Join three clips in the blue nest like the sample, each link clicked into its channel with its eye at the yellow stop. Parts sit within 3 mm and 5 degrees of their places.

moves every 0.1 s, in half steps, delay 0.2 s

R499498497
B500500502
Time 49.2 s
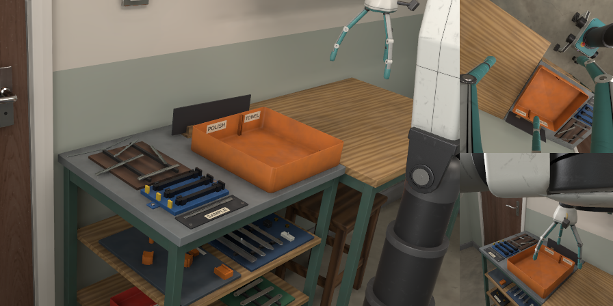C525 R606606646500600500432500426175t500404700i583548700m417548700e691517625

B500500507
B500500515
B500500523
B500500530
B500500537
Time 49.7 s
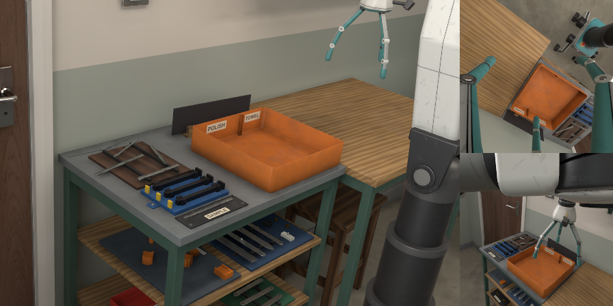C525 R602606645500600500435500424175t500404700i583548700m417548700e688517627

B500500544
B500500550
B500500556
B500500562
B500500567
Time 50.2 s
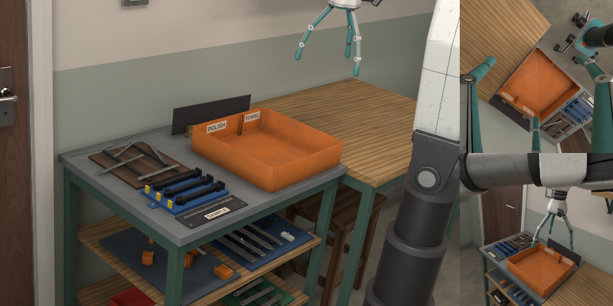C525 R579606642500600500448500415175t500404700i583548700m417548700e669517637

B500500571
B500500574
B500500577
B500500580
B500500582
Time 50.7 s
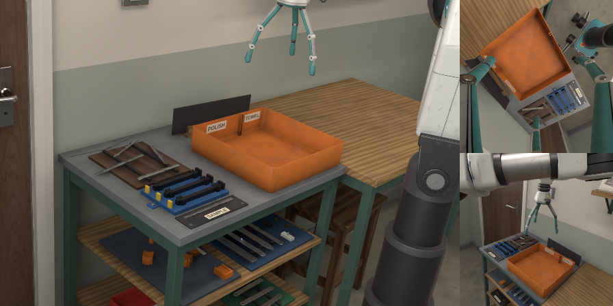C525 R544606629500600500472500404175t500404700i583548700m417548700e633517647

B500500582
B500500583
B500500583
B500500581
B500500579
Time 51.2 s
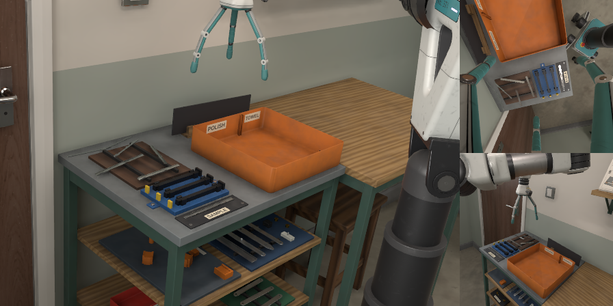C525 R509606601500600500503500400175t500404700i583548700m417548700e588517647

B500500577
B500500574
B500500570
R504496498 B500500566
B500500561
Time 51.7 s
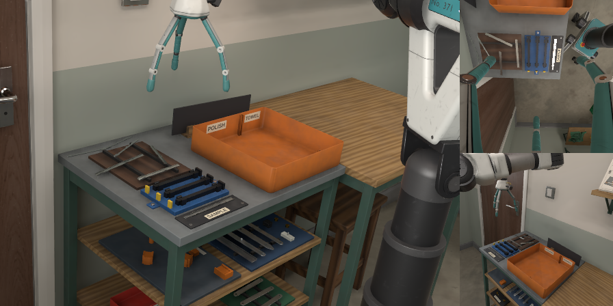C525 R485606567500600500532500405175t500404700i583548700m417548700e547517633

B500500556
B500500550
B500500543
B500500536
B500500529
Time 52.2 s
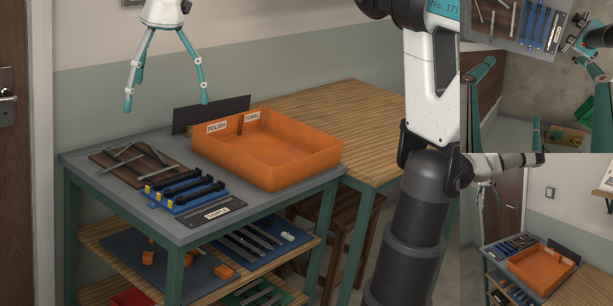C525 R474606538500600500552500415175t500404700i583548700m417548700e520517616

B500500522
B500500514
B500500507
hold
hold
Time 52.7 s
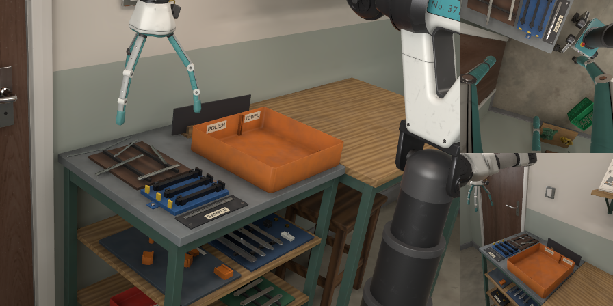C525 R472606526500600500559500419175t500404700i583548700m417548700e509517606

hold
hold
hold
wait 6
R504500505t500501500i499500500m501500500
R503506509t500507500i494497500m506497500
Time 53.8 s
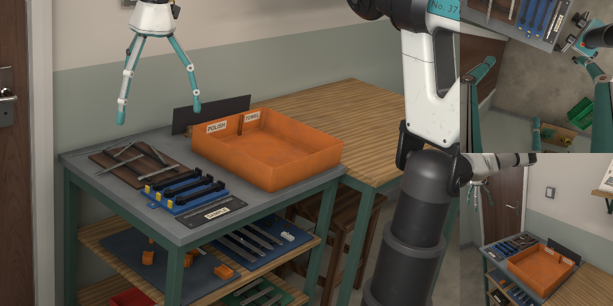C525 R472606526500600500559500419175t500404700i583548700m417548700e509517606

R503512517t500512500i490494500m510494500
R503516524500498500500t500511500i491494500m510494500
R502520533t500511500i491494500m509494500
R503526541t500511500i491495500m509494500
R502532550500496500500t500511500i491495500m509495500
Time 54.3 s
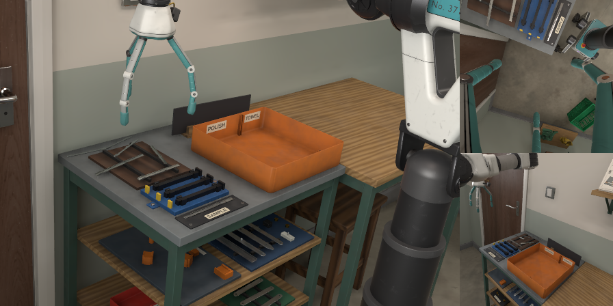C525 R472608529500600500560500420152t500417700i572541700m429541700e510521608

R503538553t500511500i490495500m510495500e542684538
R502544557502496501500t500511500i490495500m510495500e548688526
R503546560502496501500t500511500i490495500m510495500e557658520
R504546566502496501500t500511500i490494500m510494500
R504546568502496501500t500511500i490494500m510494500e561578520
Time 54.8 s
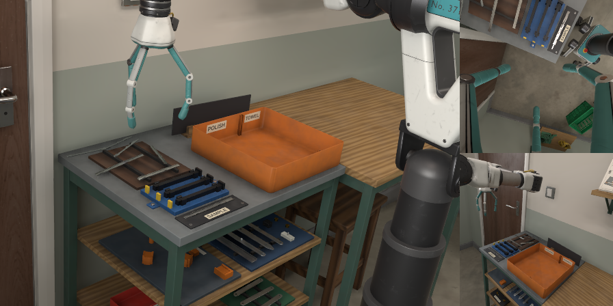C525 R471616540500600499562499421116t500437700i556533700m444532700e516550616

R504546568503496499500t500511500i490494500m510494500e557550522
R503546567503496499500t500512500i490494500m510494500e556540521
R503546567502494501500t500512490i490494493m510494492e558542518
R503546567t500512478i490494483m510494482e559542516
R503546567502496501500t500512471i490494472m510494471
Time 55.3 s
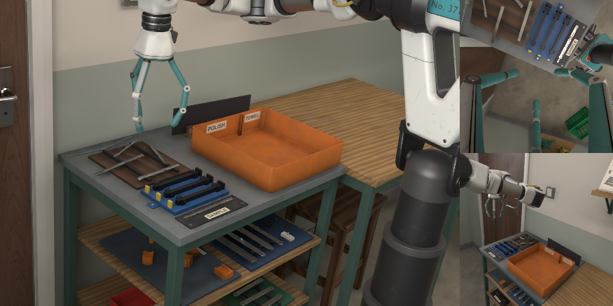C525 R471626553501600499564499423082t500454700i541524700m459524700e529568620

R504546566502496501500t500511480i491495476m509495477
R502546564502494501500t500511491i491495487m508495488
R502546564502494501500t500509498i492495496m508495497
R502546564i495497499m505497499
R502548564502496501500t500503500i495497500m505497500
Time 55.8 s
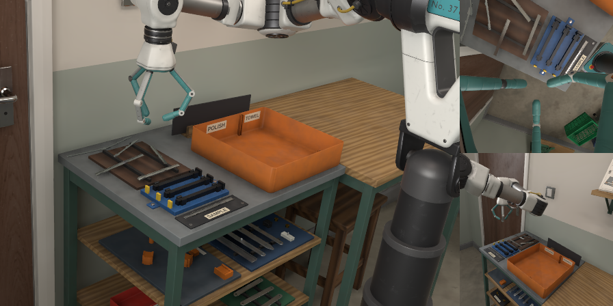C525 R471637569500600499567499426036t500477668i522513668m478513668e540576623

R502548564502496501500t500505497i495497497m505497497
R504548566502494501500t500501500i499499500m502499500
R503546563i500500501
R503544560500496500500
R502542554500496500500
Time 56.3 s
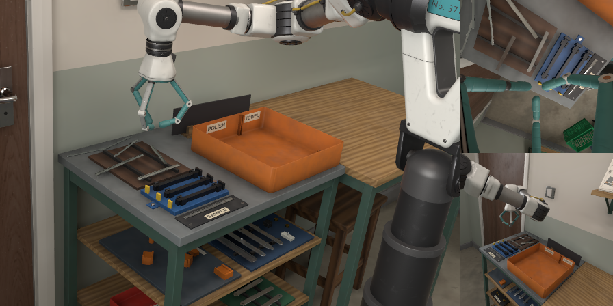C525 R471648583500600500570500428022t500483667i516509667m485509667e549579625

R502538550
R501534544502496501500
R501530537
R501526530
R503522524e507518493
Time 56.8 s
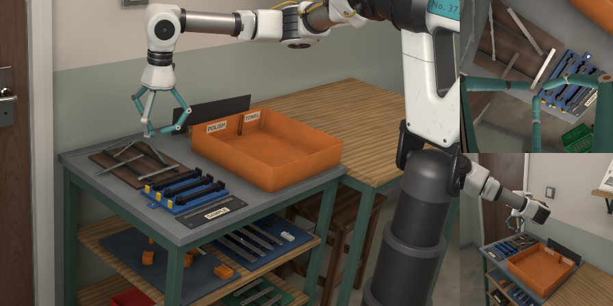C525 R471656594500600500572500430024t500482668i516509668m484509667e554581626

R501516516e506520492
R500512510
hold
R502502501
hold
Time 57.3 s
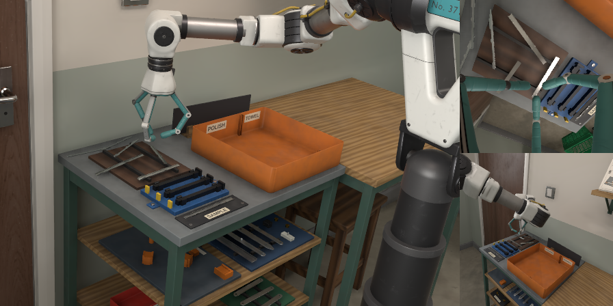C525 R471661599500600500572500431024t500482668i516509668m484509667e557584625

hold
hold
hold
R502496497
R502494497
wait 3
R510510490498498499500
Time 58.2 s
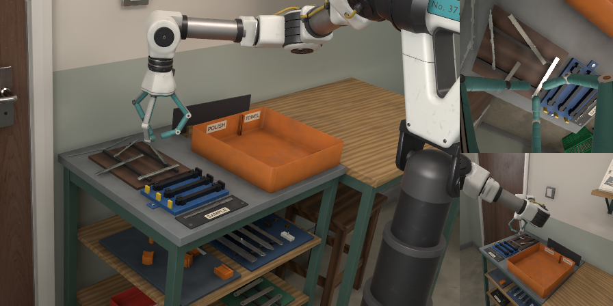C525 R471661599500600500572500431024t500482668i516509668m484509667e557584625

R517524482
R526544472497496498500
R529556469495496497500
R524556473
R518546481497498498500
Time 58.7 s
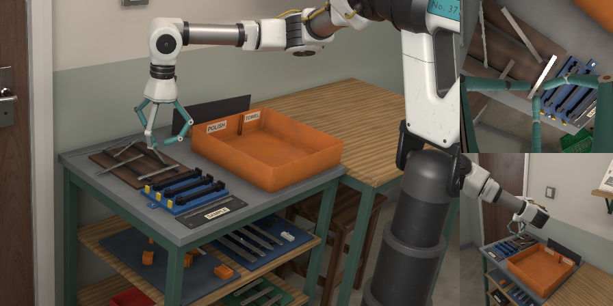C525 R473666596501600499573498432024t500482668i516509668m484509667e558585624

R510528490
hold
hold
hold
hold
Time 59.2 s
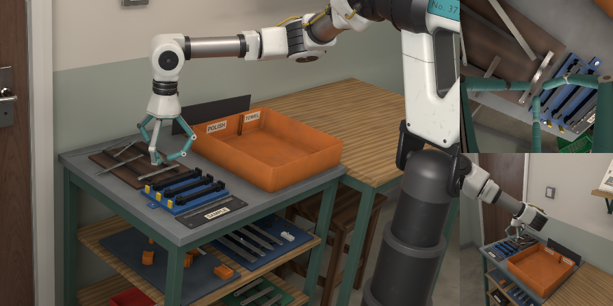C525 R476674593503600497574496433024t500482668i516509668m484509667e559589623

R503520499
R503540499
R503546499
R503538499
R501522498
Rt500503500i497498500m502499500
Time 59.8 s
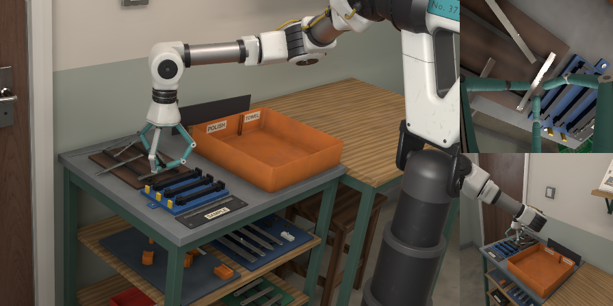C525 R476680593503600497574496433024t500482668i516509668m484509667e559590622

R501502498t500505500i495497500m504498500
R499500497t500505500m504498500
Rt500505500i495497500m504498500
Rt500505500i495497500m504498500
Rt500499500i499499500m504497500
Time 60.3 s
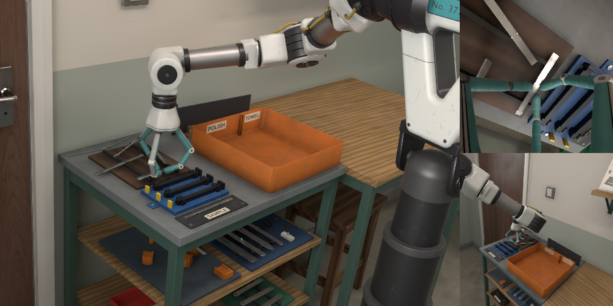C525 R476682593503600497574496433014t500487668i511507668m488507667e559592621

Rm504497500
Rm504497500
Rm504497499
Rt500501500i498499499m501498499
Rt500504498i495497497m503497497
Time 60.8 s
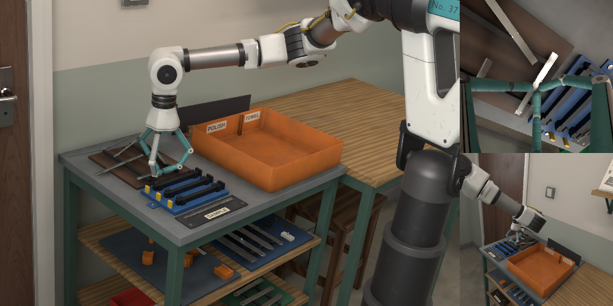C525 R476682593502600497574496433008t500487667i510505668m494505668e559592621

Rt500505498i494497497m504497497
Rm504496497
R504494498i497497498
R504490498t500505498
R501478498i497497498
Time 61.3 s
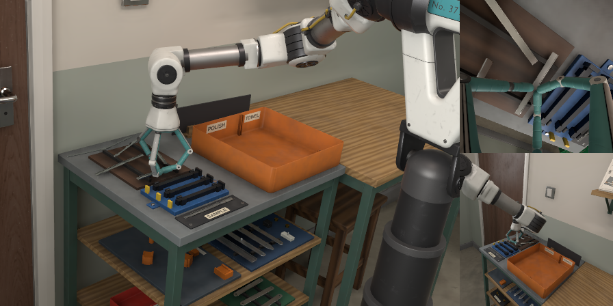C525 R476682593502600497574496433004t500488667i506505666m496505667e559592621

R501466498
R501454498
R501452498
R501462498
R503480499501502498500
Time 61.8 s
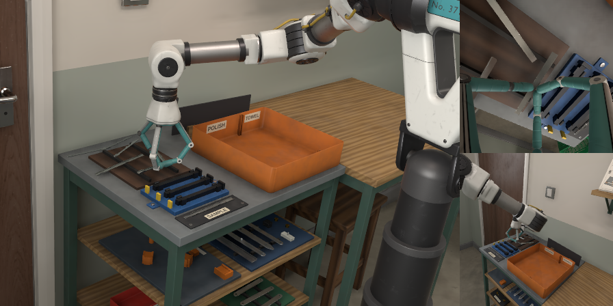C525 R476677592502600497574496433004t500488667i506504666m496504667e559590622

hold
R501496498
hold
hold
R512488489
R525480478
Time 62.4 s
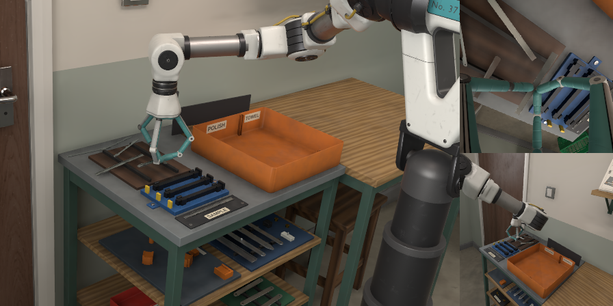C525 R476674593503600498573496432004t500488667i506504666m496504667e558588623

R549476456498500499500e529508500
R573480436497502498500
R594490416495502494500
R604498409495504494500
R598510414495504494500
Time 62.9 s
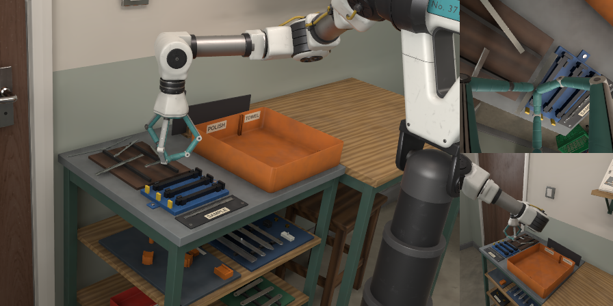C525 R481671588503600497573496432004t500488667i506504666m496504667e563589623

R584520427
R559526446495502497500
R536528464
R517520482
R507510493
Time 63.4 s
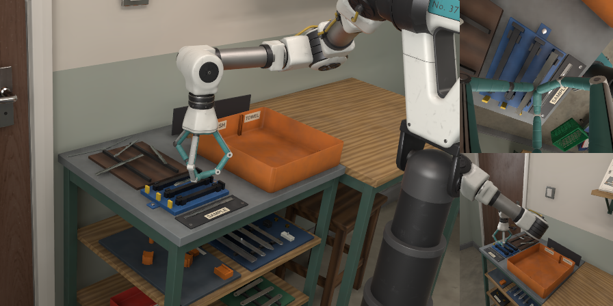C525 R502673570506600494571491430004t500488667i506504666m496504667e573593622

hold
hold
hold
R501508498
R501518498
R499522497
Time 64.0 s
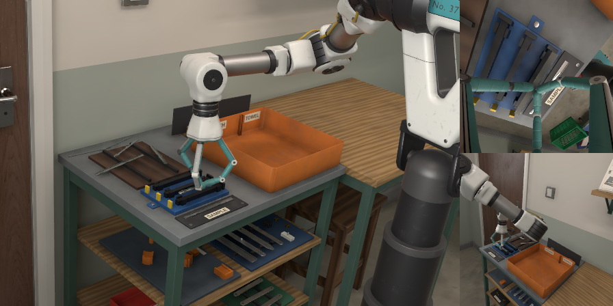C525 R504676568507599492571490430004t500488667i506504666m496504667e574594621

R499516497
R500510500
R501504503
R502502504
R502500501503500499500
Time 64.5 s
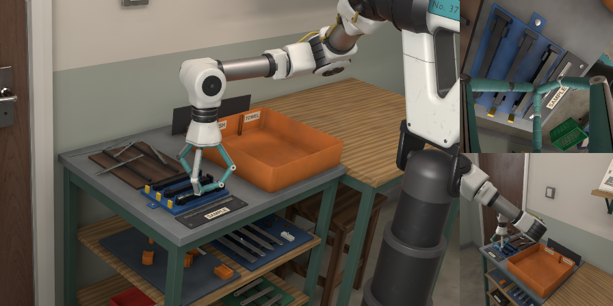C525 R504680568507599492571490430004t500488667i506504666m496504667e574595620

Rt500503498i500499499m500498498
Rt500499499i505502500m494501500
R501498498500500500500t500496500i508504501m491504501
Ri508504502m491504502
R501498498i504502501m495503501
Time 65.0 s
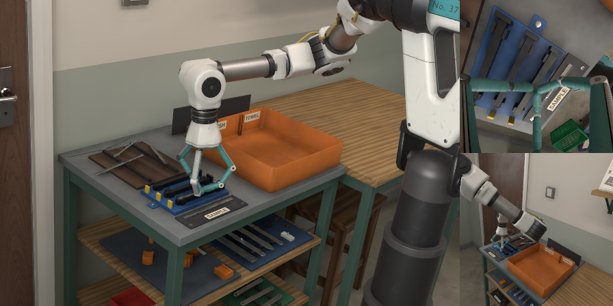C525 R504680569507600494571490430005t500488667i506504666m495504666e574595620

hold
hold
R501490498
R498482499t500498500i502501500m499501500
R482466509
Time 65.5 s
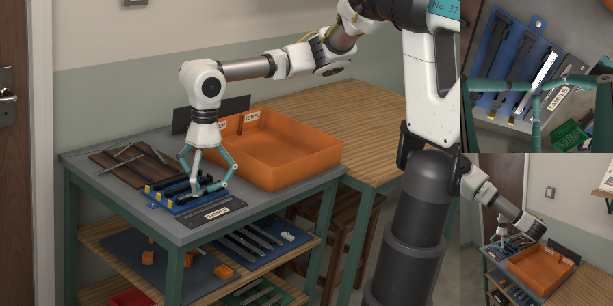C525 R504680569507600493571490430020t500484667i514508667m485509668e574595620

R458454522503502499500
R419454541506504499500
R387460556508508496500
R363472569509510497500e384482489
R353482574511510495500e375480480
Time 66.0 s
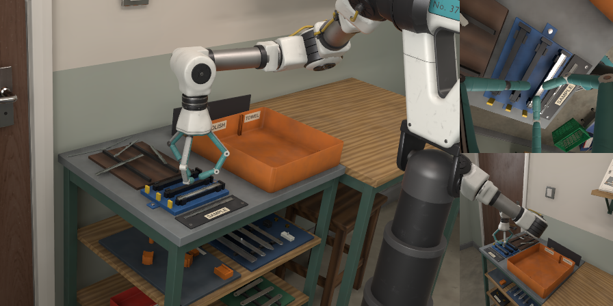C525 R495673573508600495570491429024t500482667i516509667m485509668e569593622

R352490575512510496500e373478474
R354496575512510496500e371474465
R366502568511510498500e383476459
R386508560510508500500e398482454
R418512546e423492460
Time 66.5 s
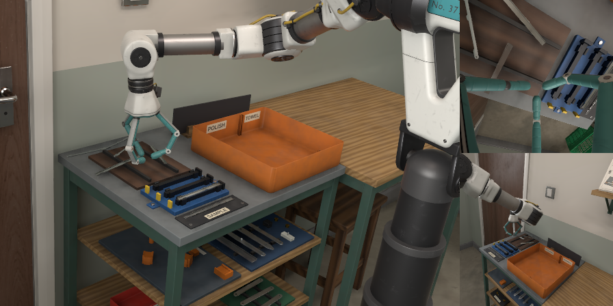C525 R464671589512599501564493424024t500482667i516509667m485509668e543588617

R446514529504502501500
R474510516
R491504506
hold
hold
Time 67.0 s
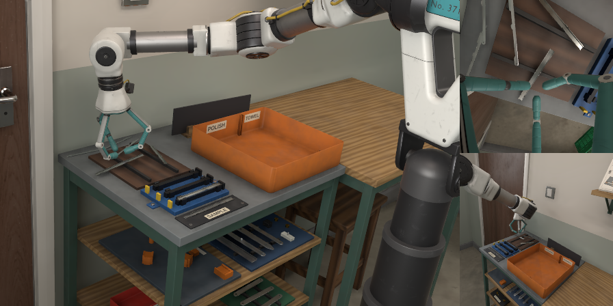C525 R449674597513599504562495422024t500482667i516509667m485509668e528586610

hold
R503524499506502495500
R502546501512504489500
R502552501512504489500
R501538498
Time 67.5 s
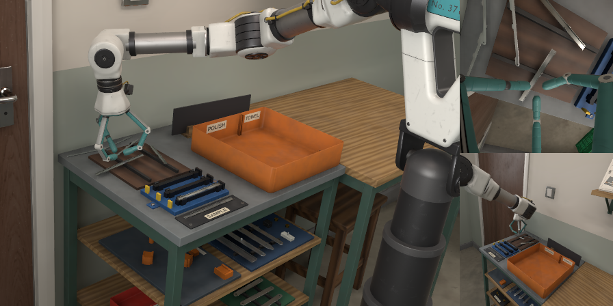C525 R449676597514599506562496421024t500482667i516509667m485509668e527586609

R503522499
R504510501t500502500i498499500m502498500
R503504499t500505500i496498500m504497500
R502500497i496498500m504497500
Rt500505500i496498500m505497500
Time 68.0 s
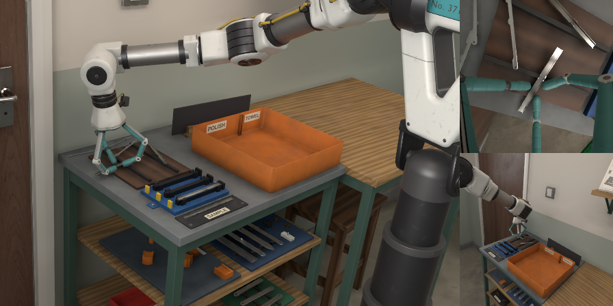C525 R449683598518598510560497420021t500483667i515509667m486508668e523589603

Rt500505500i496497500m505497500
Rt500499500i496497500m501499499
Ri496497500m499500499
Ri496497499
Ri496497500
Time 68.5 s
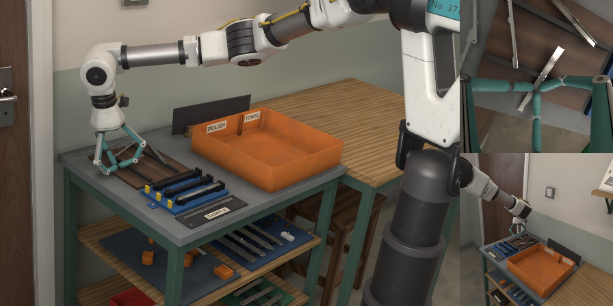C525 R449684597518598510560497420011t500486668i509506668m491506668e522589603

Ri496497500
Ri496496500
Rt500502499i499498498m502499499
Rt500505497i496496496m505497497
R502494501
R503488499
R503476499t500504499i496496497m502498499
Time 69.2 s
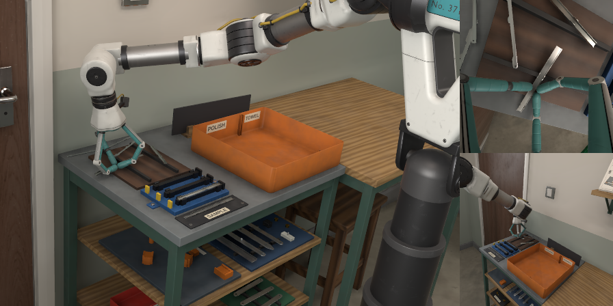C525 R449684597518598511560497420007t500486667i505505668m492505666e523589603

R503464499
R504454501
R503450499
R506462499
hold
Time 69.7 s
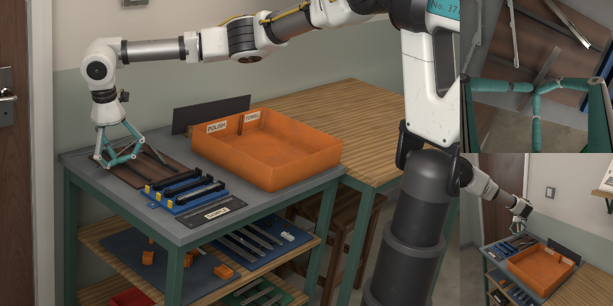C525 R449679598518598511560497420005t500487667i504504667m493504665e523587605

R503490499
hold
hold
hold
hold
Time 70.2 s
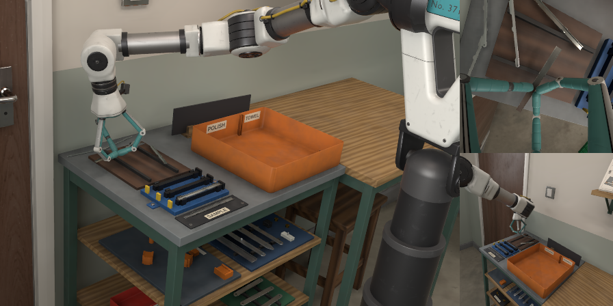C525 R449675597518598510560497420005t500487667i504504667m493504665e523585607

Rt500505497i497496498
R504496501
hold
hold
hold
R517486492499500502500e511506505
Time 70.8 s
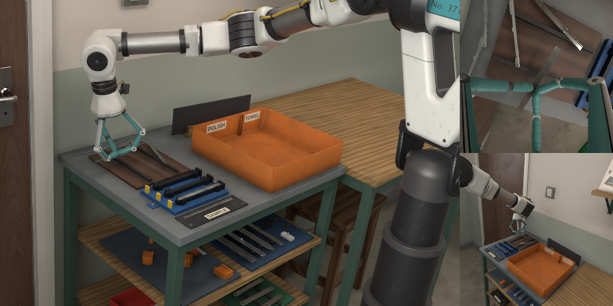C525 R449675598518598510560497420005t500487667i504504667m493504665e523585607

R535476485497498501500
R565472469493496503500
R591474456491492506500
R619480443488490507500e603510556
R634486434485488507500e618522547
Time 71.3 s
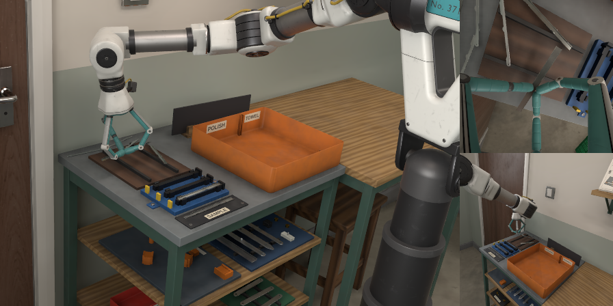C525 R455672594517598509562496421005t500487667i504504667m493504665e527585610

R642494430483488508500
R638502432483488508500
R626510440485488504500
R605518449488490504500
R575524461492494502500t500505497i498496499
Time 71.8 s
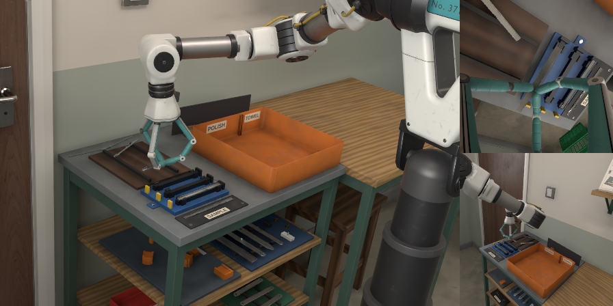C525 R482671580510599499569492428005t500487666i504504667m493504665e552589621

R549526475494496501500
R523518487
hold
R505502496
hold
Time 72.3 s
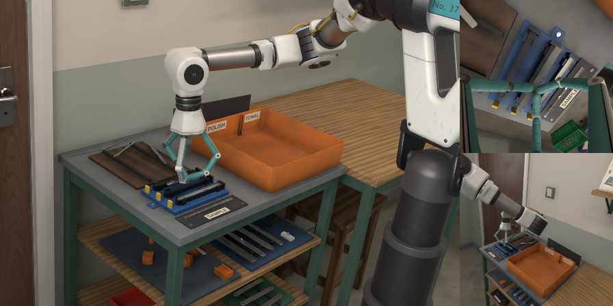C525 R495675574509599495572490431005t500488666i504504667m493504666e566592622

hold
hold
hold
hold
R498498499
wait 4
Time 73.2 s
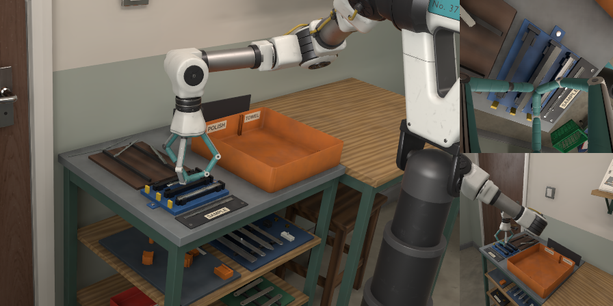C525 R495676574509599495572490431005t500488666i504504667m493504666e566592622

R501510498
R500520500
R500522500499502502500
R500516500
R502510501
hold
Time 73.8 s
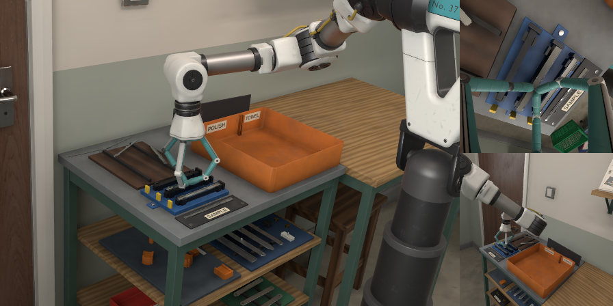C525 R495679574509599494571490431005t500488666i504504667m493504666e566593621

R502502501
Rt500504497i498497499m501498499
Rt500501499i499499500m500499500
Rt500499500i501500500m499500500
Ri501501500m499501500
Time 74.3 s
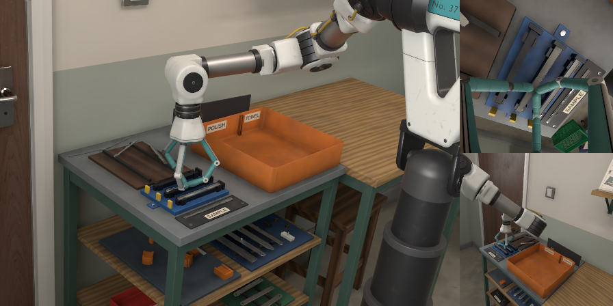C525 R495680574508599494571490431005t500487666i504504667m493504666e567593621

Rt500498500i502501500m498502500
R501498498t500496500i504502500m497502500
Rt500496500i504502500m496502500
Rt500498501i508504500m496502501
Rt500501501i506502500
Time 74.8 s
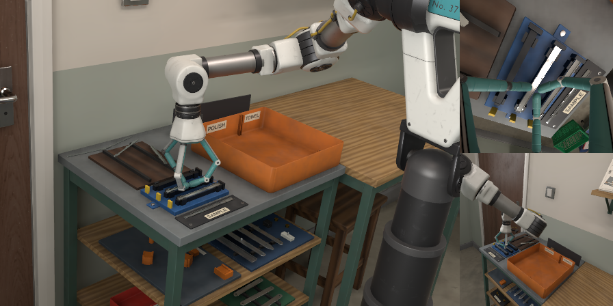C525 R495680574508599494571490431010t500485666i506506668m491506666e567593621

Rm498501501
hold
hold
R501490498
R499480502
R484464516502496501500
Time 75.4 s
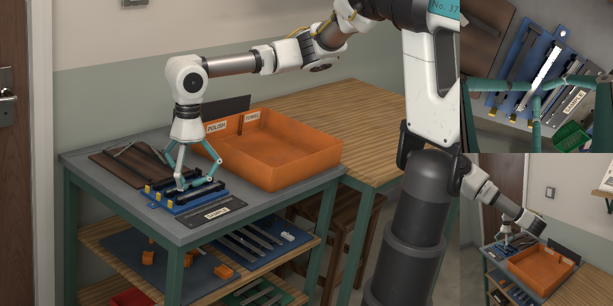C525 R495680574508599494571490431019t500484667i514508668m486508667e567593621

R465452537502492501500
R434452569502482504500e459470513
R408460595505474506500e448466513
R390472611506468509500
R382480620506466509500
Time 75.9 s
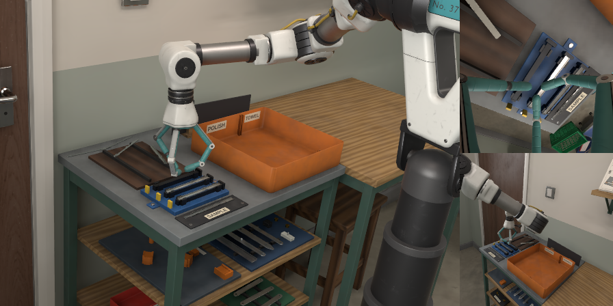C525 R487673582507600495576491435019t500484667i514508668m486508667e563590623

R380490622505466511500
R383498621507466512500
R393506611507468512500
R406512598505472511500
R432516575504480508500
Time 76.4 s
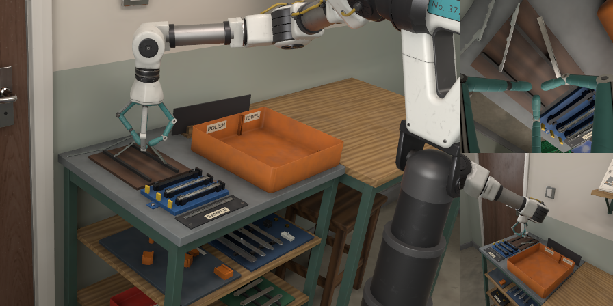C525 R461671607502600500590498455019t500484667i514508668m486508667e549582624

R455518552503488507500
R478512526
hold
hold
hold
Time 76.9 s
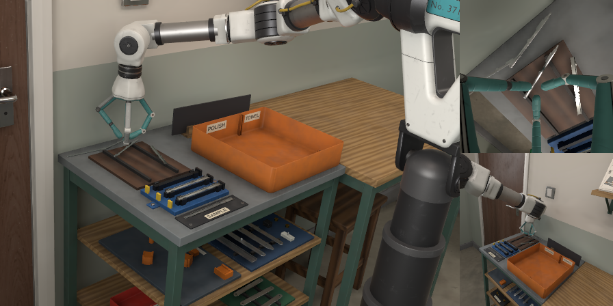C525 R449674620498600501594502466019t500484667i514508668m486508667e539580620

hold
hold
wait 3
R507518500501500503500e503522488
R508540503503500507500
R509546501
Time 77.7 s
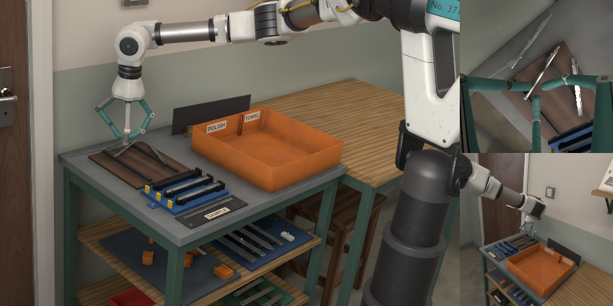C525 R448675621497600501594503466019t500484667i514508668m486508667e539580620

R504536501501500506500
R504520498
R503510499t500502501i498498500m502499501
R501502498t500504501i496497500m504498501
R502500497t500505500i496497500m504497500
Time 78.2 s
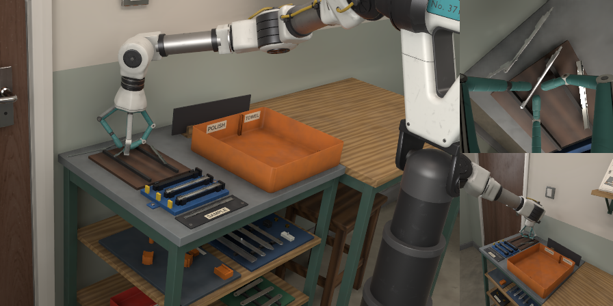C525 R449682621494600502594507466019t500484667i514508668m486508667e541584619

Rt500505500i495497500m504497500
Rt500501500i495497500m504497500
Ri495497500m504497500
Ri495497499m505497499
Ri496497499m505497499
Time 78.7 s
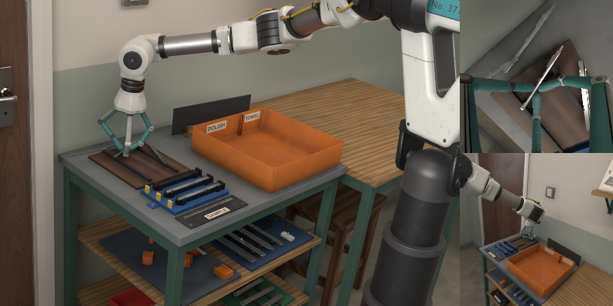C525 R449683621493600502594507466007t500489668i508505668m492505668e541585618

Rt500502499i499498499m501499499
Rt500505497i496497497m504497497
hold
hold
R503498499
R503494499
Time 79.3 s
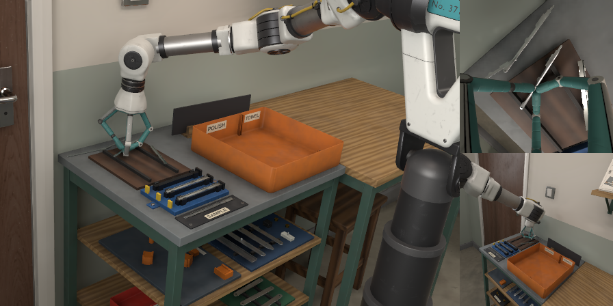C525 R449683621493600502594507466002t500490667i505503667m494503667e541585618

R503488499
R503476499
R501464498
R502454497
R502452497
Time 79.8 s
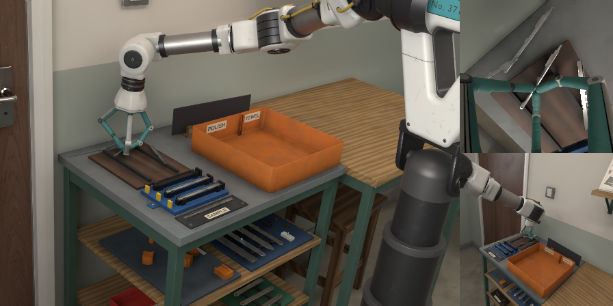C525 R449682621493600502594507466002t500490667i505503667m494503667e541584619

R504462498
R504478498
hold
hold
R503496499
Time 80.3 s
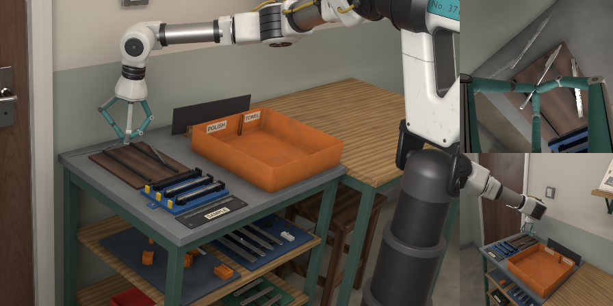C525 R449674621493600502594507466002t500490667i505503667m494503667e542580621

hold
hold
R513488485500502500500
R528480466500504500500
R554476435500512500500
R575478408500518500500e554516513
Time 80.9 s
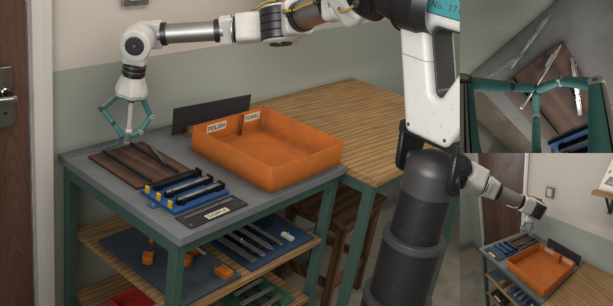C525 R449674620493600502594507466002t500490667i505503667m494503667e542580622

R593482385498526499500e564524510
R605486371498530499500e564528505
R610490364498532499500e559530499
R611496363498532499500
R608502363498532499500
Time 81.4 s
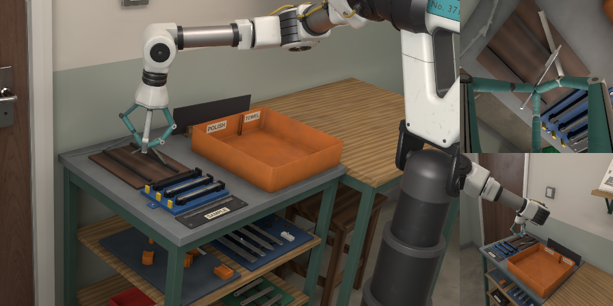C525 R464670602494600503588507453002t500490667i505503667m494503667e554583625

R607506365498530499500
R596512377498528499500
R584516395498522499500
R563522422498516499500
R543522447
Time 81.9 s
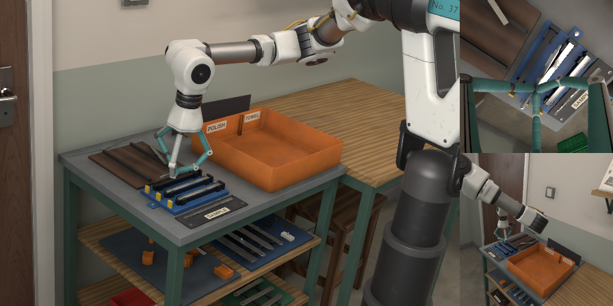C525 R489672572494600504574507434002t500490667i505503667m494503667e564590623

R523516470498504499500
R509508487
hold
hold
hold
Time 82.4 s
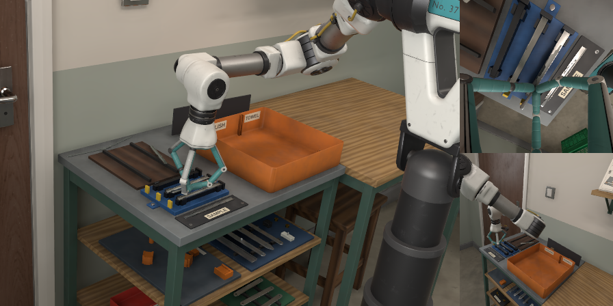C525 R496675563495600504571507430002t500490667i505503667m494503667e566595620

hold
hold
hold
R500500500
hold
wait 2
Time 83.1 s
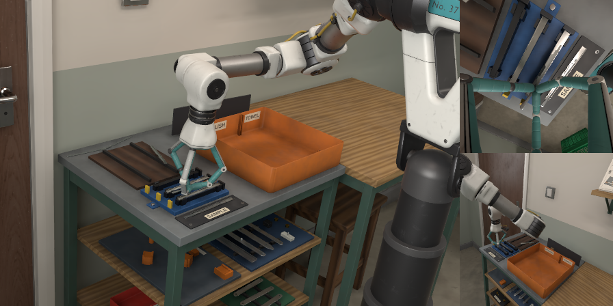C525 R496676563495600504571506430002t500490667i505503667m494503667e566595620

R501508498503500499500
R502518497504502498500
R502522497
R502518497
R501512498
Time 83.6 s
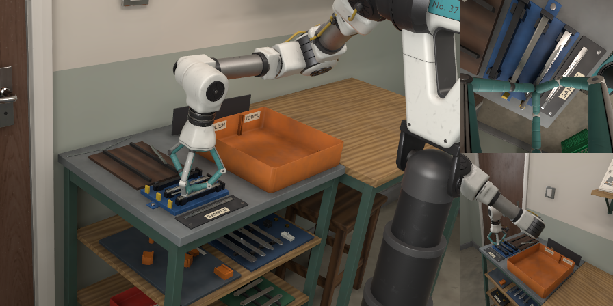C525 R496677563495600505571507429002t500490667i505503667m494503667e565596619

Rm504498498
Rt500502499i498499499m502499499
Rt500499500i502502500m498501500
Rt500498500i505503500m495503500
Rt500498501i506503501
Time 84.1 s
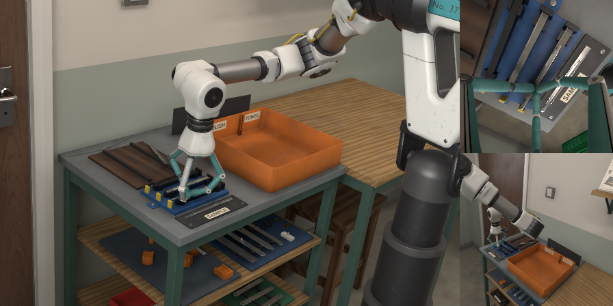C525 R496680563496600505570507429002t500490667i505503667m494503667e565597618

Rt500498501i504502500
Rt500499501
R501492498
R503488502t500502500i498499500m502499500
R503490521495498497500t500503499i497499499m503499499
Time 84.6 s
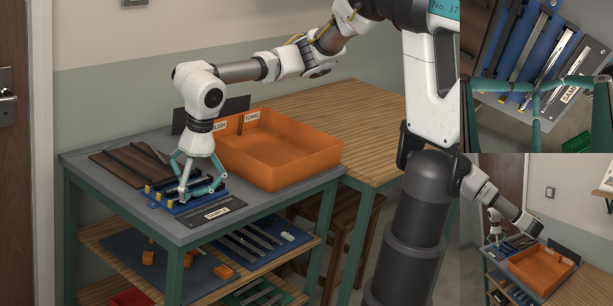C525 R496680563496600506570507429012t500487668i511506667m489506667e565597618

R503496541488498492500t500502500i499499500m501499500
R502500540
R503504521493500495500i500500501
R505504503
R506502495
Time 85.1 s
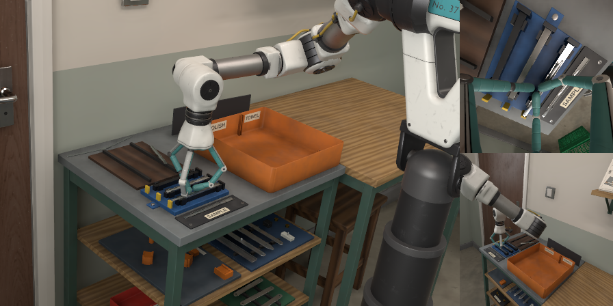C525 R496679568499600501571501429008t500490668i509505667m491505667e568594620

R508500491
R508498491
hold
hold
hold
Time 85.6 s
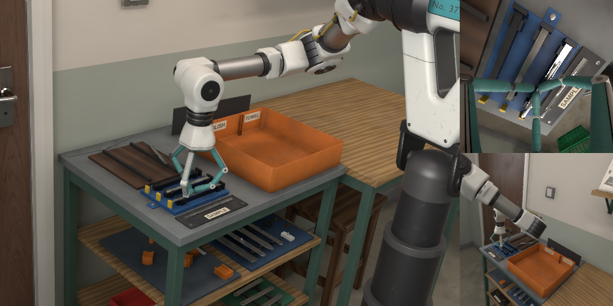C525 R497680568500600500571500429008t500490668i509505668m491505667e569595620

hold
R502502497
R502508497
R502514497
R501520498m500501501
R501526498
R502530501m499502503
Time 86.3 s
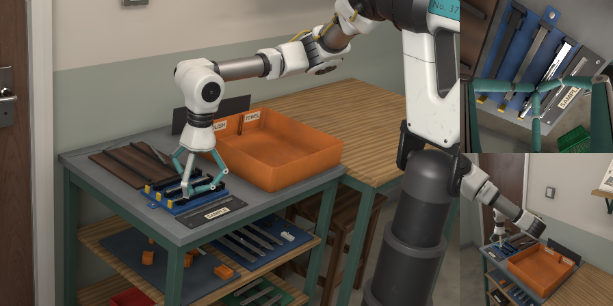C525 R498680567500600500571500429007t500490668i509505666m491504666e569595620

R502530501i500502505m498502505
Rm498503506
hold
Ri500503507m498504508
Ri500504508
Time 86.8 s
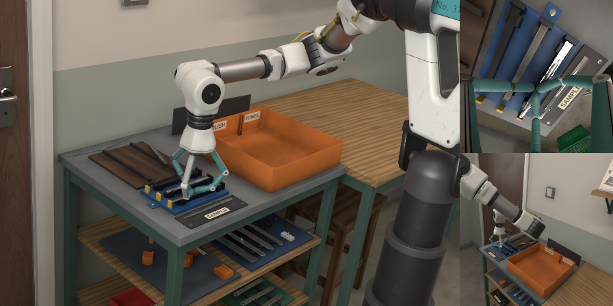C525 R498681567499600499571500430006t500490668i509503662m492503663e569595620

Rm497505509
R501514503i500504509m497505510
R502490501i500505510m496506511
R498470511503496499500t500493500i508509510m489510510
R491454528502488501500t500492500i511510507m486511507
R476448556502472504500i511507502m488507502
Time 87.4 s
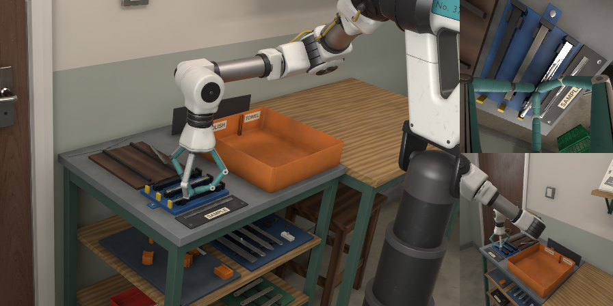C525 R497680567500600499571500430006t500490668i508505667m492505667e568595620

R464450584502452508500i502499496m499499496
R451462607500436510500i498496495m504495495
R446474621500426510500i497496496m504496496e520460524
R443482626499422512500i499498498e523486509
R444490629499420512500m501499499e523512494
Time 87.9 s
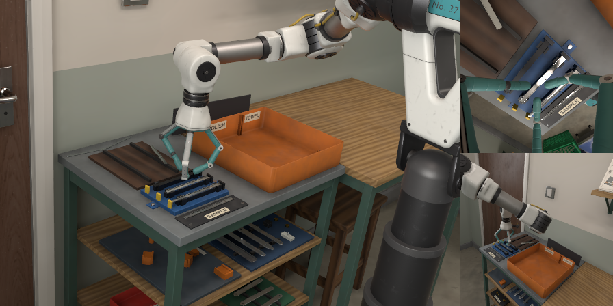C525 R491672580497600500586503448028t500482668i517512670m482512670e569585626

R444496629498420511500e506510495
R445504630498420511500
R445508623496426509500
R450512611496434509500
R458516590497448508500
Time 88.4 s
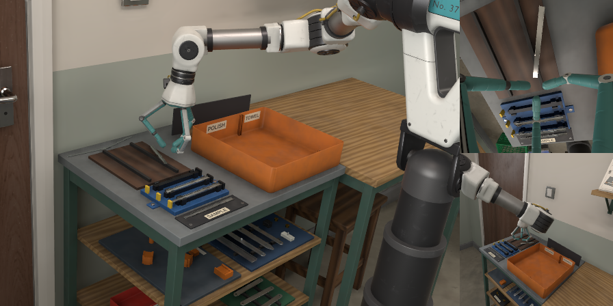C525 R478670607492599493600509503024t500482668i516510668m484510668e572584627

R470520565498464506500
R481518538
R493510517501492503500
hold
hold
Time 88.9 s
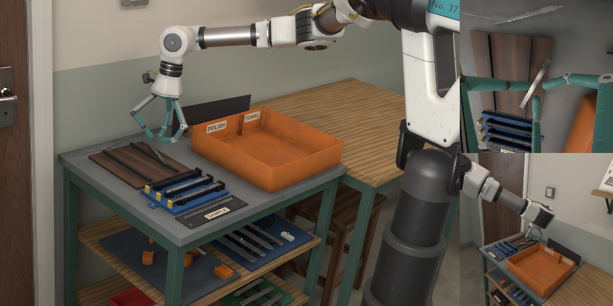C525 R470674625490599487592514537024t500482668i516510668m484509668e565582627

R501498498
hold
R499502497
R499522497
R498542499501498498500
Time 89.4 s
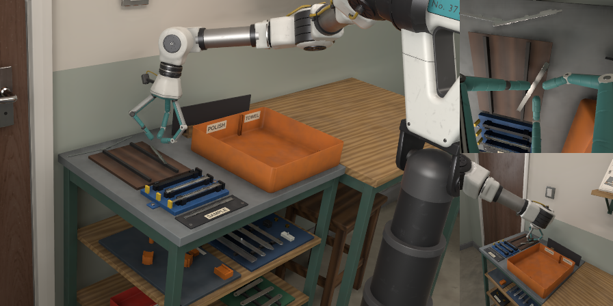C525 R469675626490599487592514538024t500482668i516510668m484509668e564582627

R498546499
R499536497
R499522497500500500500
R502510497t500503500i497498500m503498500
R502504497t500505500i495497500m505497500
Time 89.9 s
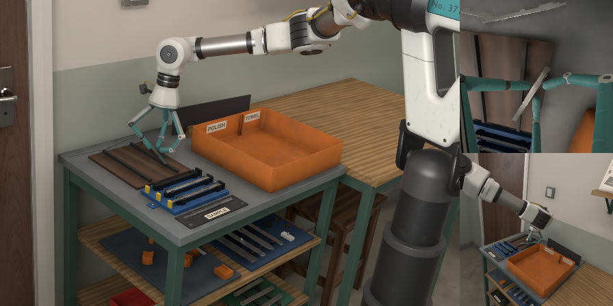C525 R469683626491599487591513539024t500482668i516510668m484509668e562585626

R503500495t500505500
Rt500505500i495497500m505497500
Rt500501500i495497500m505497500
Rt500500499i495497499m505497499
Ri495496499m500499499
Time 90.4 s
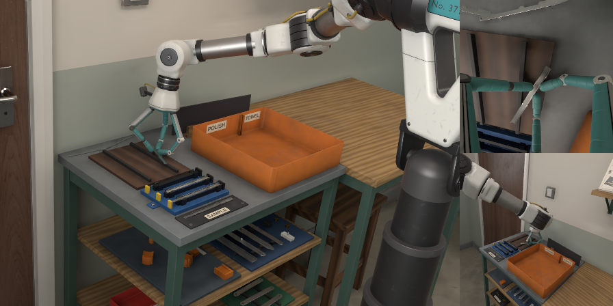C525 R469684626491599487591513538012t500487668i510507668m490507668e562585625

Ri495496499m498500499
hold
Ri499498499m501499500
Rt500503498i497496497m505497498
Rt500505497i496496496m506497497
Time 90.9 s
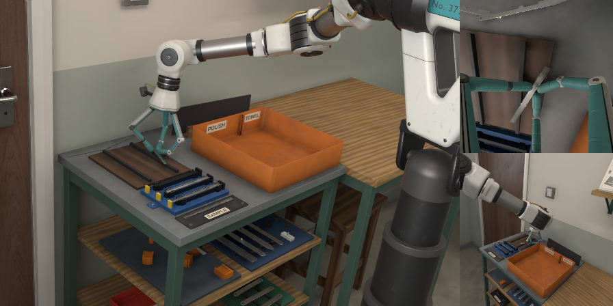C525 R469684626491599487591513538009t500486668i505505668m490506667e562585625

hold
R501494498i496496497m503497498
R501488498
R501476498
R501466498
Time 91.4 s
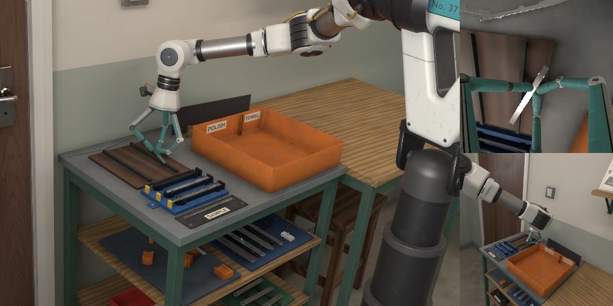C525 R469684625491599487591513538004t500487666i504504667m494504666e562585625

R501456498e499492504
R501452498
R502462497
hold
hold
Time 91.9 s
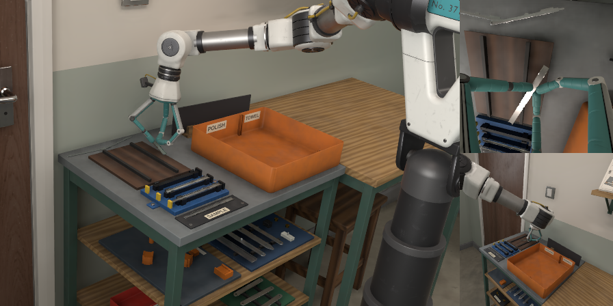C525 R469677626491599487591513538004t500487667i504504667m494504666e563583627

hold
hold
hold
hold
hold
R501496496
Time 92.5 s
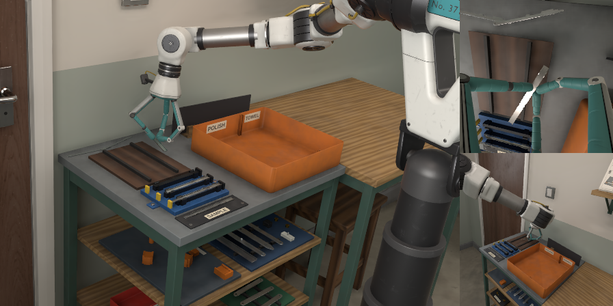C525 R469675625491599487591513538004t500487667i504504667m494504666e564582627

hold
hold
hold
R503488488500492500500
R507480476500478500500
R510474456503454499500
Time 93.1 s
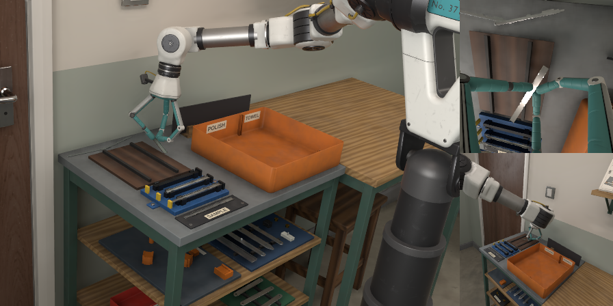C525 R469675625491599487591513538004t500487667i504504666m494504666e564582627

R515476440504430498500
R518482425506408499500
R519486419504396498500
R520490414504390501500
R520494414504386501500e463478501
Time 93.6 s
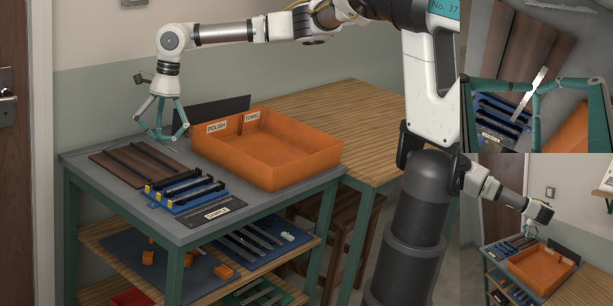C525 R471671616496599487572512569004t500487667i504504666m494504666e562578629

R523498414504386501500e471502492
R523500414504386501500e474510489
R523504414503386502500
R522506415504390505500
R521512423502400504500
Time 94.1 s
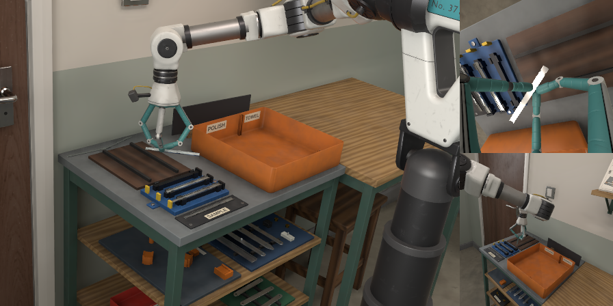C525 R476671599505600492498508600004t500487667i504504666m494504666e557575629

R520516431502416504500
R516522448501440503500
R512524462499462502500
R507518478
hold
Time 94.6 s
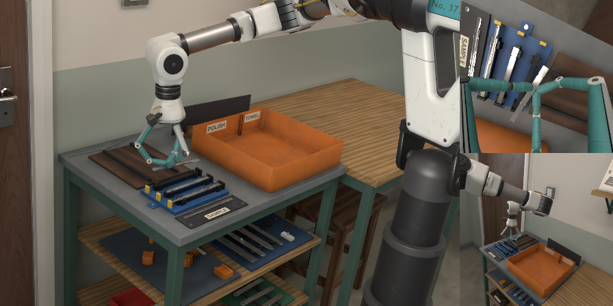C525 R480674584505600498435505576004t500487667i504504666m494504666e550572628

hold
hold
hold
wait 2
R503498499
hold
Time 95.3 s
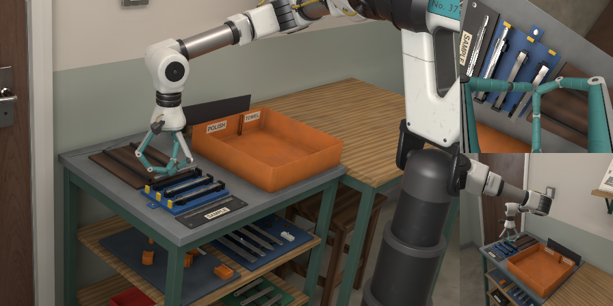C525 R481676581505600498429505570004t500487667i504504666m494504666e549573628

hold
R504508498499500497500
R506518499496498495500
R503520499
R502516501
R504510498
R506504499
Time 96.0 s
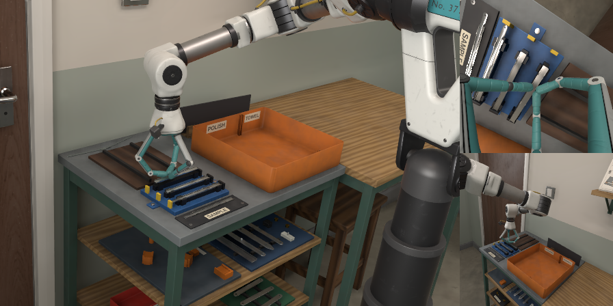C525 R482679581508600496429508570004t500487667i504504666m494504666e548573627

R506502499
hold
Rt500502499i500498499m500500499
Rt500499500i506502500m496502501
Rt500497501i510504501m492504502
Rt500496501i510504501
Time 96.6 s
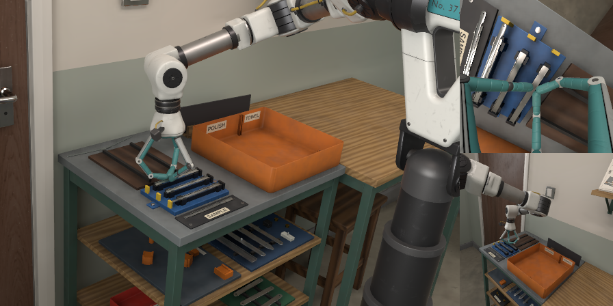C525 R482681581508600496429508570004t500487667i504504666m494504666e548574627

Rt500497501i505503501
hold
hold
R501490498
R500480500500502500500
R496464509498514499500
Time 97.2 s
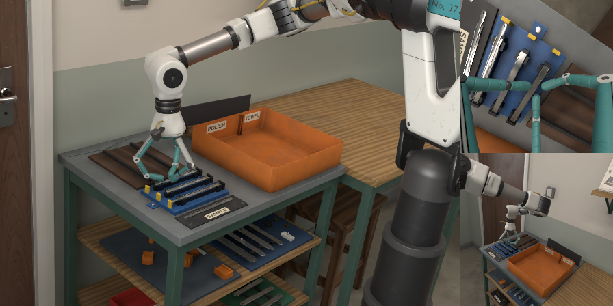C525 R482681581508600496429508570020t500483667i514509667m486508668e548574627

R491450520497532498500
R485446533493562495500
R480450544491588496500e539522503
R477456552488608497500e549534499
R477462555485616497500e556538497
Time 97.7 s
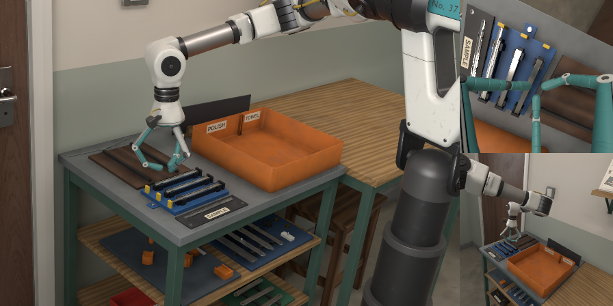C525 R480674584508599493441510580020t500483667i514509668m486508668e551573628

R480466554486620500500e558538496
R481470552486622503500e561538493
R481472550488622504500e564540491
R482474548488624507500
R480476547489624509500
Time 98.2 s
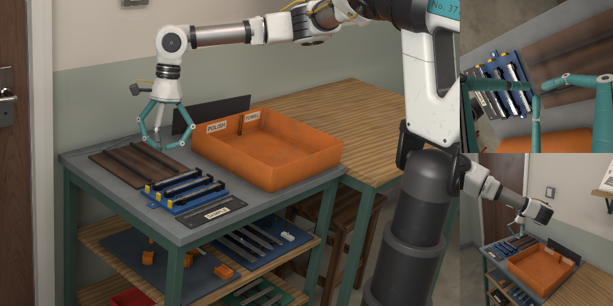C525 R474666594498598479519521596020t500483667i514509668m486508668e563580628

R481478545491624513500
R481478542494624515500e553542476
R479478541497624515500e539546471
R477480540499624516500e521548469
R476482539501624516500e499552466
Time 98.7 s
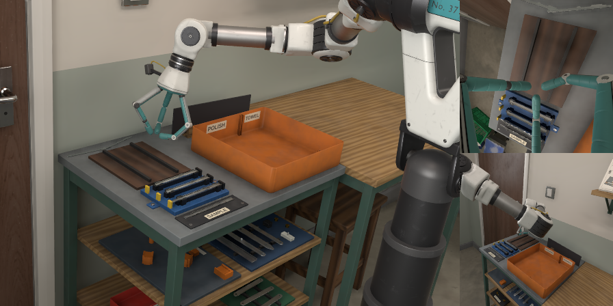C525 R468661605473595485585531543020t500483667i514509668m486508668e578588625

R474484538504624515500e475554461
R470486537507622515500
R469488535508612513500
R470490533508596510500e423510489
R476494527507572507500e430480510
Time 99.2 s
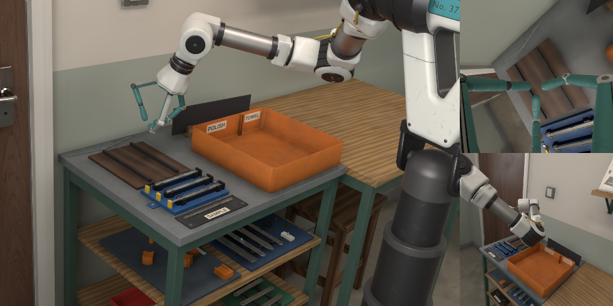C525 R462658616463591516583540462020t500483667i514509668m486508668e578599618

R484498523507550505500e444464522
R493500514503528502500e463474516
hold
hold
hold
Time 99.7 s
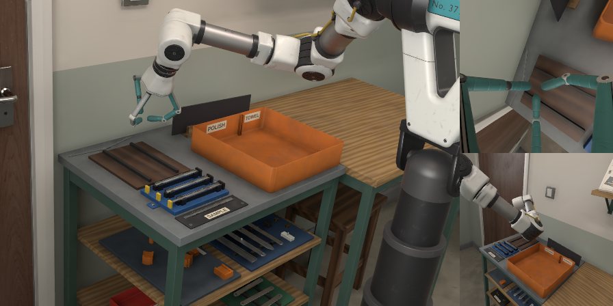C525 R458657623472588538552547429020t500483667i514509668m486508668e566598618

hold
R501498498t500505504i499499504m501500504
Rt500523515i494498520m505497520
Rt500547520i488497535m510494535
Rt500564510i491501536m506495536
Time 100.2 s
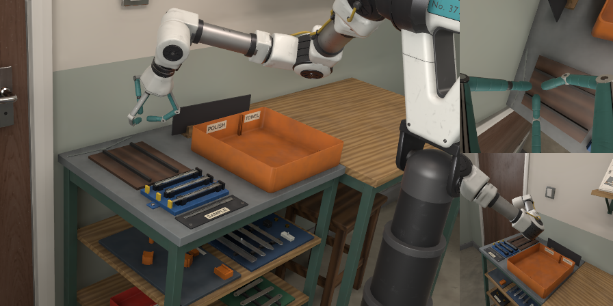C525 R458657624473588538551547428017t500487671i514508671m486508671e565597618

Rt500569488i487498521m510493521
Ri488496506m510493506
Rm509495500
Rt500501500i495497498m505498498
Rt500485511i492492489m504501491
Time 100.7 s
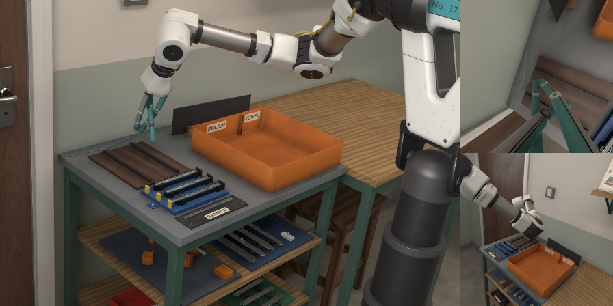C525 R458657624473588538551547428046t500576675i501508713m496499713e565597618

Rt500454523i506497467m495506467
Rt500437521i512500445m487512444
Rt500446512i519504448m486513450
Ri513503468m487512478
Rt500478506m498505492
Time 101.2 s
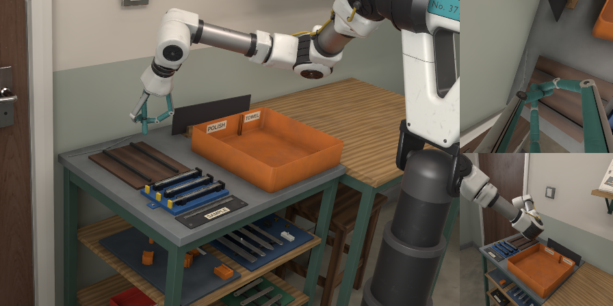C525 R458657624473588538551547428019t500534691i507503670m494497665e565597618

Rt500494500i502501497m496503496
Rt500497500
R495500507502500501500e491490506
R485504521505498503500e484474516
R469514542508498506500e478468519
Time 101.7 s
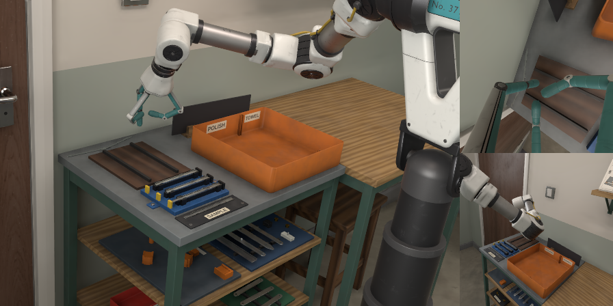C525 R458658624473588538551547428008t500500700i513508646m487507646e565597618

R454528560512496508500e469474513
R444544571513496509500e459468513
R442558574513494509500e453472509
R448564569510496507500e447468507
R462566556507498505500e451482498
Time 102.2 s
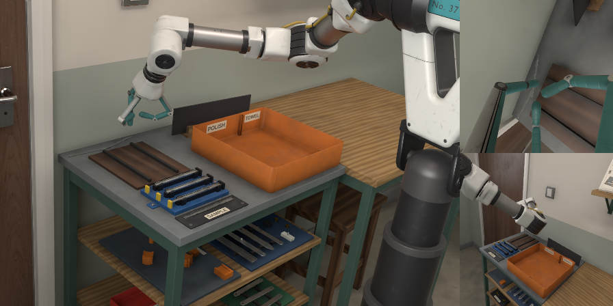C525 R449663635468584543550554432008t500500700i513508646m486508646e561592621

R475552536e461494493
R489530517
R497510505
hold
hold
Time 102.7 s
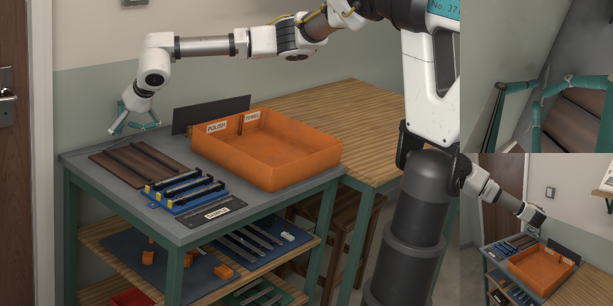C525 R441675644466582546550557435008t500500700i513508646m486508646e553588621

hold
R503508495
R505520493499498502500
R505524493
R503518495
R508510498
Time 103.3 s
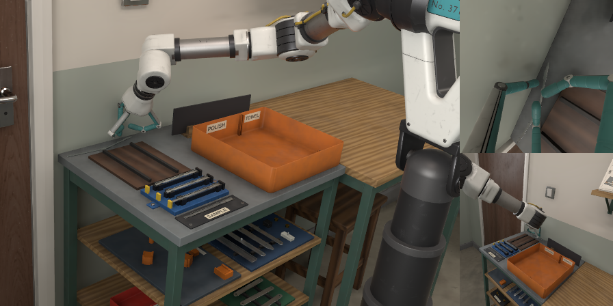C525 R442676644466582546550557435008t500500700i513508646m486508646e553589621

R515504503
R523500506500502500500
R529498508500504500500
R534498511500512500500
R538498512500520500500e501492506
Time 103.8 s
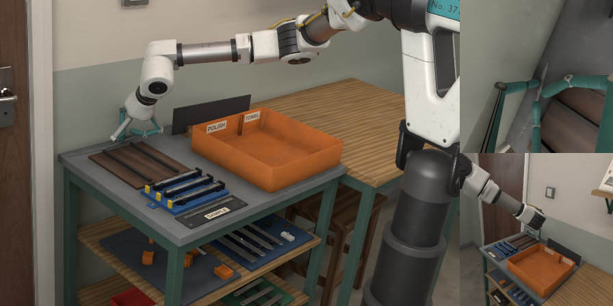C525 R443679644465582545550557435008t500500700i513508646m486508646e555590621

R542496509500532500500e485476511
R546496507500542500500e469464513
R550498505501552498500e457460509
R552498502501558498500e448462505
R554496498501558498500e444462503
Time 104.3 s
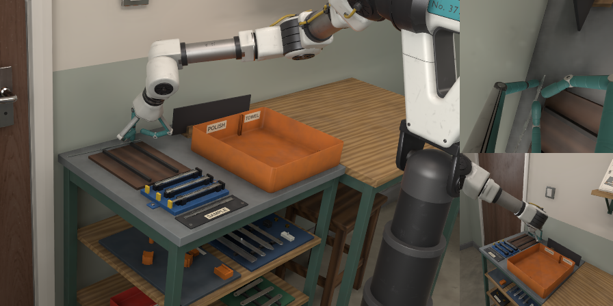C525 R452679647473582550538557427008t500500700i513508646m486508646e556587623

R556496492500554500500e452462503
R557496488500542500500t500501499e474476502
R558496482498530499500
R560496476
R559496470
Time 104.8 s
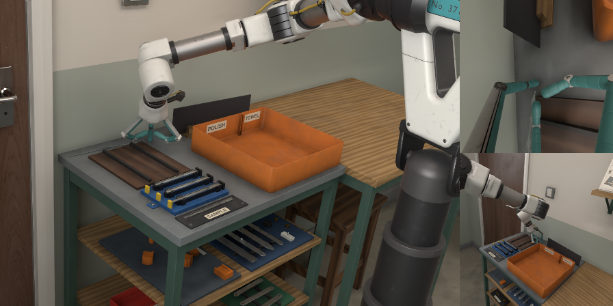C525 R464679647494582557508558419008t500500700i513508646m486508646e547578625

R557498466500502500500t500500501
R554498464
R550498462
R548498462
R544498464
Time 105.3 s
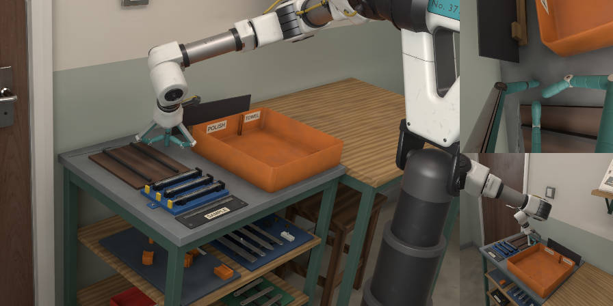C525 R476679641498582557502557418008t500500700i513508646m486508646e554577627

R540498467
R532496471t500501499
R526496476
R520498482
R516496487
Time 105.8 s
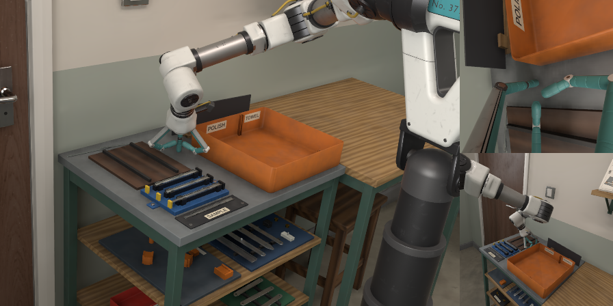C525 R485679634498582557502557418008t500500700i513508646m486508646e559578628

R510484492
R504466498e509496504
R492446502498490499500e515484510
R479430503496480499500
R448418501494464498500e515474513
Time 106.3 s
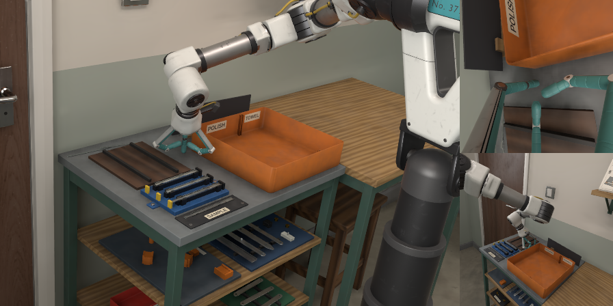C525 R488677632498582557502557418008t500501699i513508646m486508646e561577629

R419416495491452499500e508488506
R389424489491442499500e496510495
R374438486494440498500e473506494
R374458479496442499500
R386474475497448498500
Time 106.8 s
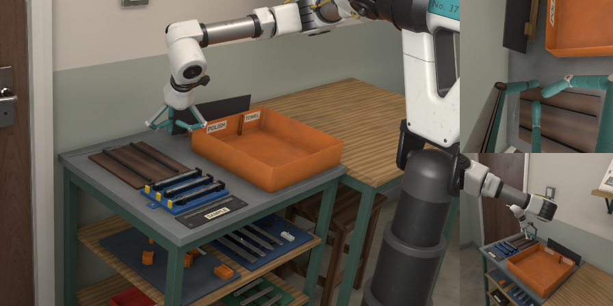C525 R477664632487585552521553418008t500501699i513508646m486508646e564574631

R423486479497464501500
hold
hold
hold
R501498498500500500500
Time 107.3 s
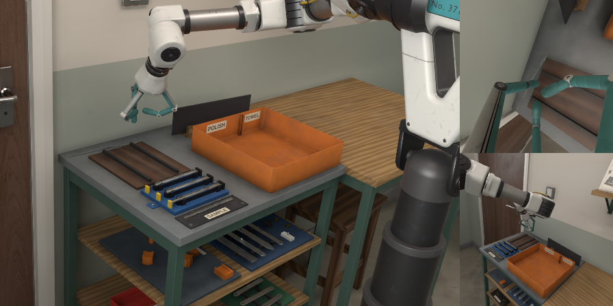C525 R453657627471587541550550429008t500501699i513508646m486508646e556572630

R501498498
hold
R497502501502500501500
R485512507503498502500
R471532514505496503500
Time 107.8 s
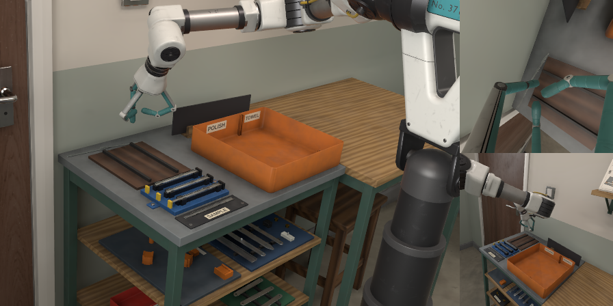C525 R453657627471587540551550429008t500501699i513508646m486508646e556572630

R458556519507496505500
R455574523507496505500
R462582517
R475576512
R489560505
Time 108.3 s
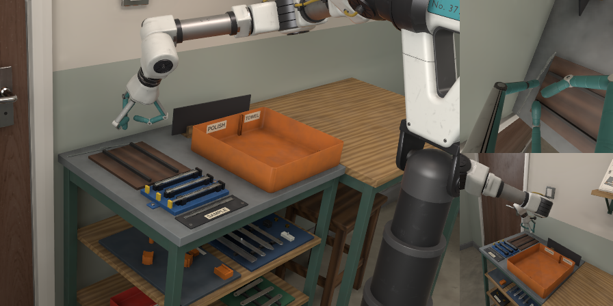C525 R446665630468585543551553432008t500501699i513508646m486508646e550574627

R499542502
R503526499
R503516499
R499506502
R498502506
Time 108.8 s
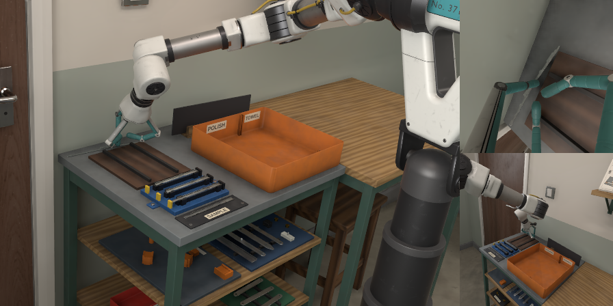C525 R443678632467584543551554433008t500501699i513508646m486508646e545579624

R497498508
R497498508t500499501
R497498508
R498494506
R499488504
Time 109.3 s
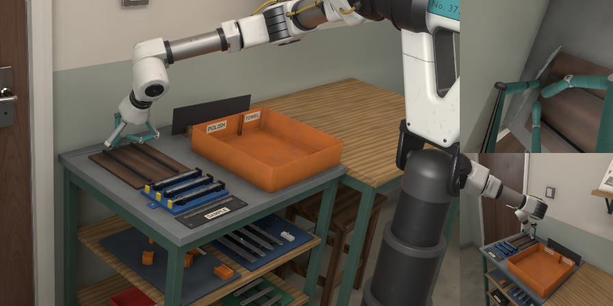C525 R442679633467584543551554433008t500501699i513508646m486508646e545580623

R494480498502500501500
R482472490503500502500
R462472481
R442478472505500503500
R434488469
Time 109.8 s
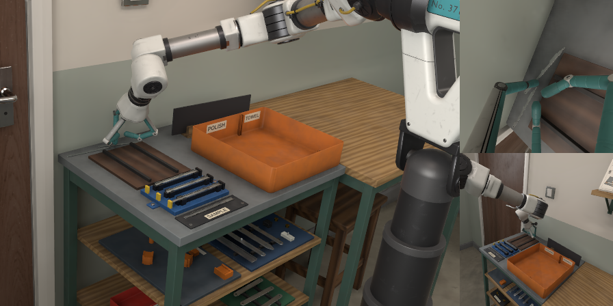C525 R440677633467584544551555433008t500500700i513508646m486508646e544579623

R439498468
R455502477
R476502486
hold
hold
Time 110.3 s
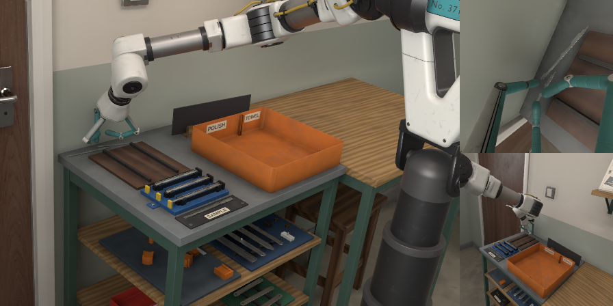C525 R428675628466582545550557434008t500500700i513508646m486508646e534581617

hold
hold
R508504503502498501500
R512512508
R513516509
R510514507
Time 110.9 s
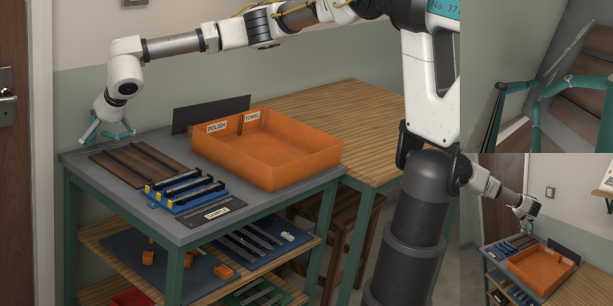C525 R426676627466582545550557435008t500500700i513508646m486508646e533582616

R511508505
R513502506
R519498508
R522496510
R524496514
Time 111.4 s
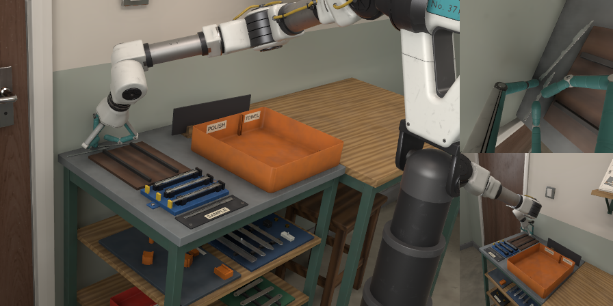C525 R428679629465582546550557435008t500500700i513508646m486508646e534583616

R528496519
R532496527
R536496532t500501499
R537496535
R540498534500502500500
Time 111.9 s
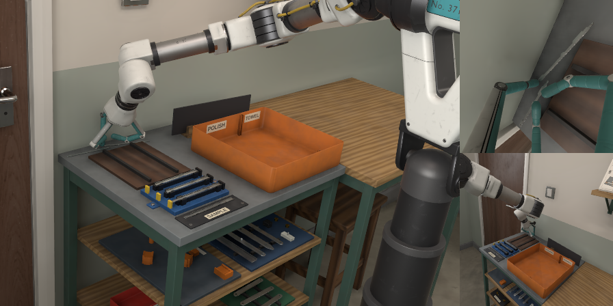C525 R433679632465582546550558435008t500500700i513508646m486508646e538580620

R541496533500508500500t500499500
R542496531500514500500
R542496527500520500500
R541498521500522500500
R538496516500520500500
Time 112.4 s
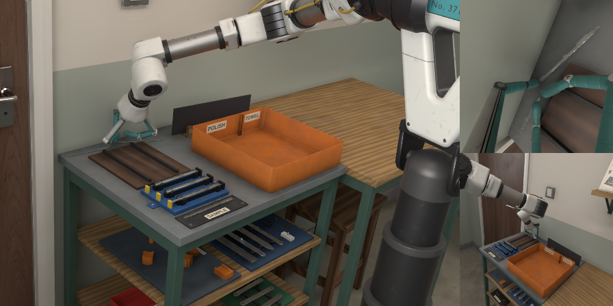C525 R440679639466582546549557434008t500500699i513508646m486508646e544578623

R534496511502516501500
R529496508
R521496502500506500500
R512486501
R504470498
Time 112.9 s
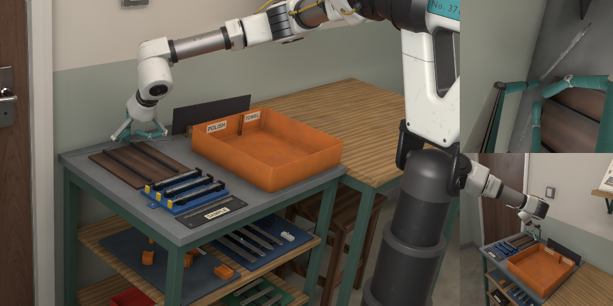C525 R448679644472582550539558428008t500500699i513508646m486508646e547579625

R503446488495500497500
R506430480491500496500
R508442481
R508466488495500497500
R503486495
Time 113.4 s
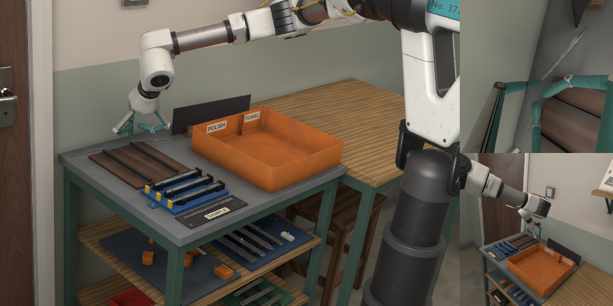C525 R449674643474583550538556427008t500500699i513508646m486508646e549575627

hold
R501496498
hold
R512498503500508500500
R529500515502526501500
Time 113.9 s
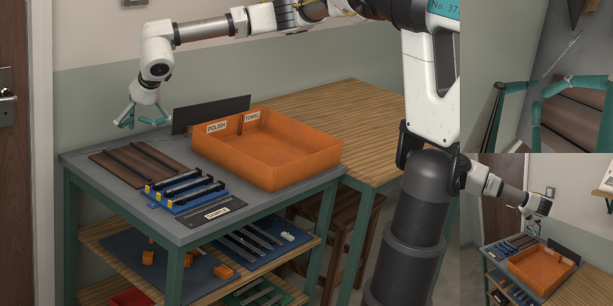C525 R450668641476585547539553425008t500500699i513508646m486508646e550574628

R550504529502548501500e493512493
R570508543502568501500
R579514551502574501500
R580522553503566499500
R570524543503548499500
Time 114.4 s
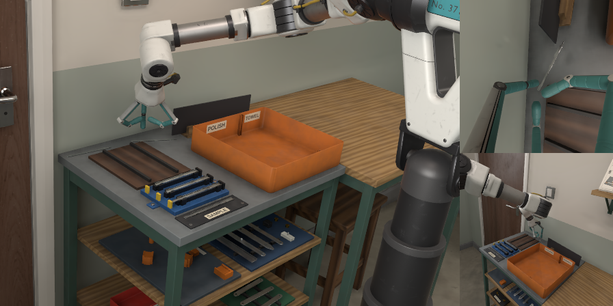C525 R457669646486585552521553418008t500500699i513508646m486508646e550575627

R555524530
R535524519500512500500
R519524508
R508524503
R503522499
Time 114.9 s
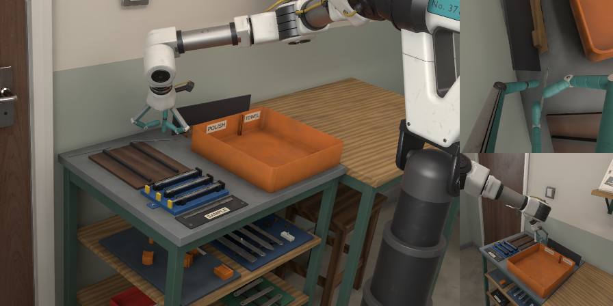C525 R472675655504584554494554416008t500500699i513508646m486508646e553579626

R503514495
R507506490
R508500481
R512498472
R512496462
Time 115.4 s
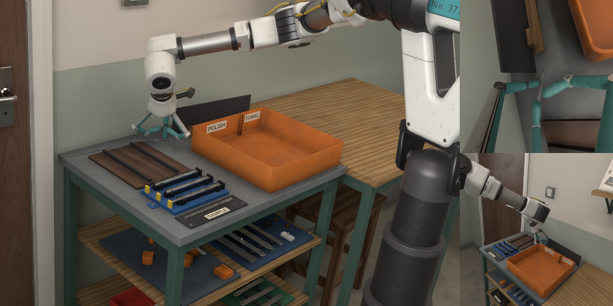C525 R473679655504584554493554416008t500500699i513508646m486508646e552581625

R510496456
R508496452
R504498452
R501498457
R496496463
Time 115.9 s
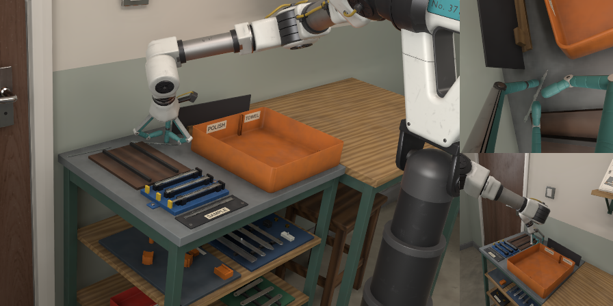C525 R475679647504584554493554416008t500499699i513508646m486508646e553582625

R498490474500498500500
R501482488500494500500
R496468502500482500500
R484458516500464500500
R459458521502444501500
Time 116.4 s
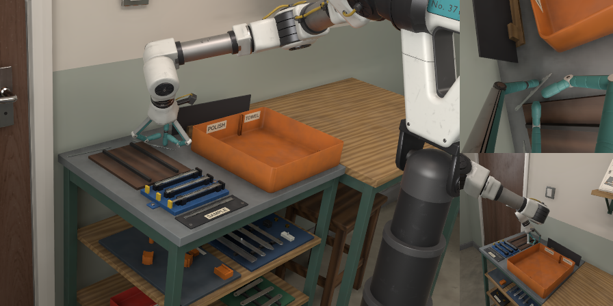C525 R474678641503584554495554416008t500499699i513508646m486508646e553582625

R433470524504430501500
R414486523506422502500
R405502522506418502500
R415512522505424503500
R438516520503440502500
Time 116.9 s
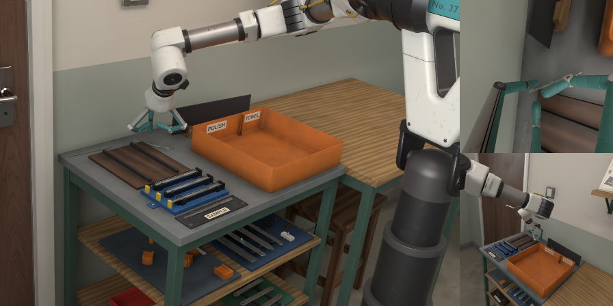C525 R460672646479583552531556423008t500499699i513508646m486508646e555574629

R463514516501460503500
R482506509501478503500
hold
hold
hold
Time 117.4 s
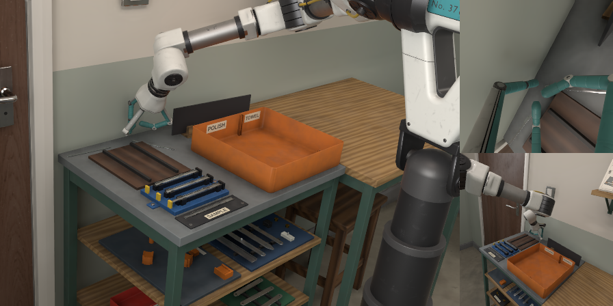C525 R448675649461582543555557439008t500499699i513508646m486508646e555571630

R502498497
R503496495
R508484488498498499500e506506499
R517470478496496495500e526514501
R534450460492488487500e548524501
R547436442486478478500e562532499
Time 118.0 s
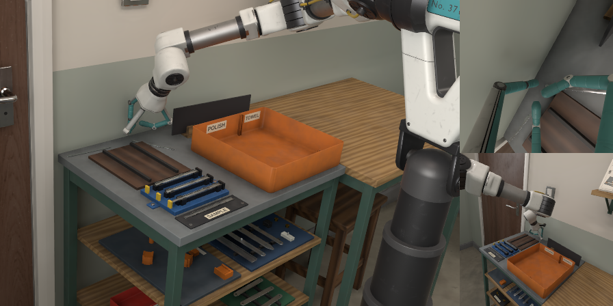C525 R448674648461582542556557440008t500499699i513508646m486508646e556571630

R557430430478466468500e559536495
R561432425471456461500e540540488
R553444432469452460500e513540485
R542456442469454460500e485524487
R528472459475464469500e471508492
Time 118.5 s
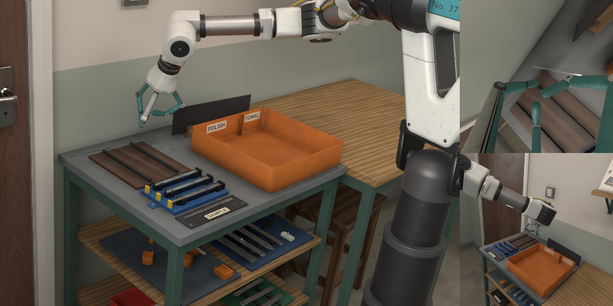C525 R460663635472593523577536447008t500499699i513508646m486508646e568577630

R516484472484474477500
R509492487492486487500
hold
hold
hold
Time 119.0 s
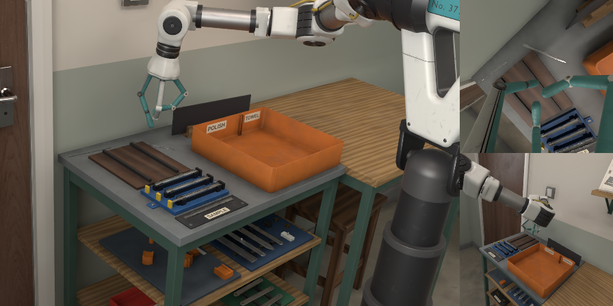C525 R466659627487599505591514462008t500499699i513508646m486508646e565579629

hold
hold
hold
R499496497
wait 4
Rt500487505i506503515m495503515
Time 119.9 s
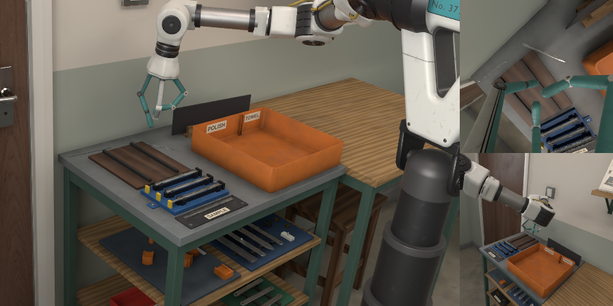C525 R465658627487599505592514462008t500499699i513508646m486508646e565579629

Rt500463508i525514540m475514540
Rt500433505i551529549m449530549
Rt500431498i559534532m441534532
R502498497t500456494
Rt500474493
Ri503502499m496502499
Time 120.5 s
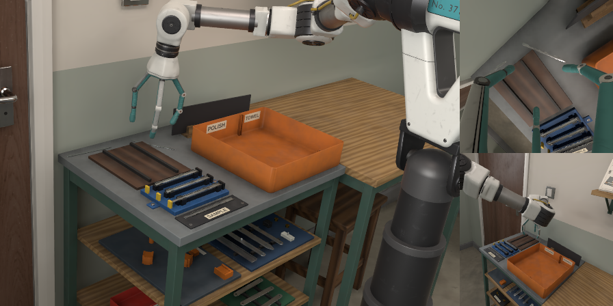C525 R465658627487599505592514462138t500429706i567539700m433539699e565579629

hold
Rt500502500i499499500m502499500
R501498498500496500500t500509500i493496500m508496500
R501498498500492500500t500512500i490494500m511494500
R501500498499482497500t500511500i490495500m510494500
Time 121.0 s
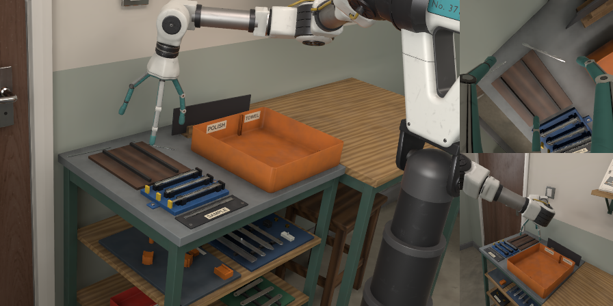C525 R466659626487599505592514462175t500406700i582547700m419547700e565579629

R501500498499474497500t500511500i490494500m510494500
R501500498499464497500t500511500i490494500m510494500
R501502498499456497500t500511500i490494500m510494500
R500504500501448496500t500511500i490494500m510494500
R500504500501442496500t500511500i490494500m510494500
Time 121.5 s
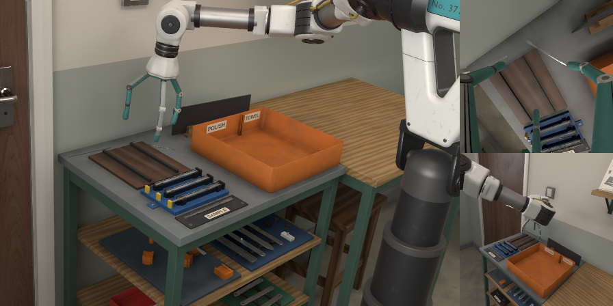C525 R465659626488599503597512478133t500427700i564537700m437536700e564578629

R500504500501436496500t500511500i490494500m510494500e483510493
R500504500502434497500t500511500i490494500m510494500e482516490
R503506499503430495500t500511500i490494500m510494500
R502506501503428495500t500511500i490494500m510494500
R502508504503426495500t500512496i490494496m510494493
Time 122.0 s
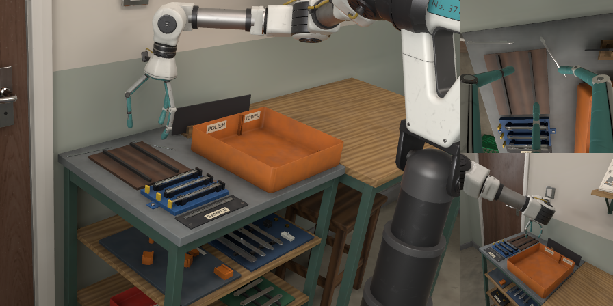C525 R465661627491600499597509522096t500445700i547527700m453527700e562578629

R504508505505426496500t500512485i490494485m511494483
R506508509505428496500t500512475i490494475m510494473
R506506509504430498500t500512474i490495474m509495476
R508508513504434498500t500511484i491495484m508495486e488496499
R509508516506438499500t500510494i491495494m509495496e493510495
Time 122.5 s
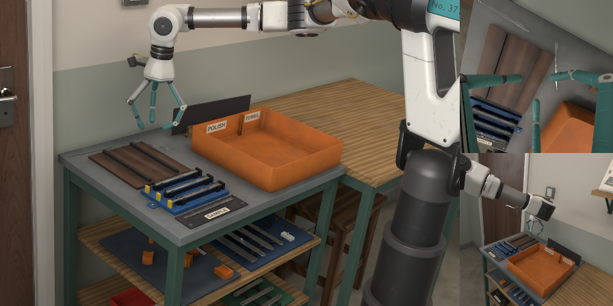C525 R466663628495600498576505565056t500465683i530517683m471516681e559575630

R510508517506444499500i495497499m509495500e497522491
R511508520503450499500t500505500i495497500m504498500e498518492
R513508521503458499500t500505500i495497500m503498500e499510494
R513510523503466499500t500502499i498499499m502499499
R513508523503478499500t500504498i495497497m507496497
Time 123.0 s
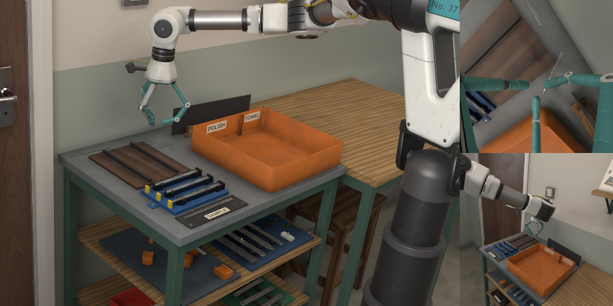C525 R468665632497600499537502593026t500480668i517510668m484509668e559576629

R513508523503486499500t500501499i498499499m501499499
R513506523t500503499i496498499m502499499
R513506521t500500502i501501502m497502502
R511506520
R510508517t500499501
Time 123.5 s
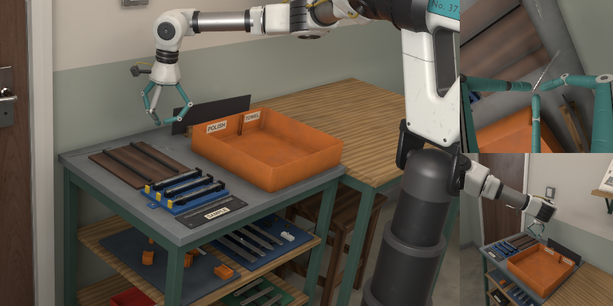C525 R470667637497600501524500597017t500484666i512507666m488507666e561576629

R509510516
R509512511
R507516507
R505524503
R503532499
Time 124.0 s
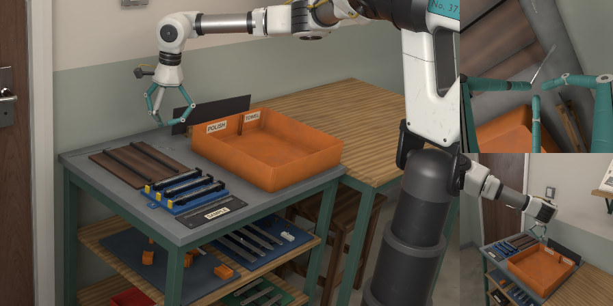C525 R472670641497600501524500597019t500484667i514508668m486508668e562576629

R501536498
R501532498
R501524498
hold
hold
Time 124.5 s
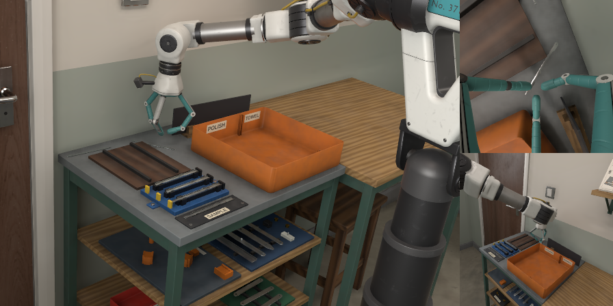C525 R472677642497600501524500597019t500484667i514508668m486508668e560579628

hold
hold
R497520498499500502500
R491542499
R491548499
R496536499
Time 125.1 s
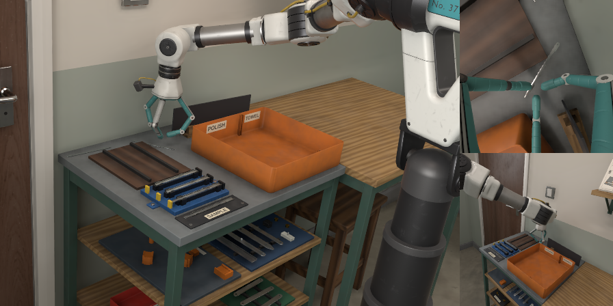C525 R472680642497600500524500597019t500484667i514508668m486508668e560580628

R501520498
R504510498t500503500i498498500m503499500
Rt500505500i496497500m504498500
R504500498t500505500i496497500m504497500
Rt500505500i495498500m504497500
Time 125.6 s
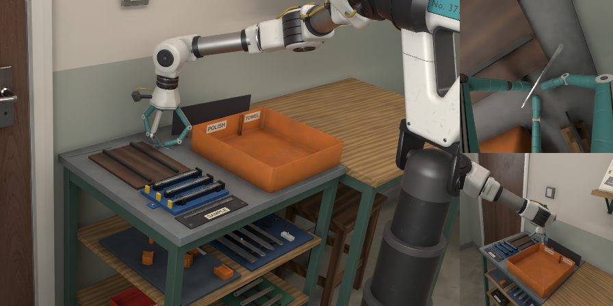C525 R471687642497600500524501597016t500486667i513507668m487508668e557583625

Rt500504501i495498500m504497500
Rt500504501i495497500m504498500
Rt500499500i496496499m500500499
Rt500501500i499498499m501499499
Rt500503498i498497497m503497498
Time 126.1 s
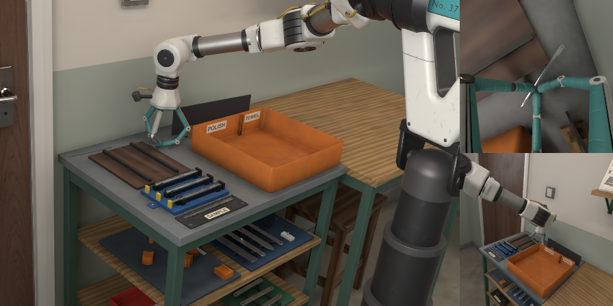C525 R471687642496600500524501597004t500491668i506505669m493505668e557583625

Rt500505498i497496497m505497498
hold
Rm503497498
hold
R502496497
R502490497
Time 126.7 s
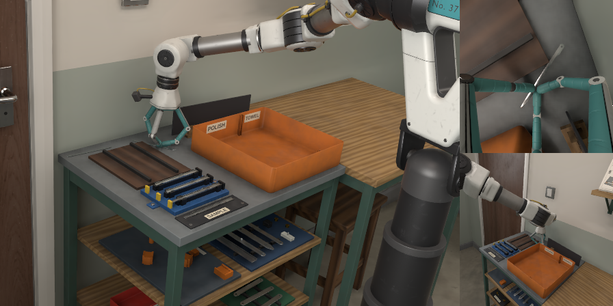C525 R471687642496600500524501597003t500491667i505505667m494505667e557583625

R502478497e498502499
R501466498
R501454498
R501450498
R502462497
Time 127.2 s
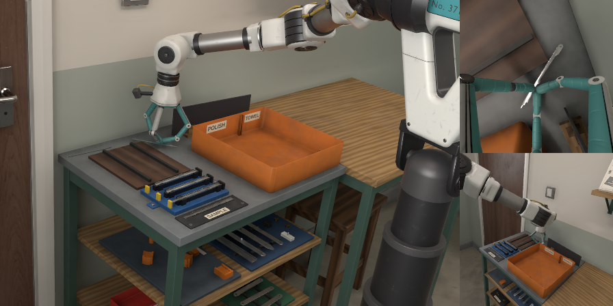C525 R471684642497600500524501597002t500491668i505505667m495504666e558583626

hold
hold
hold
hold
R503484488500498500500
R508470474500494500500
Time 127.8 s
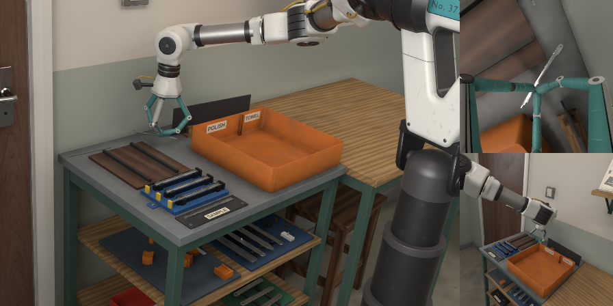C525 R471678642496600500524501597002t500491668i505505667m495504666e560580628

R519462448500480500500
R529462418497466501500e532496507
R536468394497452501500e539520495
R540474377496444499500e536524493
R543484370496438499500e529522493
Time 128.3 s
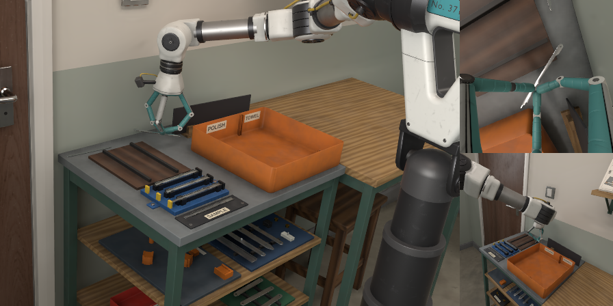C525 R473673635496600500515501599002t500491668i505505667m495504666e564578629

R544488368494436498500e523530487
R544494368495436497500e513528487
R543498370495436497500e504520491
R541502368495436497500
R541508373495438497500
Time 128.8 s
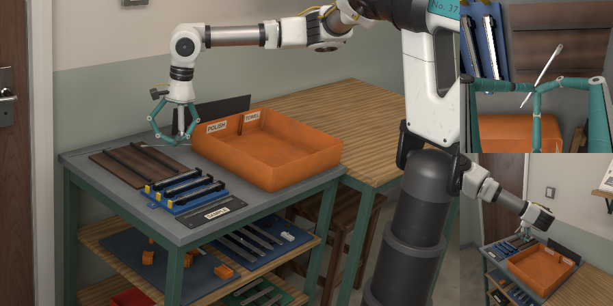C525 R483670608498600496471503596002t500491668i505505667m495504666e572583628

R537512385495446497500
R532516401497456498500
R524520426497470498500
R517522451498482499500e488514492
R509514472
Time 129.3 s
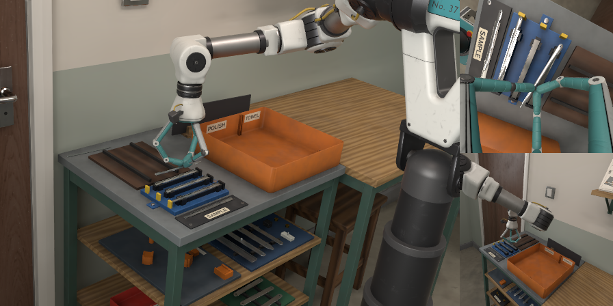C525 R491672583502600494434506575002t500491668i505505667m495504666e568583627

hold
R503500495
hold
hold
R503510499494500505500
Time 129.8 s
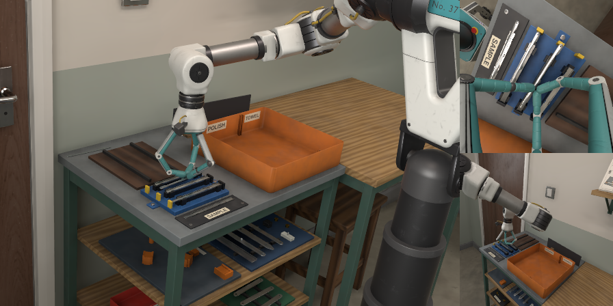C525 R493675577503600493429507570002t500491668i505505667m495504666e567585626

R504520501492500509500
R504522501492500509500
R504518501
R501510498
R501506498
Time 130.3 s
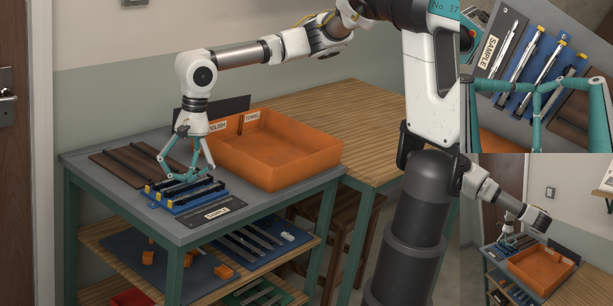C525 R493678577499599489428507569002t500491668i505505667m495504666e571586626

Rt500503498i499498499m501498499
R501500498t500500499i503500500m497500500
Rt500497499i506501500m495502501
Rt500497500i506502500m495502501
hold
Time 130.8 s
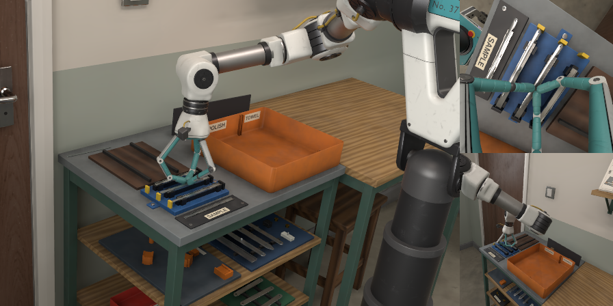C525 R493680577499599488428507569004t500490667i506505667m493505666e572587626

R501496498
R501492498
R502488494503500499500t500502500i498499500m502499500
R502492472513500499500t500502499i498499499m502498499
R503498453521502497500t500502500i499499500m501499500
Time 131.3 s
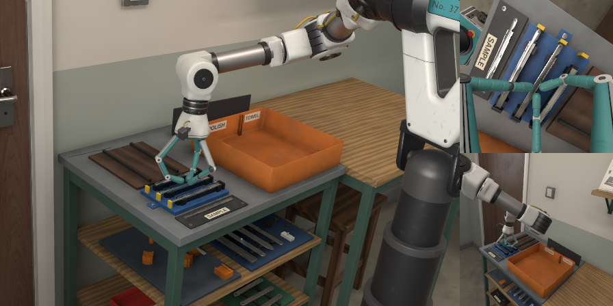C525 R493680577499599488428507569012t500488667i511506667m489506667e572587626

R499504458521502497500t500501499i499499499m501499499
R500504476t500503498i496498498m504498498
R498504496t500500501i499500501m500500501
R497502505
R493500507
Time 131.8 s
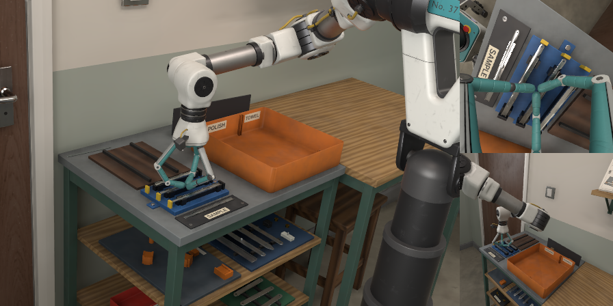C525 R493680571500600499429500570006t500491666i508505666m492504666e563587625

R492500509
R493500507i501501501
hold
hold
Rm499501501
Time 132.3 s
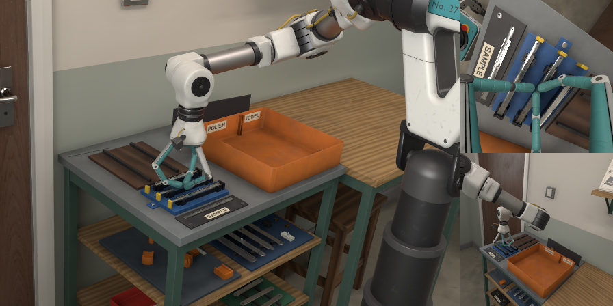C525 R492680573500600500429500570007t500490668i508505667m491505667e562587625

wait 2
R501502498
R501508498
R501514498m499502501
R503520499i501500501
R503526499e504516491
R503530499
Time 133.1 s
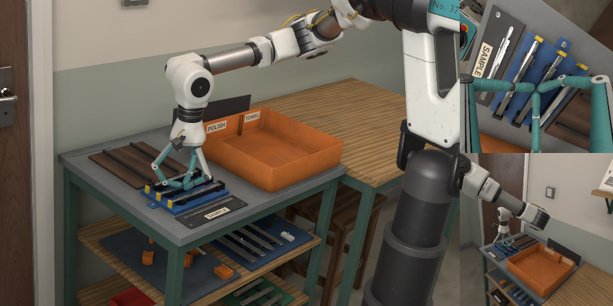C525 R492681573500600500429500570007t500490668i508505666m491505666e562587624

R503530499i502501504m500503505
Ri503501506
Rm501503507
Ri503501507
Ri504501508m502503508
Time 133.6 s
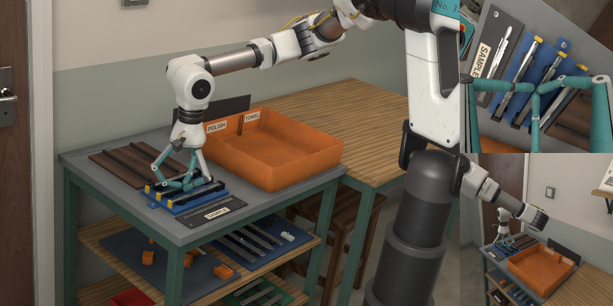C525 R491681573498600500429499570007t500490668i507505663m490504663e562588624

Ri504501509
R506514499i505502509m500503509
R507490500i506503510m498504510
R499470504498508496500i506503510m497504511
R483456510496520495500i506502508m495504508
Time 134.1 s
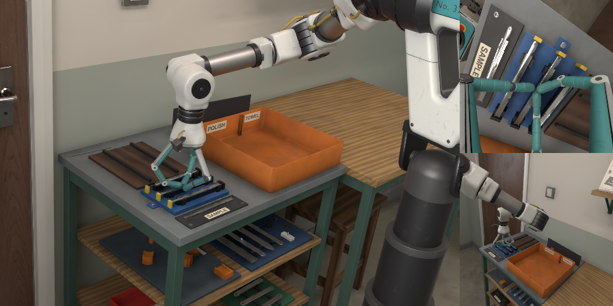C525 R491681573498600500429499570004t500490668i507504665m494505665e562588624

R465448520493544495500i504502504m496502504e493506495
R450448527490572493500i498499496m499498496e491522484
R441454533486596493500i496499494m501497494e496536478
R439462536483608493500i496499494m501498494e496542473
R441468537481614496500e503544471
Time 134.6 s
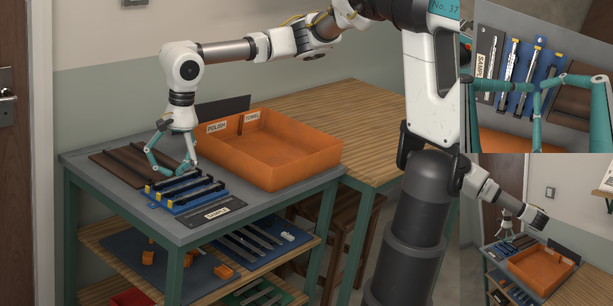C525 R485672577502600495452505588010t500490668i511506672m490507672e562588624

R441474537481616499500e510546468
R444476537482618502500e515548467
R444480537482618505500e518552464
R445480535483618510500e522554461
R445482535487618513500e520554456
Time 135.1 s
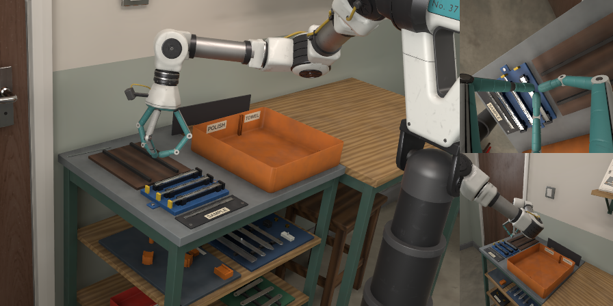C525 R472666584494598482533519592008t500490668i509505667m491506667e563597618

R445482530490620515500e518556449
R444484529491620516500e510556444
R443486527494620520500e500556440
R441486525496620519500e486556432
R439486526501618520500e467548434
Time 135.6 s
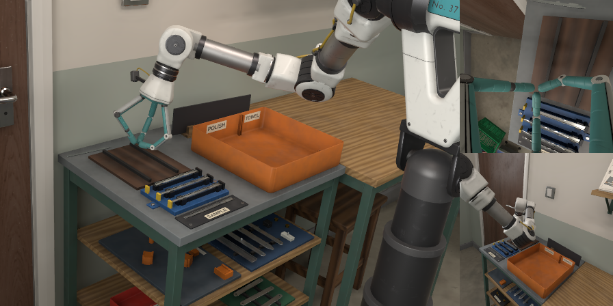C525 R458663591470595488589532533008t500490668i509505667m491506667e568608608

R437488525504618519500e446518466
R437490522508612517500e428488499
R439492521509600516500e415462522
R449496521508580513500e415456525
R459500518506558509500e428456524
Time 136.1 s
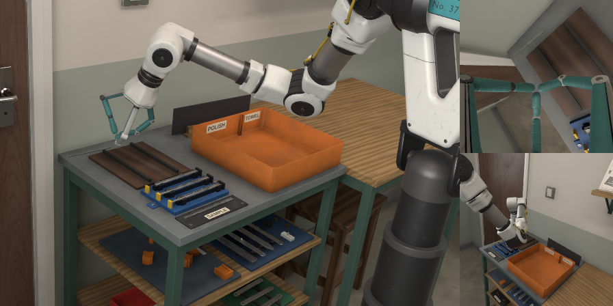C525 R444661598461590521579544458008t500490668i509505667m491506667e561615599

R475502512504536505500e448468515
R488500507e470480509
hold
hold
hold
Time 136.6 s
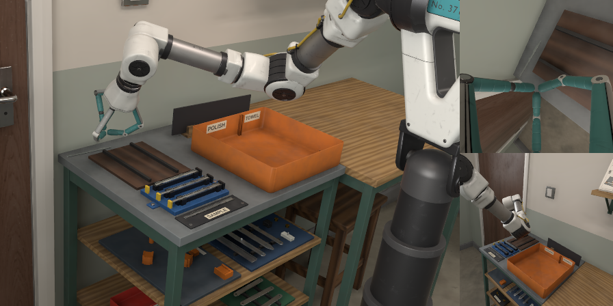C525 R437661603466587536559550436008t500490668i509505667m491506667e548608603

hold
hold
hold
R504498501
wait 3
Ri500500501m500500501
Rt500512509i497499509m503498509
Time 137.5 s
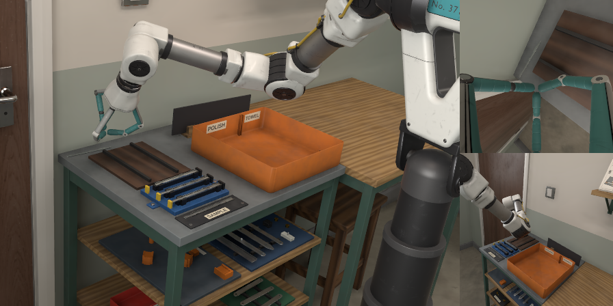C525 R437661603466587536558550436008t500490668i509505667m491506667e548608603

Rt500536518i493499528m505496528
Rt500557515i490500538m507494538
Rt500571495i494501530m503496530
Rt500551486i489497512m509494513
hold
Rt500506496i496498500m505497499
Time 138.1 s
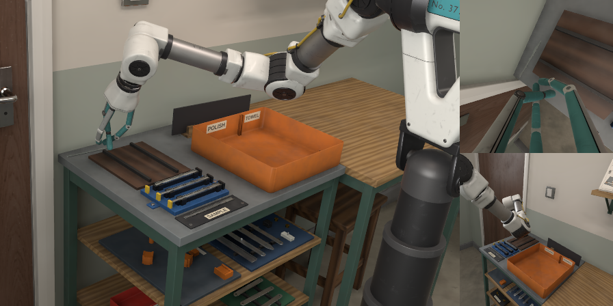C525 R437661603466587536558550436033t500551687i504509710m493503710e548608603

Rt500493505i488491493m504500495
Rt500471517i502496480m502502480
Rt500441524i511499454m494508456
Rt500443516i518503442m487514445
Rt500463506m483514465
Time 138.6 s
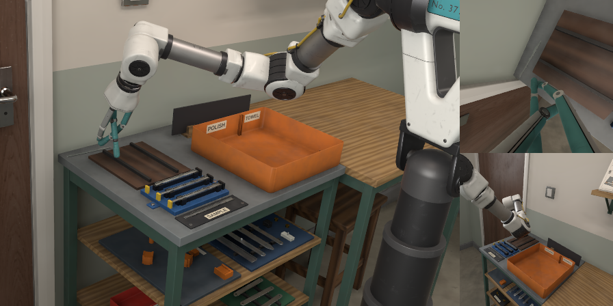C525 R437661603466587536558550436040t500564684i495506706m502493704e548608603

Rt500472508i505504478m492510484
Rt500490501i503501494m495505495
Rt500494500m497502495
R498498499t500495500
R483500503503500502500e480484508
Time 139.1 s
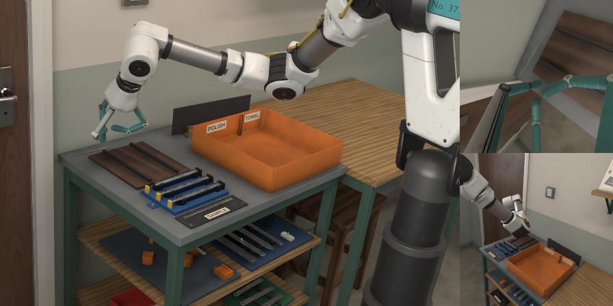C525 R437661603466587536558550436010t500505700i513508647m488507650e548608603

R461504507505500503500e461468515
R434516511507500505500e436448519
R414528516507500507500e417434516
R404542519509500508500e406432506
R406550521507500507500e407440490
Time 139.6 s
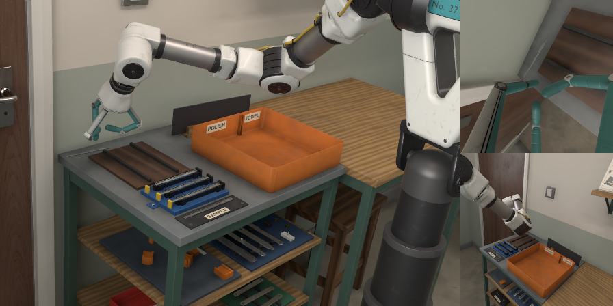C525 R431663604465586538558552437008t500500700i514508646m486508646e542603605

R424552519505500506500e421458477
R447546514e440474474
R472530510e466488479
hold
hold
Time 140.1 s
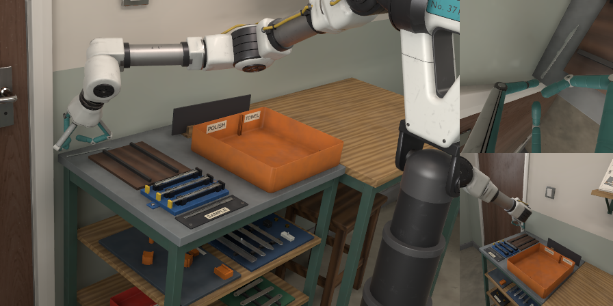C525 R412673608462582543555557439008t500500700i514508646m486508646e525592603

hold
hold
R506508499
R508516498e493500495
R508520498498498499500e491496496
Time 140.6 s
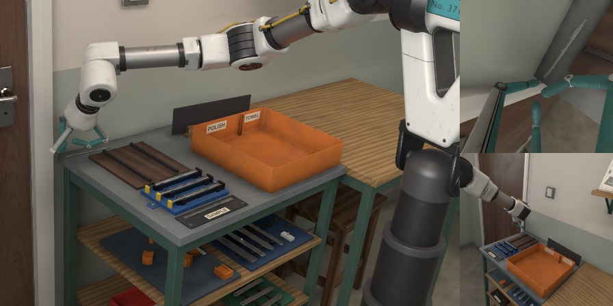C525 R410675608461582543555558440008t500500700i514508646m486508646e523591602

R504516501e489492498
R508508503e492490502
R511502505e494486505
R515498510e498482511
R519498515500502500500e501482513
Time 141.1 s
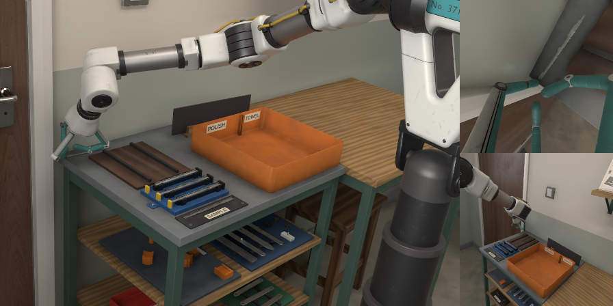C525 R411679608461582542556557440008t500500700i514508646m486508646e522590602

R523498520e503484517
R525498524500502500500
R529496532500504500500
R532496539500506500500
R534496545500508500500
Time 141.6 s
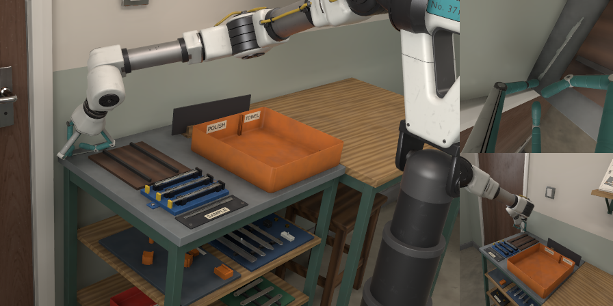C525 R415679612462582542555557439009t500500700i514508646m486508646e523586606

R536496546500508500500
R539496549500508500500t500501499
R542496548500508500500
R545496550
R548496550500504500500
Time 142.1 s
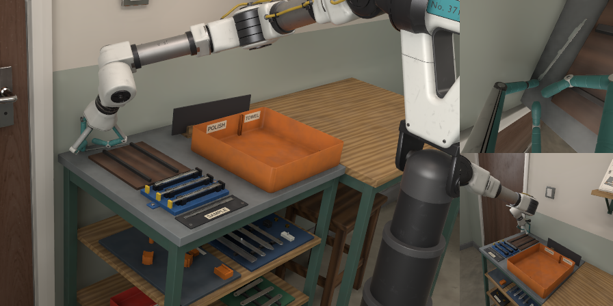C525 R422679622464582544552557436009t500500699i514508646m486508646e527581612

R548496550
R549496548t500500501
R550496547
R552496545e535486524
R550498544500504500500e532492520
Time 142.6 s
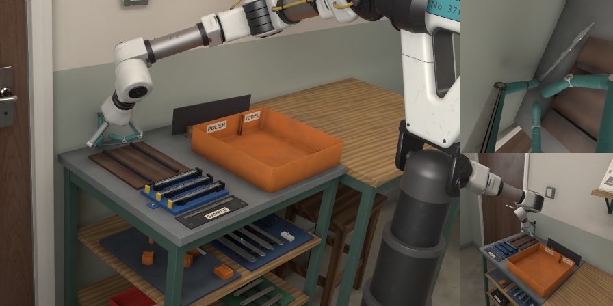C525 R430679632465582545550557435009t500500699i514508646m486508646e532575619

R549498538500508500500
R548498533500514500500
R545498526500518500500
R542498519500520500500
R539498514500520500500t500501499
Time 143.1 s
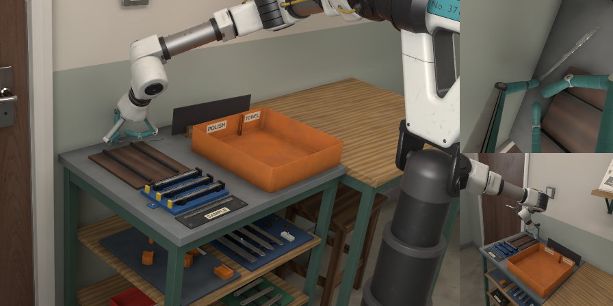C525 R441679641467582546547557432009t500500700i514508646m486508646e539571625

R534498511501516498500
R527496506500512500500
R522496503
R518496502
R512486501
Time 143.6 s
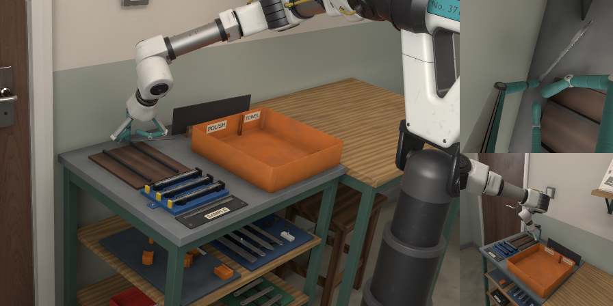C525 R448679645473582550539557427009t500500699i514508646m486508646e542571626

R506472499500502500500
R508456498500510500500e503498502
R517446500498520499500e508498503
R529450503497526498500
R535460505495528497500
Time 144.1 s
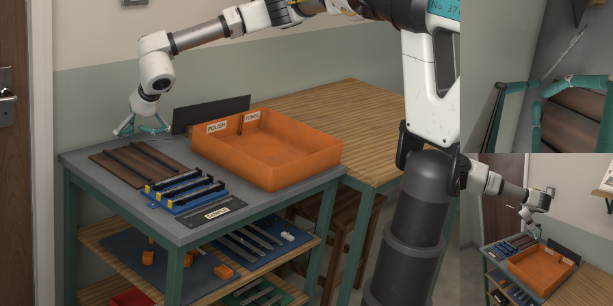C525 R450675645475582551536557426009t500500699i514508646m486508646e545570627

R528476505497520498500
hold
hold
hold
hold
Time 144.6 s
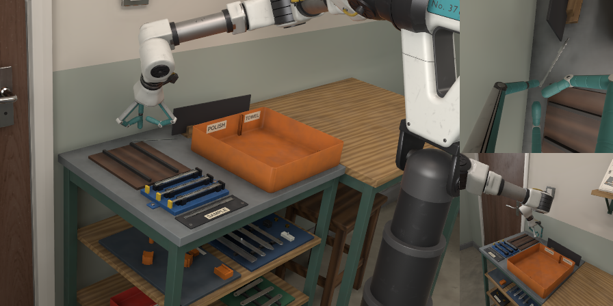C525 R455669646483584552526554420009t500500699i514508646m486508646e547569628

R517498507500516500500
R532502517500532500500
R550512529500550500500
R560520536500558500500
R558524535501546498500
R548526528
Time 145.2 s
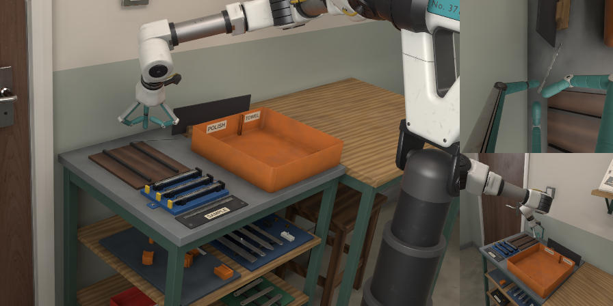C525 R459670648489584553517554418009t500500699i514508646m486508646e547571628

R532528517
R517528507
R507522500
R502518497
R505510493
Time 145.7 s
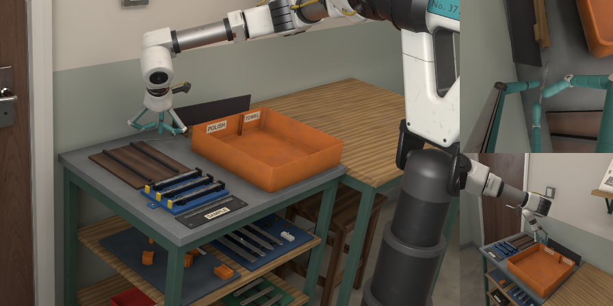C525 R469676655503584554497554416009t500500699i514508646m486508646e548575627

R506502487
R511498481
R515498474
R517498468t500500501
R516496462
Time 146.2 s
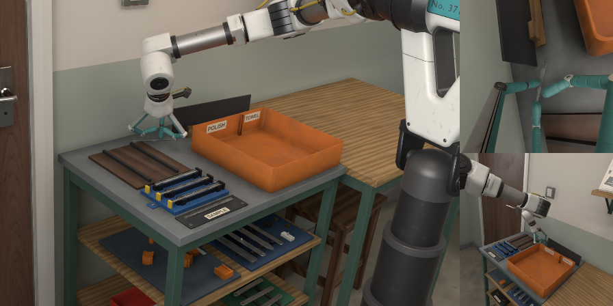C525 R470679653503584554497554416009t500500699i514508646m486508646e548576626

R514496461500502500500
R512498462
R507498468
R504496476t500501499
R503486485500498500500
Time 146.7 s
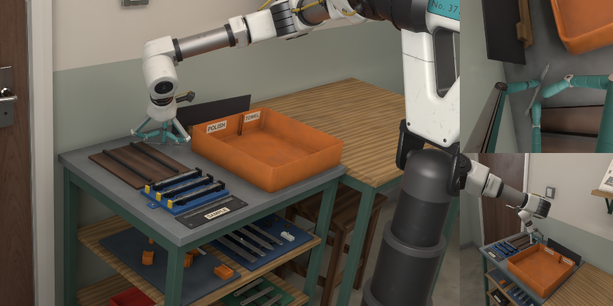C525 R473679646503584555496555416009t500499701i514508646m486508646e549576626

R502474494497494501500
R498456496494486498500
R496440492489474495500
R488430475482452490500e545484519
R483426457473430486500e565512511
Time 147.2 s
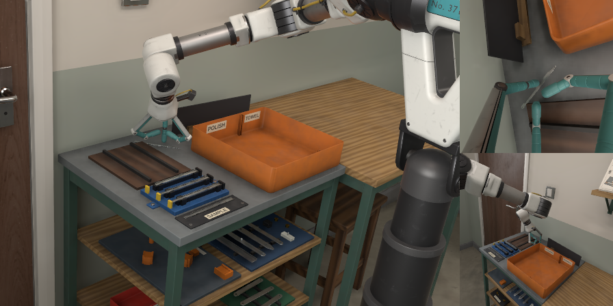C525 R473676643501585553499553415009t500500700i514508646m486508646e550575627

R477430445465412484500e568536500
R473436443462404481500e552544492
R475452449464404482500e527538489
R478466458465412484500e503520492
R485480473473430486500
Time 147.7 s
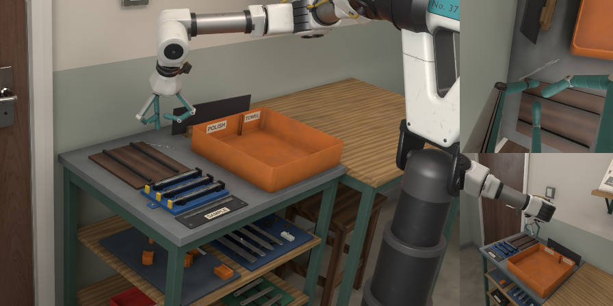C525 R469664635490593536539537416009t500500700i514508646m486508646e562576630

R491486482480448491500
R495492489489470495500
hold
hold
R501498498500498500500
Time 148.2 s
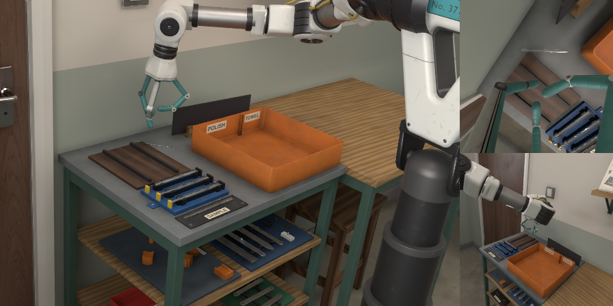C525 R465658626488599508582514445009t500500700i514508646m486508646e563578629

hold
hold
hold
Rt500495502i501501505m499501505
Rt500472507i513507528m487507528
Rt500447508i538522548m462522548
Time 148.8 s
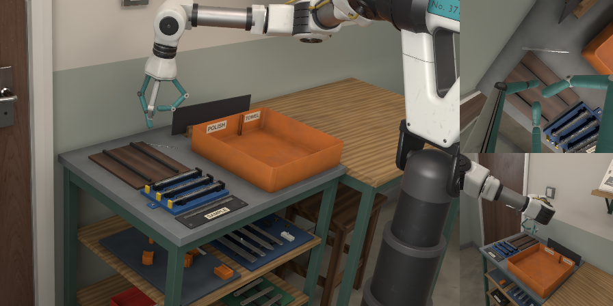C525 R465659626488599507584514447009t500500700i514508646m486508646e563578629

Rt500428501i555532543m445532543
Rt500449496i545526521m455526521
Rt500463492
Rt500481494i512507499m488507499
hold
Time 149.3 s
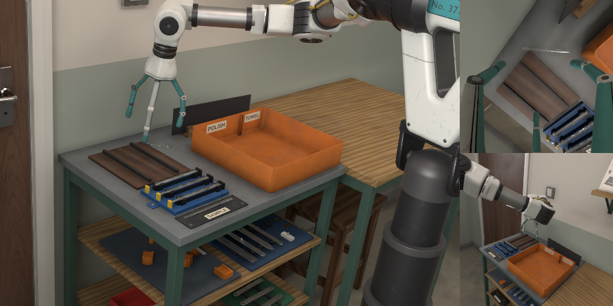C525 R465659626488599507583514447156t500419704i575543700m425543700e563578629

Rt500497499
R501496498500498500500t500506500i493496500m506496500
R501498498500494500500t500512500i489494500m511494500
R501498498500484500500t500512500i490494500m510494500
R501500498499474497500t500512500i490494500m510495500
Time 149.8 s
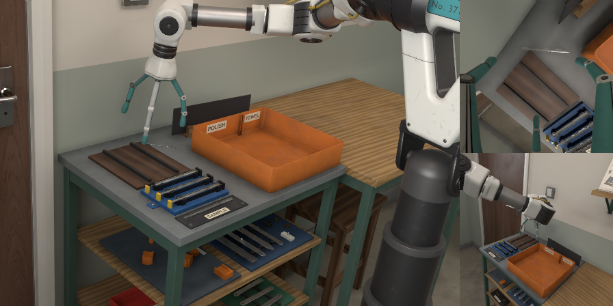C525 R465658626488599507584514447168t500409700i577545700m422545700e563578629

R503500499499464497500t500512500i490494500m510494500
R501502498499454497500t500512500i490494500m510494500e495510494
R501502498499444497500t500512500i490494500m510494500e494518491
R501504498501436496500t500512500i490494500m510494500
R503504499501428496500t500512500i490494500m510494500
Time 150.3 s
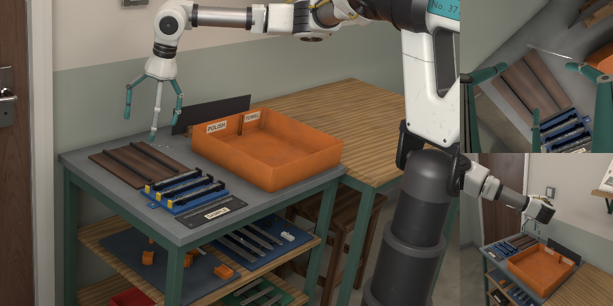C525 R465659626489599504594512468127t500430700i561535700m439535700e563577629

R502504501502422494500t500512500i490494500m510494500
R502506501502418494500t500512500i489494500m510494500
R501506503502416494500t500512500i489494500m510494500
R502508504502414497500t500512493i489494495m510494497
R504506505502412497500t500512482i490494484m510494487e485504494
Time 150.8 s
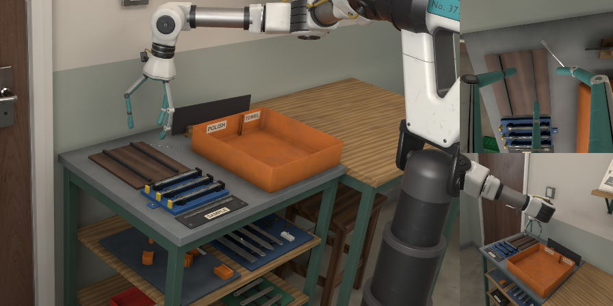C525 R465660626491600500598508516092t500448700i545526699m454527700e561576629

R507508507505414496500t500512471i490494473m510494477e488516489
R508508510505416496500t500511477i491495475m510494473e487514491
R508508513506420499500t500511488i492495486m509495482
R510508517506424499500t500510497i492495495m508495492
R514508519506430499500t500506500i495497499m506497499
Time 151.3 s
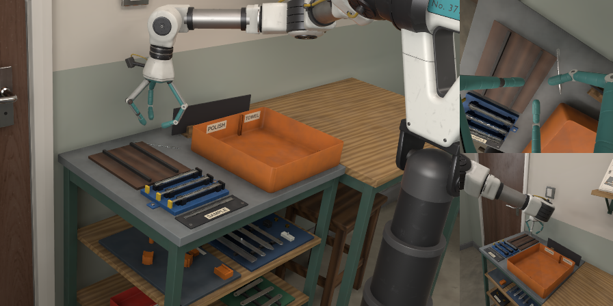C525 R466663628496600498566504575044t500472669i525514670m475514671e559576629

R514508522504436498500t500505500i495498500m505498500e496496499
R515508525503446499500t500504500i495498500m505498500e502514494
R516508526503456499500t500501499i499500499m501499499e506522492
R516508526503466499500t500503498i496498498m504497498
R516508526503478499500t500501500i499499500m502499500
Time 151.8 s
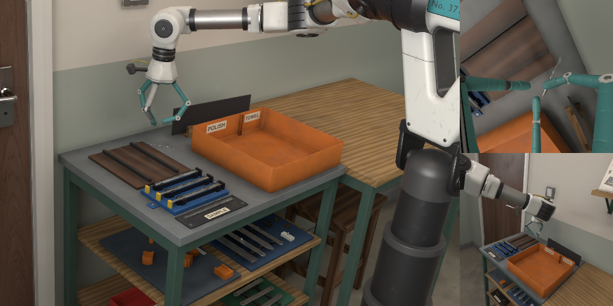C525 R468665633497600499524501597023t500483667i516509668m484510668e559575630

R515506527502488501500t500502500i498498500m502499500
R517506528t500503499i497498499m503498499
R516506526t500500501i500500501m500500501
R516508523
R512510518
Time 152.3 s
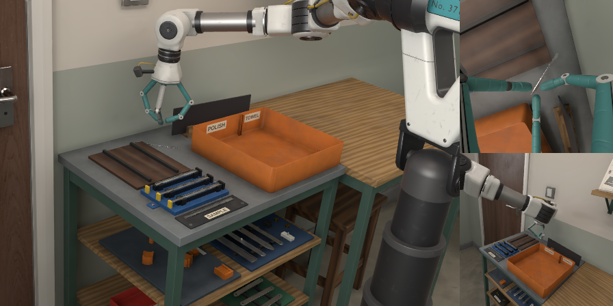C525 R471667639497600500511501599016t500486666i513507666m488507666e562576629

R510510517t500499500
R508514510
R505520506
R503528502
R503534499
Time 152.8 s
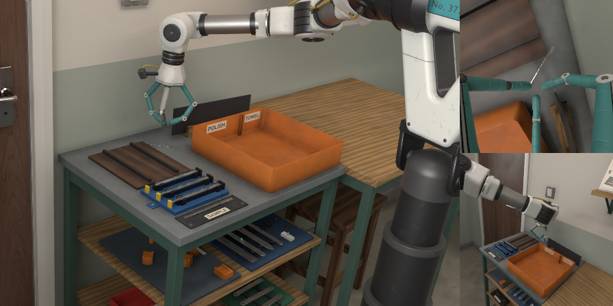C525 R473670643496600500511501599019t500484668i514508668m486508668e563577629

R501534498
R502528497
R499518497
hold
hold
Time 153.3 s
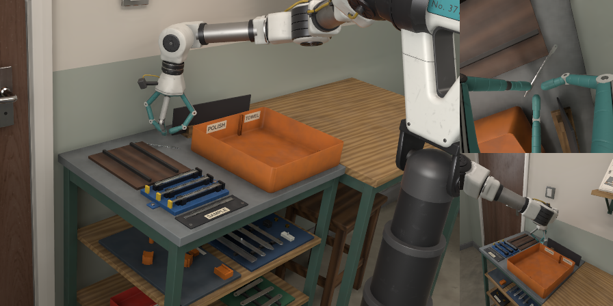C525 R474677644497600500511500599019t500483667i514508668m486508668e562580628

R502498497
hold
hold
R501520498
R498540499
R499548497e472530481
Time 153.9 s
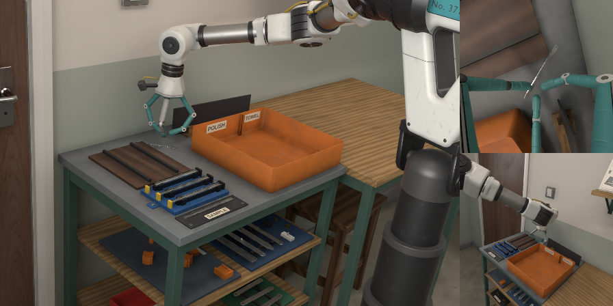C525 R473678643496600500511500599019t500483667i514508668m486508668e562580628

R499536497e478526483
R502522497e483520486
R504510498t500503500i497499500m503498500e487512491
Rt500505500i495497500m505497500e487508494
R504500498t500505500
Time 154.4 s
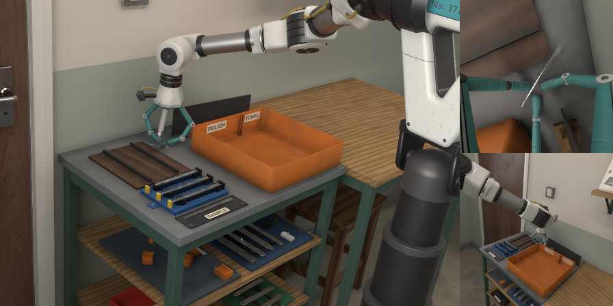C525 R473686644497600500511500599019t500483667i514508668m486508668e560584625

Rt500505500i496497500m505497500
Rt500505500i496497500m505497500
Rt500504501i495497500m501500500
Rt500499500i495497499m499500499
Rt500501500i499498499m501498499
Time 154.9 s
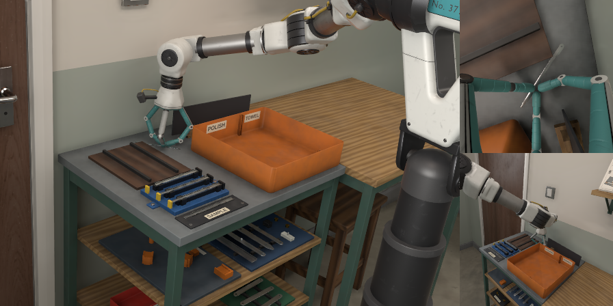C525 R473687643496600500511500599005t500491667i508505668m493505668e560584625

Rt500503498i498497497m504497498
Rt500505498i497496496m506496497
hold
Rm504496498
Ri497496498
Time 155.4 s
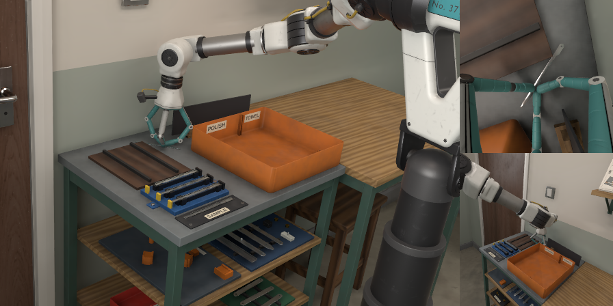C525 R473687643496600500511500599003t500491667i505505668m494505668e560584625

R501496498
R501490498
R501478498
R502466497
R502454497
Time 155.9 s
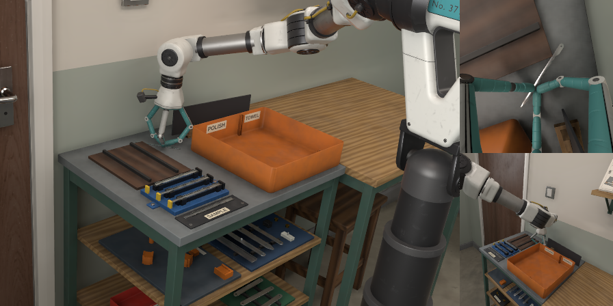C525 R473687644497600500511500599003t500490668i505505668m494504668e560584625

R502450497
R501462496
R499478497501500498500
hold
hold
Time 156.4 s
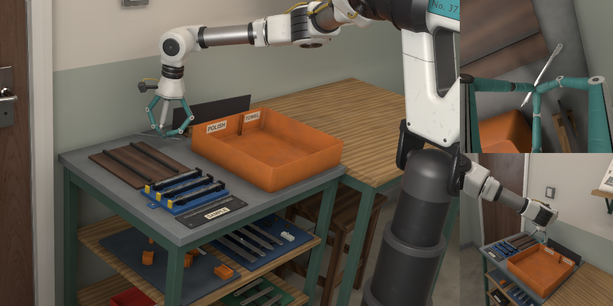C525 R473679644496600500511500599002t500490668i505504668m495504667e562580628

hold
hold
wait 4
R503482485500496500500
R506468470499492502500
R512460440497478501500e518496505
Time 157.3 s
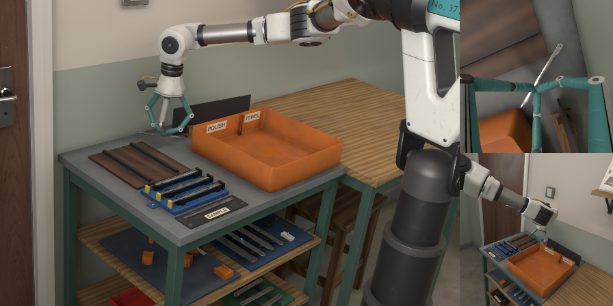C525 R473678644497600501511500599002t500490668i505504668m495504667e561580628

R519462411497464501500e521498505
R526470384496450499500e524512497
R527476368496440499500e520522492
R528484359494434498500e511522491
R529490358495432497500e499512494
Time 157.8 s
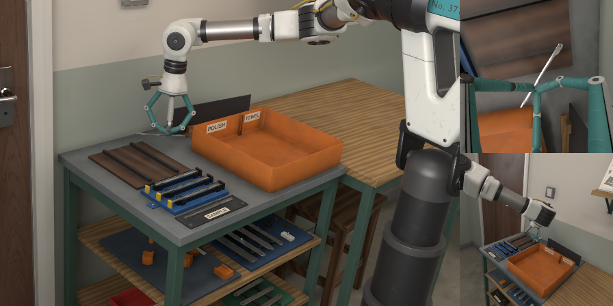C525 R477671628497600498489501599002t500490668i505504668m495504667e567579629

R529498358495434497500
R527504361493436495500
R525512374493444495500
R521516391495452497500
R516520419497466498500
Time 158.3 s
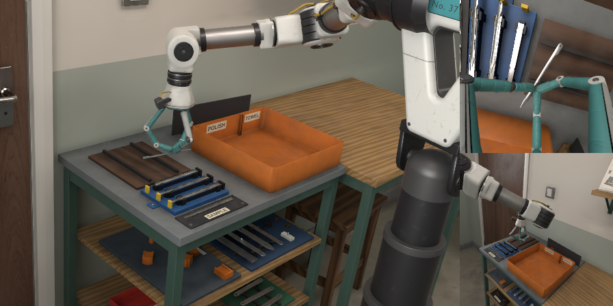C525 R483671598501600495444505583002t500490668i505504668m495504667e567581628

R511522445498480499500
R509516470
hold
hold
hold
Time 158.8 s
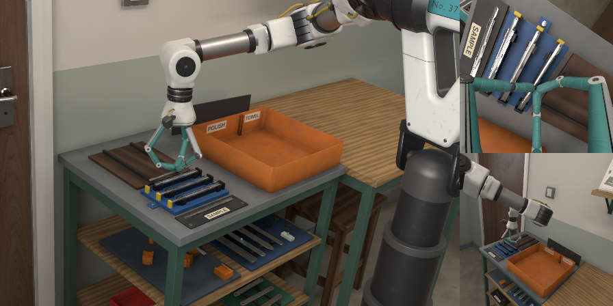C525 R486675584503600494429507570002t500490668i505504668m495504667e562581627

hold
R500510500495498504500
R502520501490498508500e524522493
R502524501e524524493
R502518501e515520493
R501510498
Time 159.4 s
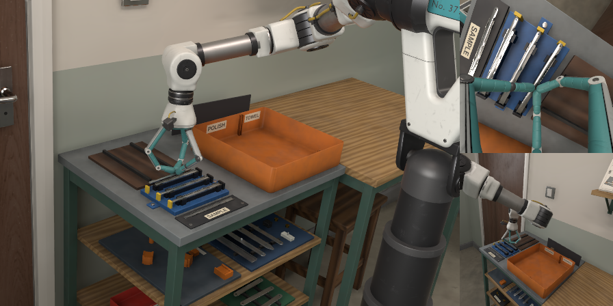C525 R486677584501600490428508569002t500490668i505504668m495504667e564582627

R501506498t500505497i497497497m503497498
Rt500503498i499498498m501498499
Rt500500499i503500499m497500500
Rt500498499i505502500m494502500
Rt500497500i505502501m494502501
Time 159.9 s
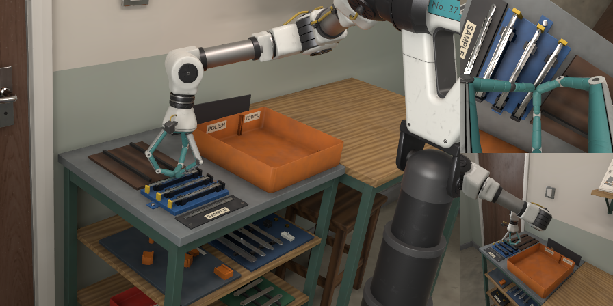C525 R486680584500599489428508569002t500490668i505504667m495504667e566585626

Ri503502501
hold
R501492498
R502488494502500501500t500502500i498499500m502499500
R502490472512500501500t500502499i497498499m503499499
R503498453522500500500t500502500i499499500m502499500
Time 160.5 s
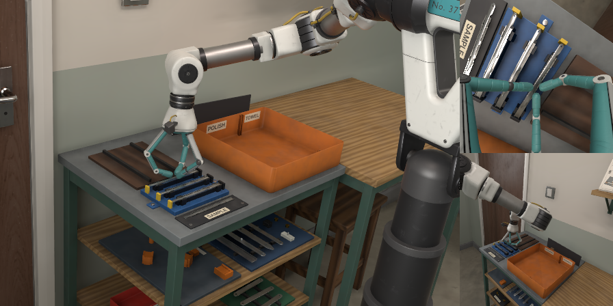C525 R486680584500599489428508569012t500487667i511506668m489506667e566585626

R502504458520500499500t500502499i498498499m502499499
R500504476t500500501i501500500m500500501
R499504494
R495500504
R493500507m499501501
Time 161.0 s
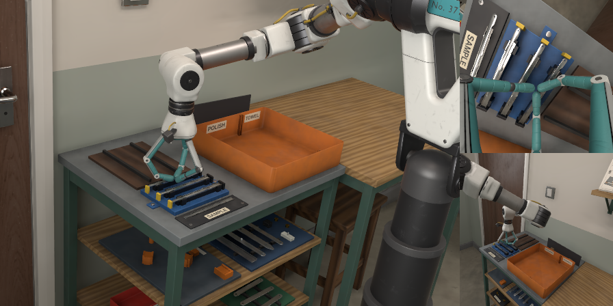C525 R486680579500600499428501570006t500490667i508504667m492505667e560584626

R492500509
Rm498501501
Rm499500500
hold
hold
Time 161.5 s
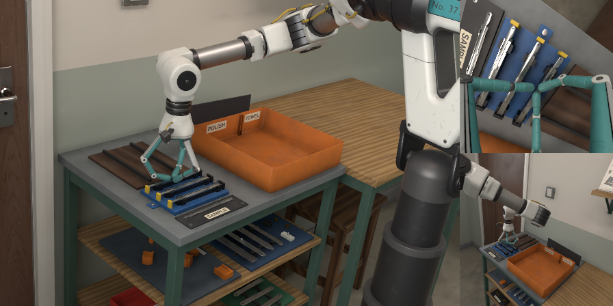C525 R484680580500600499428501570008t500489668i509505667m491505667e558583625

hold
hold
R503500499
Rm500501501
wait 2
R502504501i499500501m499501501
R502508501500502500500
R502514501
R503522499i500501501
R503526499
R503532499i501502503m499502504
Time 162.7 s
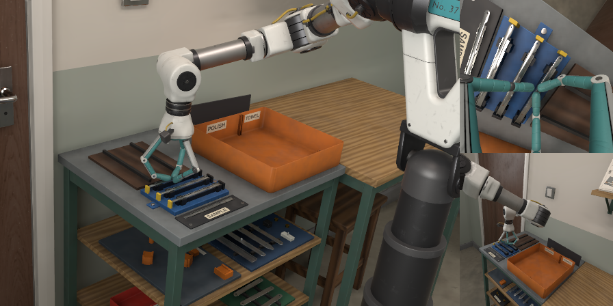C525 R484681580500600499429501570007t500489668i508504666m491504666e558584625

R503532499i501502505
R504530501i502502506
Rm500502507
Ri503503508
Rm501502508
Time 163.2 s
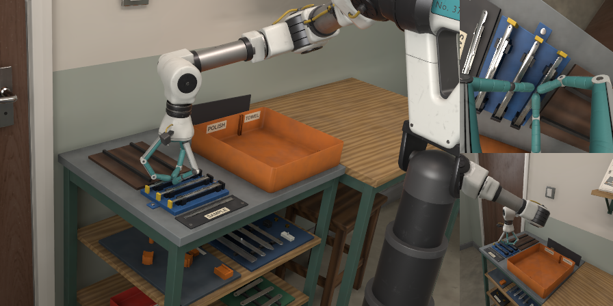C525 R484681580499600500429499570007t500489668i507504663m490505663e558584625

Ri503503509m501502509
R504516501i504503510
R504492501i504504510m500503510e504500501
R506470495499500497500t500494500i511508509m492507510e505492503
R511452481t500488500i518512507m484511508e505488506
R524436454t500484500i522513502m477514503e501486506
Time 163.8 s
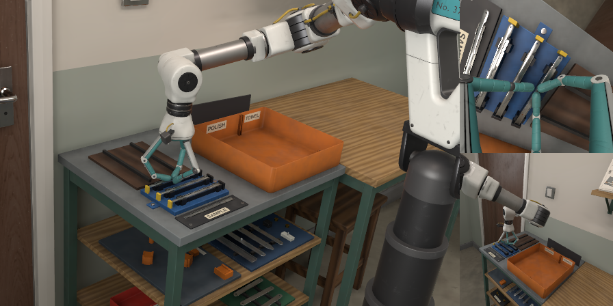C525 R484681580499600500429499570007t500489668i508504666m492505666e558584625

R541426422i509505496m489505496e497488505
R558426394i500499494m498499493e487494501
R566432378e475500495
R571442372i498498498e463508487
R572450370i499499499m501500499e451514479
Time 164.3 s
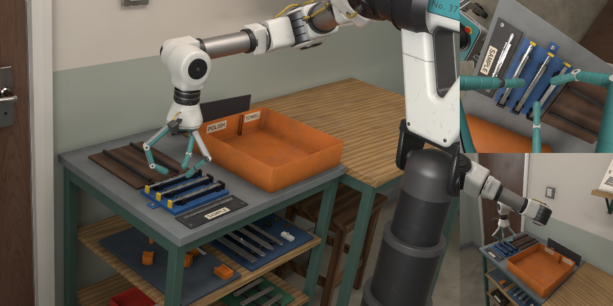C525 R489670572500600499429500570050t500472668i528517671m472517671e559581627

R567460377e446520473
R559468393e445522470
R547480413e457524471
R536492437
R524500458
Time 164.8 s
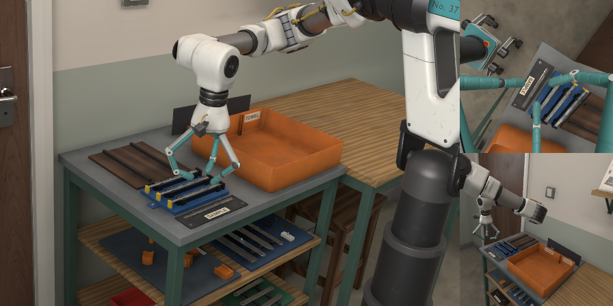C525 R504659544499600500429499570045t500472668i526515667m475515667e548584622

hold
hold
hold
hold
hold
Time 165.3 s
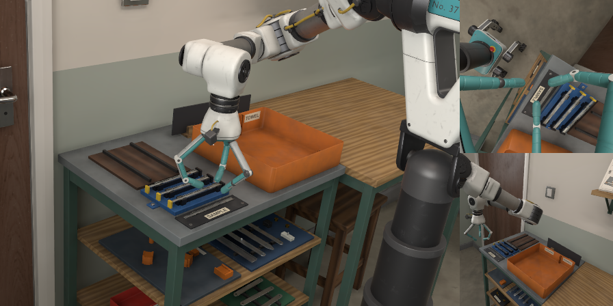C525 R509658536500600500429500570045t500472668i526515667m475515667e544588618

hold
hold
hold
hold
hold
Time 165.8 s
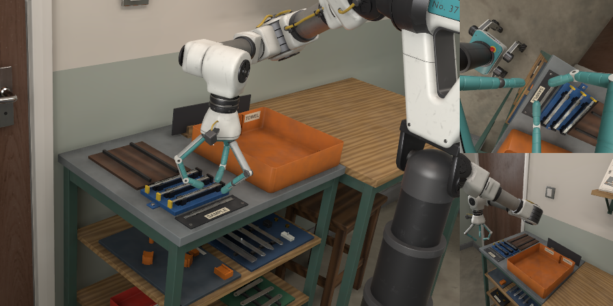C525 R509658536500600499429500570045t500472668i526515667m475515667e544588618

hold
hold
hold
hold
hold
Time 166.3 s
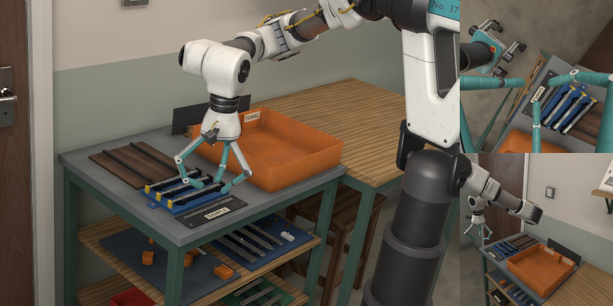C525 R509658536500600499429500570045t500472668i526515667m475515667e544588618

done
